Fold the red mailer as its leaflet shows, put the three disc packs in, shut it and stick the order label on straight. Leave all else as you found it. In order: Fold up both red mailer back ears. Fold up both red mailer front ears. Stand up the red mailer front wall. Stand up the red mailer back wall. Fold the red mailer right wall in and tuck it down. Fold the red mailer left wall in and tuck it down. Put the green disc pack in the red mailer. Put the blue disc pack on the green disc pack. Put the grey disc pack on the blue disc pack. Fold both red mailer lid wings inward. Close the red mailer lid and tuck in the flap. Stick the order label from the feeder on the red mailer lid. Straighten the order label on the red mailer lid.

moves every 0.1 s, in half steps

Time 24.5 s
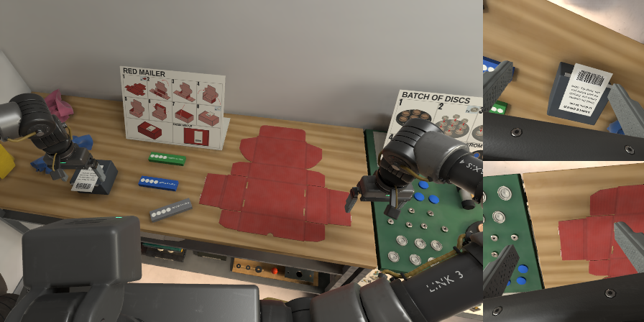C553 R582680343500600500400500502110e600587288 L371694380500600500400500502110e335604335

hold
B502500495
B506500482
L502500501 B511500465
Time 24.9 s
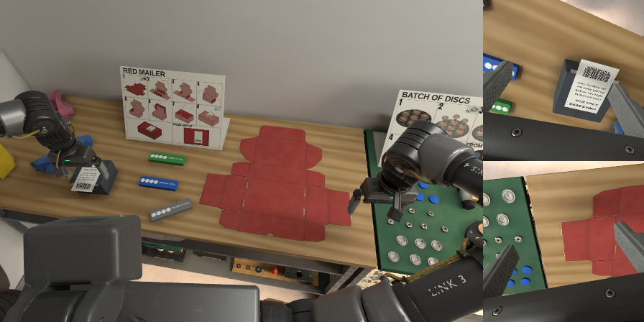C553 R584679340500600500400500506110e601587286 L375694384500600500400500506110e337604338

R504502500 L505500504 B516499449
B520499437
L505500503 B523499430
B523499430
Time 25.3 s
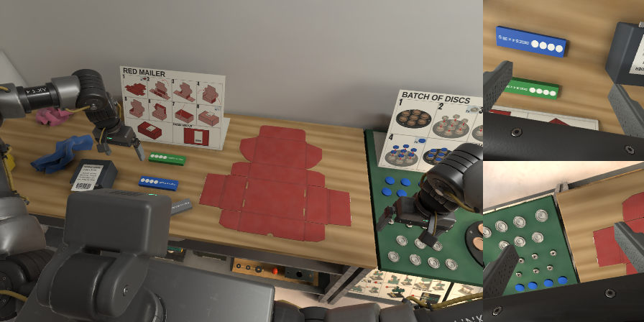C553 R600680324500600500403500523110e606587269 L403694405500600500403500523110e355604365

B522499433
B519499442
B514499455
B509500472
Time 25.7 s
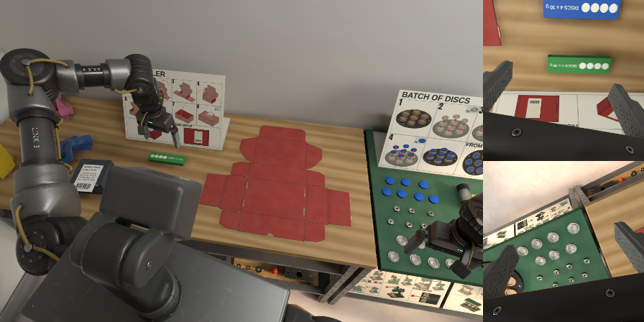C553 R612680308500600500408500538110e608587251 L429694419500600500408500538110e377604388

R496498498 L495498497
R495498502 L492500498
hold
L498500499
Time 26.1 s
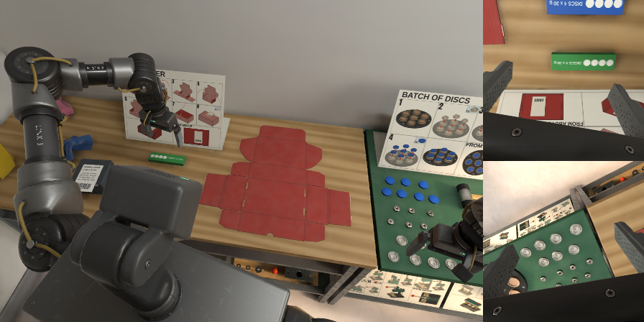C553 R611679307500600500408500539110e608587250 L429694420500600500408500539110e380604391

R503500499
hold
hold
hold
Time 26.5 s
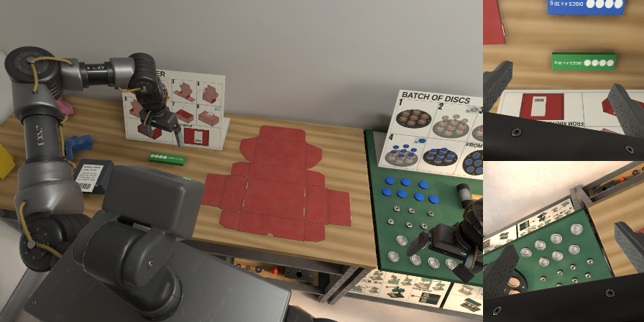C553 R612680307500600500408500539110e608587250 L430694419500600500408500539110e379604391

hold
hold
hold
hold
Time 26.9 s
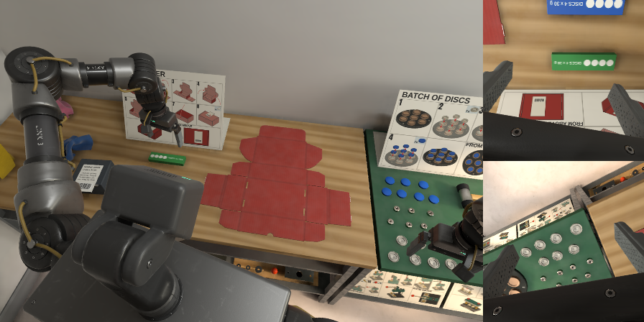C553 R612680308500600500408500539110e608587250 L430694420500600500408500539110e379604391

R503500499502500501500
R508498497504500500500
R516498494506502501500
R521500492508502502500
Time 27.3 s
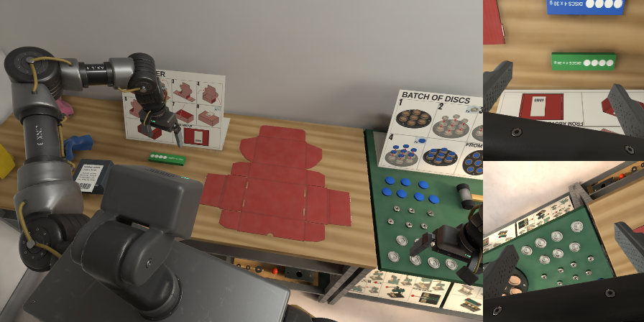C553 R614679307499600503408498539110e609588247 L429694420500600500408500539110e379604391

R524502491512502503500e506520463
R528504491514502504500e506524454
R531506490516502503500e508532451
R534510489518500504500e510544445
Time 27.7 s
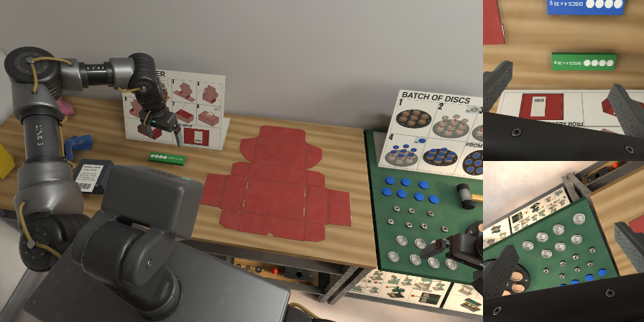C553 R619680305497599513409492540110e610593238 L429694420500600500408500539110e379604391

R533516491520500505500e511552443
R531522495522498506500
R529528500522498504500
R525534507524496505500
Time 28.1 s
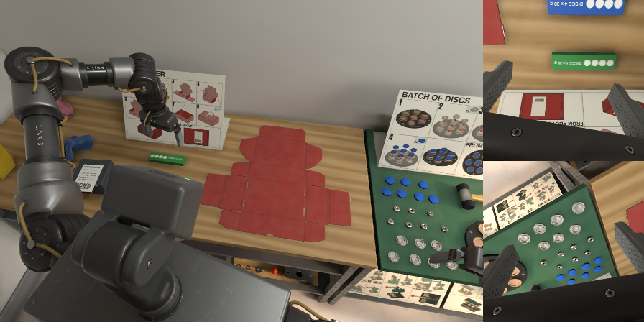C553 R626685304493596528409482537110e613606227 L430694419500600500408500539110e379604391

R520540518524492505500
R515546529526488506500e515594478
R507550541527486504500e515604492
R498552556527482504500e515608509
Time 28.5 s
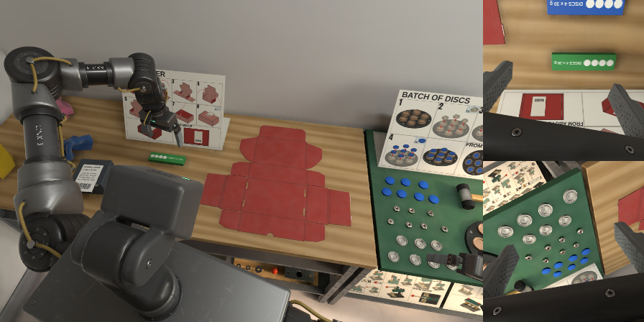C553 R628694311486589544407473525110e616624222 L430694419500600500408500539110e379604391

R487550574526480501500
R480548590526476501500e515596543
R469540603525472499500e514590560
R461530616525468494500e512582577
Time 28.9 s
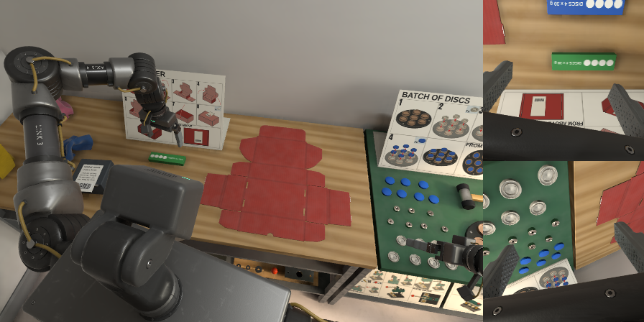C553 R623703330476580556405470502110e619644231 L430694419500600500408500539110e379604391

R452522625525466490500e511566589
R442512632524464487500e508552601
R433500637523460484500e504536613
R425496635520458481500e499522619
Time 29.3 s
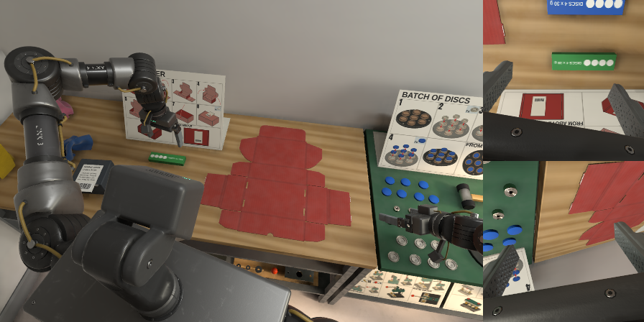C553 R611705356467573560406481472110e620655251 L430694419500600500408500539110e379604391

R418494632517456477500e495506628
R413496623513456473500e489492632
R413498609506454469500e480478632
R415502595501454465500e472468630
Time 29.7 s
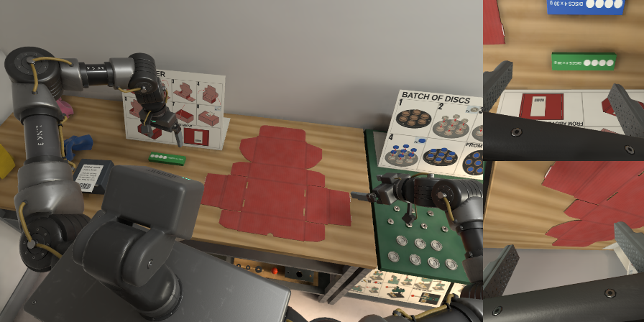C553 R594705380463575554418501443110e618654277 L430694420500600500408500539110e379604390

R422504580498454462500e465454625
R435506567497456459500e461444614
R451500557496460456500e458434602
R467494546495464455500e455434591
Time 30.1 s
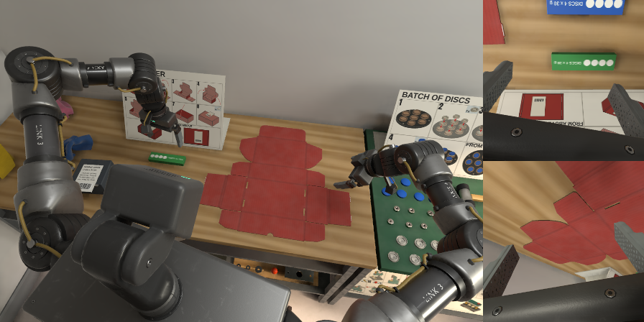C553 R582706393471586542442520421110e610644301 L429694420500600500408500539110e379604391

R481486540495468455500e453434582 Le500502500
R492482536495470458500e452434568
R501476531496474461500e452436559
R507472528496478463500e455444549
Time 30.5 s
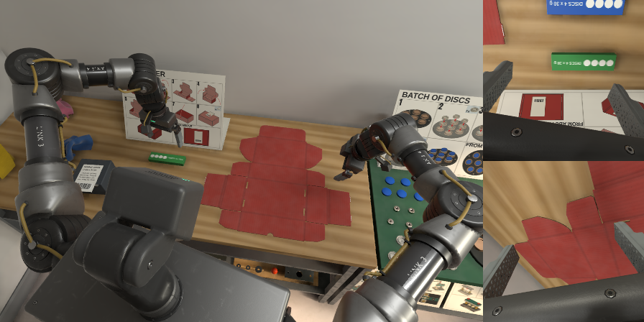C553 R581702400489593535467530411110e601631315 L429694420500600500408500539110e379605390

R511470523497482468500e462450538
R514474518498486472500e466458530
R511476514500490478500
R508480511500492482500
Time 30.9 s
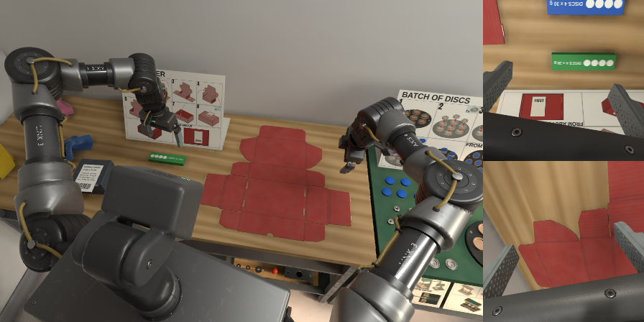C553 R583697404503594534481534408110e594622321 L429694420500600500408500539110e379604391

R506486507499496488500
hold
hold
hold
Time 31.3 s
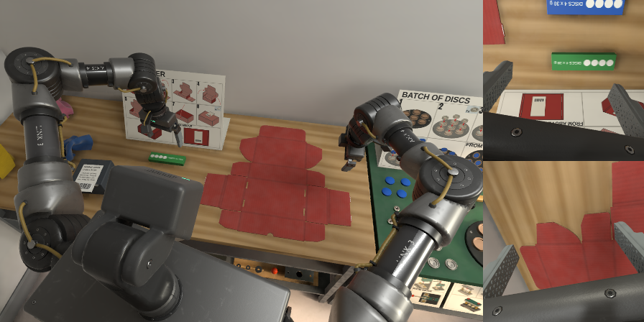C553 R583696405506594534484534407110e592621323 L429694420500600500408500539110e379604390

R500500500500500500482 L544500501506522501475
R500500500500500500463 L585502503512544499460
L609502503515558501460e585486516
R504502500500500500460 L606502506515558501460e585484512
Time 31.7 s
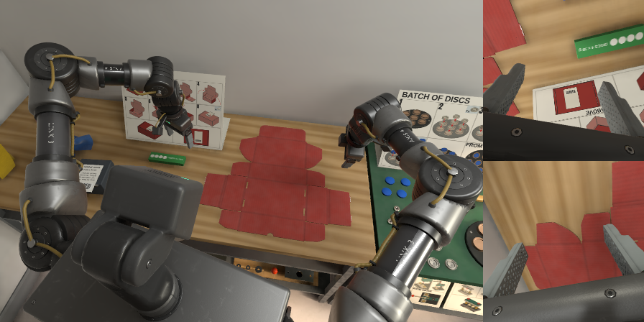C553 R583696405506594533484534407080e592621323 L445694420501600507423496564078e390603393

R500500500500500500468 L599500505516558503460
R498498499500500500464 L591502503516558503460
L585502503517558506460
R500500500500500500474 L582502504517558506460
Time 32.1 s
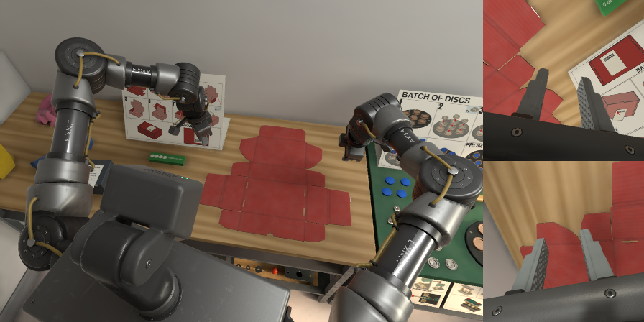C553 R583696405506594533484534407030e592620323 L464695421502598518455485588028e406601394

R500500500 L582502505518562509465
R501500498500500500477 L577504505521568512500e574490489
L568504506524572516500e571486485
L554502503523568517500
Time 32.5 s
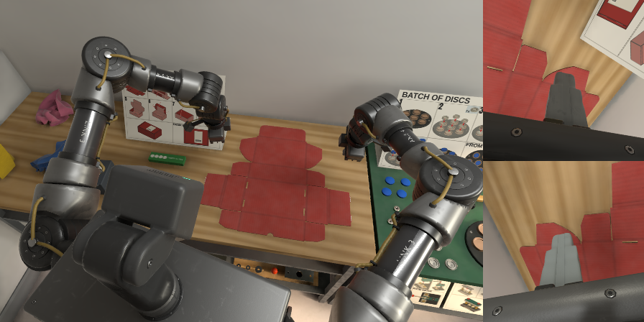C553 R583696405506594533484534407000e592621323 L478696422505595530502470595000e421599392

L530500501515544511500
L511500501
hold
L497500501500500500500
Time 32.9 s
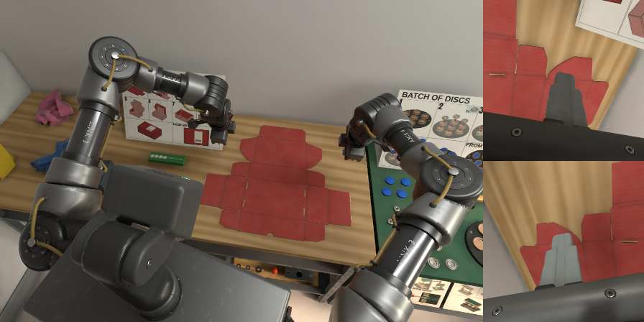C553 R583696405506594533484534407000e592620323 L481696423506594533516466593000e425599391

hold
hold
R500504500 L500504500
R499516502e500514500 L500516500e500516500
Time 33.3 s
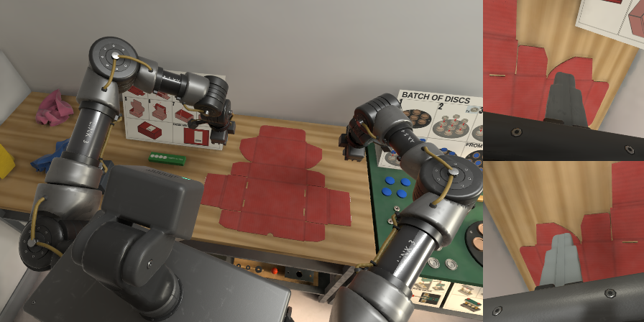C553 R583696405506594534484534407000e592621323 L481696423505594534516466593000e425599391

R499534502e500532500 L500534500e500532500
R500550500e501546498 L500550500e499546502
R500552500e503548499 L500552500e499548502
R501548498e501544498 L500548500e499546502
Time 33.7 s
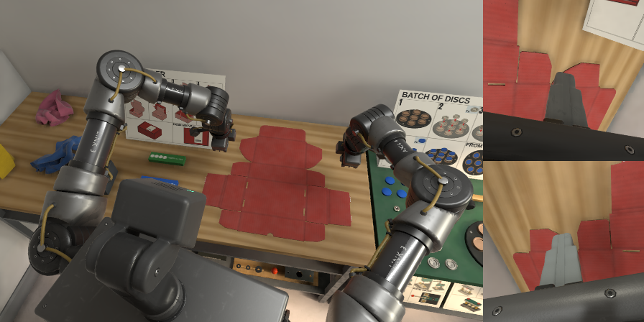C553 R583706405506594533484534407000e592628323 L481706423505594533516466593000e426607392

R500542500e501542498 L500542500e498542499
R500540500e501542498 L500540500e498542499
R498534499e501538498 L500534500e497538496
R500518500e501524498 L500520500e497524496
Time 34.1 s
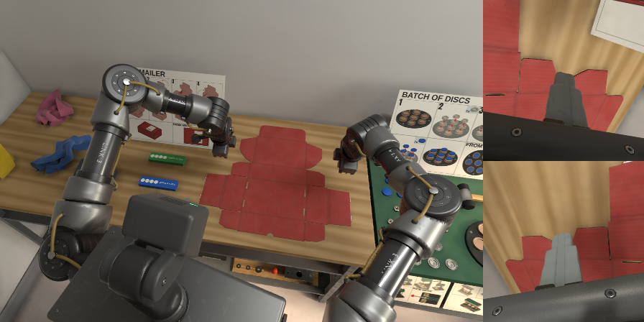C553 R583714405506594533484534407000e592637323 L481714423505594533516466593000e426615391

R500504500
hold
hold
hold
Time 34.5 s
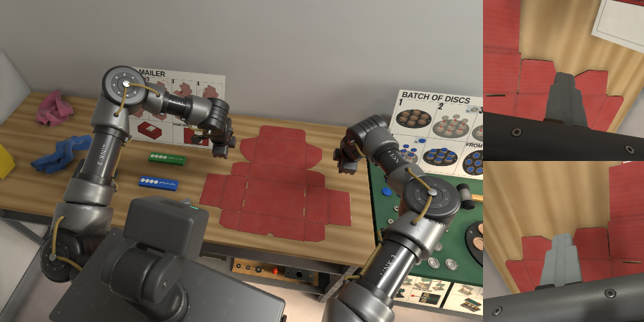C553 R583713405506594534484534407000e592638323 L481713422505594534516466593000e425616391

hold
R493534497508500497500 L499534497507500499500e500534513
R485566495514500493500 L499566493515500501500e509562522
R481590493517500492500 L498588490520500500500e514584527
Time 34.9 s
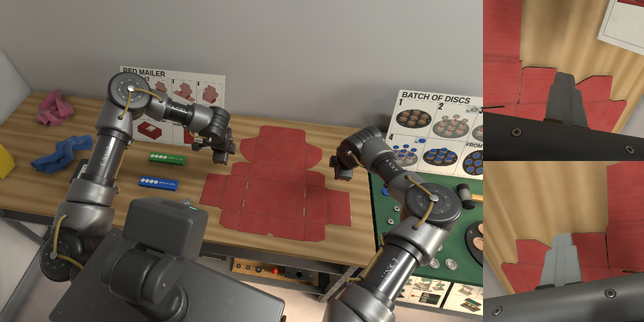C553 R581722404509592539485540410000e594642321 L481722422505592539516460590000e426622393

R484584497517500492500 L501584494520500500500e522578519
R489572495513500495500 L501572494513500500500
R490552498 L503554495
R494532499 L503532499
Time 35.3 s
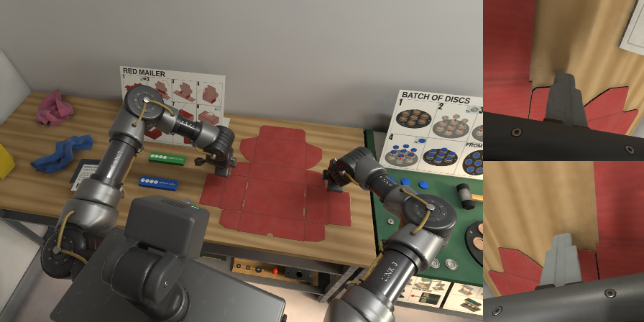C553 R579735404511588546486547413000e597652320 L481735421505588546516453587000e430635396

R496522500 L500520500502500501500
R500514500 L499512502
R501512498 L499512497
hold
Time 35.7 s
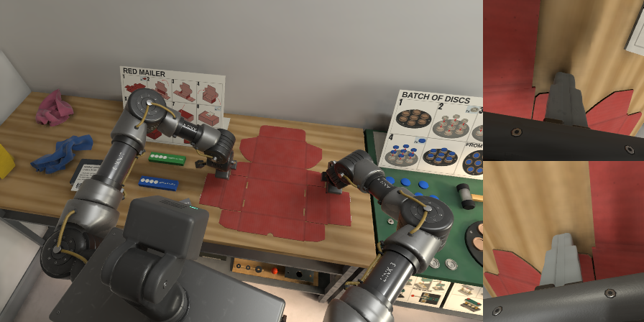C553 R579737404511588546486547413000e597654320 L481737421505588548516452586000e431638396

R501508498
hold
hold
R488506501 L512504497
R479504503 L522502495
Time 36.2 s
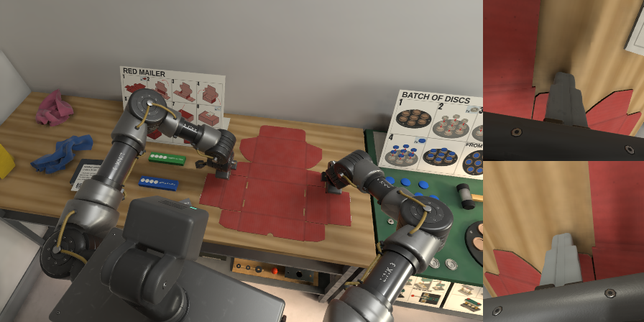C553 R578737404512588546486547413000e597654320 L482737421505588548516452586000e431638396

R476500504 L525498494
R488494503 L512492499
R488486503 L510484498
R486478502 L511478496
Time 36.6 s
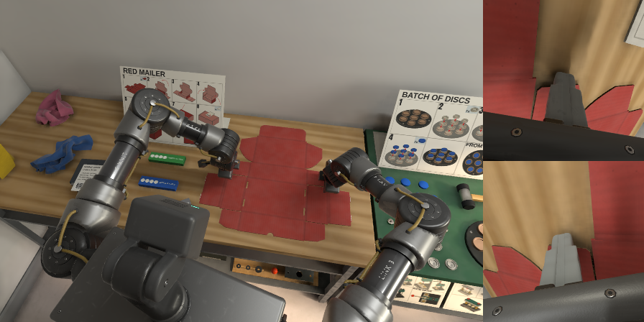C553 R577736404513588545486547413000e596654321 L483735421504588547517453587000e433637396

R484472501501500503500 L513472495
R483472503 L517470497
R480472504 L518474495
R480476506 L520478496
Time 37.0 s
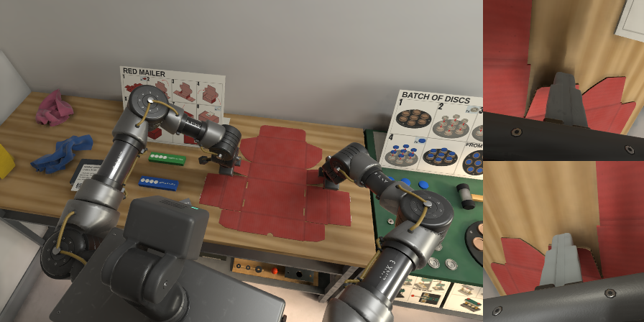C553 R575730404513588546485547413000e595650322 L485730420503588547516453587000e434634395

R478480505 L522480495
R475482506 L524480496
R473484505500498504500 L525484494498502495500
R472488507501496507500e497490501 L527486495497502492500
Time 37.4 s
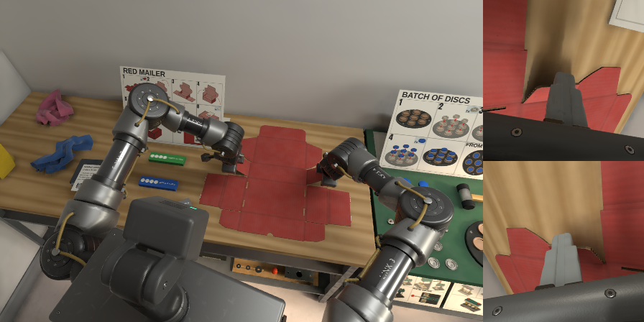C553 R572726405513588546485547413000e594648323 L488726420504588547516453587000e435631394

R471492506502494514500e505492494 L529488494496504485500
R470494508503494521500e512504488 L531492495497506479500
R475500506500494518500 L524500496497506483500
hold
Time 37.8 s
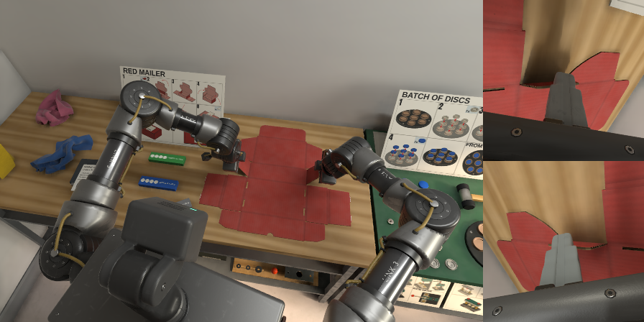C553 R569722405503588548483548414000e596647321 L491723419514587547514451586000e431630395

R492514503498498504500
hold
R495514502
R495514502
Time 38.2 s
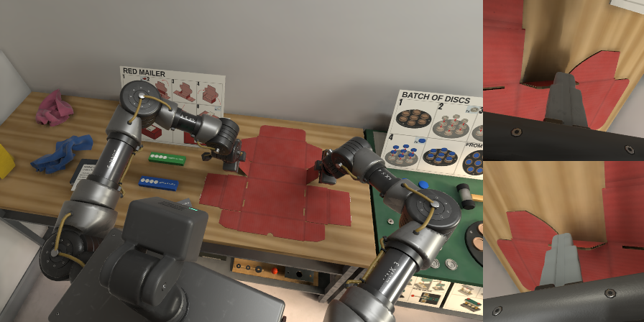C553 R569722405503588548483548414000e596647321 L491723419514587547514451586000e431630395

R485514504501494516500 L517510497494504484500e472506509
R465512508505488540500 L536508495488512459500e421524522
R451514510509484560500 L551512491486518440500
R446524512509482566500 L555522491486518436500
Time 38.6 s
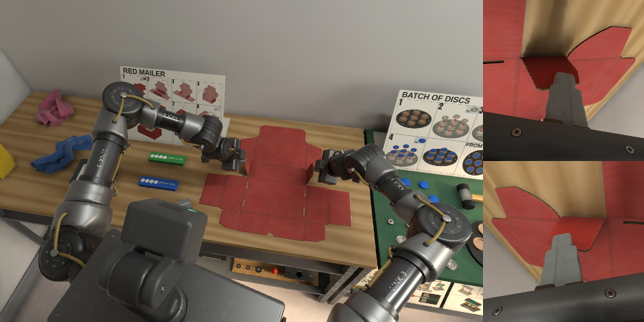C553 R562721407475581553476548416000e601652315 L498721418542581541506452588000e418634398

R444538511506486547500 L557536492490514455500
R441554512498496513500 L560552491494504490500
R442540515495504482500 L564540491500496518500
R456538504492508465500 L544536487505492536500
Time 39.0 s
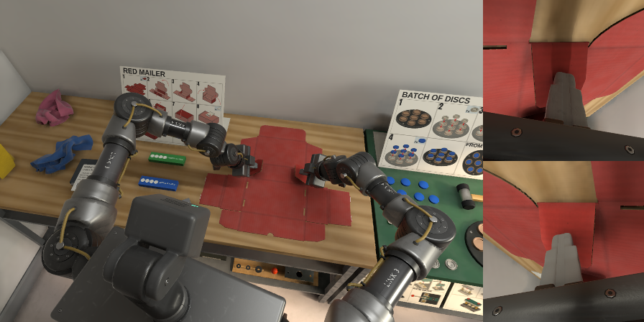C553 R551730409470580552475545415000e599661317 L510730416546580538506454589000e420645400

R473534501493508463500 L524532491506492538500e629484470
R484532501495508469500 L513530495505492531500
R492524503497506479500 L507524499504494520500
L503514499502496510500
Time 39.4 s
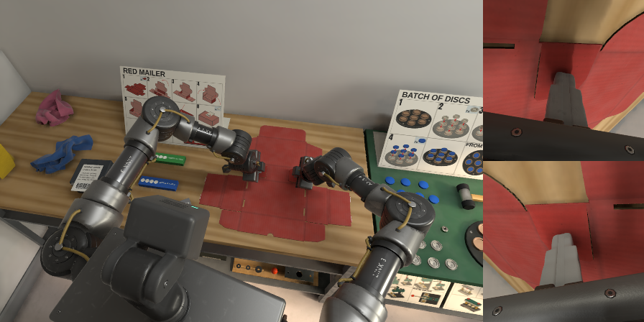C553 R548735409489586550480547414000e591659326 L512735415529586543510453588000e440643395

R501486498497500496500e495478506 L497486501500498504500
R504452495495500496500 L491450500499498506500
R511422481487502494500 L480422486490500511500
R517412450469500494500 L465412461473500516500e479424492
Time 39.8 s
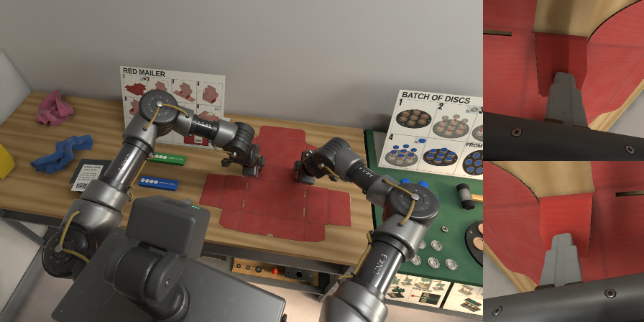C553 R550725407492589545481543412000e590651327 L510725414523589539513457590000e440637393

R531434424453500496500 L444434440459500521500e466436497
R548468408450500494500e490432498 L422466430456500523500e461460504
R560496396451500490500e493436492 L407496425457500526500e459482507
R566502392452500489500e494436488 L403504423460500528500
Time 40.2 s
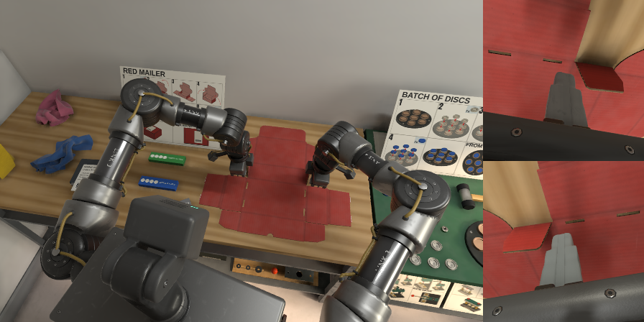C553 R559719388497599515483514402000e588637326 L495719400508599512517487598000e433628393

R559506389451500492500e490448493 L409508417459500525500
R546518384450500498500e487464500 L416518407455500521500
R535530384448500502500e487482505 L424530402450500516500
R530532386447500504500e489500510 L430534405448500515500
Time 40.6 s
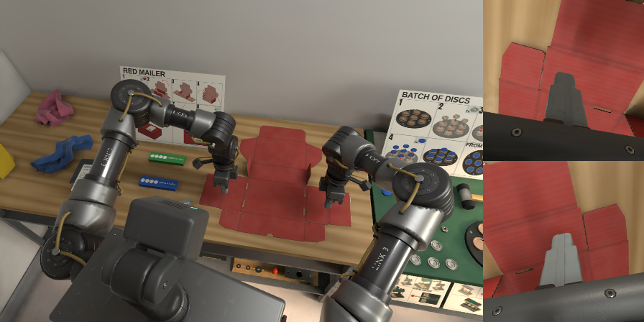C553 R568723366498598481483481403000e587629325 L479723382495598482517519597000e425631396

R522544393449500505500e481516522 L442544408449500514500
R510562409453500506500e472542536 L461562419453500511500
R499560437464500505500e472550536 L478560443463500507500
R497536470479500503500e481530522 L491536472
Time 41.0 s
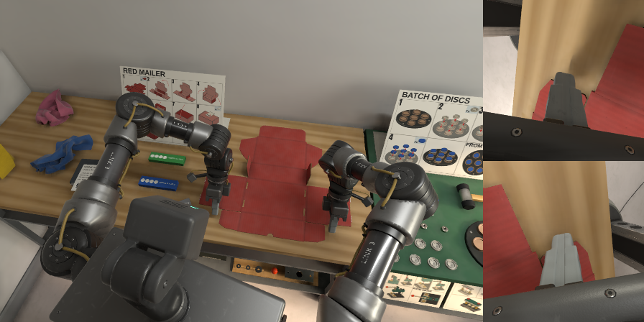C553 R570734350495589454484454413000e583636330 L472734368489589455515546588000e422644399

Re492508507
R499498497500500500500
hold
R500502500 L500502500
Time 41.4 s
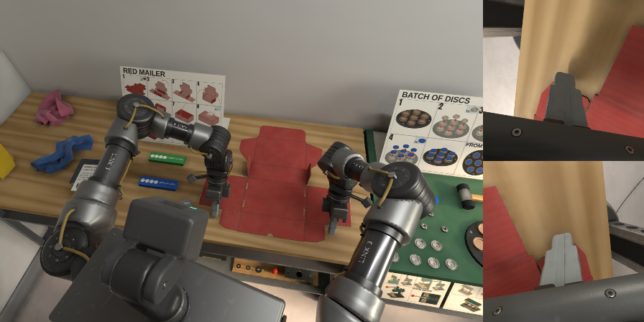C553 R570734350495588453484453413000e582636331 L472734367489589455515546587000e422645399

R499510502 L500510500499500502500
R498516499 L501516498
R496516498 L502518496499502502500
R496514500 L505516498
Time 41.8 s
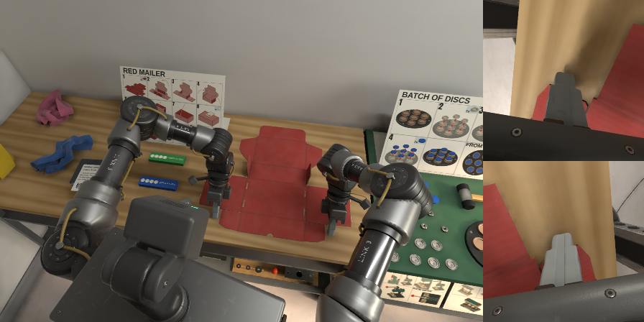C553 R569736350495588453484453413000e582638332 L472737367488588454515547587000e424647399

R488508503 L512510497500500500500
R480504504 L520504496
R481498502 L520498496
R493492501 L512492499
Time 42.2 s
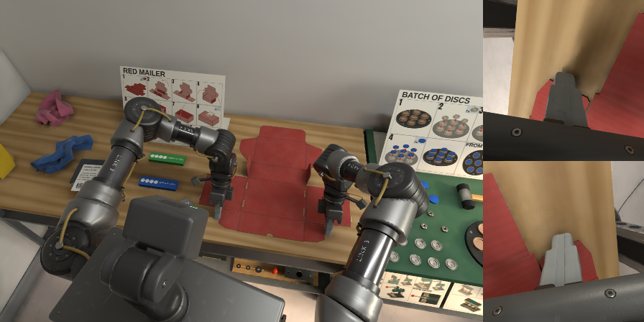C553 R567737350496588453483453413000e581639332 L474737367487588454514547587000e426648399

R491484500 L512484499
R488478501 L511478496
R486474502 L512474497
R483472503 L515472496
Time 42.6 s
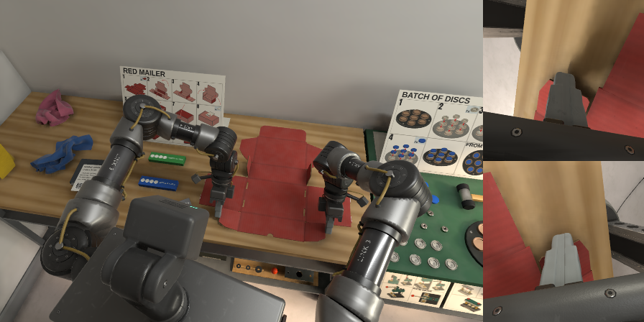C553 R567733350496588453483453413000e580636332 L474733367487588454514547587000e427646399

R483474503 L519472498
R482476505 L520476496
R480480504 L521478497
R478482505 L522480495
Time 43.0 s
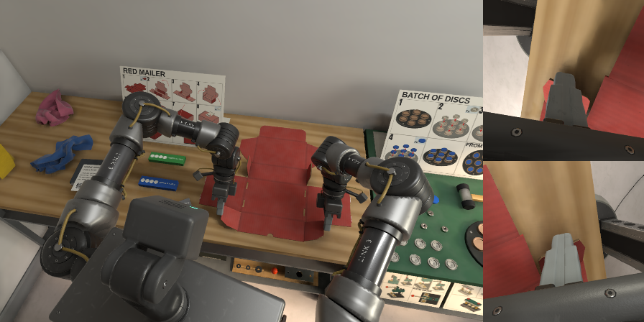C553 R564728351496588453483453413000e580633332 L477728366487588454514547587000e428642398

R476484504502500505500 L524482496498500495500
R476488504501500507500 L526486497498498490500
R473490505502502514500 L529488496499496484500
R471492504503504521500 L531492495497494479500
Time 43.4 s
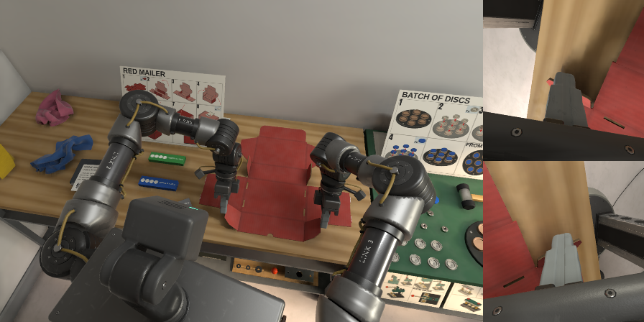C553 R561724351491588454484453413000e580631331 L480724365493588454515547587000e427641398

R478498505 L523498498497496483500
R488506503502502510500 L514504498
R495510502
hold
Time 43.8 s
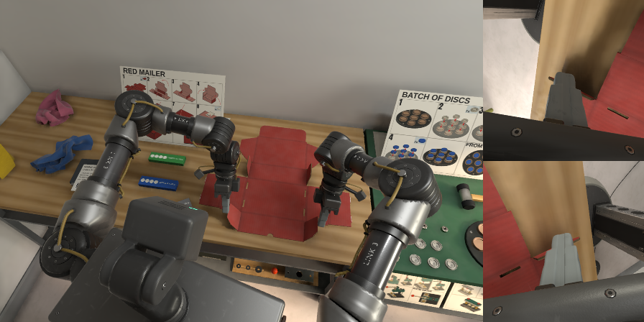C553 R559723352486588455485454413000e582631329 L482723365497588452517547586000e424642399

hold
R476508504504506529500 L524508496495494473500
R457506506509512555500 L544506492490488447500e406554516
R446514507510516567500 L556514489487482434500e388584513
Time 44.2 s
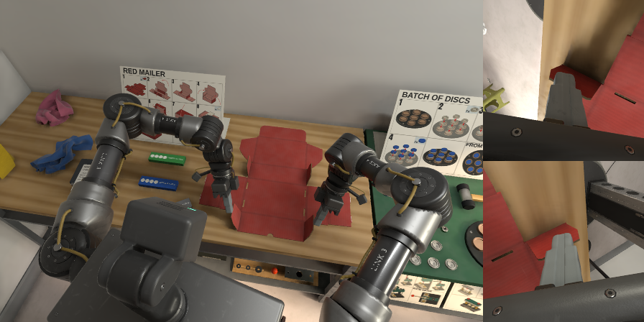C553 R554721352464584460492454411000e588633325 L486721364519584449524546585000e415645400

R445526509509514562500 L561526489486484440500e415590506
R445544509503508530500 L562544490493490472500e494568504
R442554510499500497500 L562560490501500507500
R448542511496494471500 L553542490507508528500
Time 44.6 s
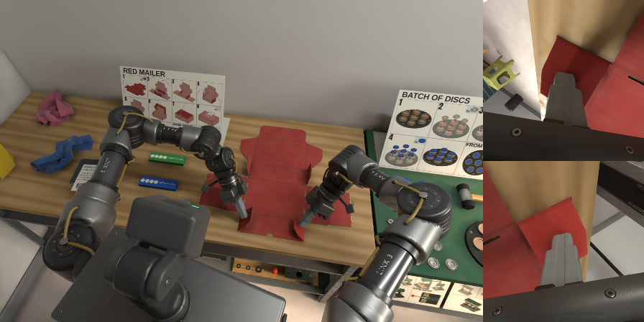C553 R543729355451579462495454411000e594645323 L499729362532579447526546585000e412658401

R464536505496492461500 L533534491509508537500
R479532501497492465500 L518530495508508535500
R488528503497492474500 L512530499508506526500
R496518503498496486500 L506520501505504513500
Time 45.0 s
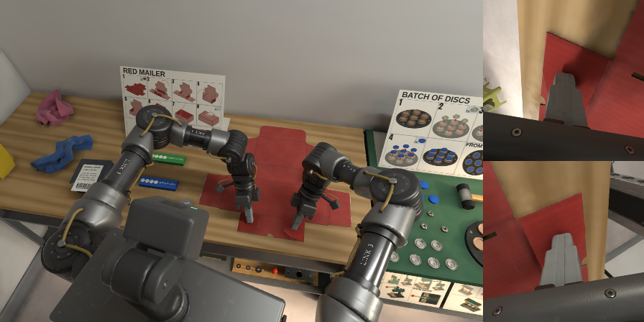C553 R539735355471586458490454412000e582644332 L503735361512586450521547586000e434654397

R497504501501498494513 L502502501505500504500
R500474504514500493500e517468484 L496468500513498502500
R496448514528502487522e524442472 L491438496527500504500
R470452541541502479500 L487430476549500510500
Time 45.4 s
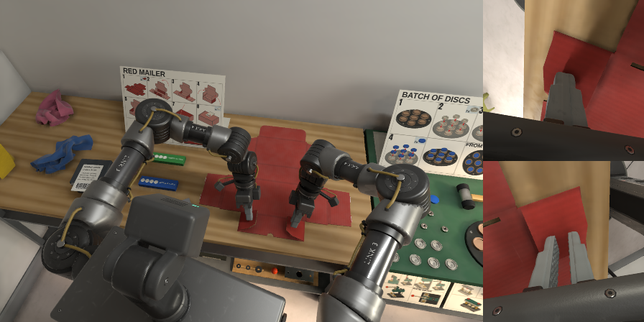C553 R538729357478593469486466407020e583639331 L501728361509592461519536591000e435648397

R441476565545502475528 L481442456564500515500
R425496584547500476500 L465462448561500516500e579408449
R431506589544500477524 L451482455547500513500e568422450
R461532588529500485500 L447518468525500507500e537468473
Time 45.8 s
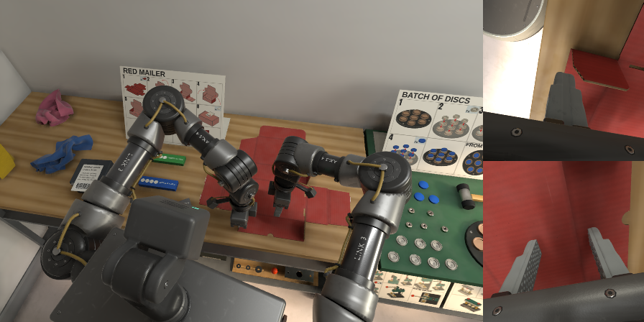C553 R524728373494600499483498401060e573634336 L494721351500600498517501598000e448630388

R490554577 L453544482
R507548552 L472540493
R507524523 L492518498
hold
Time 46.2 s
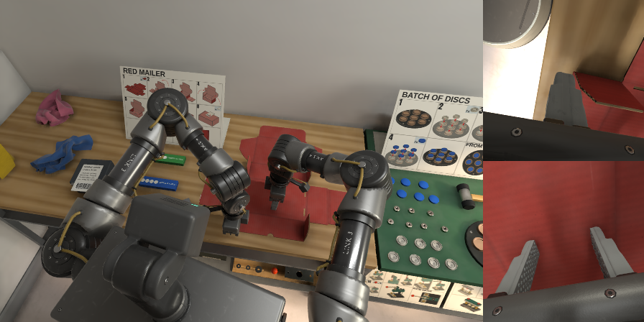C553 R525735382495600501483500401060e566639341 L489727350500600499517501598000e450632388

hold
hold
hold
hold
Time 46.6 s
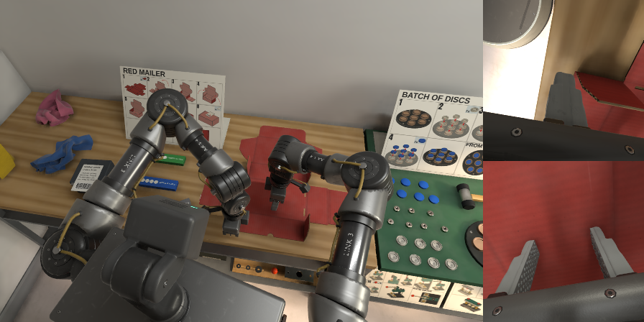C553 R525735382495600501483500401060e566639341 L489727350500600499517501598000e450632388

R499502502 L499502502
hold
hold
R500500500
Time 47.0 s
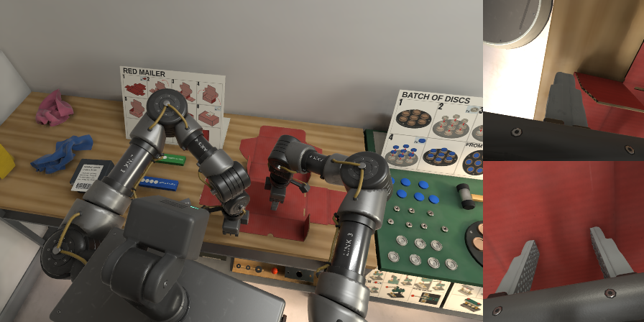C553 R525736382495600501483500401060e566640341 L489727350500600499517501598000e449632388

L502500501
hold
R500502500 L501502503
R500508500500502500500 L502508505503500499500
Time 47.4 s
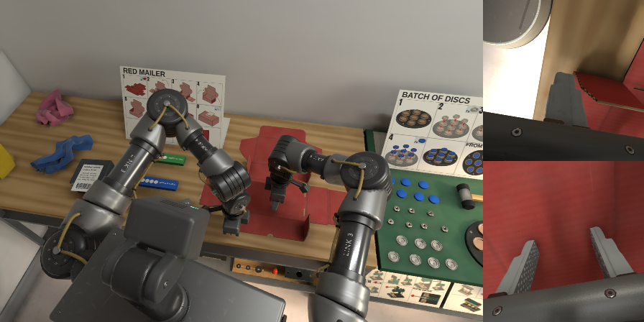C553 R525736382495600501483500401060e566640341 L489728351500600500517500599000e449632388

R499512497 L503510508
R499512497
R500514500 L500504504
R500518500 L500504509
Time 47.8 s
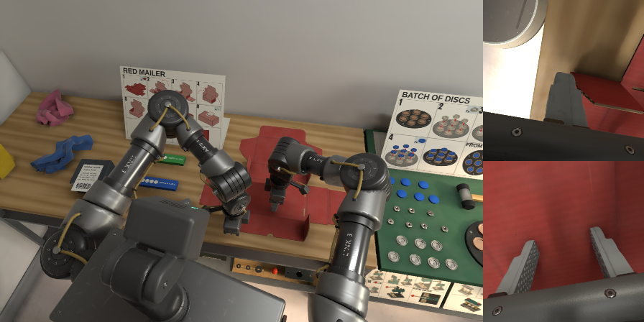C553 R525737382495600501482500402060e566641341 L490729352500600501517499598000e450633388

R500522500 L502502514
L505496518
L506490516
R500522500 L504486515
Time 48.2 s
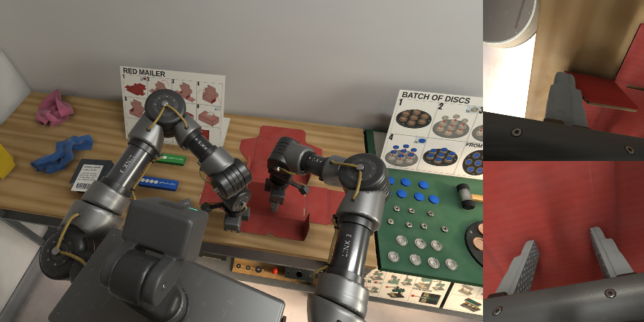C553 R525737382495600501482500402060e566641341 L490728354500600500517500598000e448633389

L505484518
L504480520
L505476527
L506472534
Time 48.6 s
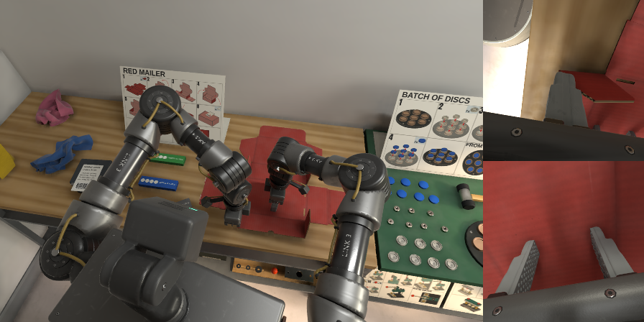C553 R525737382496600501482500402060e566641341 L491723357500600500517500598000e446630389

L509470542
L508472548
L511478556
L512484563
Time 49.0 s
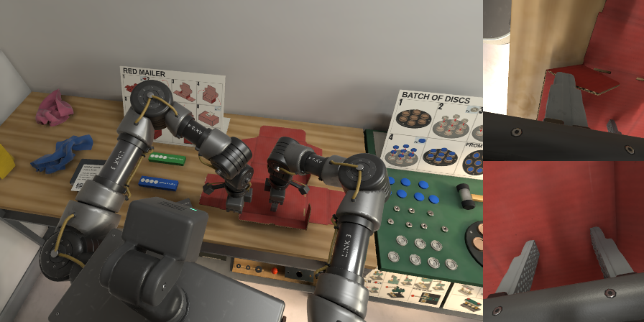C553 R525737382496600501482500402060e566641341 L492718366500600500517500598000e442627390

L512496568e485492504
L513506570e489498504
L512514568
L510518562
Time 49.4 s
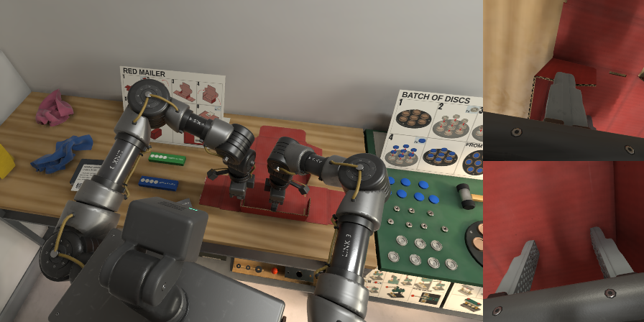C553 R525737382496600501482500402060e566641341 L494719378500600500517500598000e440626391

L509518555
L509520551
L508518539
L507514528
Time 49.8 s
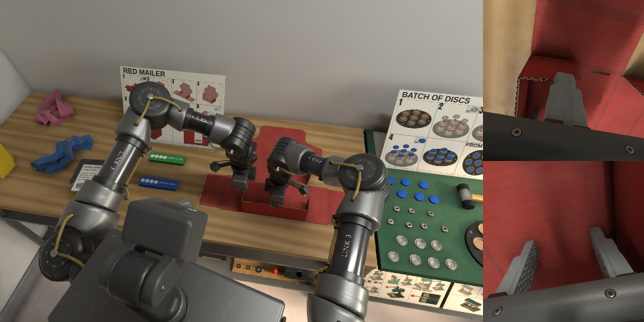C553 R525737382496600501482500402060e566641341 L496721386500600500517500598000e439629392

L503512517
hold
hold
R500508500 L502510505
R500488500 L501510503
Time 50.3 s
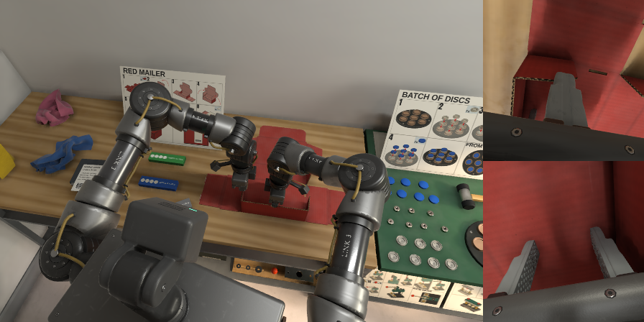C553 R525737382496600501482500402060e566641341 L496721386500600500517500598000e439629392

R500458500
R500426500 L500510500
R500414496e506436483
R498420490e504438482
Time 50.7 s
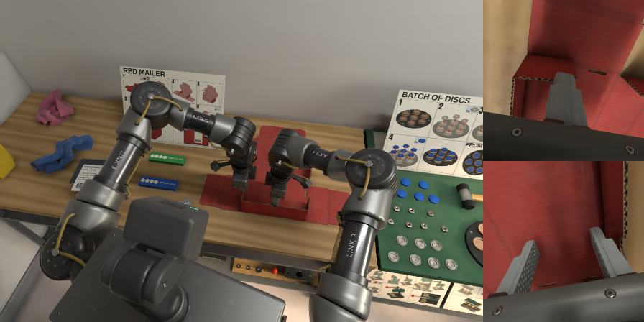C553 R525725381495600501482501402060e567633339 L496721386500600500517500598000e439629392

R495448464495500502500e510458483
R490482442488500503500
R492524452488500503500
R496556480490500502500
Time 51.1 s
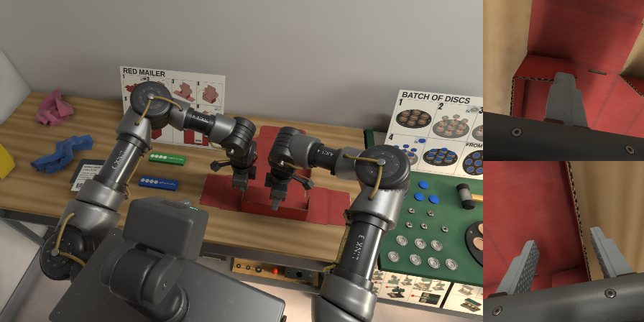C553 R523720373494600496482495402060e570629336 L496721386500600501517499598000e439629392

R499572502493500501500
R501570507
R503560508
R504546506
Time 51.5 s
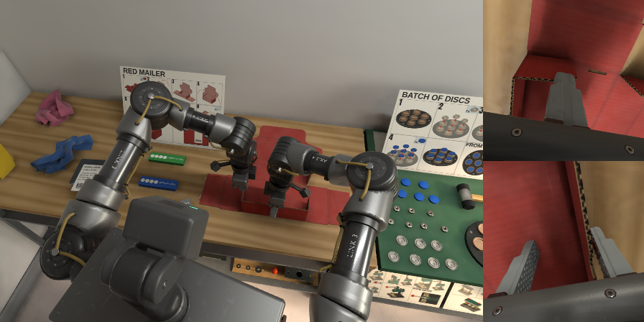C553 R523733373493600493482492402060e568638340 L496721386500600500517500598000e439629392

R500530504
R499520502
R499520502
R499528502
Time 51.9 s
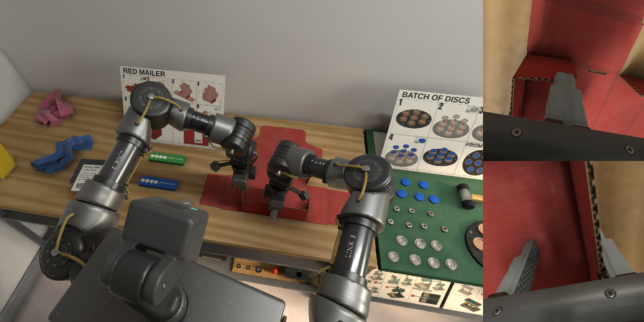C553 R523737374494600494482493402059e568641340 L496721386500600501517499599000e439629392

R499528502
R500528500
hold
hold
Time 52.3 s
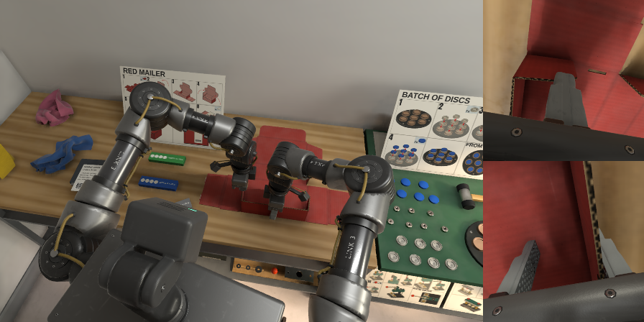C553 R523737374495600496482495402058e568641340 L496721386500600501517499599000e439629392

L508498544504502500500
L516486587512502499500
L522484623521500497500e509482491
L525486625527500495500e514484489
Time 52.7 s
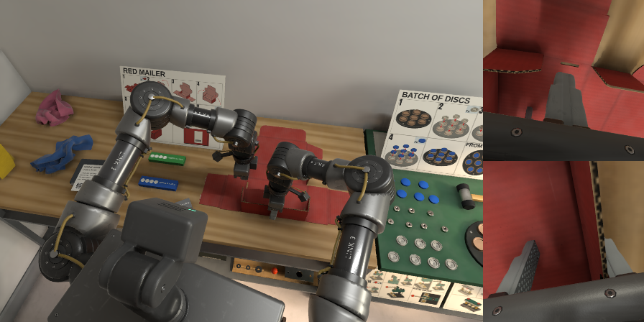C553 R523737374495600496482496402059e568641340 L498719400501600509518491598000e440627391

L523490624524500496500e518496491
L525496620520500496500e523510493
L523512615e529524494
L519530600505500498500
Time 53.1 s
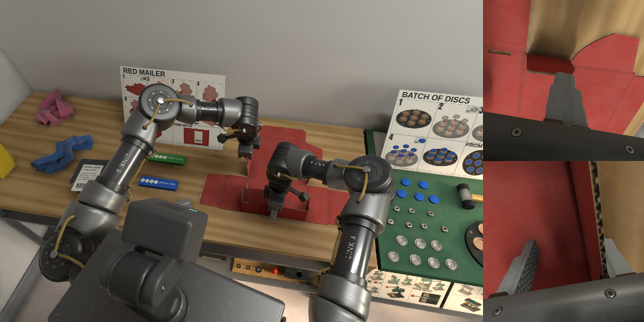C553 R523737374495600497482496402059e568641340 L502717423504598521517478596000e445629389

L513554566
L508568530
L504554502
L502528492
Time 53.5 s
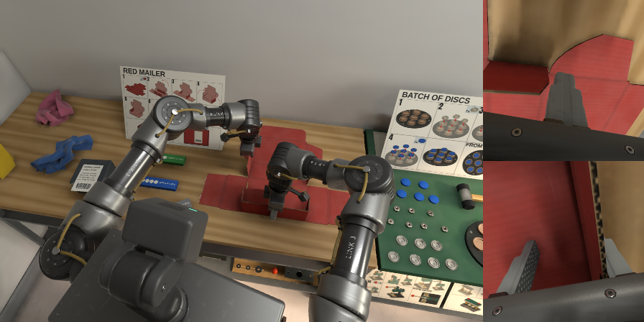C553 R523737374495600497482496402059e568641340 L503728430504597522517477596000e449638390

L502506487
L500496487
L500492487
L500490487
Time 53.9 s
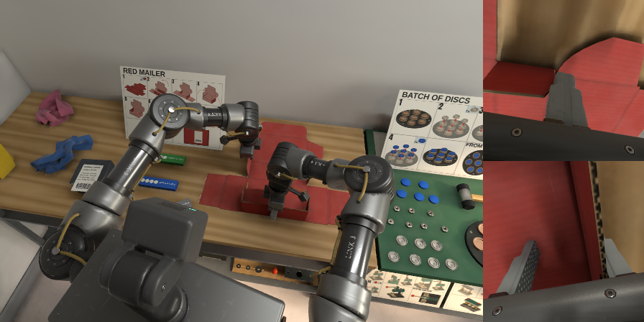C553 R523737374495600497482496402059e568641340 L503726428505597524517476596000e447636390

L499488484
L498484481
L497480474
L497476470497500501514
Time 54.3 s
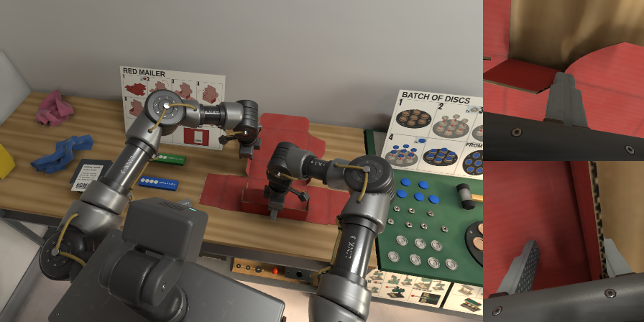C553 R523737374495600497482496402059e568641340 L502722424505597524517476596000e445633390

L496474467
L496474467
L495484455500500500500e488472497
L493492446504500500500
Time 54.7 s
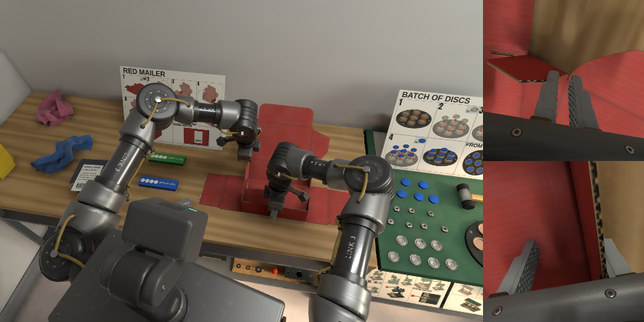C553 R523737374495600497482496402059e568641340 L501717417505597525516475595013e442627390

L490502438509502500500
L490510438512502499500
L492516443510500498500
L493520450504500500500
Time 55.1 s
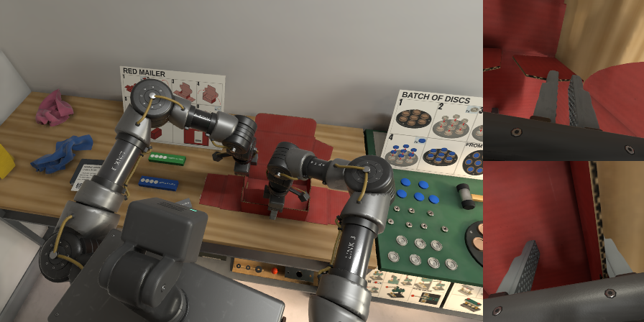C553 R523737374495600497482496402059e568641340 L499717405506594533516467593014e441625390

L496520461495500502500
L497520470485500504500
L497518479478500505500
L498516481476500504534
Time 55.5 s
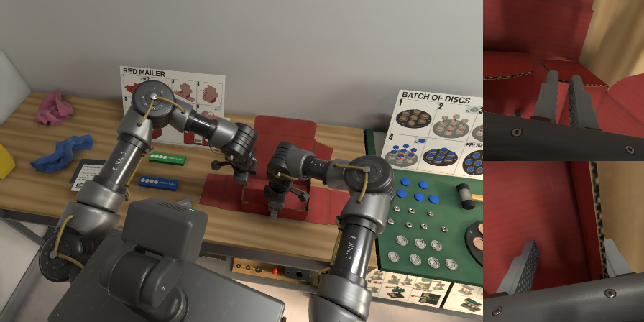C553 R523737374495600497482496402059e568641340 L498720397505596526517473595014e442626390

L501512489483500503500
Le500500500
hold
L501510507
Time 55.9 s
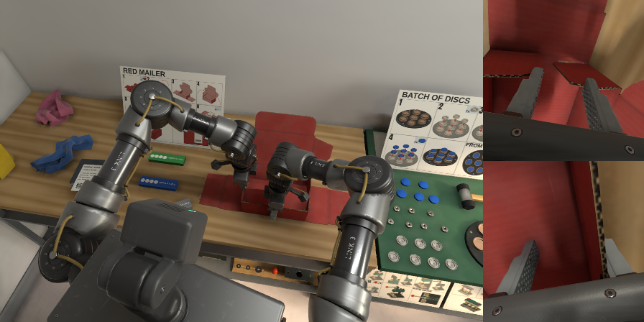C553 R523737374495600497482496402060e568641340 L498720395504598520517479596048e441626390

L501512507
L500512504495500502500
L499508493482500505500
L499504484469500505500
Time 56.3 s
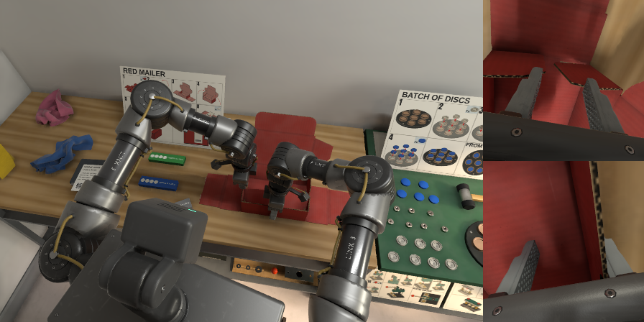C553 R523737374495600497482496402059e568641340 L497720394503598517517483597048e441626390

L501504483469500505500
L501510489476500504500
L502524496
L501536503
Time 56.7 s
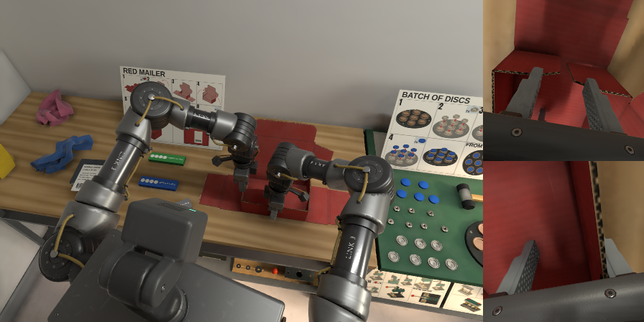C553 R523737374495600497482496402059e568641340 L497720391500600502517498598047e440629391

L501534507
L502534505
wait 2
R500512500
R499494497e498488499
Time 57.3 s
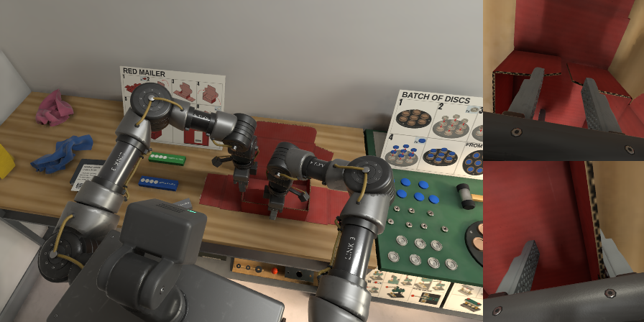C553 R523737374495600496482496402060e568641340 L497721391501600502517498598044e440629391

R498456490e504462491
R496416485496498503500e511434481
R499394488506500501500
R508400497514496498493
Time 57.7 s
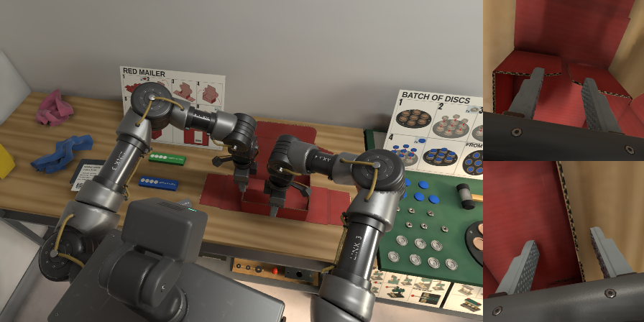C553 R522723371494600496482495402060e570631337 L497721391501600502517498598044e440629391

R546432506517480492500
R585466512517460488482
R607490513517446484500
R607500513517438482488e551478453
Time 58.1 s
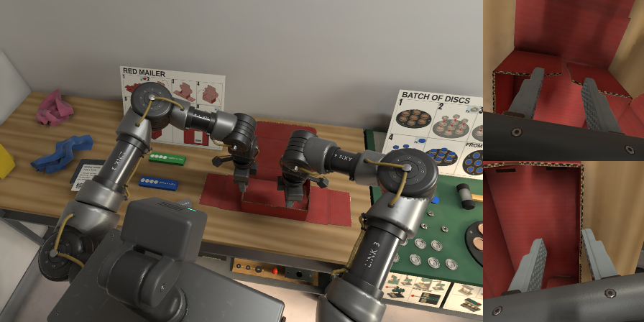C553 R536713371500600509506509401042e579622328 L497721391501600502518498598044e440629391

R603506511518432480500e553484450
R599510511518430480487
R597512510521430479500
R597514510521430479483
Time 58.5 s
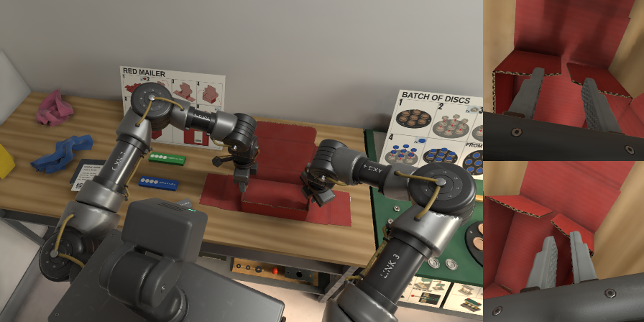C553 R556714373506597524552517417017e590620318 L497721391501600502518498598044e440629391

R601518510519432478500
R601522510516436476500
R605526512515442474500e566546431
R608530511514444471500
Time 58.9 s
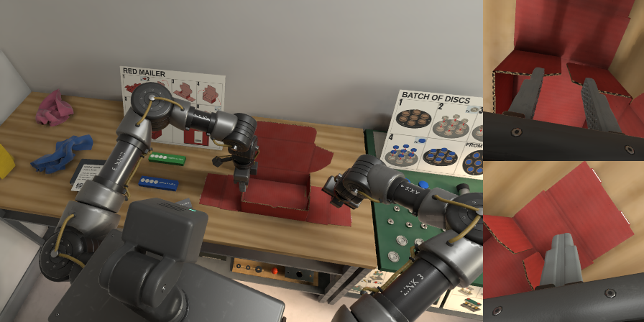C553 R576717374508592539586514450000e604627304 L497721391501600502518498598044e440629391

R606534510514444471500 L499532506
R599540511513448473500e548558432
R573564510509468482500e535572459
R545584508e518566484
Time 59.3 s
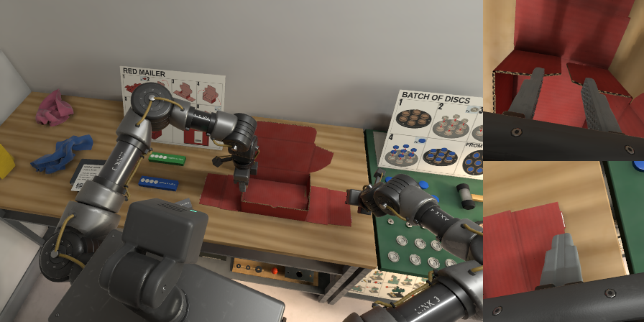C553 R594725375509587549598501481000e614638292 L497721391501600502518498598045e440629391

R518566509e505542503
R506532507500498500500
hold
hold
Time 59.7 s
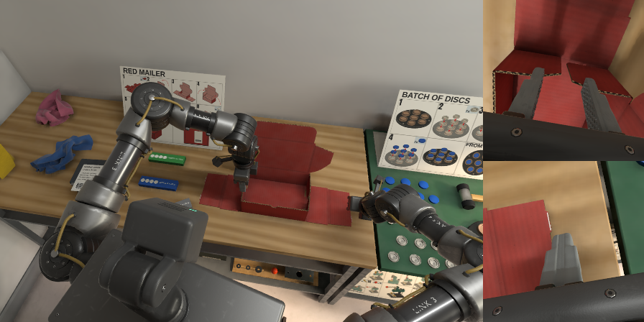C553 R597733376509586550598500483000e614644292 L497721391501600502518498598044e440629391

hold
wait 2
R501506507
R500506509
hold
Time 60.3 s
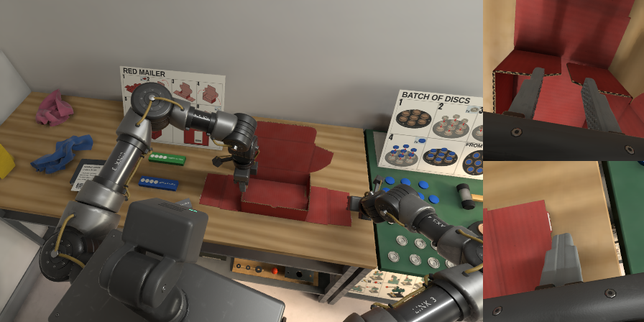C553 R597733376509586550598500483000e614644292 L497721391501600502518498598044e440629391

hold
hold
R502514505497502501500
R499524506
R497526507
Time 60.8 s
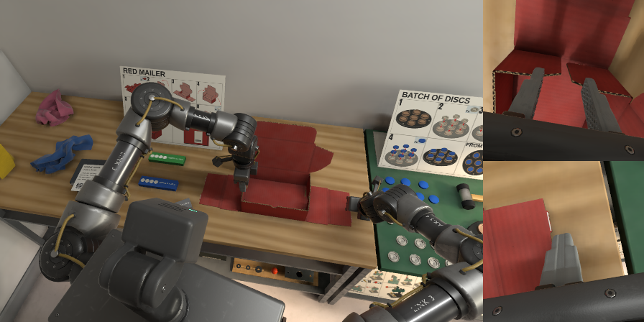C553 R596736376509587549598501482000e614645293 L498721391501600502518498598044e440629391

R495522506
R488514507
R481508508
R482502509
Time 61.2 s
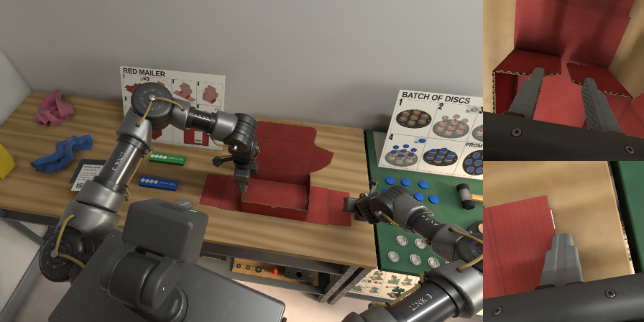C553 R595737376510587549598500481000e613646295 L498721391501600502518498598044e440629391

R487498509
R487492509499498502500
R485484508
R483478508
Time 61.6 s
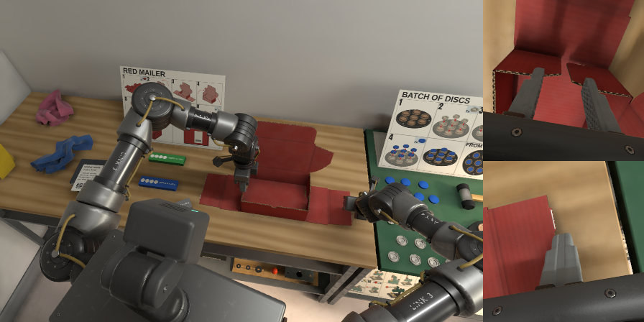C553 R595734376511587549598499481000e613645296 L498721391501600502518498598044e440629391

R482476509499498506500
R478474509503498517500
R477470511506498529500
R473472511507498541500
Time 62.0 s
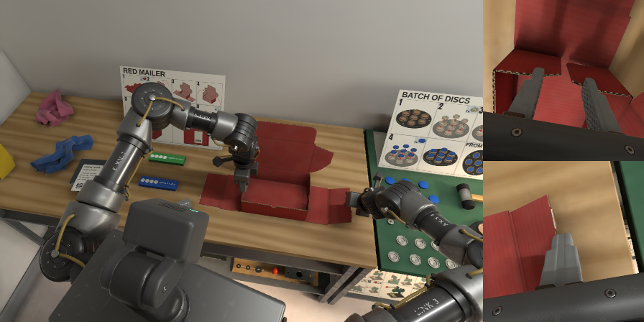C553 R592728377500586551598511481000e614643292 L498721391501600502518498598044e440629391

R470478512508498544500
R465482512507498545500
R460486514507498545500e511518472
R456492514508498544500
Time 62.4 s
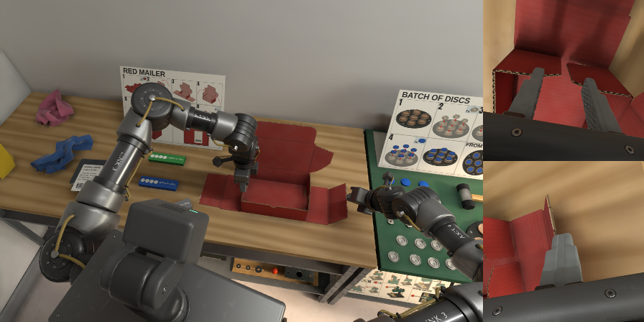C553 R587723378475580555590540483000e617646284 L498721391501600502518498598044e440629391

R456500514508498544500
R465520514507498541500
R481534513506500538500
R492552512504500529500
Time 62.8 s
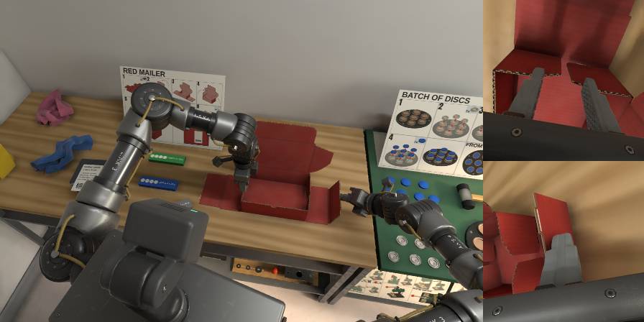C553 R581726380455568559577563486000e619653281 L498721391501600502518498598044e440629391

R497554512502500519500
R489514515501498507500
R476468518499500497500
R464440520500500491500
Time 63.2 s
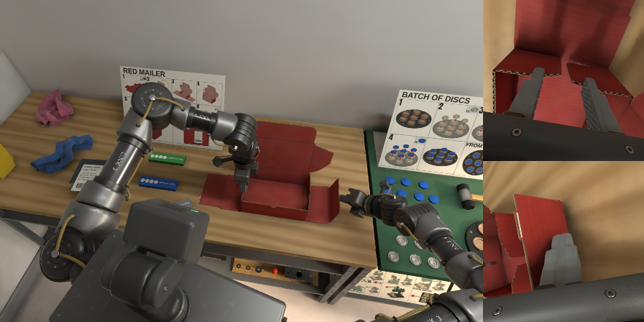C553 R578726381453566559574565486000e618657282 L498721391501600502517498598044e440629391

R454442522497500488500
R449452524496500485500
R442460525497500483518e481452544
R436472523496500480500e479456550
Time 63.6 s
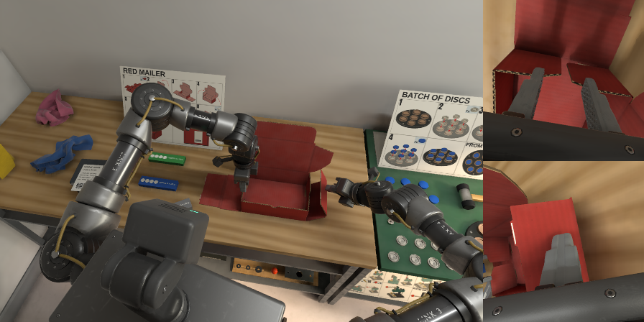C553 R567717384460571557581557486000e617649288 L498721391501600502517498598044e440629391

R437484521496500480540e474462556
R447498519496500480540e475474552
R463508513497500483500e477480544
R482510509497500488500e485488528
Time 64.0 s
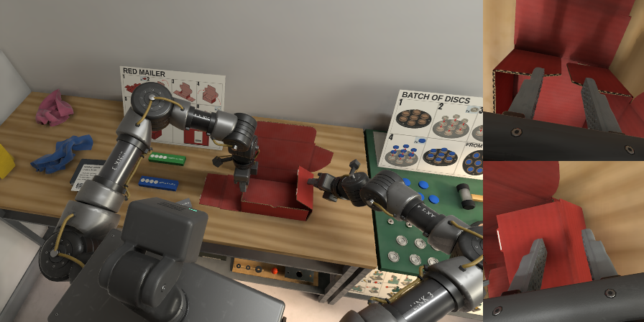C553 R558715386469577556587547485041e612643297 L498721391501600502517498598044e440629392

R495508506
hold
hold
R482518509499500506508 L497530505
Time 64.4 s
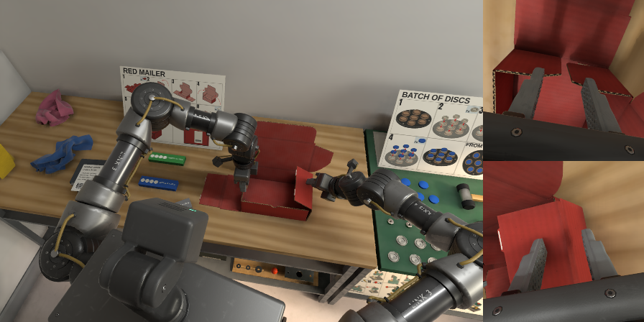C553 R557715386470577556587546484041e611642299 L498721391501600502517498598044e440629392

R464530512500500509519 L497526505
R461544512500500504500 L497524505
R469548510498500495493 L497522505
R486546507495500482500 L497520505
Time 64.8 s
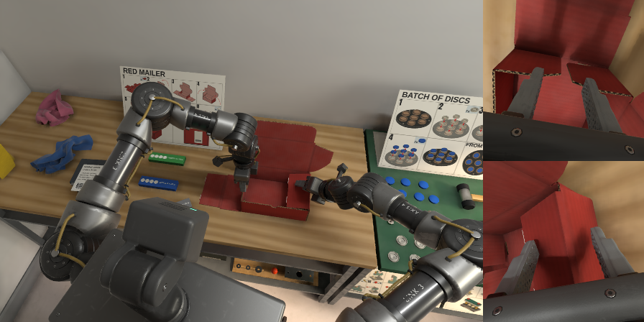C553 R550723388469577556587547484059e609647303 L498720391501600501517498598046e440629391

R500540504494500471475 L497518505
R507532503493500463500 L497516505
R501528503492498465490 L497514505
R505524503490498464485e455472554 L497512505
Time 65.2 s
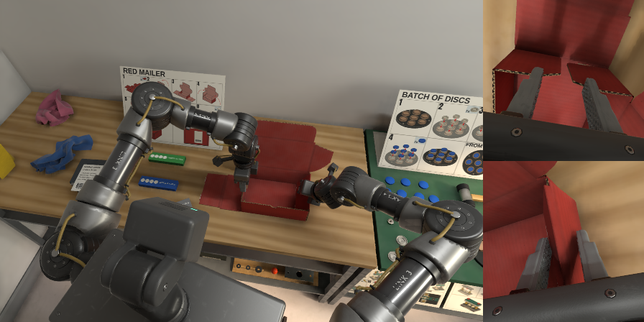C553 R552728387489584553596524482027e603644312 L498720391501600501518499598047e440629391

R508520502492500465490e449472556 L497510505
R511520501492500465490e448476553 L499508506
R513522502494500471490e454486545 L499506506
R508518502495500482491
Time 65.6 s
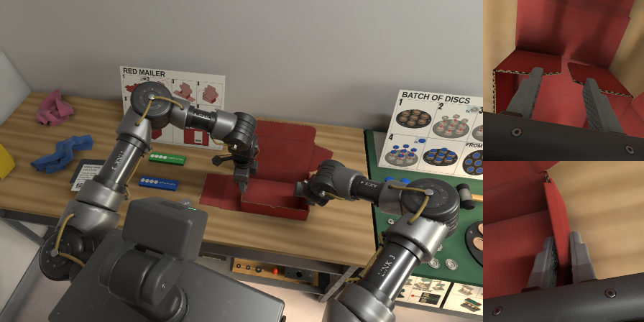C553 R554729387508586550598502482012e593638322 L497720391500600501518499598047e440629391

R506514501496500494492
R504512502498500499494
R502510501497500501495
hold
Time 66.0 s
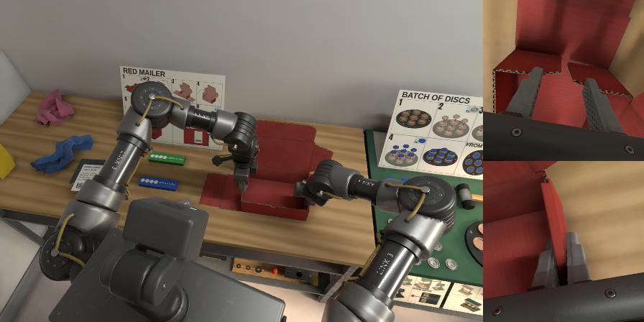C553 R554730387509587549598500482009e592638323 L497720391500600501518499598047e440628391

hold
R501510503
hold
R501512503500500500506
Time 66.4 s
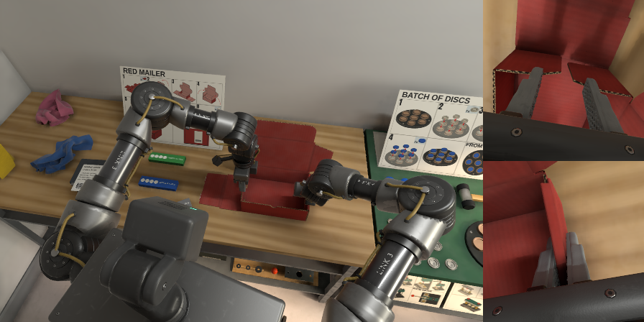C553 R554730387509587549598500482009e592638323 L497720391500600501518499598047e440628391

R501520503
R502528501
R502534501499500502506
R502536501
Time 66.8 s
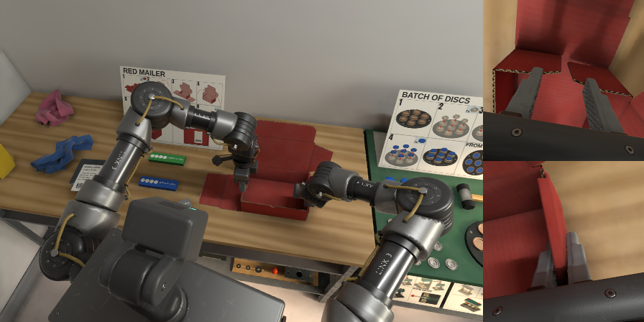C553 R554732387509587549598500482009e592640324 L497720391500600501518499598048e440628391

R502538501497500501500 L501506503497500501500
R503540504
R503540504
R502538505504500500516 L502508505
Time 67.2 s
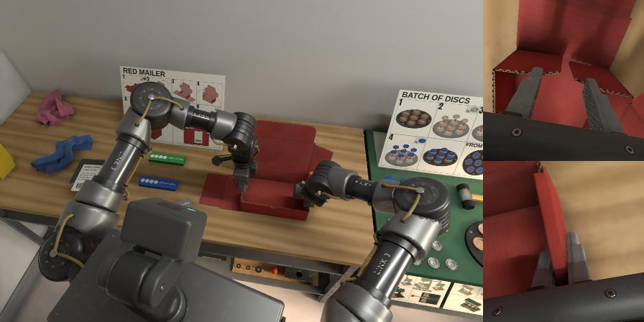C553 R554734387509589546598500482016e591640324 L497720391500600501518499598048e440629391

hold
hold
hold
R507530508512500493500
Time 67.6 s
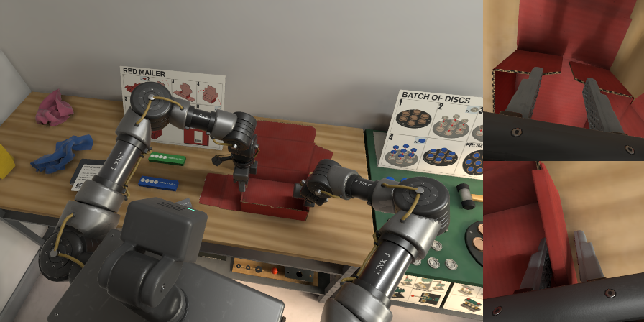C553 R554734386508590544598500482025e591641324 L497720391500600500518500598048e440629391

R512532508510500483500
R514532507508500477500
R512532508510500483500
hold
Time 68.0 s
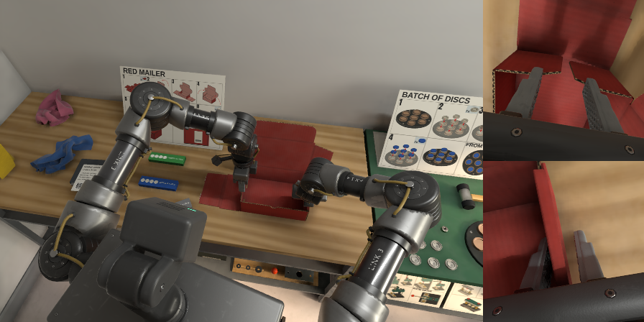C553 R555734386515589542598491483025e587639328 L497720391500600500518500598048e440629391

hold
R503520508514502502500
R499508511515502509500
R498498510515502511500
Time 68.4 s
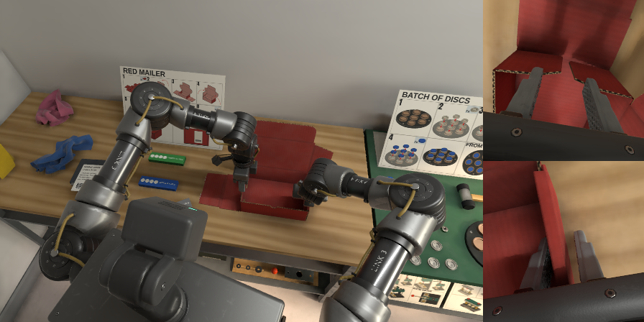C553 R554734386511589544598497482025e589640326 L497720391500600500518500598047e440629391

R499492511514500509475
R500492509512500503500
hold
hold
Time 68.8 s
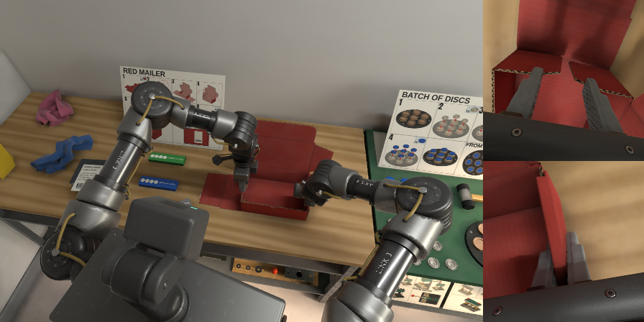C553 R554732387509588547598500482009e592640324 L497720391500600500518500598047e440628391

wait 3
R501500503
R502498501
R501498498
hold
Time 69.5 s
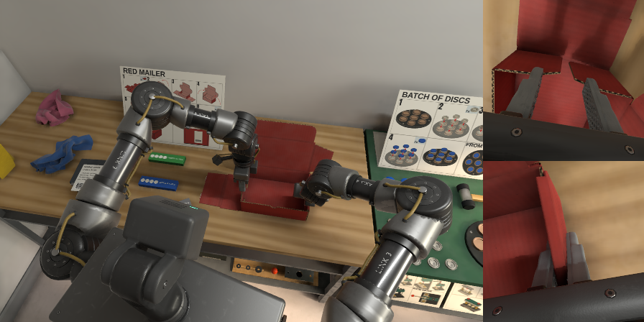C553 R554732387509588547598499482009e592640324 L497720391500600500518500598047e440628391

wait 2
R499500502506498501506
R498502504510496502500
R498510504
R498518504
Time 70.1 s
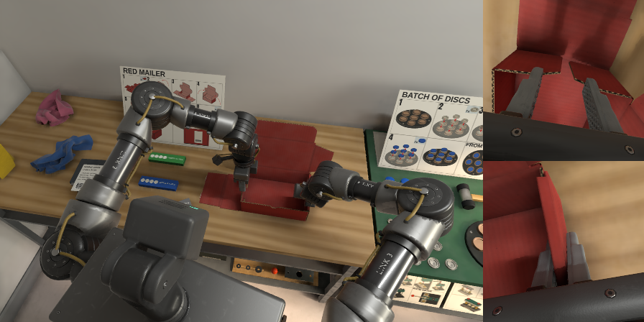C553 R554732387509587549598500482009e592640323 L497720391500600500518500598047e440628391

R499526502
R499536502
R499540502e504526502
R499544502504496500516
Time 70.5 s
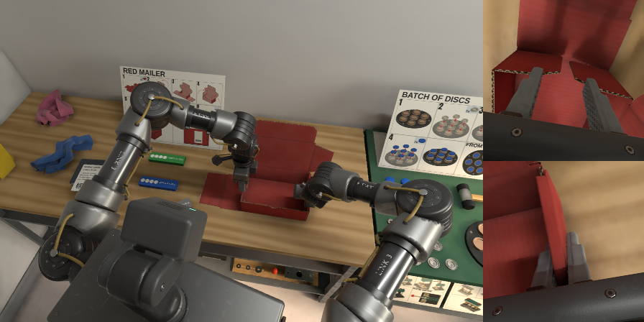C553 R554733387509587548598500482009e592641324 L497720391500600500518500598047e440629391

hold
R499540502
hold
hold
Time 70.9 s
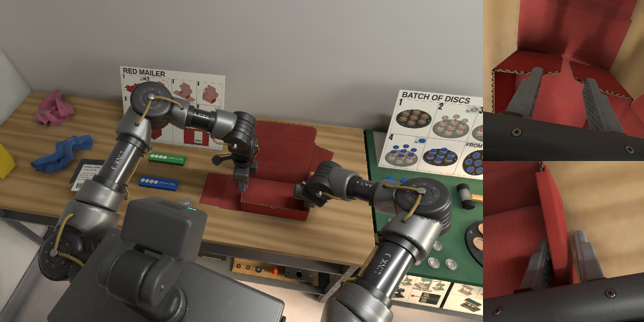C553 R554734387507589546599501483025e592640324 L497720391500600500517500598047e440629391

R507532503510498487500
R514530504508498477500
R512530503510498478500
hold
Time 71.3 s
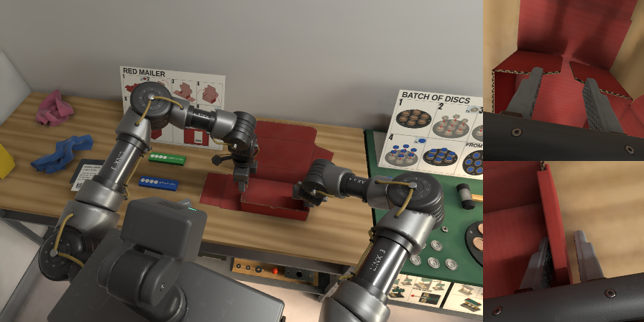C553 R555734386515588544598492484025e588639327 L497720391500600500517500598047e440629391

hold
R499518506514500507500 L505488504
R495506506516502517496 L500472504502504501481
R495502506517502515500 L478472500511528501500e481460493
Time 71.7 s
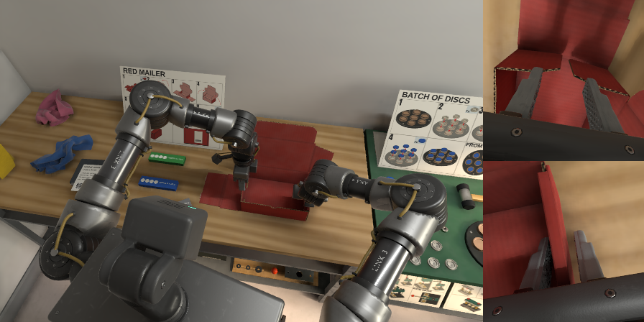C553 R554733387510588546599497483025e591640325 L497718391500600500518500598048e440627391

R500504504513500506492 L450486494521556503460
L434496491525572503466
R501510503507500499497 L432498494525576503500
R502510501505500498500 L435504502524574509500
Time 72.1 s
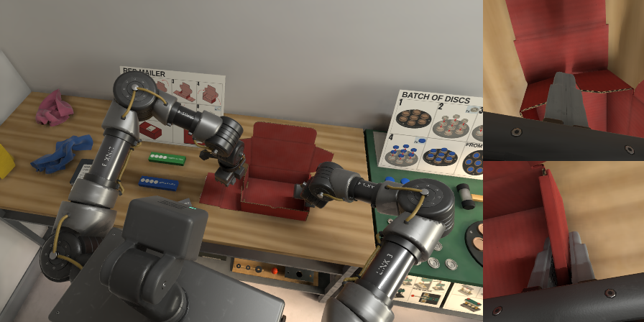C553 R554733387507587549599501483014e593641323 L485715390502599516558486580000e431619391

R502510501505500498486 L435510511526572515500
L434518522526570519500e478488500
L435520529526570521500
L434520533526570524500
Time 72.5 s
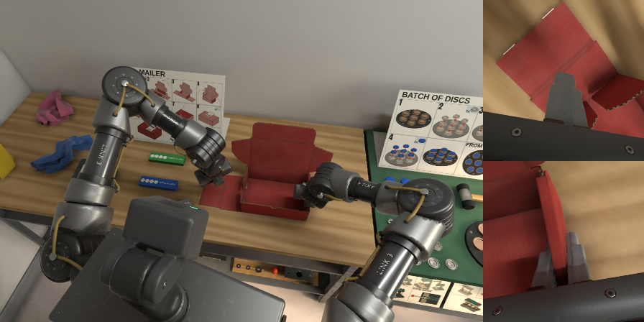C553 R554733387508587549599501483009e593640323 L472718393503595532591484538000e426617391

L434520531526570524500
L437522530528570524500
L440528529526566521500
L454556522517542515500e471554524
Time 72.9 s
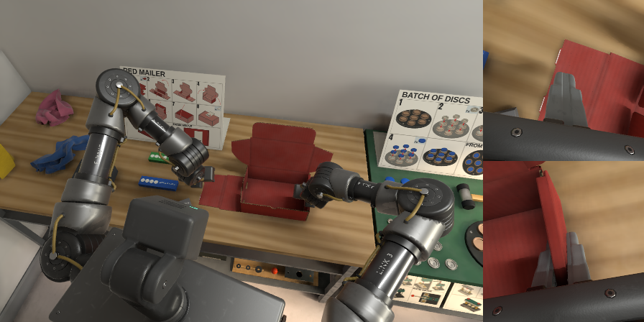C553 R554733387508587549599501483009e593640323 L459722399508588547599497490000e418621394

L468580516e484572525
L485564508502502501500e497554516
L496526505500500500500e497526507
L500502500e499504502
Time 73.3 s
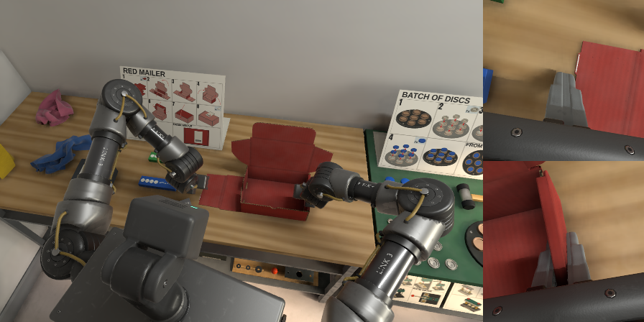C553 R554733387508587549599501483009e593640323 L455734401509587549598500482000e416632398

hold
L502502501
hold
hold
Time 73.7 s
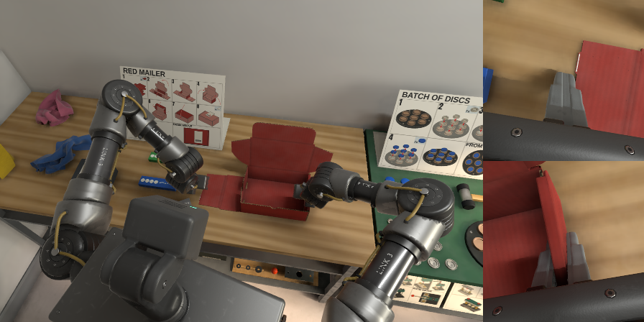C553 R554733387508587549599500483009e593640323 L455734401509587549598500482000e416632398

L503500499
hold
hold
L502500501
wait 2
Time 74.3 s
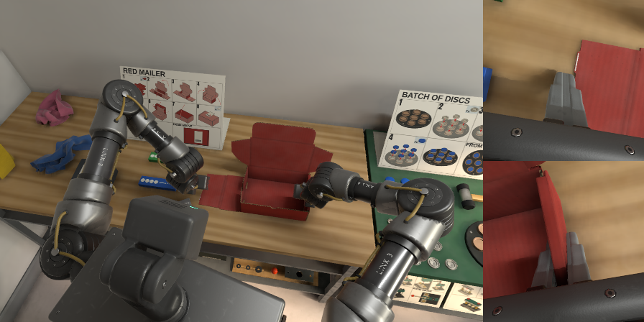C553 R554733387508587549599500483009e593640323 L455733401509587549598500482000e416632398

L501510503
L503518504
L504522502
L507518499
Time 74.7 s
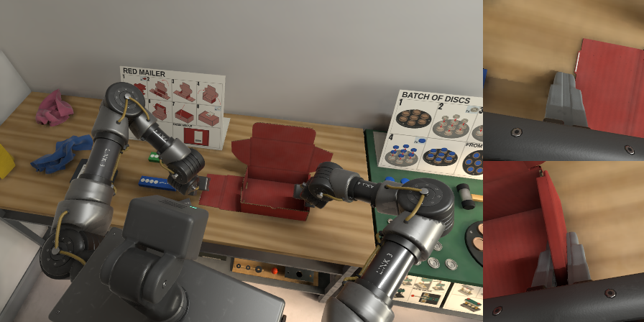C553 R554733387508587549599500483009e593640323 L456737401509587549598500482000e417634398

L514510498
L521504497
L519500498
L516494499
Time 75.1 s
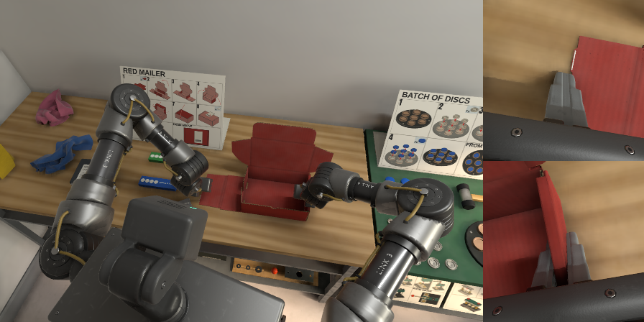C553 R554733387509587549599500483009e593640323 L457737401508587549599501483000e420635398

L513488500
L512480497
L512476497
L515474496498502495500
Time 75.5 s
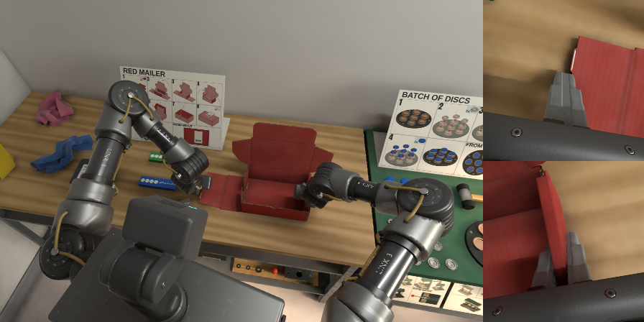C553 R555733387509587549599500483009e593640323 L458733401508587549599501483000e420632397

L520470496497502483500
L522468495494500471500
L527470495492500461500e398502505
L529474496492500456500
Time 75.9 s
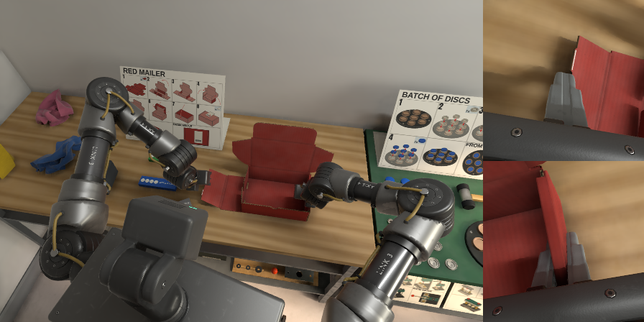C553 R555733387509587549599500483009e593640323 L461727400524585546597482483000e408630398

L536476495493502455500
L538480494493502455500
L541486493492502456500
L541490493490500455500
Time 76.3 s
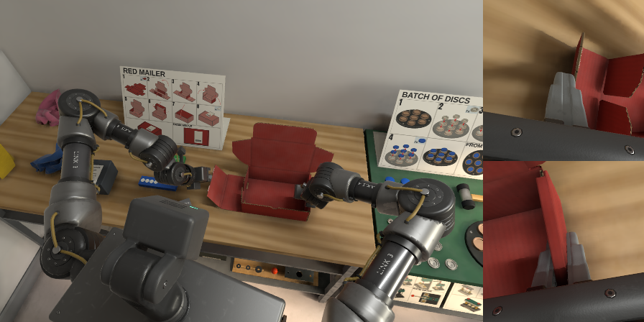C553 R555733387508587549599500483009e593640323 L468723399548577542587454484000e387639397

L534508494491500458500
L522528501494500462500
L510546507496500471500
L504548511498500481500e448584473
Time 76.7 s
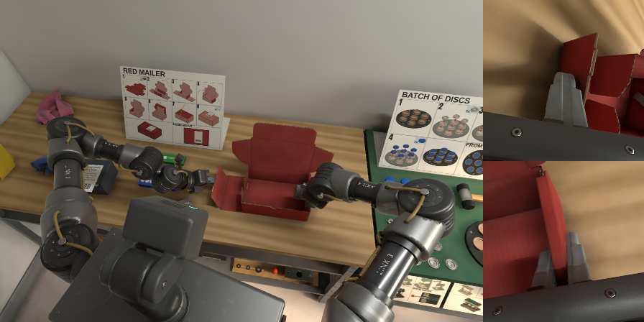C553 R555733387509587549599500483009e593640323 L472729399564566540575435487000e370659393

L513510506e492522494
L525466503500502500500
L543440498501502507500
L552440498503500512500
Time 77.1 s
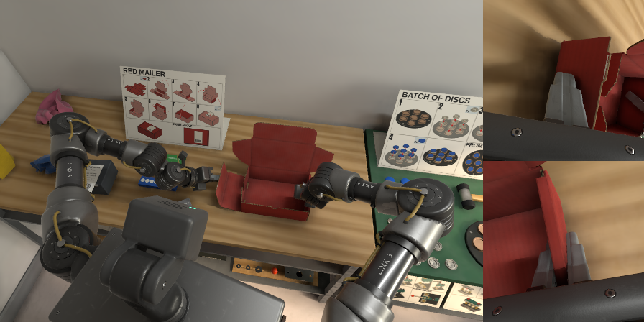C553 R555733387509587549598500483009e593640323 L477723399563567539576436486000e373657394

L559448497504500515500
L561456498503500517518
L566470496502498519500e642404509
L564482495504498520540
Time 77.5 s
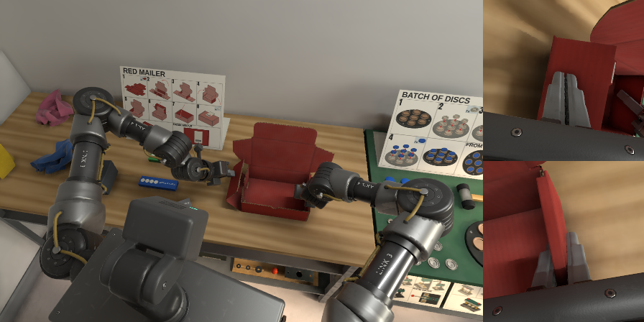C553 R555733387509587549598500482009e592640323 L489715398556572540582445485009e397639399

L555496495504498520540
L538504498504498520500
L520506500
hold
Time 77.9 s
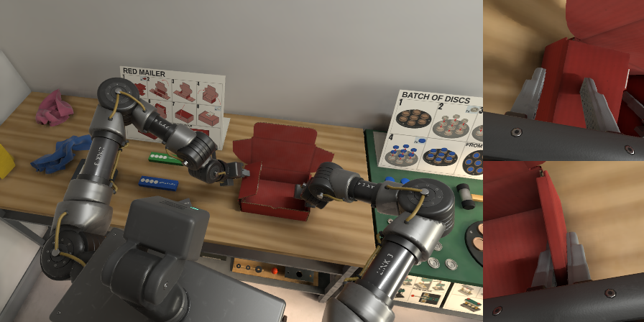C553 R555733387509587549598500482009e592640323 L496715397548577542587454484042e416630397

hold
hold
L518516500499500497508
L537528496499500493519
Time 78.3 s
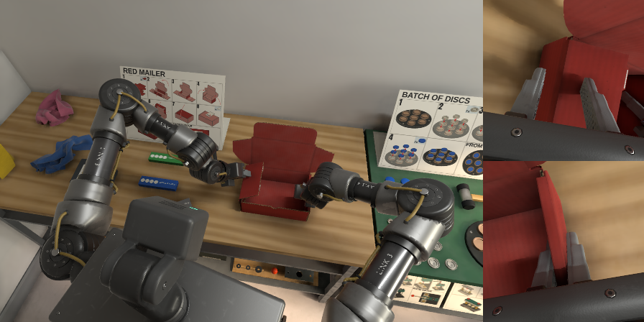C553 R555733387509587549598500482009e592640323 L498716397549576542586452485043e417631397

L540542495
L530546497500500504500
L516544499502500519488
L503538499505500531475
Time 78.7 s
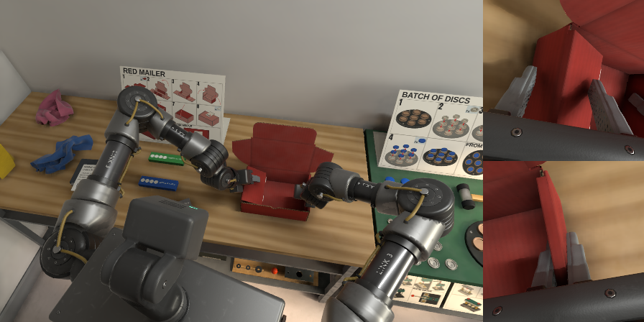C553 R554733387509587549598500483009e593640323 L503725396545578543589458484053e426637397

L493528501507500537500
L490522502506500538476
L492518503505500536500e574482469
L495516502506500534490e574484466
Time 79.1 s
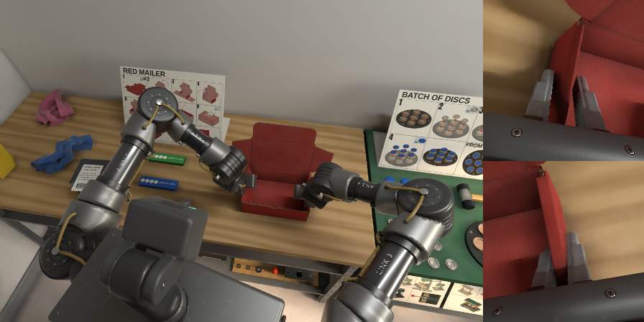C553 R554733387509587549598500483009e593640323 L500728396524585547597483483021e442633392

L492516503506500534490
L489518504503500530491
L490516502502500519492
L494514504499500506494
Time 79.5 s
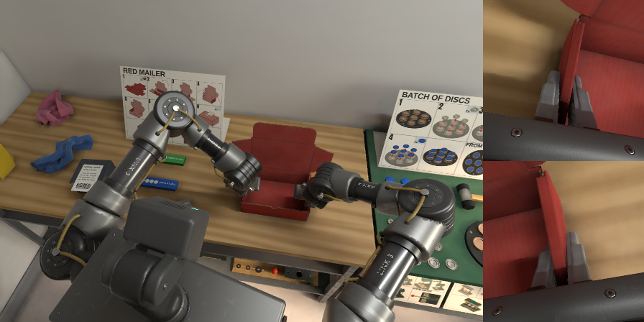C553 R554733387508587549598500483009e593640323 L499729397509586550598500483010e452631387

L496510503499500502495
L496510503497500501495
hold
hold
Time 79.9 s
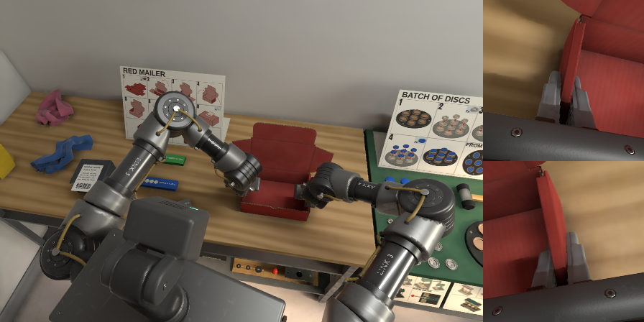C553 R554733387508587549598500483009e593640323 L499729397509586550598500483009e453632386

L497518501497500501506
L497526501
L497534501
L498536504498500499506
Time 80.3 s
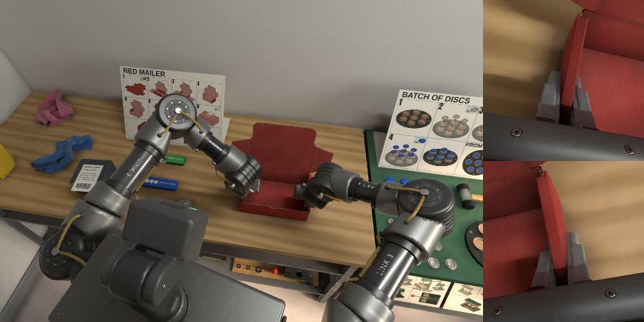C553 R554733387508587549599500483009e593641323 L499732396508586550599500483009e453633386

L498538504
L498538504
L500538504
L499532506504500500515
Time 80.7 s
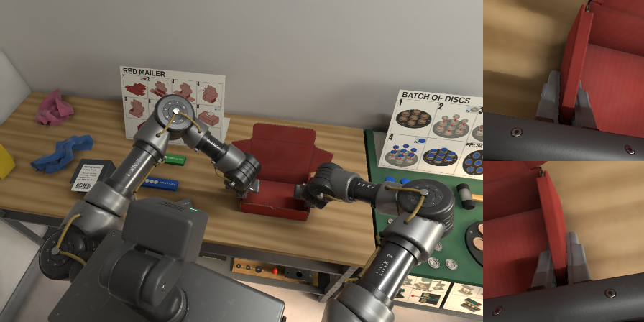C553 R554733387509587549598500483009e593641323 L499734396508589545599499483017e452635388

hold
hold
hold
L497526512513500500500
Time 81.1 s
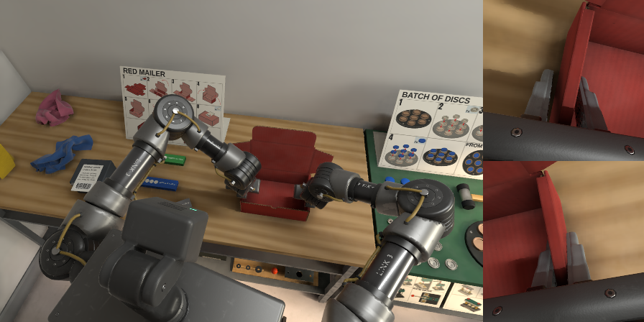C553 R554733387508587549598500483009e593641323 L499734396508589544598500483025e451636388

L492526512515500509500
L488528512517500519500
L490528513516502517500
hold
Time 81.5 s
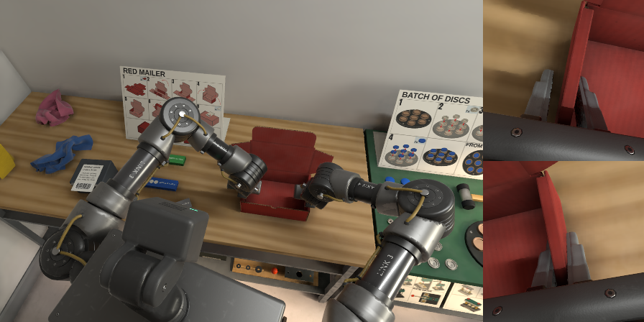C553 R554733387508587549598500483009e593641323 L498734396500589545598509482025e455636386

L497526512
hold
hold
R498506504504498500510 L501514512514500493500
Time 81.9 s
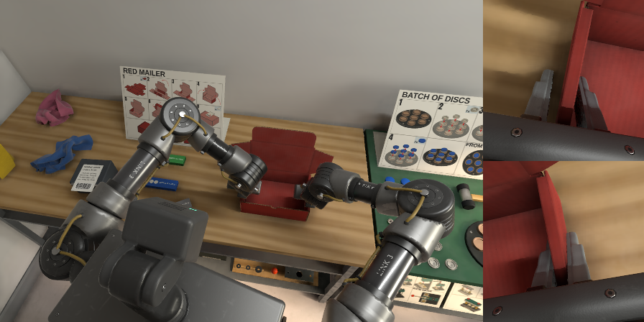C553 R554733387508586549598500483009e593641323 L498734396500589545598509482025e456636386

R498500504504498500513 L504502511512500488497
R498494504 L506490510510500483500
R500486500504500500503 L506478505505500485500
R500460491 L501452494505500489500e486460498
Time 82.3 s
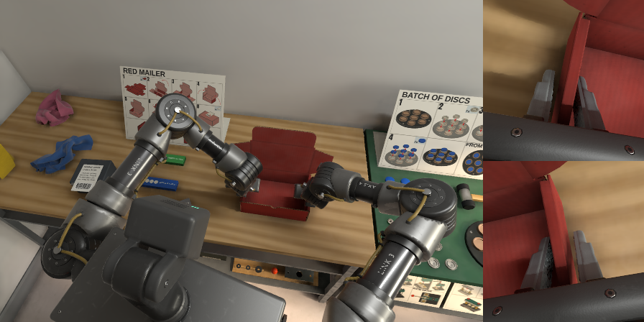C553 R554731387508586551599501483024e593640322 L499731397508587548599501483022e452634387

R498432477 L494426480504500495504e496428480
R499416469500500500500 L491414472e496414471
R501418470499500502500 L489416473499504502509e487414472
R510444483494498508500 L466440482488526512500e444432498
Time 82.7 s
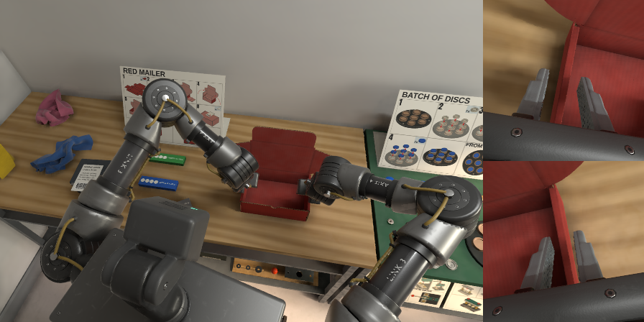C553 R554715381507586551599502483024e595629317 L497715391509587548598501480034e451619383

R520472496488496516503 L441464494475550524507e403452523
R526486501483494521500 L425480500470564530500
R527486504485494522500 L421480503469568532505
R529486500485496522500 L421484513474564527500
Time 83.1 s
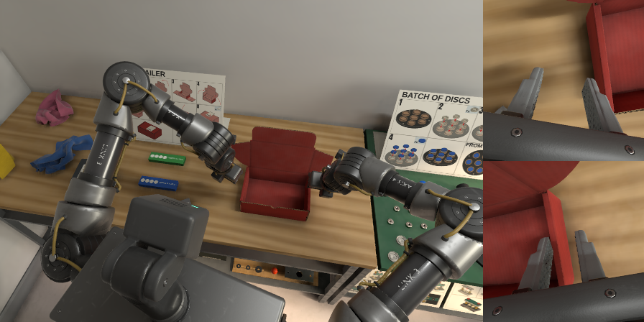C553 R559711382493590542598514486027e601627309 L482710391507596527579512440046e431611387

R529486498485496522500 L418490528476560522503
R527484499485494522500 L417500549484554515500
R527484499486494520500 L414506565489552510500
R529484500485496522500 L413508572489550508500e405512508
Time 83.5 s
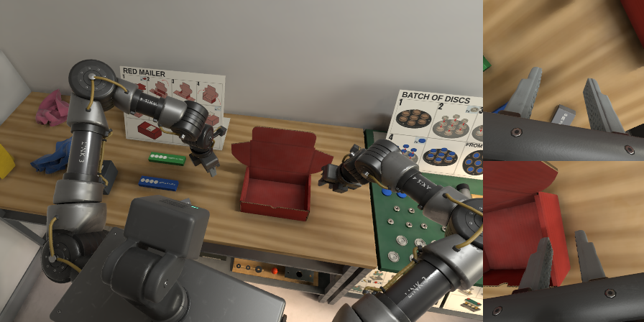C553 R565708381478592532596527487027e605629304 L465710402505599514550510414049e410612391

R527484499485496522500 L416508571490548506504
R529486498483496521500 L416506571492550507500e420526504
R529486498484494519500 L414508570492550507503e429534506
R527484499486494520500 L413508572492550507500e439538507
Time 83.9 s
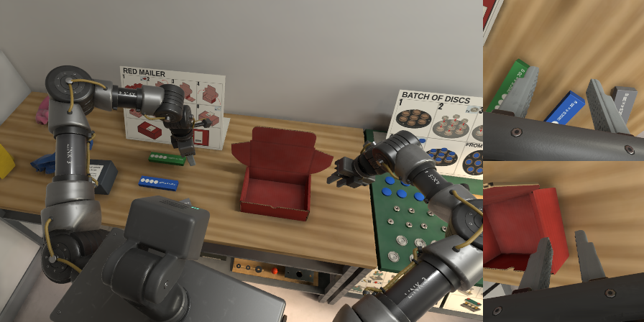C553 R571705381464591521591539487027e605629304 L448711416504600507518506402056e393617392

R526482501485496522503 L415508573492550507500e456528504
R529484498485496522500 L413508572492550507500
R527484499486496520500 L420506566492546507500
R518490500491496514500 L448502544496530505500
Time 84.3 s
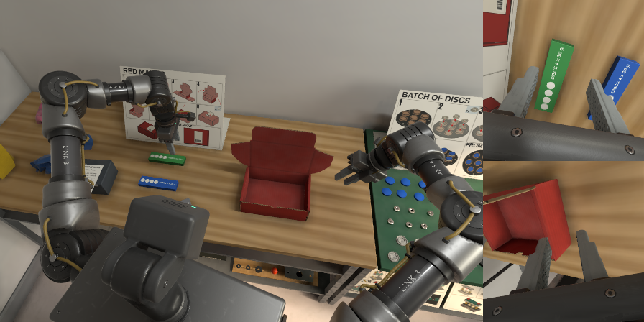C553 R576701381451586512585551485030e602629308 L432712429501600500486500401056e386621392

R506496501496498505500 L478500518499514502503
R501500498
hold
hold
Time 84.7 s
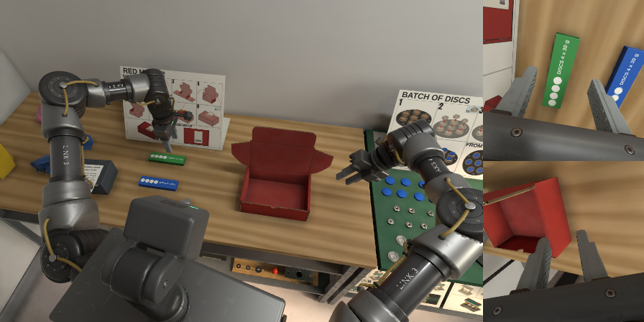C553 R577701381450586510585551485030e601629310 L430712430500600500483500402059e386621392

hold
hold
hold
L501500498
R499498497 L499500497
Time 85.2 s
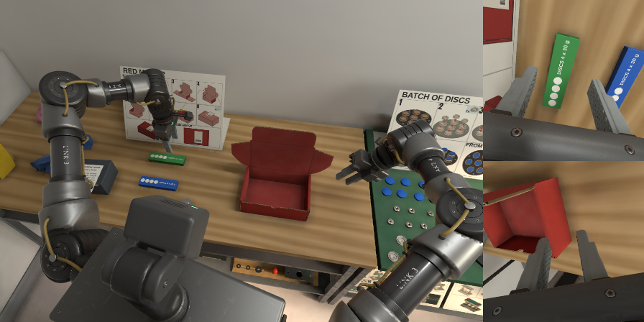C553 R577701381450586510585551485030e601629310 L430712430500600500483500402059e386621392

L499500497
R499500497
hold
hold
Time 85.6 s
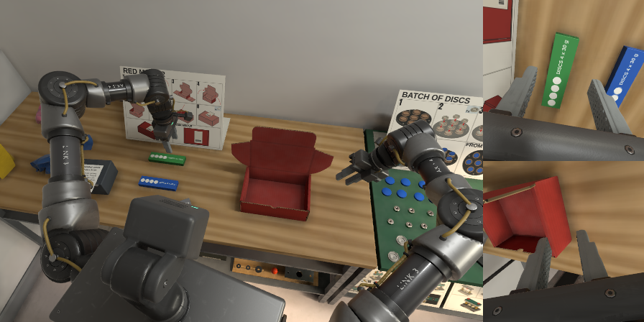C553 R576701381450586511585551485030e601629309 L430712430500600500483500402059e386621392

hold
L480530504e486528507
L459560507e469552510
L446580507e460566510
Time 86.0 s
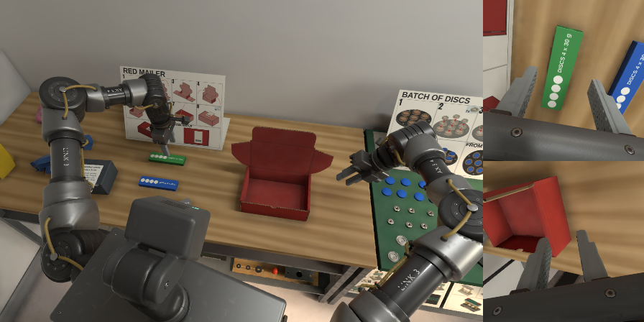C553 R577701380450586511585551485030e601629309 L425719431500600500483500402059e383626393

L447578508e463564507
L464568505e475556506
L482556500e493538506
L496548500e504528506
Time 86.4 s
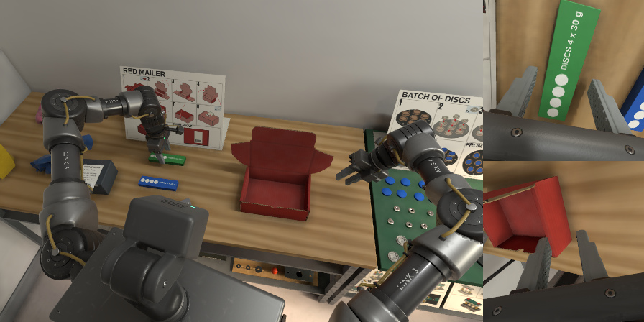C553 R576701381450586511585551485030e601629309 L419733432500600500483500402059e378637394

L500544500e504530506
L500528500e500524504
L500512500500500500500e501512503
L500500500e497506501
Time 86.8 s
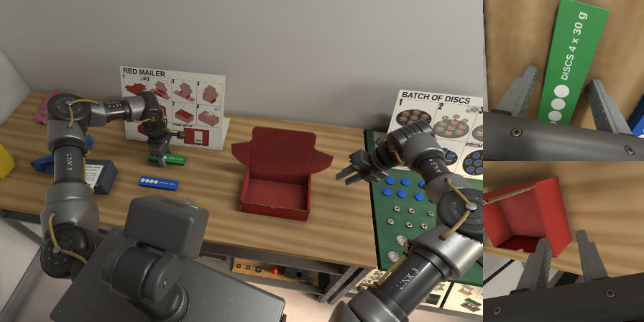C553 R576701381450586510585551485030e601629309 L419738432500600500483500402059e378641395

L501498498500500500466e500500500
hold
hold
R500498500
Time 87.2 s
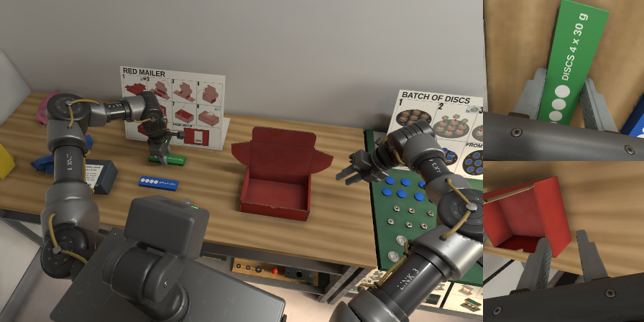C553 R576701381450586510585551485030e601629309 L419737432500600500483500402039e378641395

hold
hold
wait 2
L503464499
L512432494
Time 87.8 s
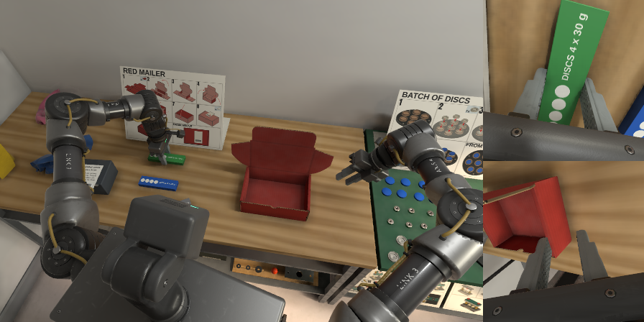C553 R576701381450586510585551485030e601629309 L419734432500600500483500402039e378640395

L535426472
L559446446
L574462433
L579466431
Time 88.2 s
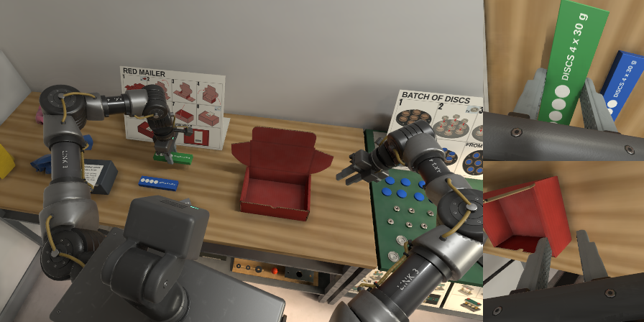C553 R576701381450586510585551485030e601629309 L431723422500600500483500402039e380633394

L580468429
L579466427e551470504
L579466427e560454500
L579464427e565452498
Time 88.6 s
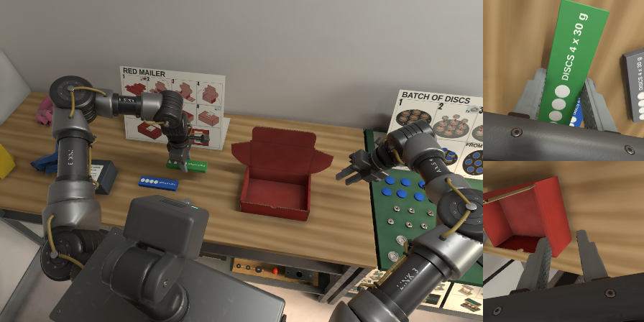C553 R576701381450586510585551485030e601629309 L447717407500600500483500402039e390627395

L579466427e568462497
L582468430
L588478444
L598486462
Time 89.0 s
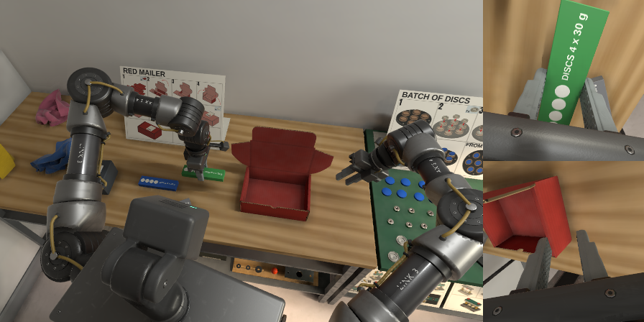C553 R576701381450586510585551485030e601629309 L464711395500600500483500402039e404620394

L605496474
L609500481
L609502481
L608502482
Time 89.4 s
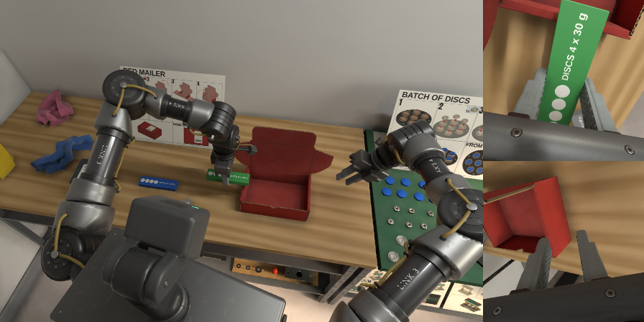C553 R576701381450586510585551485030e601629309 L486711391500600499483499402039e425621393

L611500481e607502471
L610500483
L608500482
L608504482
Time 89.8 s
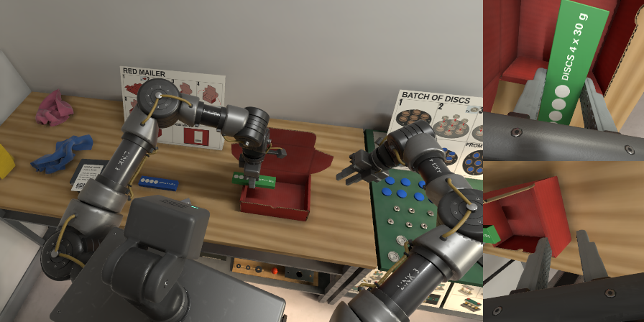C553 R577701381450586511585551485030e601629309 L508712387500600499483499402039e447622386

L606510482
L598516484
L562514490
L526506497
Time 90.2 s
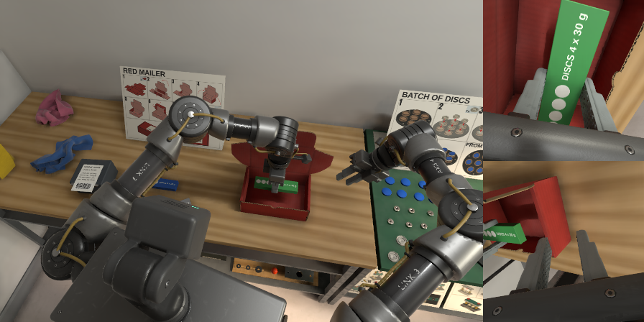C553 R577701381450586511585551485030e601629309 L524714385500600500483499402039e465627377

hold
hold
hold
hold
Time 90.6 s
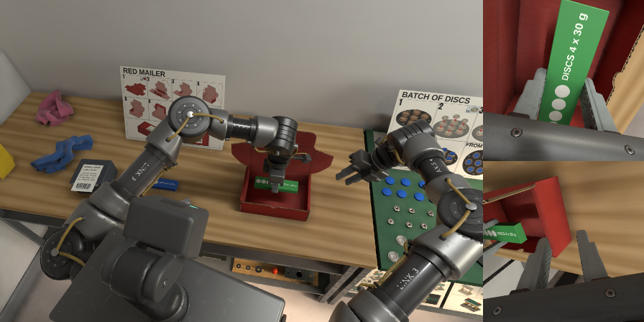C553 R576701381450586510585551485030e601629309 L524714385500600500483500402039e465627377

L504532497
L504566497
L504586495500502500500
L505580498
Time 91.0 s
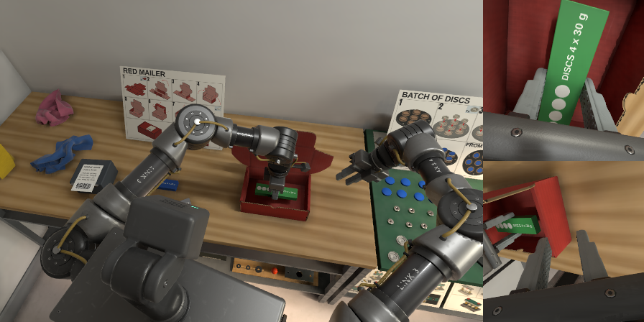C553 R576701381450586510585551485030e601629309 L525727384500600499482499402039e467634377

L504564497
L501546498
L498528499
L500518500500500500514
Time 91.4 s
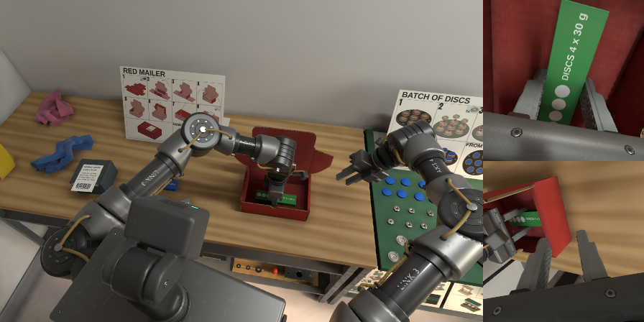C553 R576701381450586511585551485030e601629309 L525736384500600500482500402039e468642378

L500508500
hold
hold
L500500500
L500500500
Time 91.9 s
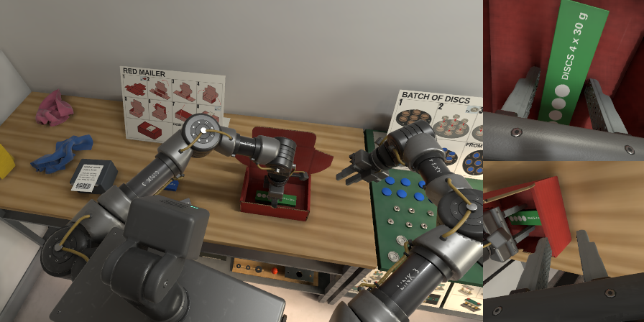C553 R576701381450586511585551485030e601629309 L525737384500600500482500402053e469643378

hold
hold
L500460500
L497422501
L488400503
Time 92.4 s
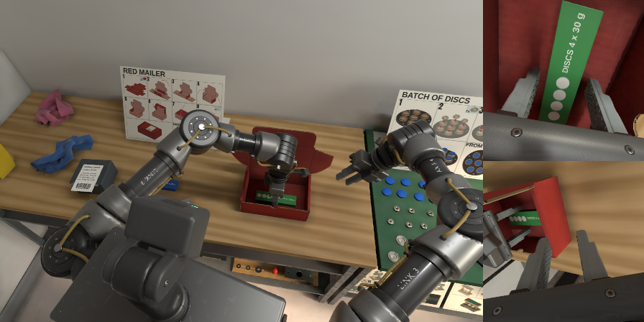C553 R577701381450586510585551485030e601629309 L525730384500600500482500402053e468638378

L471408502500500500503
L445424509
L422444514
L403468518
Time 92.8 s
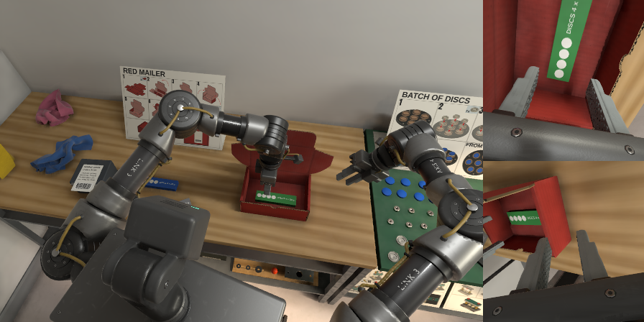C553 R577701381450586511585551485030e601629309 L516714386501600500482500402056e456626382

L395486517
L391496515
L390498517e400486534
L390498517e401486526
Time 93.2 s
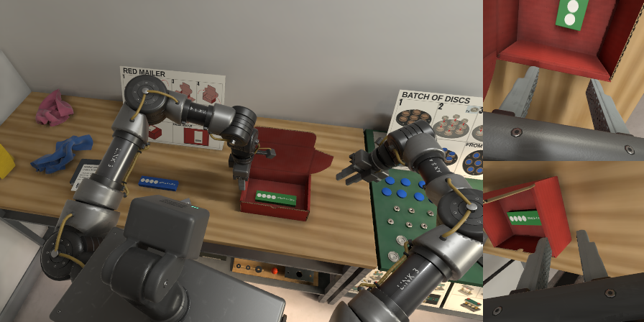C553 R576701381450586510585551485030e601629309 L495712389501600500482500402056e436622391

L390496517499500502503e399488521
L390496517e397492518
L392496518
L389498519
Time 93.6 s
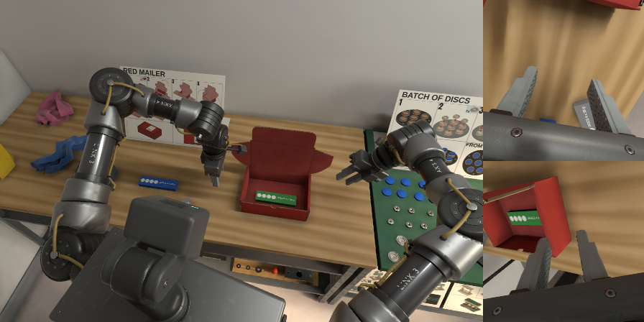C553 R576701381450586511585551485030e601628309 L473711392500600500482500402059e415620394

L390498517
L392500518
L393502520
L393504520e397508484
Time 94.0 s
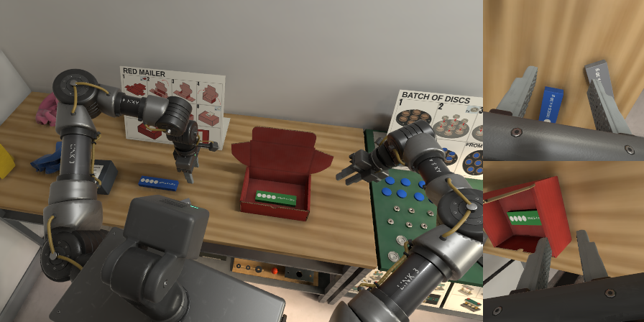C553 R576701381450586510585551485030e601629309 L451711396500600500482500402059e393621394

L393504520e400504477
L393504520500498500500
L398502518
L433502510
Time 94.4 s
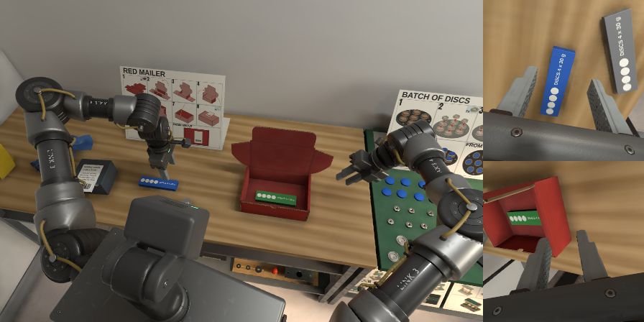C553 R576701381450586511585551485030e601629309 L429712400501600500483500402059e372624389

L473500505
hold
hold
L501500498
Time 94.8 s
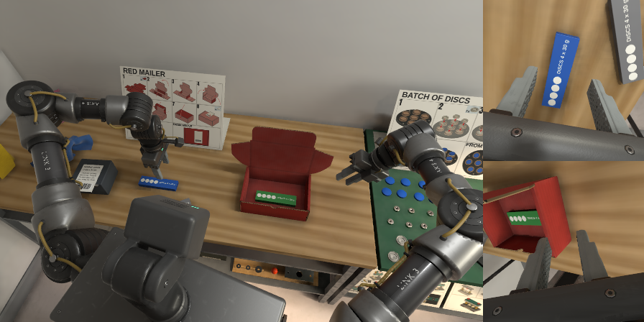C553 R577701381450586510585551485030e601629309 L426712401500600500483500402059e369624387

L488516501
L469546505
L456570508
L451580510501500503500
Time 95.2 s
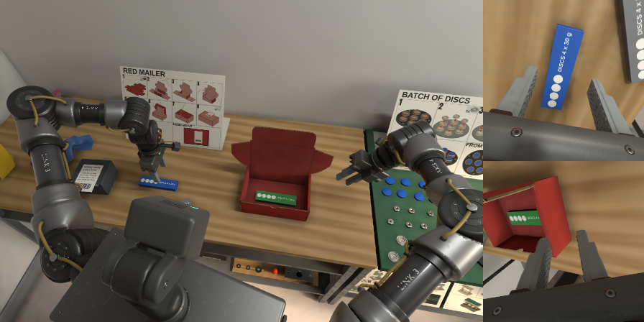C553 R576701381450586511585551485030e601629309 L421720402500600500483500402059e366630388

L459574507
L474562503e492530503
L491550500
L498546499
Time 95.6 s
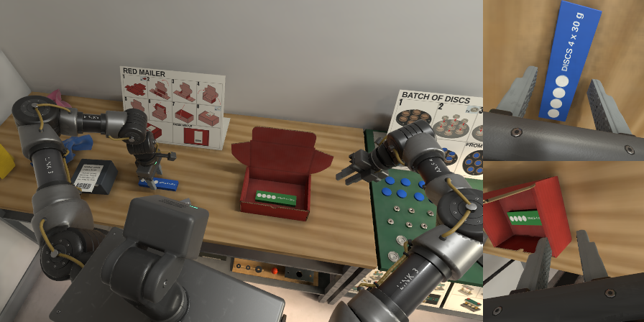C553 R576701381450586511585551485030e601629309 L415733403499600500483500402059e364637388

L500536500
hold
L500504500
hold
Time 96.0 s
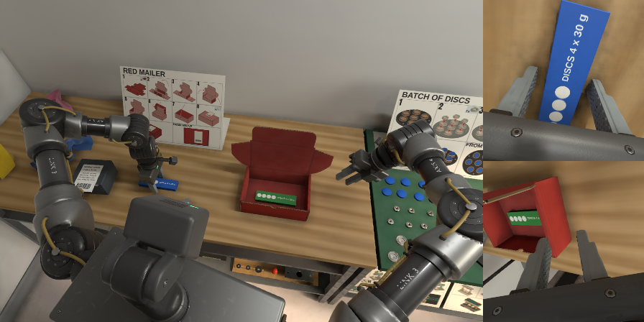C553 R576701381450586510585551485030e601629309 L415738403499600500482500402059e364640389

L501500498500500500467
hold
hold
hold
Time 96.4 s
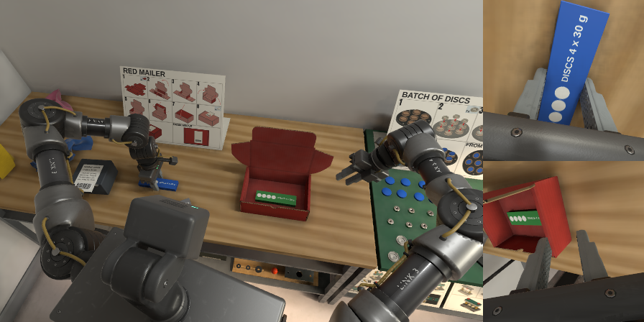C553 R576701381450586510585551485030e601629309 L416738403499600500482500402039e364640389

hold
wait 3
L503462499501500498500
L512430499
L545422493501500498500
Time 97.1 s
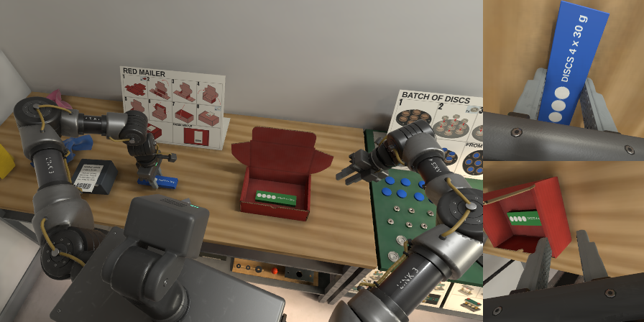C553 R576701381450586510585551485030e601629309 L416731403500600501483501402039e363636388

L578442484
L602456482e588460528
L605460483e594458525
L604458481
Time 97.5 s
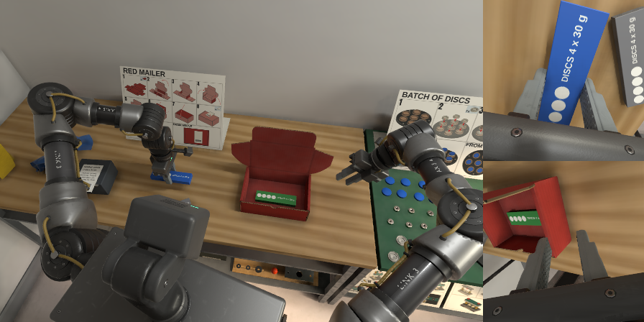C553 R577701381450586510585551485030e601629309 L434721400500600501482500402039e378628392

L603458478
L605458479499502497500
L606462482
L606472482
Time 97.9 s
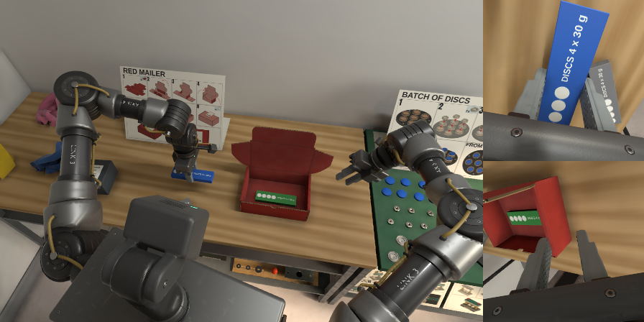C553 R576701381450586510585551485030e601629309 L455713396500600500482500402039e397622395

L609482481e607482498
L609492481e610488492
L611498481
L612500482
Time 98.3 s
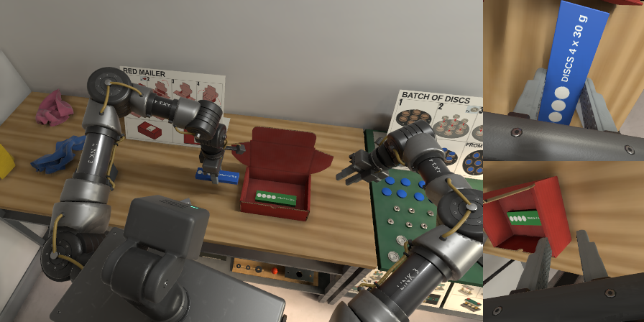C553 R576701381450586511585551485030e601629309 L477711392500600500482500402039e419620394

L611500484
L610502483
L611502481
L611500481
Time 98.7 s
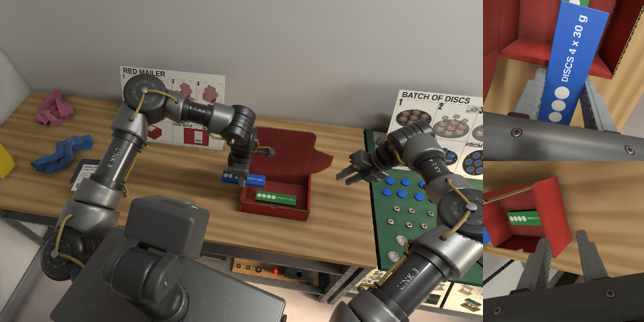C553 R576701381450586510585551485030e601629309 L499712389500600500482500402039e441622389

L612502482
L611510481
L602518482
L565514489
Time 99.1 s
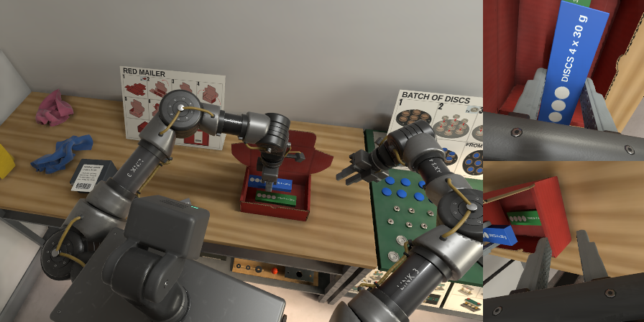C553 R577701381450586511585551485030e601629309 L521713385500600500482500402039e462626379

hold
hold
hold
hold
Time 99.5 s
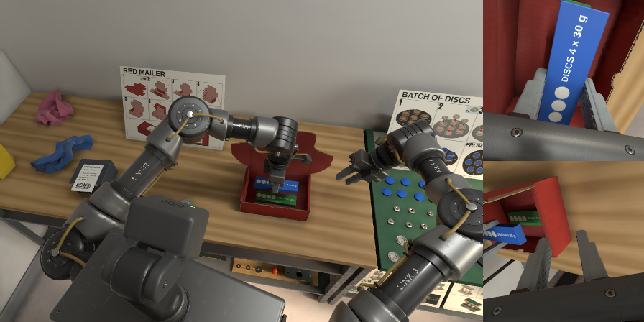C553 R576701381450586510585551485030e601629309 L524714385501600500482500402039e465627377

L504542500
L507580499
L503590499
L501566503
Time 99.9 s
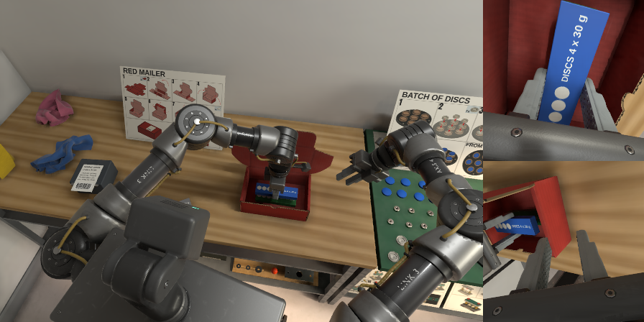C553 R577701381450586511585551485030e601629309 L525726384500600500482500402039e467636378

L498542499
L499524497500500500514
hold
L500502500
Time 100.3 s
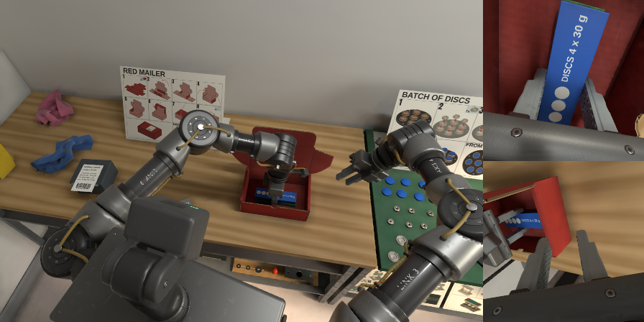C553 R576701381450586511585551485030e601629309 L525732384500600500482500402044e468640378

hold
hold
hold
L500460500
L495422502
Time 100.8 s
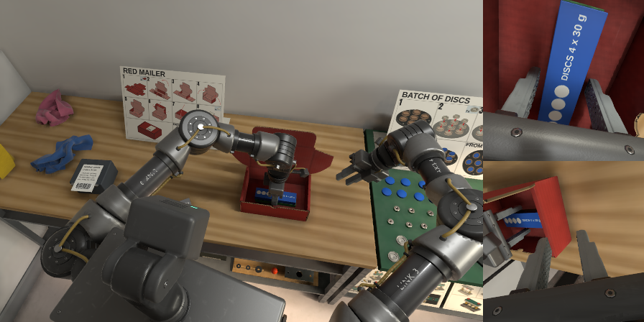C553 R577701381450586510585551485030e601629309 L525731384500600500482500402053e467639378

L473400505
L446414507500500500503
L418442510500500500500
L399472508e406462544
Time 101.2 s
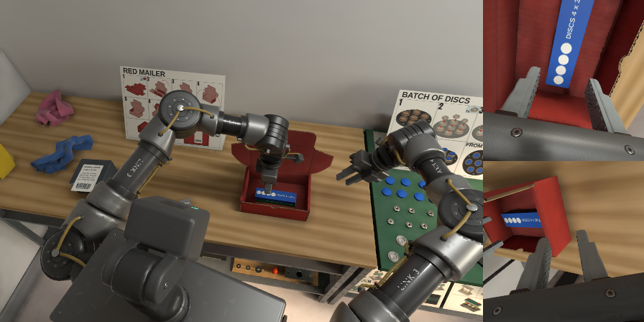C553 R577701380450586511585551485030e601629309 L516713386501600501482501402055e456626382

L390490503
L386494502
L385496501
L385496501
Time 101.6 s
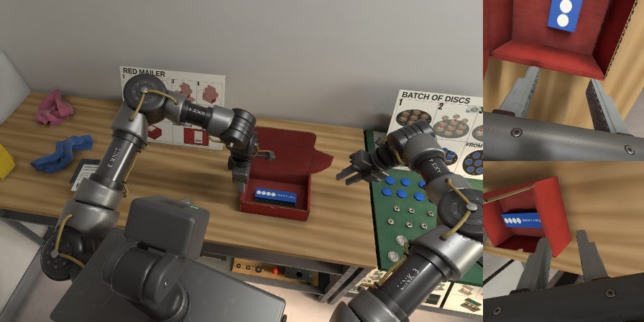C553 R577701381450586511585551485030e601629309 L494712386501600501482501402056e435622391

L386498502
L386498502499500502503
L385498501
L386496497499496502500e392492504
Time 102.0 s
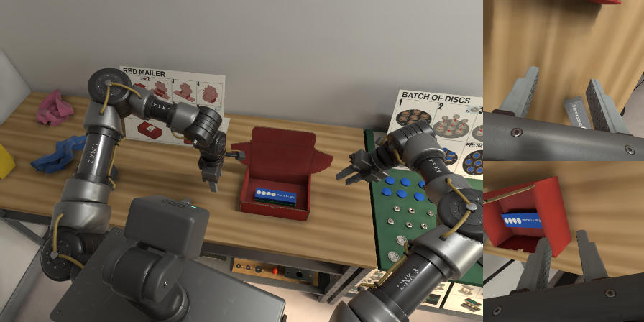C553 R576701381450586510585551485030e601629309 L471711386501600501481501402058e414621394

L388500485499472502500e397494498
L394504467500444500500e403500494
L397506456500426500500e406508493
L403506457497426501500e415506488
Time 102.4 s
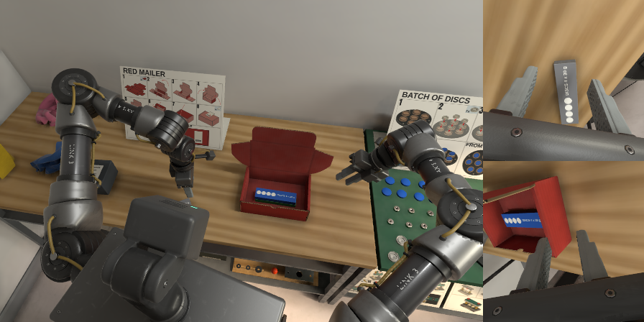C553 R576701381450586510585551485030e601629309 L450712381501600501513501401059e394621394

L436504472497450501500
hold
hold
hold
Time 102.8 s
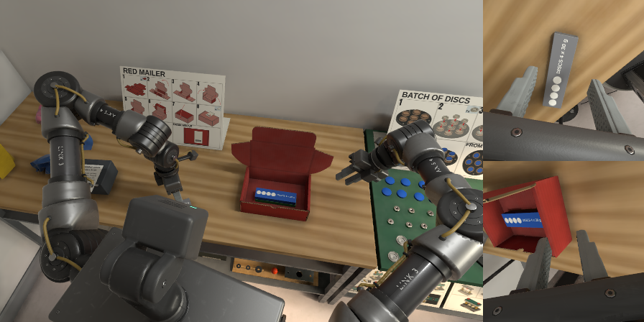C553 R576701381450586510585551485030e601629309 L442712378501600500534500406059e386621392

hold
L479530492500498500500
L460560486
L450578483500496500500
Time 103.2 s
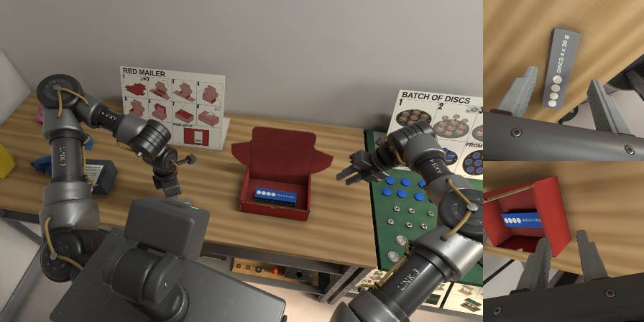C553 R577701380450586511585551485030e601629309 L438718376500600500535500406059e384626393

L454576485
L468568487
L484556492
L496548498e507534508
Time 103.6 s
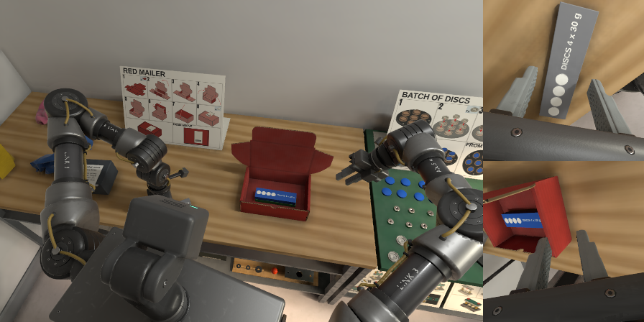C553 R576701381450586511585551485030e601629309 L432732374500600500536500407059e381638395

L498544499
L500528500
L500510500
hold
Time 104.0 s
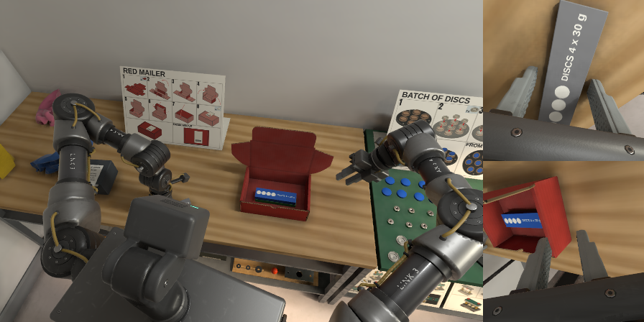C553 R576701381450586510585551485030e601629309 L431738374500600500536500407059e382642396

L500498500500498500467
L500500500
hold
hold
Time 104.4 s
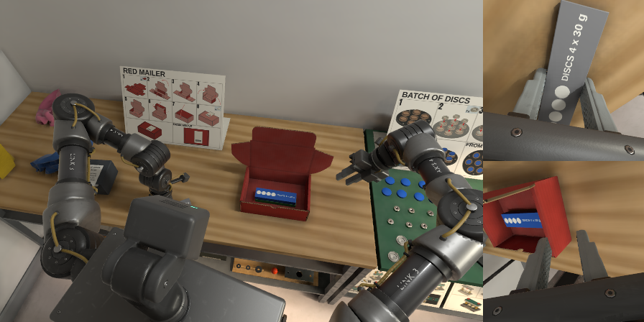C553 R576701381450586511585551485030e601629309 L431738374500600500537500407039e382642396

hold
hold
L502464501
L512430503500504500500
L539420516500518500500
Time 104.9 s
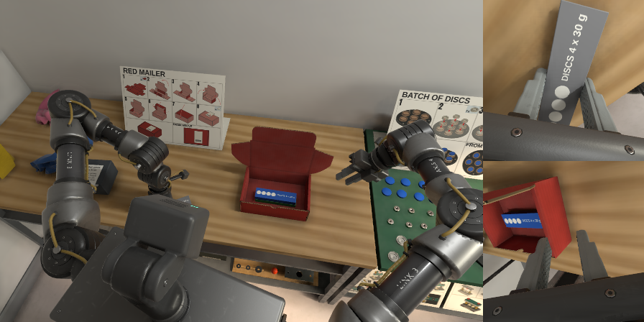C553 R576701381450586510585551485030e601629309 L432731374501600500536500407039e381637395

L568434525500536500500
L587444537500546500500
L592448539500548500500e575454500
L590448538500548500500
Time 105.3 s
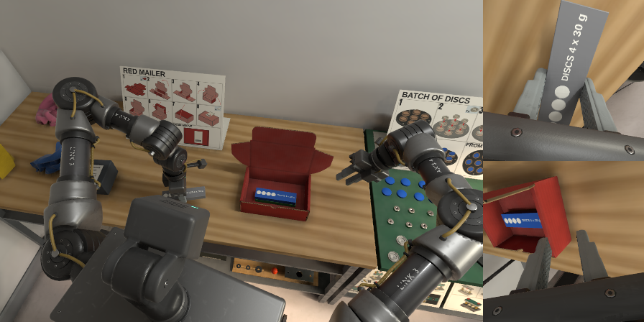C553 R577701381450586510585551485030e601629309 L447719381500600500509500400039e393627396

L590448534503546499500
L596460526501536498500
L602476517500524500500
L605492508
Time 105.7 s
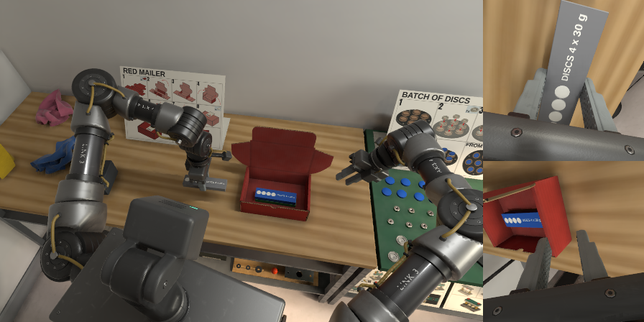C553 R576701381450586511585551485030e601629309 L466711386500600500483500401039e409621395

L608498500
L610500497e605500483
L611500495e604498476
L610502497
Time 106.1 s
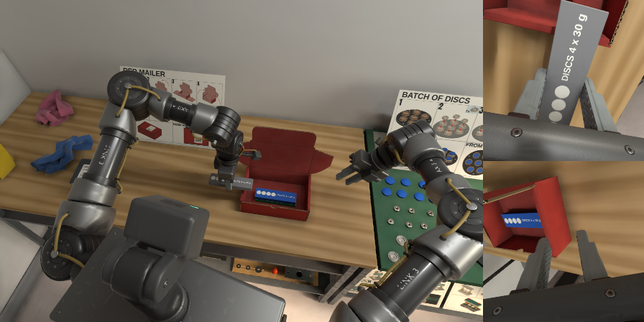C553 R576701381450586511585551485030e601629309 L489711386500600500482500402039e431621392

L610502497
L611502499
L609502498
L608510496
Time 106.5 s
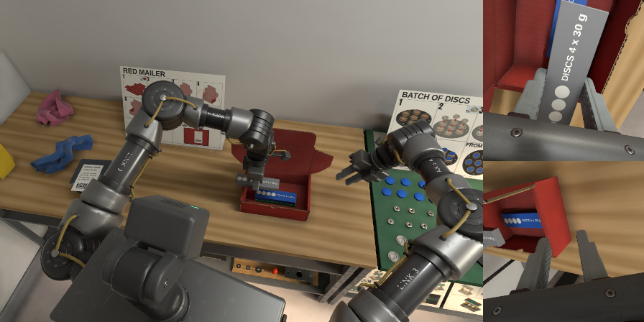C553 R576701381450586510585551485030e601629309 L511712386500600499482499402039e452624384

L597518491
L563514492
L525506499
hold
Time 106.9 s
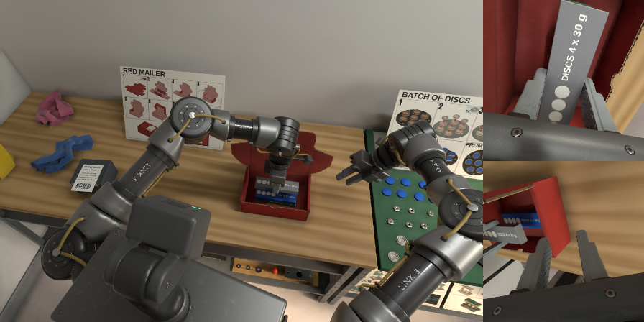C553 R577701381450586511585551485030e601629309 L525714384500600500482500402039e465628376

L495498502501500498500
hold
hold
L505532498
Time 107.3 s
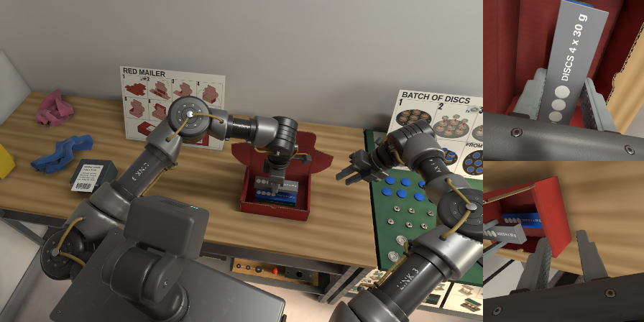C553 R576701381450586510585551485030e601629309 L524714385501600500482500402039e465628377

L508562497
L505570498
L502548501
L500528500
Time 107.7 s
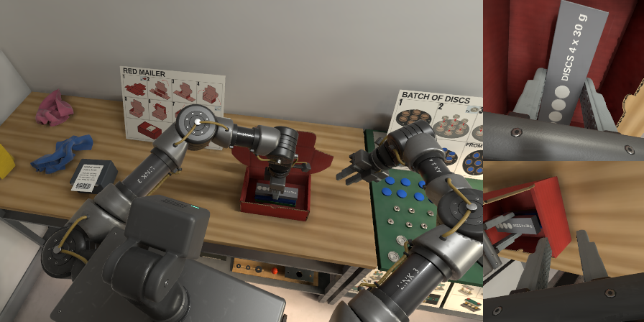C553 R577701381450586510585551485030e601629309 L525726384500600500482500402039e467635378

L498518499500500500514
hold
L500504500
hold
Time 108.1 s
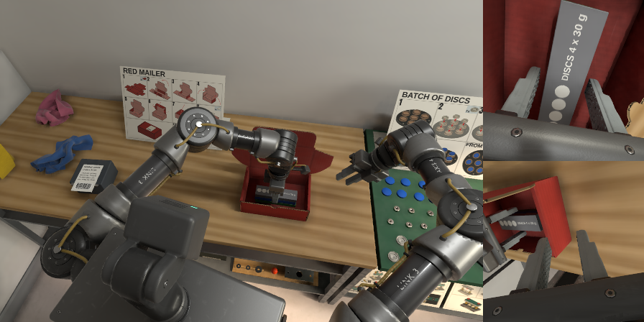C553 R576701381450586511585551485030e601629309 L525728384500600500482500402053e467637378

hold
hold
R502490505509482495500 L498462499
R507480512517462488500 L496424500500500500496
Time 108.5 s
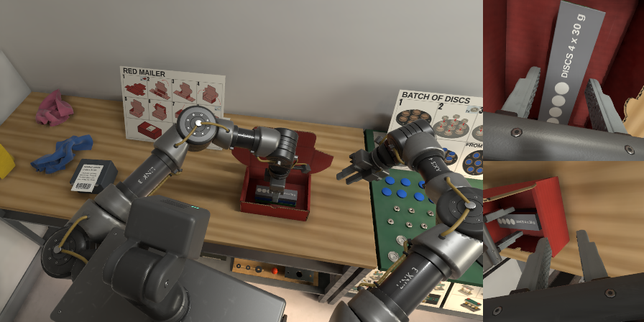C553 R577700381451587510587550494030e601628309 L525724384500600500482500402053e467636378

R508472515520450485500 L475408501
R507472514521450483503 L449416500500500500492
R508474515521450483500 L430424507e427428523
R510474516523450484504 L425428509499500497489e417424521
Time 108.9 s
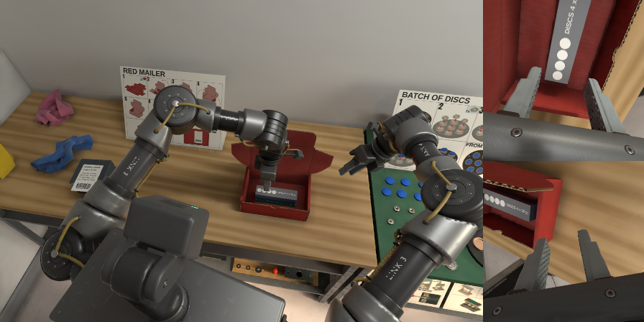C553 R579695384458591507587538531034e594620314 L515707385501600501482501402043e457622380

R511476514522450486500e471480519 L419434513
R508478515522450486500e475490519 L414440517498500495500
R502486519520450490500e474492523 L415442522497500492500
R497496521519448492500e475498524 L414444523498500490495
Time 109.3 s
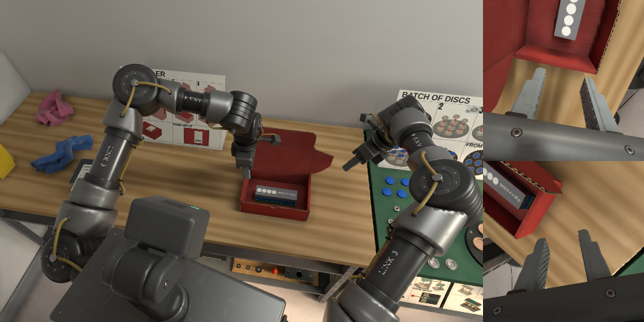C553 R580691388463593507573524564034e588617318 L499695388506600500482501402037e437611385

R493502519519448493500e478502523 L415444522497500492500
R493502519519448493500e479504521 L422446525497500492500
R495502520519448493500e478502518 L453460548
R494504522520448494500e480506519 L488478576
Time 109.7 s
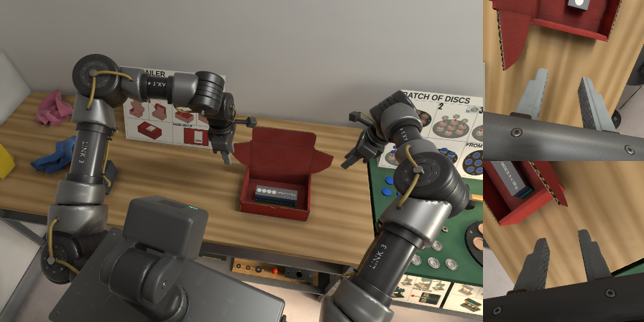C553 R579691392465594506545511589034e583617322 L486686396511599499482501402037e418606387

R494506522520448494500e483506516 L515490595
R498506519518450495500 L524494595500500500497
R498502513511468496500 L517496563
R498498504505488498500
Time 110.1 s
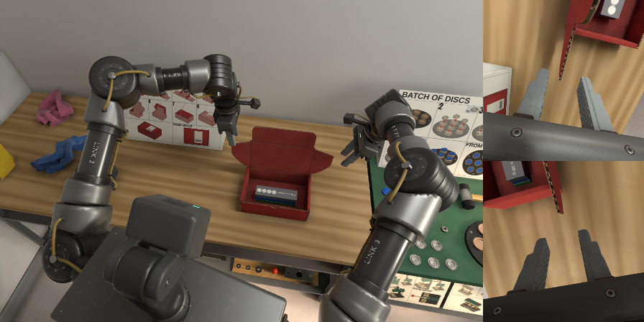C553 R578692395466594506519501598034e580618325 L489685412511599498482500402034e425607387

hold
hold
hold
hold
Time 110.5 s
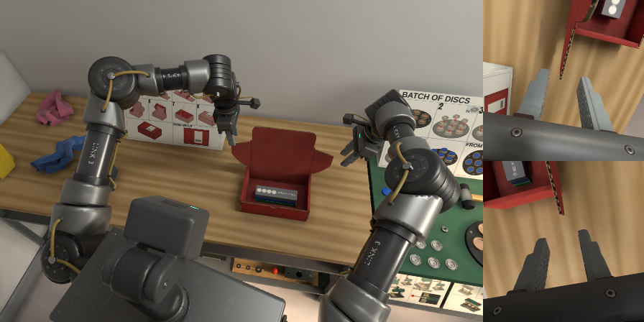C553 R578692395466594506519500598034e580618325 L489684411511599498482500402034e425607387

hold
L500500500
hold
hold
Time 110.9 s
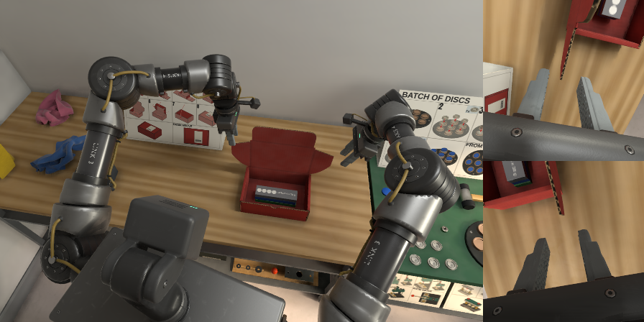C553 R578692395466594506519500598034e580618325 L489684411511599498482500402034e425607387

R485510504500500500497 L502518501500500500497
R470520508 L503534499
R459526512500498500500 L503546499
R462522511500498500497 L502542501
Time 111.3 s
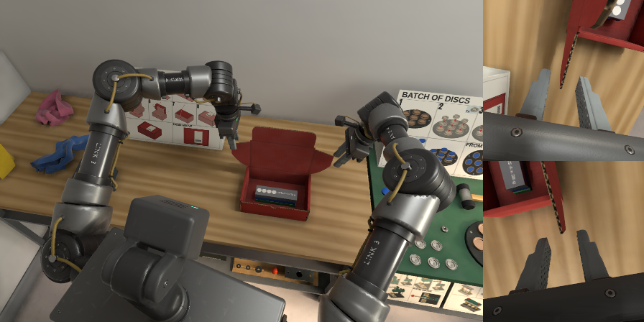C553 R572696396466594506518500598028e580619326 L490691411511599498482500402031e425611388

R475514506 L502528501
R491506500
hold
R501500498500500500472 L501498498500500500470
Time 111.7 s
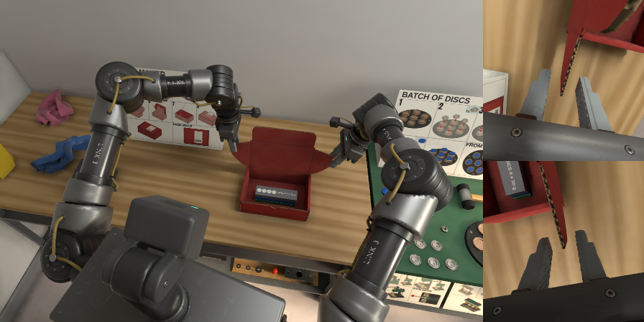C553 R570697397466594506518500598022e580620327 L490693411511599498482500402031e426613389

hold
hold
hold
hold
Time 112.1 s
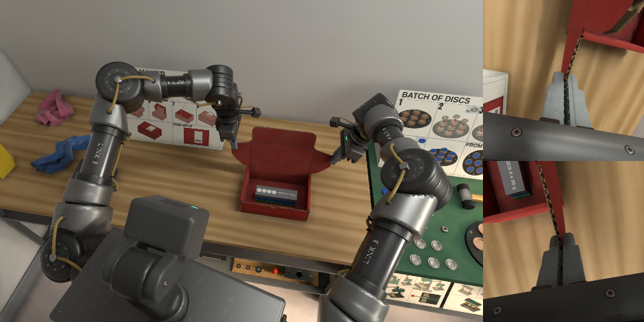C553 R570697397466594506518500598002e580620327 L490694411511599498482500402003e426613389

hold
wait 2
R494500488500532500500 L501498489500466500500
R490500475500564500500 L503498479500434500500
R484500468502584501500 L509498471500416500500e498498499
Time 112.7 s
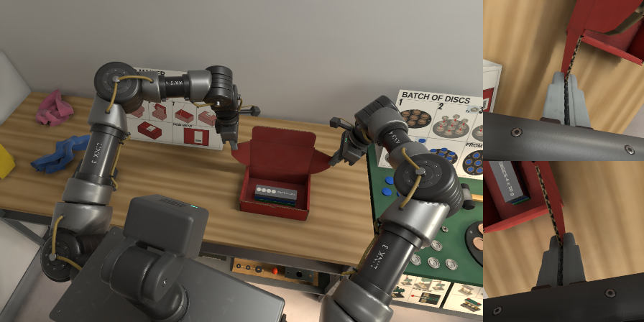C553 R569697395469594513538500593002e587620321 L490693410511599500503500400002e425614390

R481500471502584501500 L516500470500418500500e512490493
R473500478501584503500 L524500474500416500500e523490489
R467500486501584503500 L526500477500416500500e534486485
R462500491501584503500 L529500481500416500500e543488483
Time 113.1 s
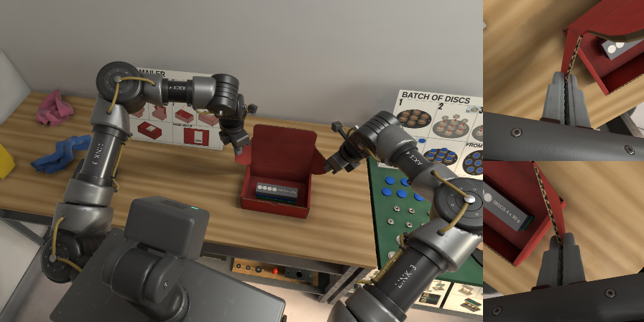C553 R565697390481594528583500556002e597623311 L493693405509599507557501418002e428612388

R461500495502584501500 L534500480500416500500e550486479
R460502496504582502500 L537502482504416497500e552492478
R458504500508580502500 L538504485506420496500e552496478
R463510498515568501500 L532508484514432493500e542490478
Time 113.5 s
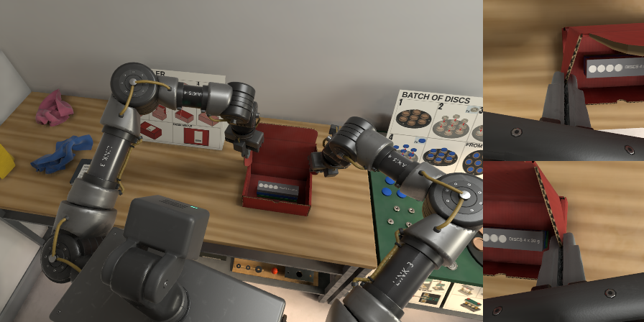C553 R557697389499593537600500502002e594622315 L500694401504599512593501462002e438610384

R470514497522552500500 L524512482522448491500e533486478
R480520491529534498500 L514518480529464490500
R485524484532522497500 L508520477533478491500
R492528481535512497500e505518503 L503524475536488490500
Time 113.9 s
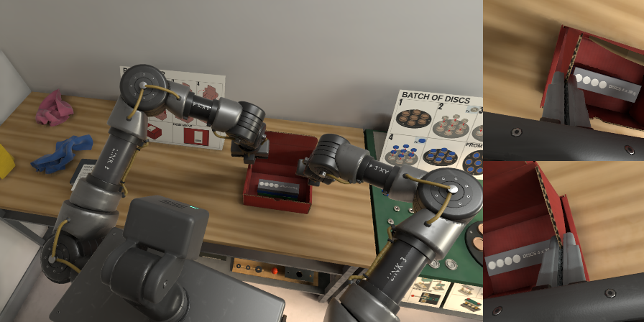C553 R553701387512584553597502475002e592624318 L503697397504595531599499490002e444608380

R494532480536504495500 L499528473537496491500e543490470
R499534479537498491500 L495530473538502494500e556484456
R500536480536494490500 L493532472537506496500e568494450
R501536483535490488500 L491534476536508499500
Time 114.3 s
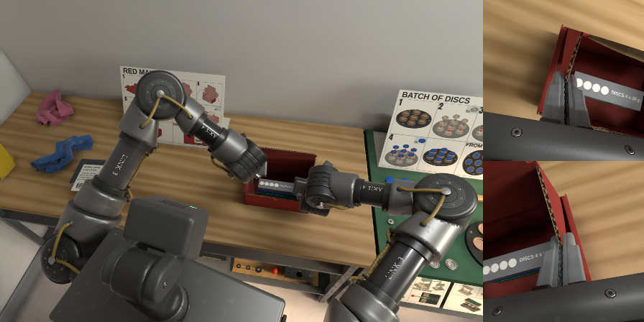C553 R552707383516566573597504476002e594631319 L503703392509582556599496489002e455606373

R502534486533490487500 L490532480535510501500
R502522490519494492500 L493522488523508502500
R503510495
L498502499500500500500
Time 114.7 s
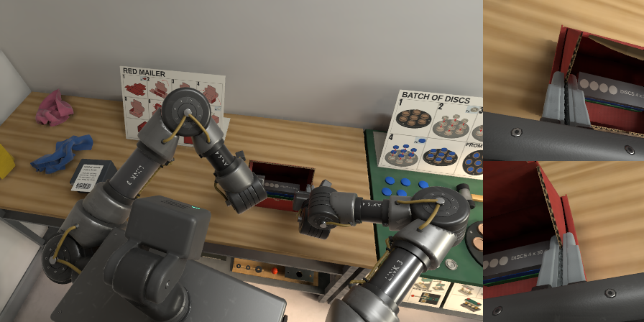C553 R553711381516552584598502481002e597641318 L502707390512571569599500483002e466610366

hold
hold
hold
R500502500498500499500 L500502500498500499514
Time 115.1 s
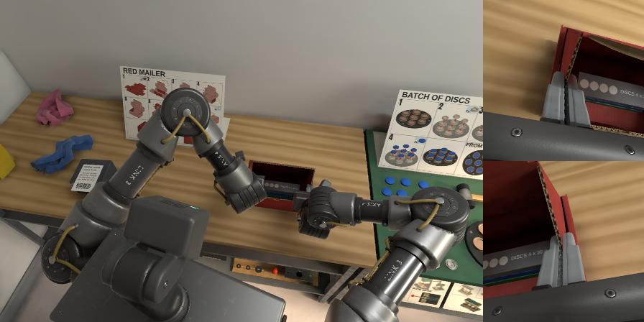C553 R553711381516552584598502480002e597641318 L502707390512571569599499483002e466610366

hold
hold
hold
L499490493
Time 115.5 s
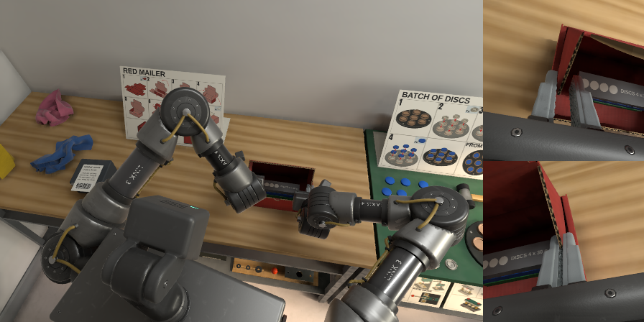C553 R553711381516552584598502480002e597641318 L502707390512572568599499483016e466610366

L496476480e503472475
L479466479490494493506e471454491
L452468495472484480500e402452544
L429470515454476467507e328462591
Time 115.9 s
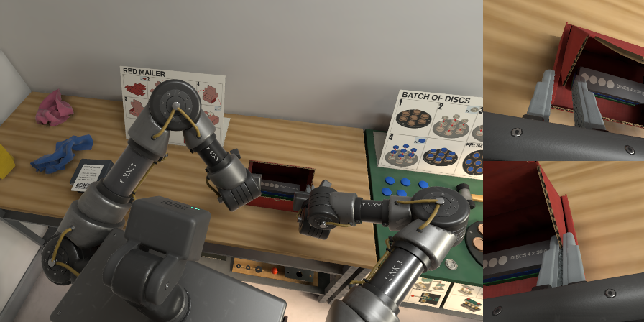C553 R553711381516552584598502481002e597641319 L498702386514576564599492488022e458603367

L415472526444470460500
L434464522445464463506
L474454512448454469500
L509444504453446478506
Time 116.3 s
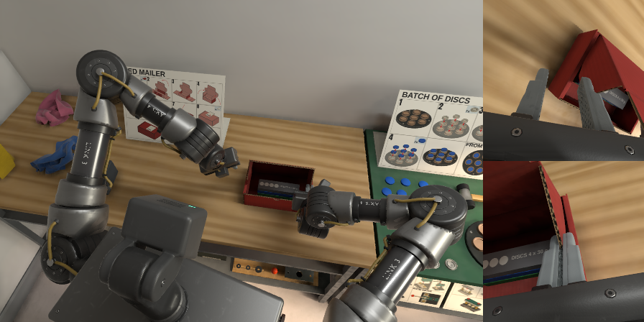C553 R552711381516553584598501480002e597641319 L485695391522590537593469520035e422600382

L526438501453442482500
L529438500454440485506
L528438502454440485500e483494499
L536444504458442487505e498498499
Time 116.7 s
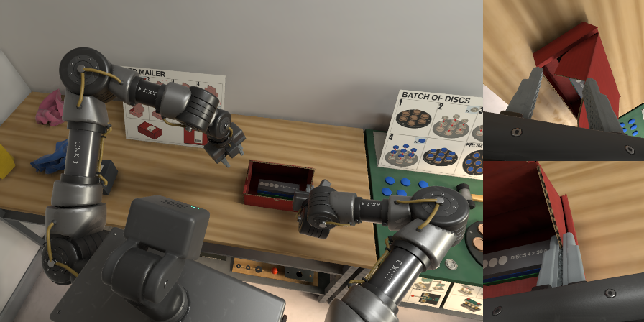C553 R552711381516552584598501481002e597641318 L491682391522596516572473564047e416599382

L555454506464444487500e522504500
L576474507473448492503
L595488510480450495500
L605498512484454497503
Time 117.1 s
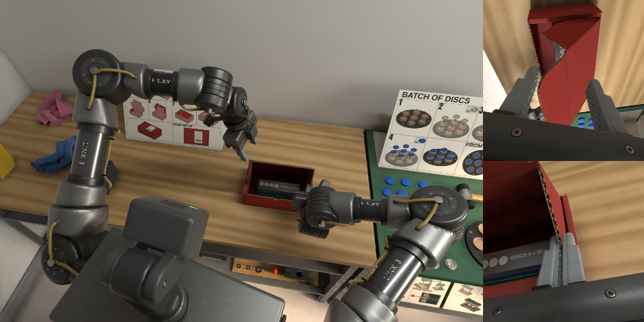C553 R552711381516552584598501480002e597641319 L504676392524597505541485590055e425600382

L607500513486454496500
L582506504490462498500
L540516486496480498500
L506524474505494498500
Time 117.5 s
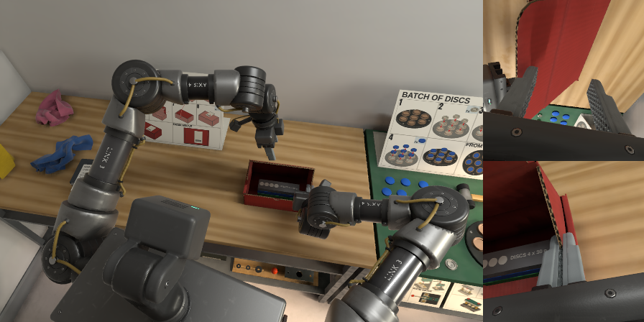C553 R553711381516552584598501481002e597641319 L521677392524597504517492598058e442605379

L490532469513500495500
L491542472518498495500e493504506
L493554477519498498500
L496562489518498500500
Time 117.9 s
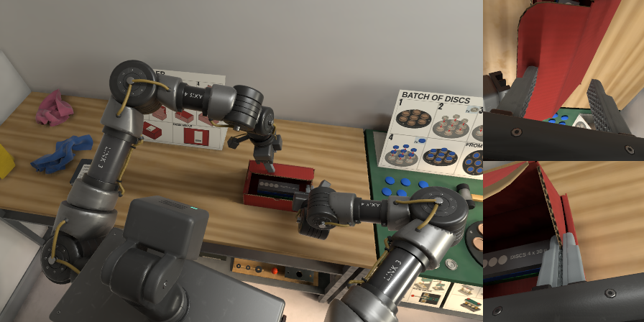C553 R552711381516552584598501481002e597642318 L520684387527595514514481597058e440606381

L498566504514500498500
L500562518510500498491
L502556528507500499500
L503546530504500502480
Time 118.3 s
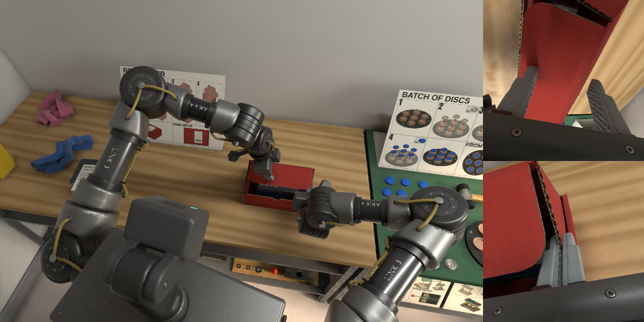C553 R552711381516553584598501481002e597641318 L520695389528594521513475596056e443612383

L505536531499502502500
L502532523495502502500
L500526518
hold
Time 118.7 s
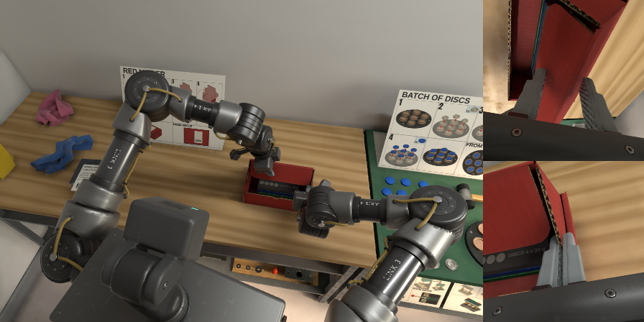C553 R553712381516553583598501480002e596641319 L521699393528594520514475596039e443615385

hold
hold
R500496500500498500511
R501498498501496498500
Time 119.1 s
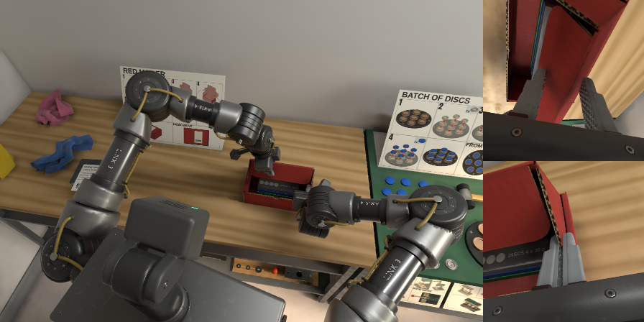C553 R553712381516553583598501480003e597641319 L521700393528594520514475596040e443616385

R497506483
R496516467499498502500
R506512463493496510500
R527502466488492516500
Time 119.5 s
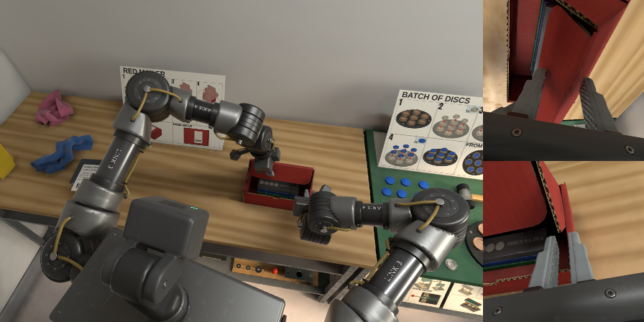C553 R552713376513555583598502483013e600643315 L521700393528594520514476596040e443616385

R552490469484488525500
R562478472480484533500 L501506498
R554474488481484531500 L499514493512500499500
R541478502481486522500 L495524487527498495500e524494487
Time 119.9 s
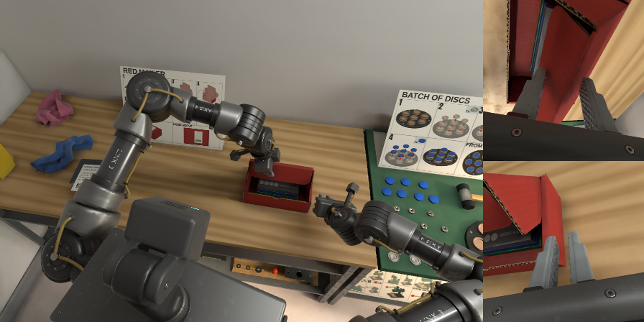C553 R563710371495566575598519490013e618650284 L521701393528593522513473595040e443616385

R537484511482490516500 L495532482536496495500
R539484512480492515500 L495534482537496493500
R540486510480494515500 L495534482537496493500
R537486511480494515500 L494536484534496494503
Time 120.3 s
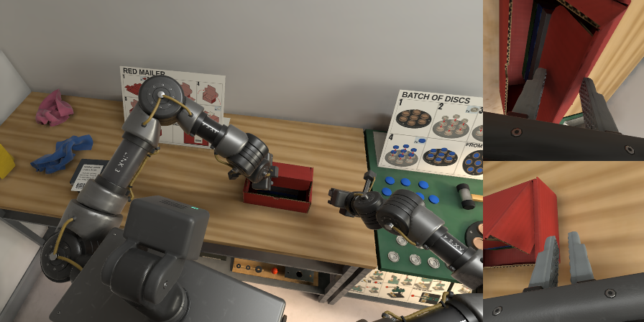C553 R571707373484574565596528492013e619647279 L520707389532583546509450586040e452616381

R537484511482492516500 L495534482521498497500
R535486510482492514500 L494530484504500500500
R523488507487496509500 L496520489496500500500
R507496503
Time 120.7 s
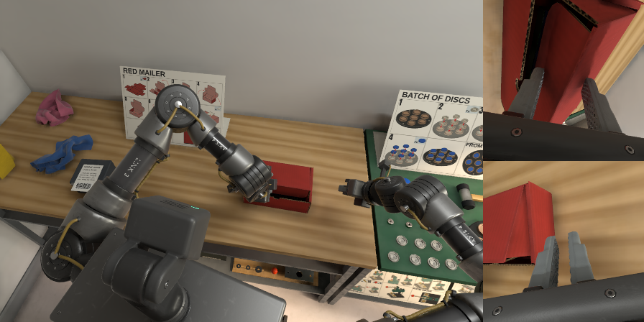C553 R577704375474579555593536493013e619644280 L519712386532579552507443582045e459619378

L498504499497500501500
hold
hold
hold
hold
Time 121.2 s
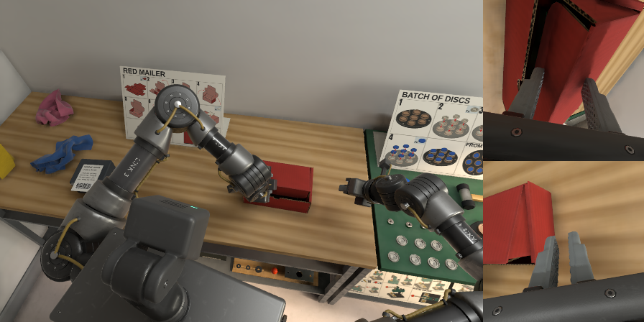C553 R577704375474580554593536493013e619644280 L519712386532579552507443582045e458620378

hold
R501500516490498498504 L498504490485502504506
R503500530480498495508 L498506477468504507511
R503500541474498494500e465460583 L498510472459504507500e458504529
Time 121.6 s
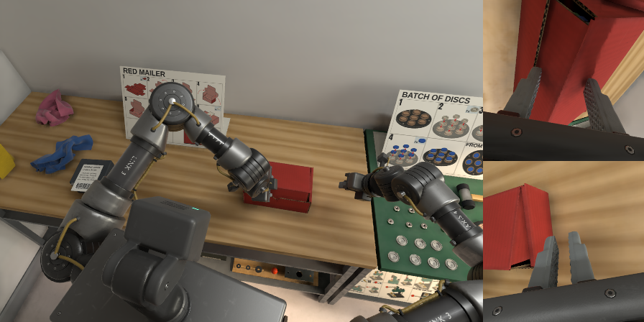C553 R578705378475584547594533491020e617642286 L519713383531586540510455589056e455620381

R501500540474498494512 L495512473459506507508
R504498537474498494500 L496516471463506507500
R506500534474498494504 L495522473466504506500
R505500536474498494500 L497530479473504505500
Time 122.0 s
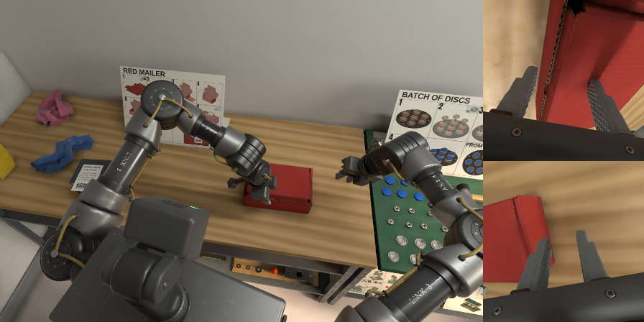C553 R579705386477592531595528487030e608635302 L518717378527595518514478596058e449623386

R503500535475498493500 L497532488480502504500
R500498524483500494500 L497522492
L497510496495500502500
L499502497
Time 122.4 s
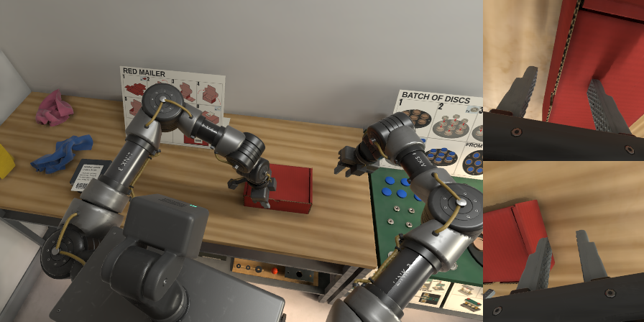C553 R579704390480596521596524484030e599631314 L518720377526596511516485598058e448627388

hold
hold
hold
hold
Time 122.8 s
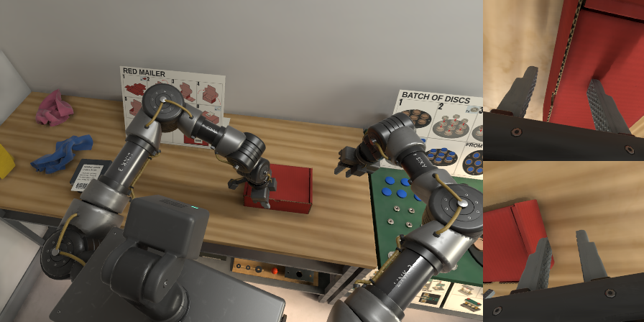C553 R579704390480596521596524484030e599631314 L518720376526596511516485598058e448627388

R457492511505516509496 L500474500
R415486522508530517492 L496448500502504501497
R387480528509540522500 L475430497505522503500
R385478528511540523494 L450432494510544507495e455434492
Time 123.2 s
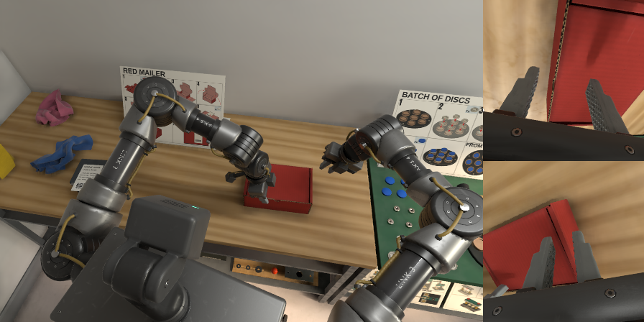C553 R563702394475592531588535467017e599634314 L515710376526596511525483595050e445622387

R387478528511540523500 L429436491515562511500
R389480529511540523483 L421438489518570513495
R391482528509540522500e477514529 L417438488517574515500
R391480530509540522500e470510535 L417438489517576515495
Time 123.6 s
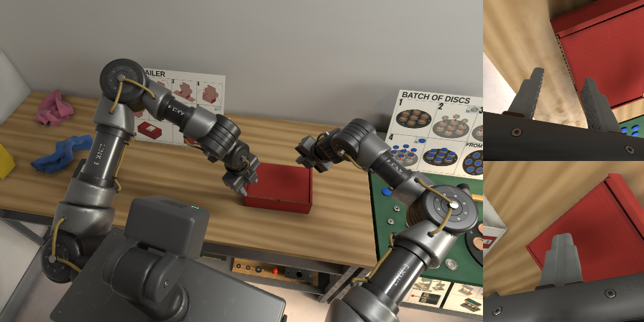C553 R541698400472585545569550448000e597638318 L500698374522597511568477570040e432608385

R391480528511540523500e464506538 L414438490517576515500
R391480528511540523500e454506545 L414438490519576516495
R391480528511540523500 L415438488519576516500
R391480528509540522500 L415438488519576516495
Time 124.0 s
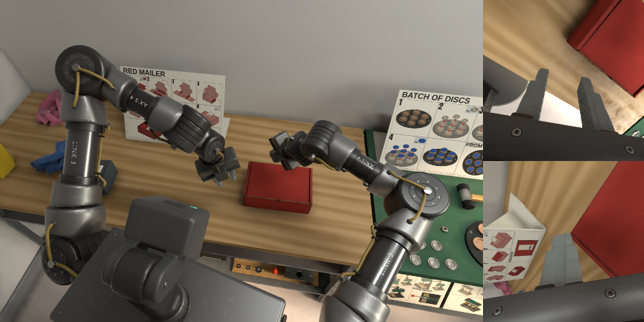C553 R519694406474577558544563436000e588639327 L483685372519597513595479523030e416597381

R393478529509540522500 L417438489517576515500e412454465
R399480525510538520500 L420442491516572514500e415460464
R435488516507526514500 L448462493511548510500
R475494506 L479484497
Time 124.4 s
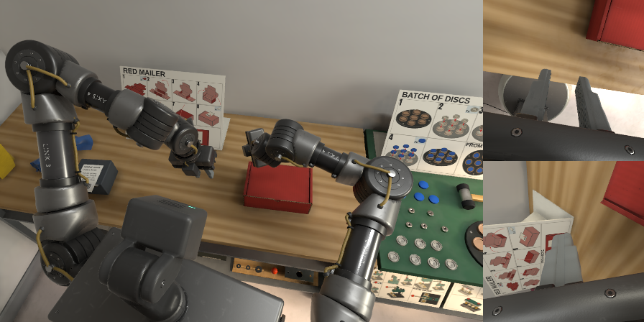C553 R502690410479571567521570432000e573639337 L469676370517597515597486481030e400589374

hold
hold
hold
hold
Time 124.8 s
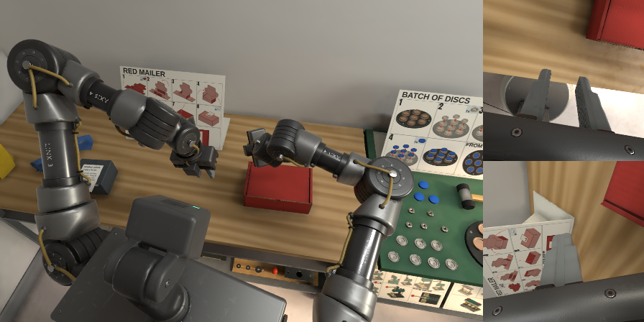C553 R503691410478571567521571432000e573639337 L470676370516597515597486481030e400589374

R496500498
R498500499 L497500501
R498500499
L497500501
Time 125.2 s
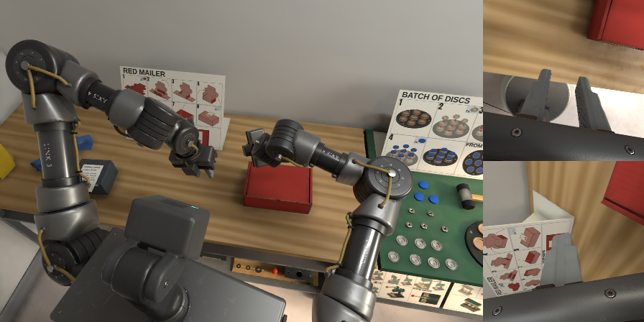C553 R502691410478571567521571432000e573639337 L469676370516598515597486481030e400589374

hold
R500500500
hold
B500500502
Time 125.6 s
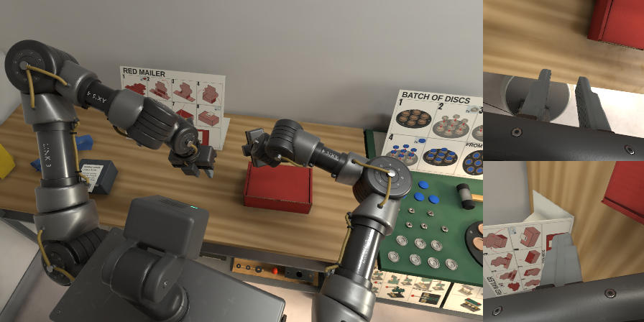C553 R502691410478571567521571432000e573639337 L469676370516597515597486481030e400589374

B500500508
B500500519
R496500500 B500500531
L496500500 B500500543
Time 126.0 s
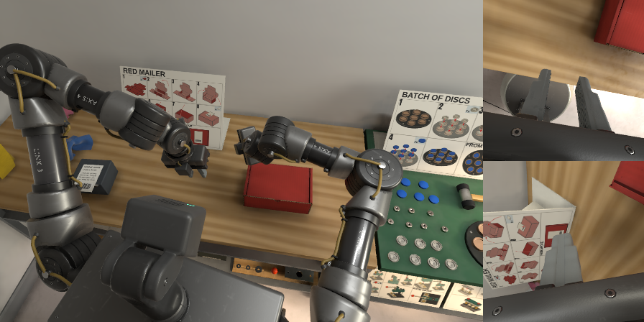C553 R493691412474571566525571434000e569639343 L463676371515598516598487487030e395589371

B500500553
R497500501 B500500562
B500500569
B500500575
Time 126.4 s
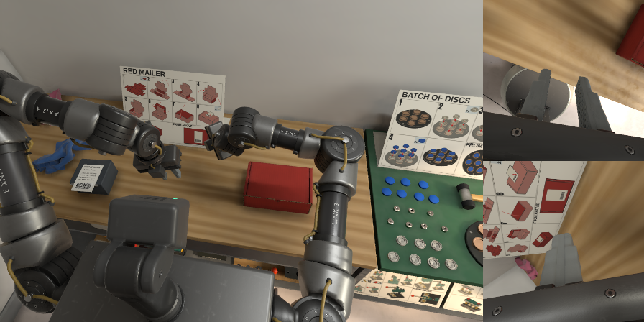C553 R465691416463571560537571440000e554639360 L443676369512598519599486506030e377589358

R498498499 L498500499 B499500578
B499500581
B500500582
B500500582
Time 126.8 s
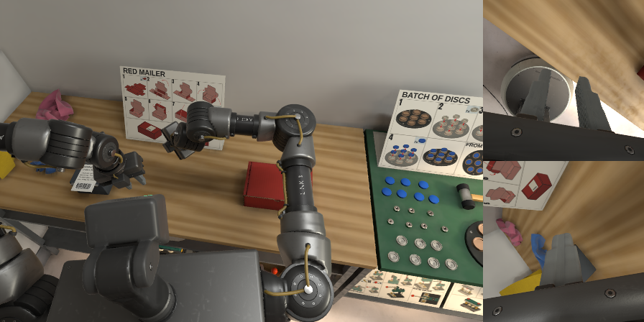C553 R429691413450571549550570450000e529639379 L419676362508597521595486529030e357589336

R500500500 B500500578
B499500575
B499500568
B499500562
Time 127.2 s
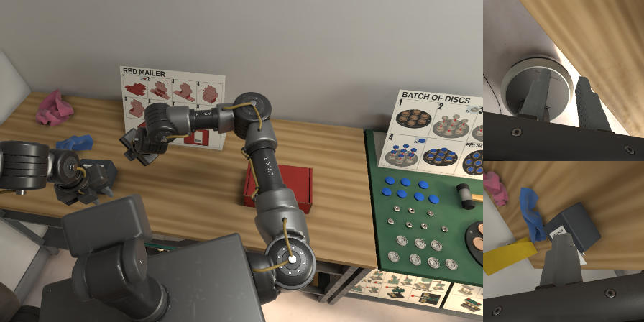C553 R399691403441571538560570462000e503639391 L399676351503597522587486548030e344589312

B500500552
R504500502 B500500543
B500500531
R504500502 B500500520
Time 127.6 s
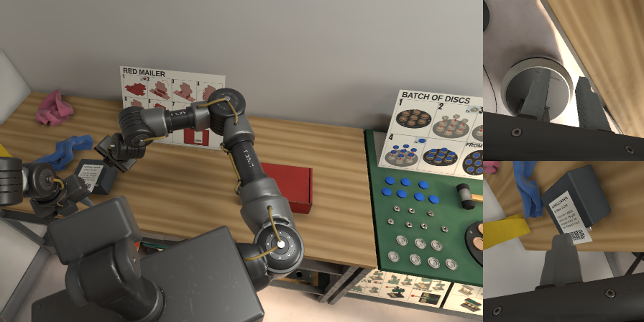C553 R384691395437571531564570469000e486639395 L390676344501597522581486557030e339589297

L504498500 B500500508
R504500502
L504500502
hold
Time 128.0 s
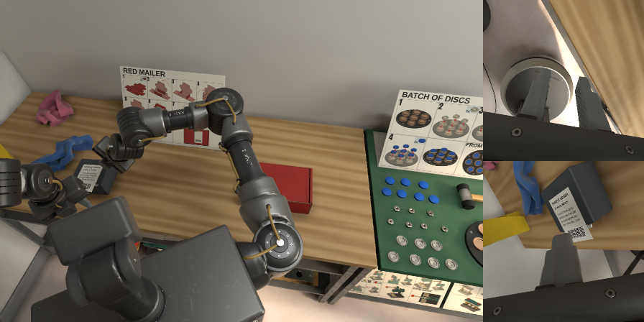C553 R384691395436571530564571469000e484639396 L390676343500597522580486558030e339589295

hold
hold
R490524493500498500500
R482546487500494500500
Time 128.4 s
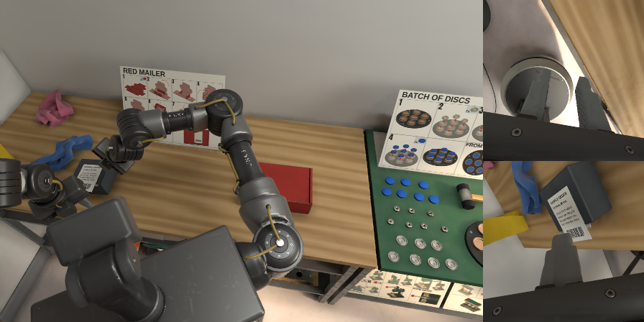C553 R382694394436571530564570470000e484640396 L390676343500597522580486558030e339589296

R484542488
hold
hold
hold
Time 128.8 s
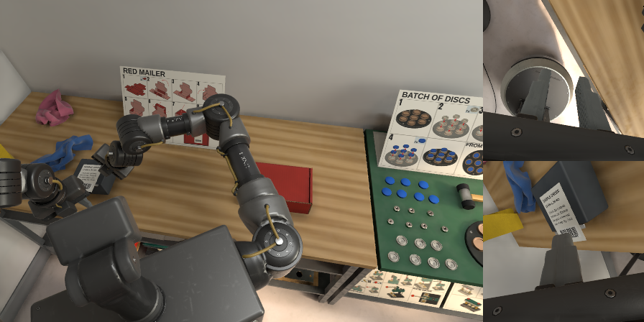C553 R381697393436571529565570471000e482644396 L390676343500597522580486558030e339589296

hold
hold
R499500502
R500500504
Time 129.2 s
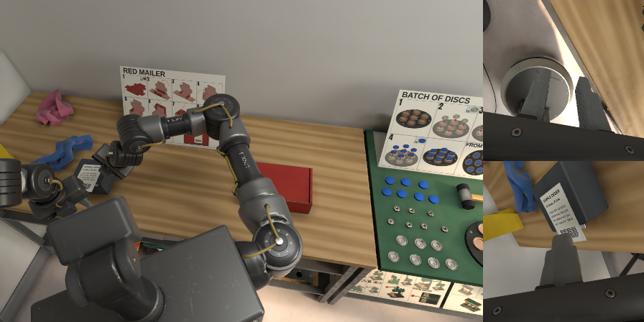C553 R381697393436571529565570471000e482644396 L390676343500597522580486558030e339589296

hold
hold
hold
R485530480514500527513
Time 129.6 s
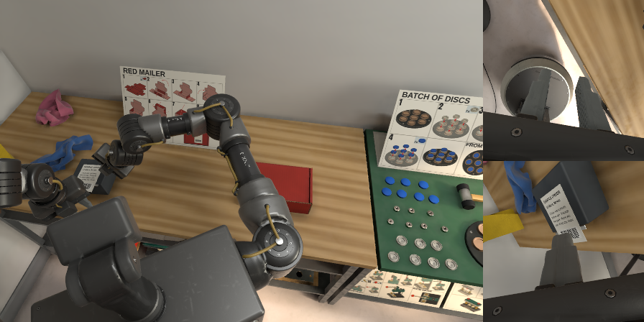C553 R380697393435570529564572471000e483644396 L390676343500597522580486558030e339589296

R472558460524500551522
R478564458523502550500e541668506
R487544472517504539500e540650495
R489532477514502531500e535626486
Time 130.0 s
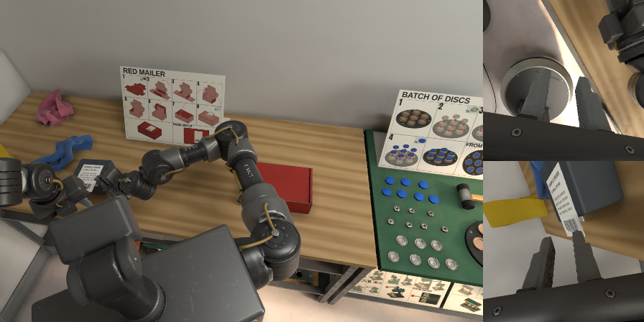C553 R376708386418542538538591482022e489670397 L390676343500598522580486558030e339589295

R490534475514502531500e526614477
R484534482514502531500e509608467
R473540496516502536500e489610453
R462542506521500541500e473610441
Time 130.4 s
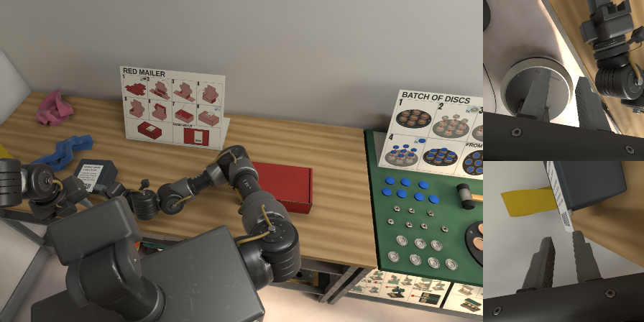C553 R371715383411520541518598491022e491692391 L390676343500597522580486558030e339589296

R461534512519502535500e466582446
R460520514513502524500
R461508517507502512500
R461504517502500505478
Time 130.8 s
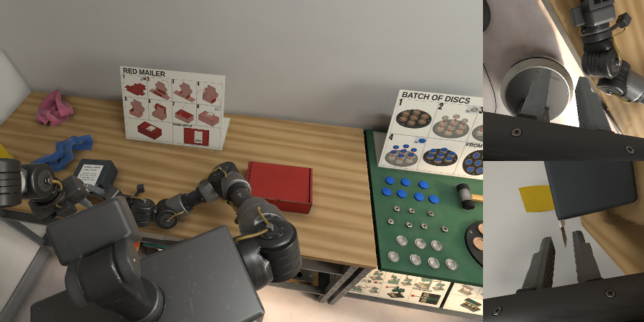C553 R363719386410504543503600499022e484703383 L390676343500597522580486558030e339589296

R474500512
R488498506
hold
hold
hold
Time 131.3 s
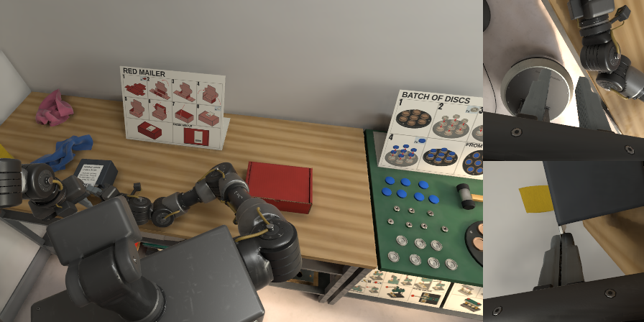C553 R361719387410503542503600498000e481703382 L390676343500597522580486558030e339589296

R500482504
R499462511
R502442519
R502434523e509456528
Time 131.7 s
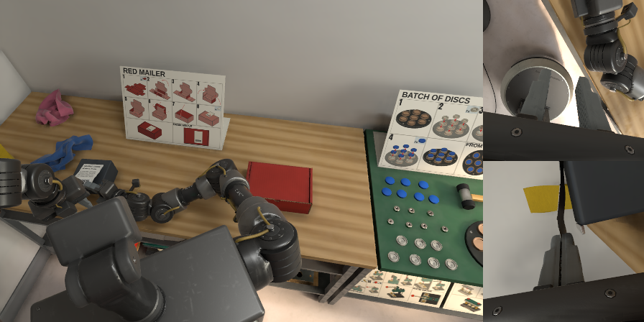C553 R361713389410503543503600498000e482699384 L390676343500597522580486558030e339589296

R502424519e508448530
R499424511e503452526
R501448503
hold
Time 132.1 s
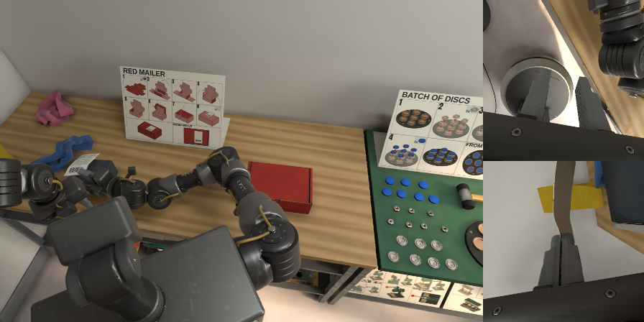C553 R361699392410503543503600498000e483691389 L390676343500597522580486558030e339589296

hold
hold
R500500500
R522500501502490501500 L504502524499498502494
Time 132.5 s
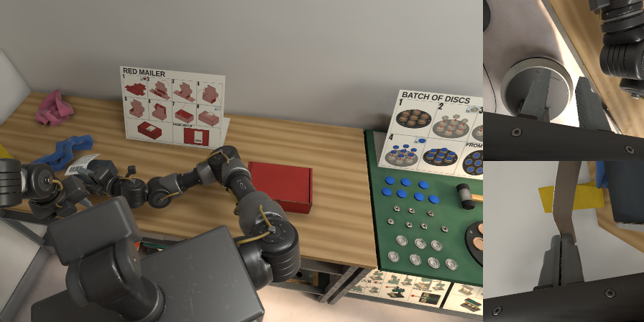C553 R361699392410503543503600498000e484690390 L390676343500597522580486558030e339589295

R563500508502472501500 L510508567496496503500
R600500514500458500500e635456546 L518514603496494505489
R618500518498450499500e647444541 L523516619495492506500
R618500512500448500500e642444527 L522514617495492506482
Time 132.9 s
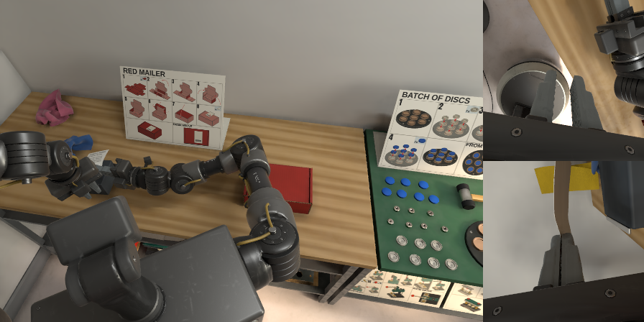C553 R377699394402503520503600500000e505684397 L392678360497598519578490561018e348592309

R616500508500448500500e624450514 L518512612497492507500
R615500506500448500500e613454505 L515512613497492507500
R617500511500450500500e598458498 L518514617497492505500
R620500513500450500500e582462495 L520514618497492505500
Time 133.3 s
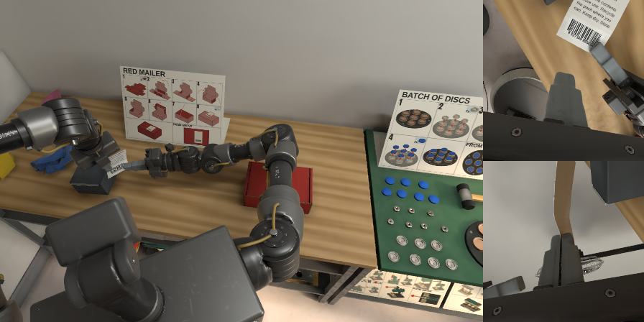C553 R400699396401503486503600501000e528675398 L396681383492599515575496566000e365596324

R620500513500448500500 L520514618497492507500
R596498508498458499500 L515510591497492505500
R553498505500476500500 L508506548
L500500513
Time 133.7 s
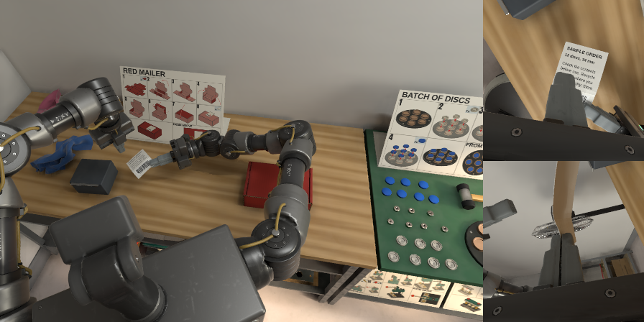C553 R419699398408503461502600501000e538670397 L399683401488599511572500569000e383604334

hold
hold
hold
hold
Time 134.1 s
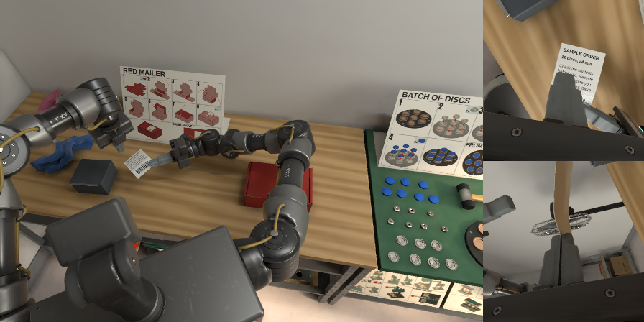C553 R419699398409503460503600502000e538670397 L399683401488599512572500569000e383604334

L502500501
R501500498 L501500503
L503500504
R502502501
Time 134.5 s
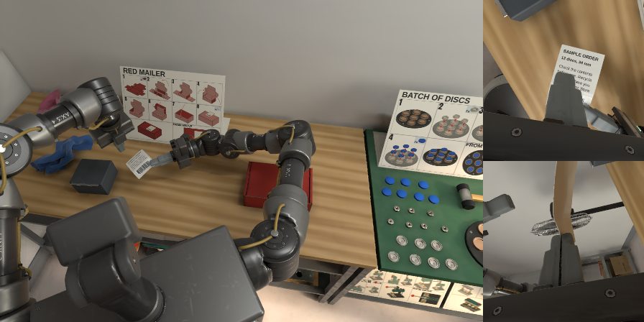C553 R419699398409503460503600502000e538670397 L399683402488599512572500569000e384605334

hold
hold
hold
B500500499
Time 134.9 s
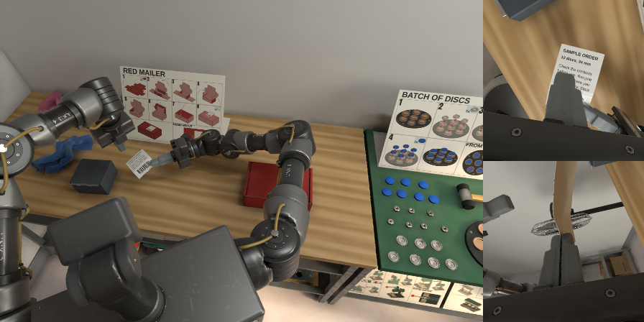C553 R419699398409503460503600502000e538670397 L399683402488599512572500569000e384605335

B500500492
B500500481
B500500470
R504498500 L504498500 B500500460
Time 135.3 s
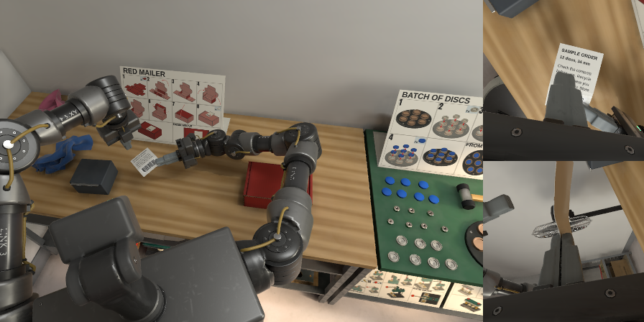C553 R425699400407503464503600501000e544670393 L406683404489599513575500566000e388605338

B500500450
R503500499500502500500 L503500499 B500500442
R503500499 L503500499 B500500435
L503500499500502500500 B500500428
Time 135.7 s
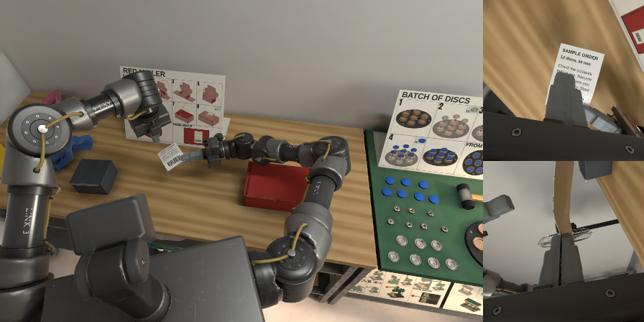C553 R448699404402503480503600501000e564670378 L429683411491599515585500553000e401605349

B500500423
B500500419
R500500500 B500500416
B500500417
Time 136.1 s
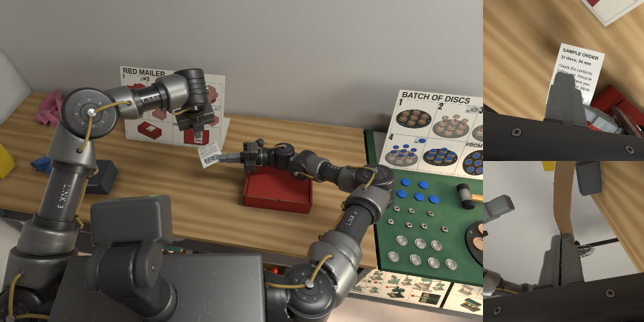C553 R480699403400503503503600500000e588670351 L464683415495599516595500531000e422605360

B500500417
B500500418
B500500422
B500500427
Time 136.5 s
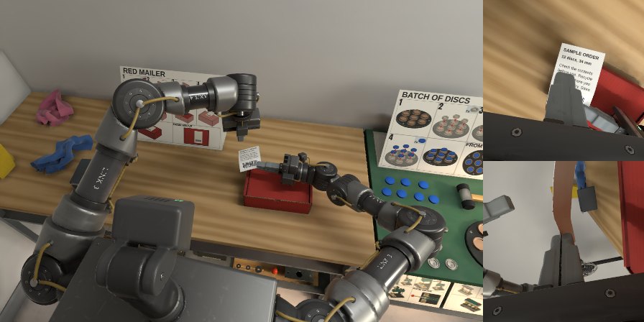C553 R512699395404503527503600500000e604670319 L499683410499599517600500508000e445605367

B500500433
B500500440
B500500449
L497500501 B500500458
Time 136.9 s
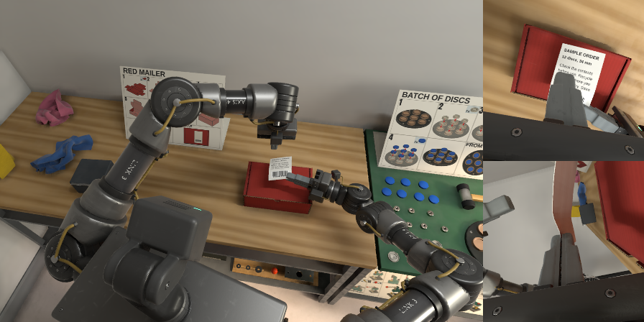C553 R534699383410503543503600499000e612670293 L524683401502599517600500491000e463605368

B500500467
R497498501 B500500479
R496498503 L496500503 B500500489
R495500502500498500500 L496500503500498500500
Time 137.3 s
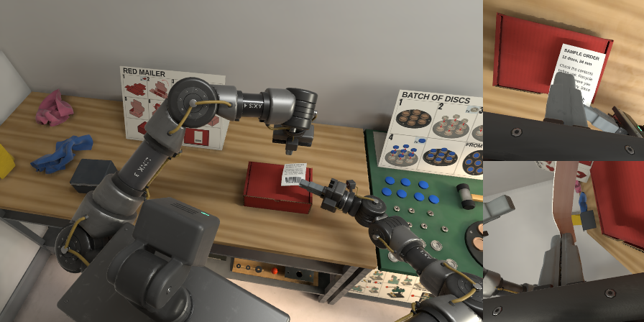C553 R542699378413503550503600499000e613670282 L533683396503599517599500484000e470605368

R496500503 L496500503
hold
hold
hold
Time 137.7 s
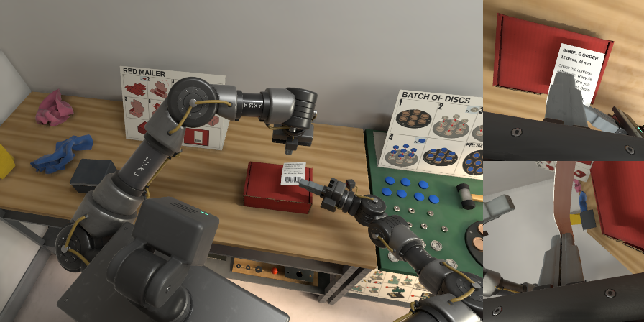C553 R542699378413503549503600499000e613670283 L533683396503599517599500484000e471605368

R495522502
R489546504
R487560505
R490556506498500499500
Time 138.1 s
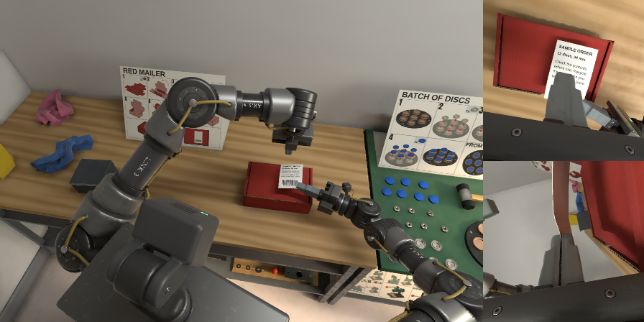C553 R540706379413503549503600499000e611675285 L533683396503599517599500484000e470605368

R492544503
R497532501
R498516499
hold
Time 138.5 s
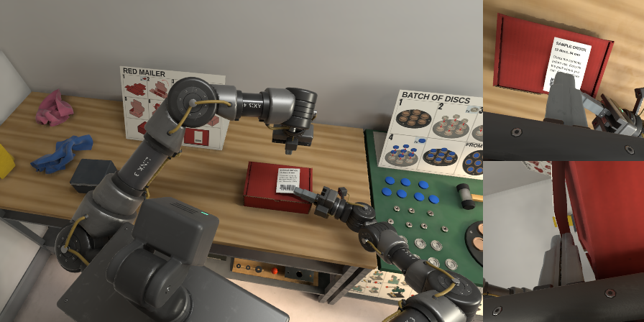C553 R540714379413504548503600498000e610679286 L533683396503599517599500484000e470605368

R500500500
hold
hold
L506538512500500500513
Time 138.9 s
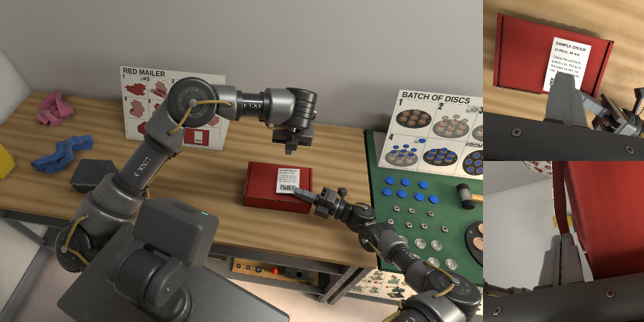C553 R540714379413504549503600498000e610679286 L533683396503599517599500484000e470605368

L512578521500498500522
R499500502500498500500 L516604527
L518600528500500500529
R499500502 L515594525
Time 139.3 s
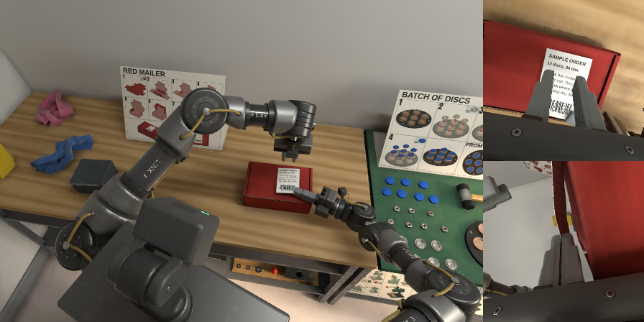C553 R540714380412504548503600498000e609679286 L536701401502599516599500485030e475617372

L511584519503500499500e520570518
L507572514
L503558508
L500542504e503538512
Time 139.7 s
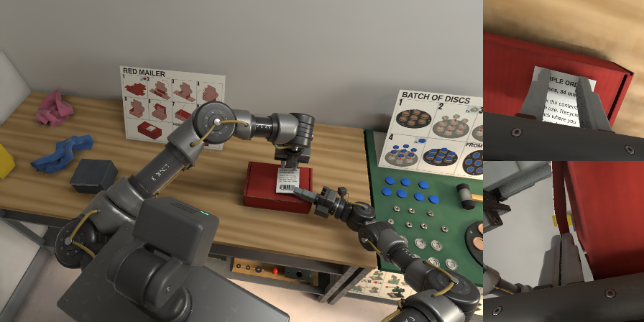C553 R540714380412504548503600498000e609679287 L538715404502598517599500485031e478628375

L498530499
R498498499
R498498499502498501513 L499508502
L499508502
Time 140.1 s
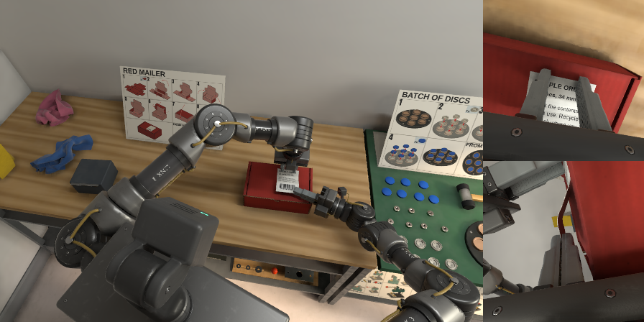C553 R539714380412504548503600498001e609679287 L538718404503598517599500485031e478632376

R499498497
hold
hold
hold
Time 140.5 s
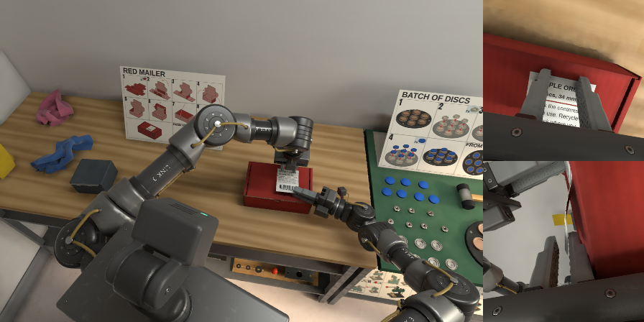C553 R539713379412503547503600499013e609679287 L538718404503598518599500485031e478632376

R521502492498500499500
R538502480
R536502462495502496500
R514502447494500493500
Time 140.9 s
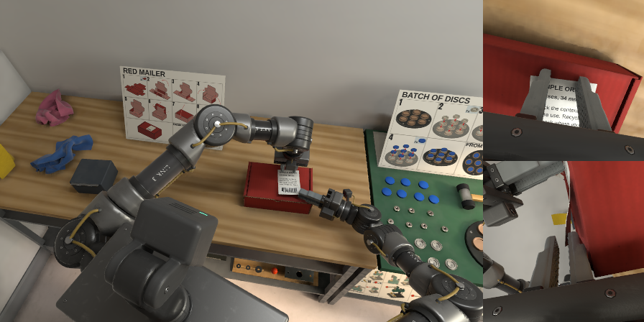C553 R544713376412505548504600498012e612677283 L537718404503598517599500485030e478632376

R492504447495500491500e521468466
R479508461497500492500
R464516478497500496500
R455522497
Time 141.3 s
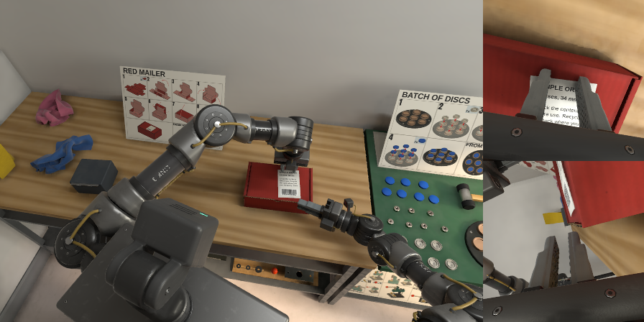C553 R541715367413510548509599495013e614673278 L537718404503598518599500485030e478632376

R454522514
R461514526 L500508500
R477510520 L499508488
R491504509 L496508476
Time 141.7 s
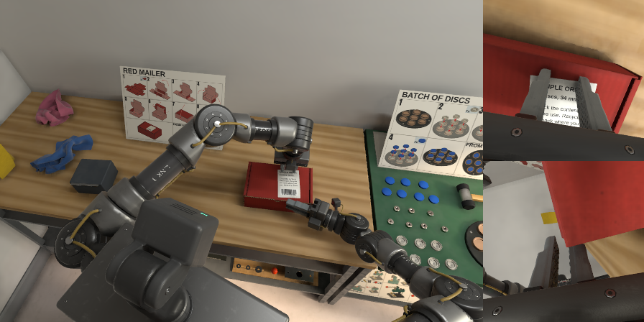C553 R532718370412510547509599494013e612677283 L537718404503598518599500485031e478632376

L494508462
L494510453497500501500
L493510448
L493508444
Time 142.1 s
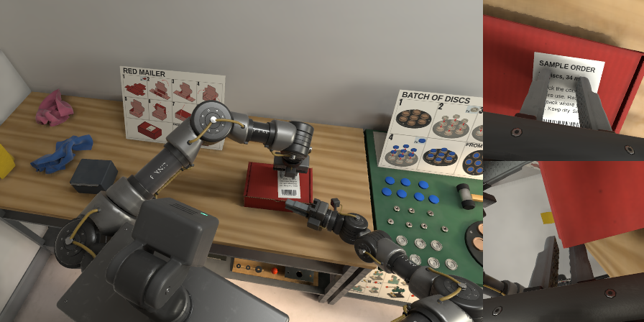C553 R532718370412510547509599494013e612677283 L536719396503598518599500486031e477630377

L492508441
L491508440
L491508438
L493508446
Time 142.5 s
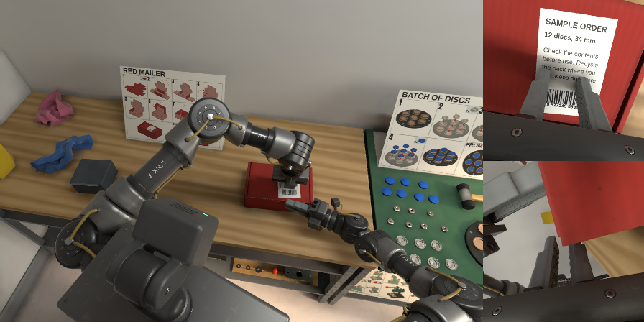C553 R533718370412510547509599494013e612677283 L535719386503598519599500485031e476628377

L496508463
hold
hold
L499506497
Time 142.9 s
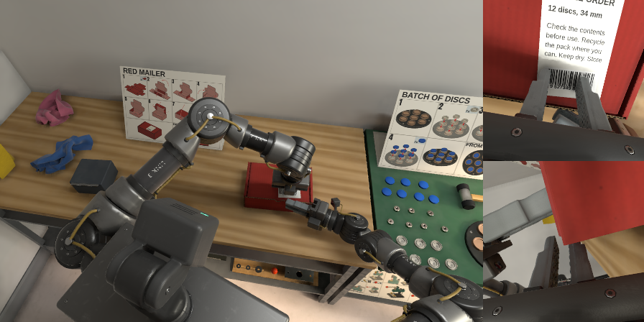C553 R532718370412510547509599494013e612677283 L534719381503598518599500485031e476628377

hold
R508498493 L494492499498500499500
R517496473 L486466502
R534484461498498495511 L463444513500500496508
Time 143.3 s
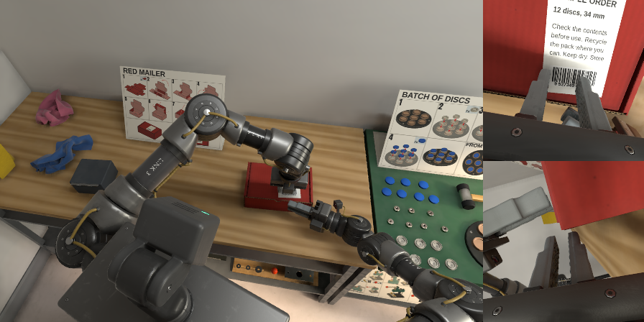C553 R535718367413511547509599494013e613676281 L532715381503598517599499485031e474626378

R553466463495492487500 L429440519499500493500
R567454474492488481523e522420473 L404446525498500490515
R572450483491488478500e517412477 L393450529497500488500
R576450485491488478512e512412484 L395450530497502488508
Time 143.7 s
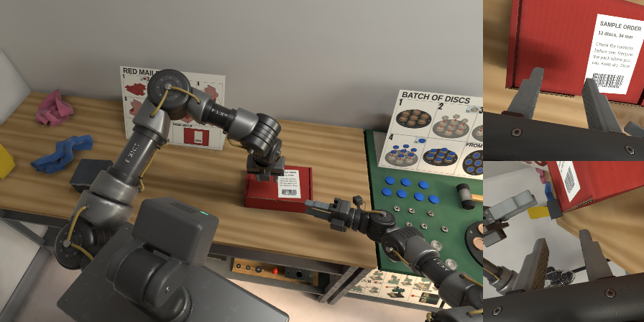C553 R548709362412524541522597490043e617663274 L514705386511598516599492485052e454618388

R577448481491486478500 L396450528496502489500e364464540
R580446480489486477512 L396450528498502490507
R578444479489486477500 L396450528499500488500
R562458485491488482500 L415462522498500490500
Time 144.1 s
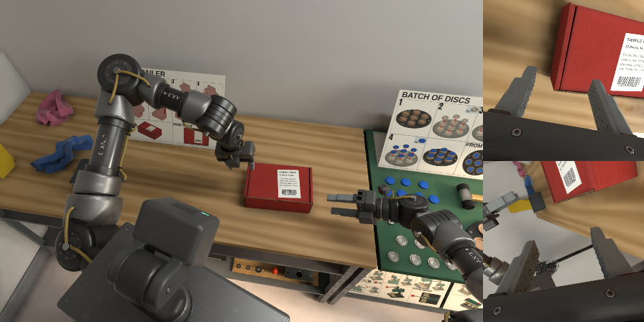C553 R564699358414540531537592487060e618646271 L493695392519597515597483484061e427612395

R532476493 L453480511
hold
hold
hold
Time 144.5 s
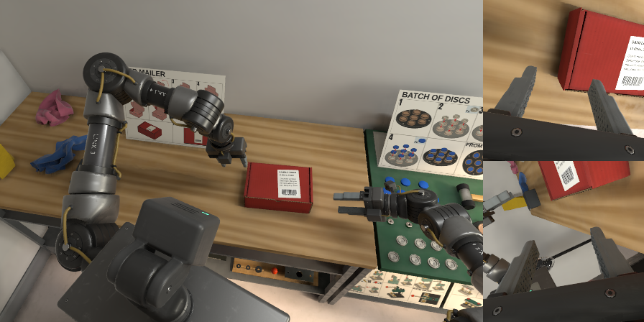C553 R566697358414542528540591486060e617642271 L490693392520597515597482484061e418611396

R498500499501500498500
hold
L496500503
L496500503
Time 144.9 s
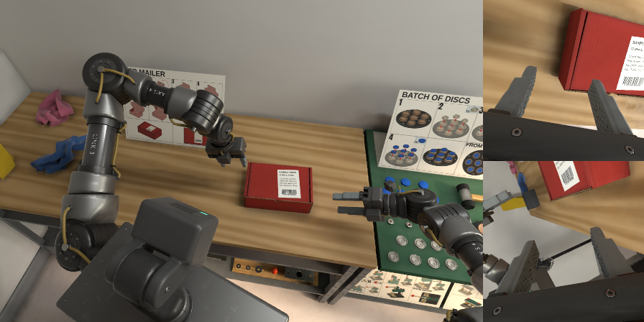C553 R566697358414543529540590486060e617642271 L490693393520597515597482484061e419611396

R502500501
hold
hold
hold
hold
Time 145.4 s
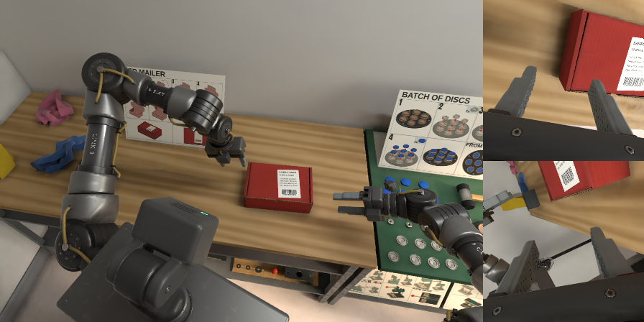C553 R566697358414543529540590486060e617642271 L489693393520597514597482484061e418611396

hold
hold
hold
hold
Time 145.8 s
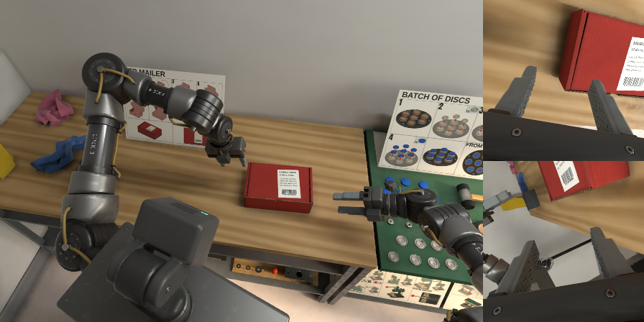C553 R566697358414543529540590486060e617642271 L489693393520597515597482484061e418611396

hold
hold
hold
hold
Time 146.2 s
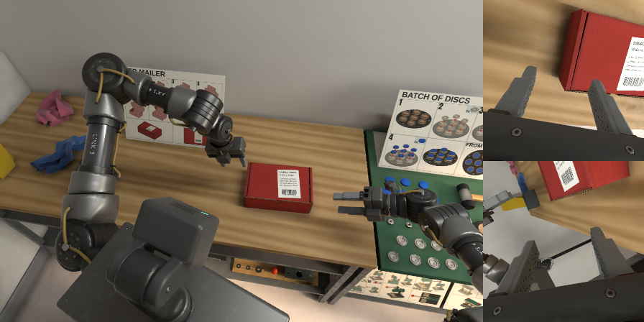C553 R566697358414543529540591486060e617642271 L489693393520597515597482484061e418611396

done
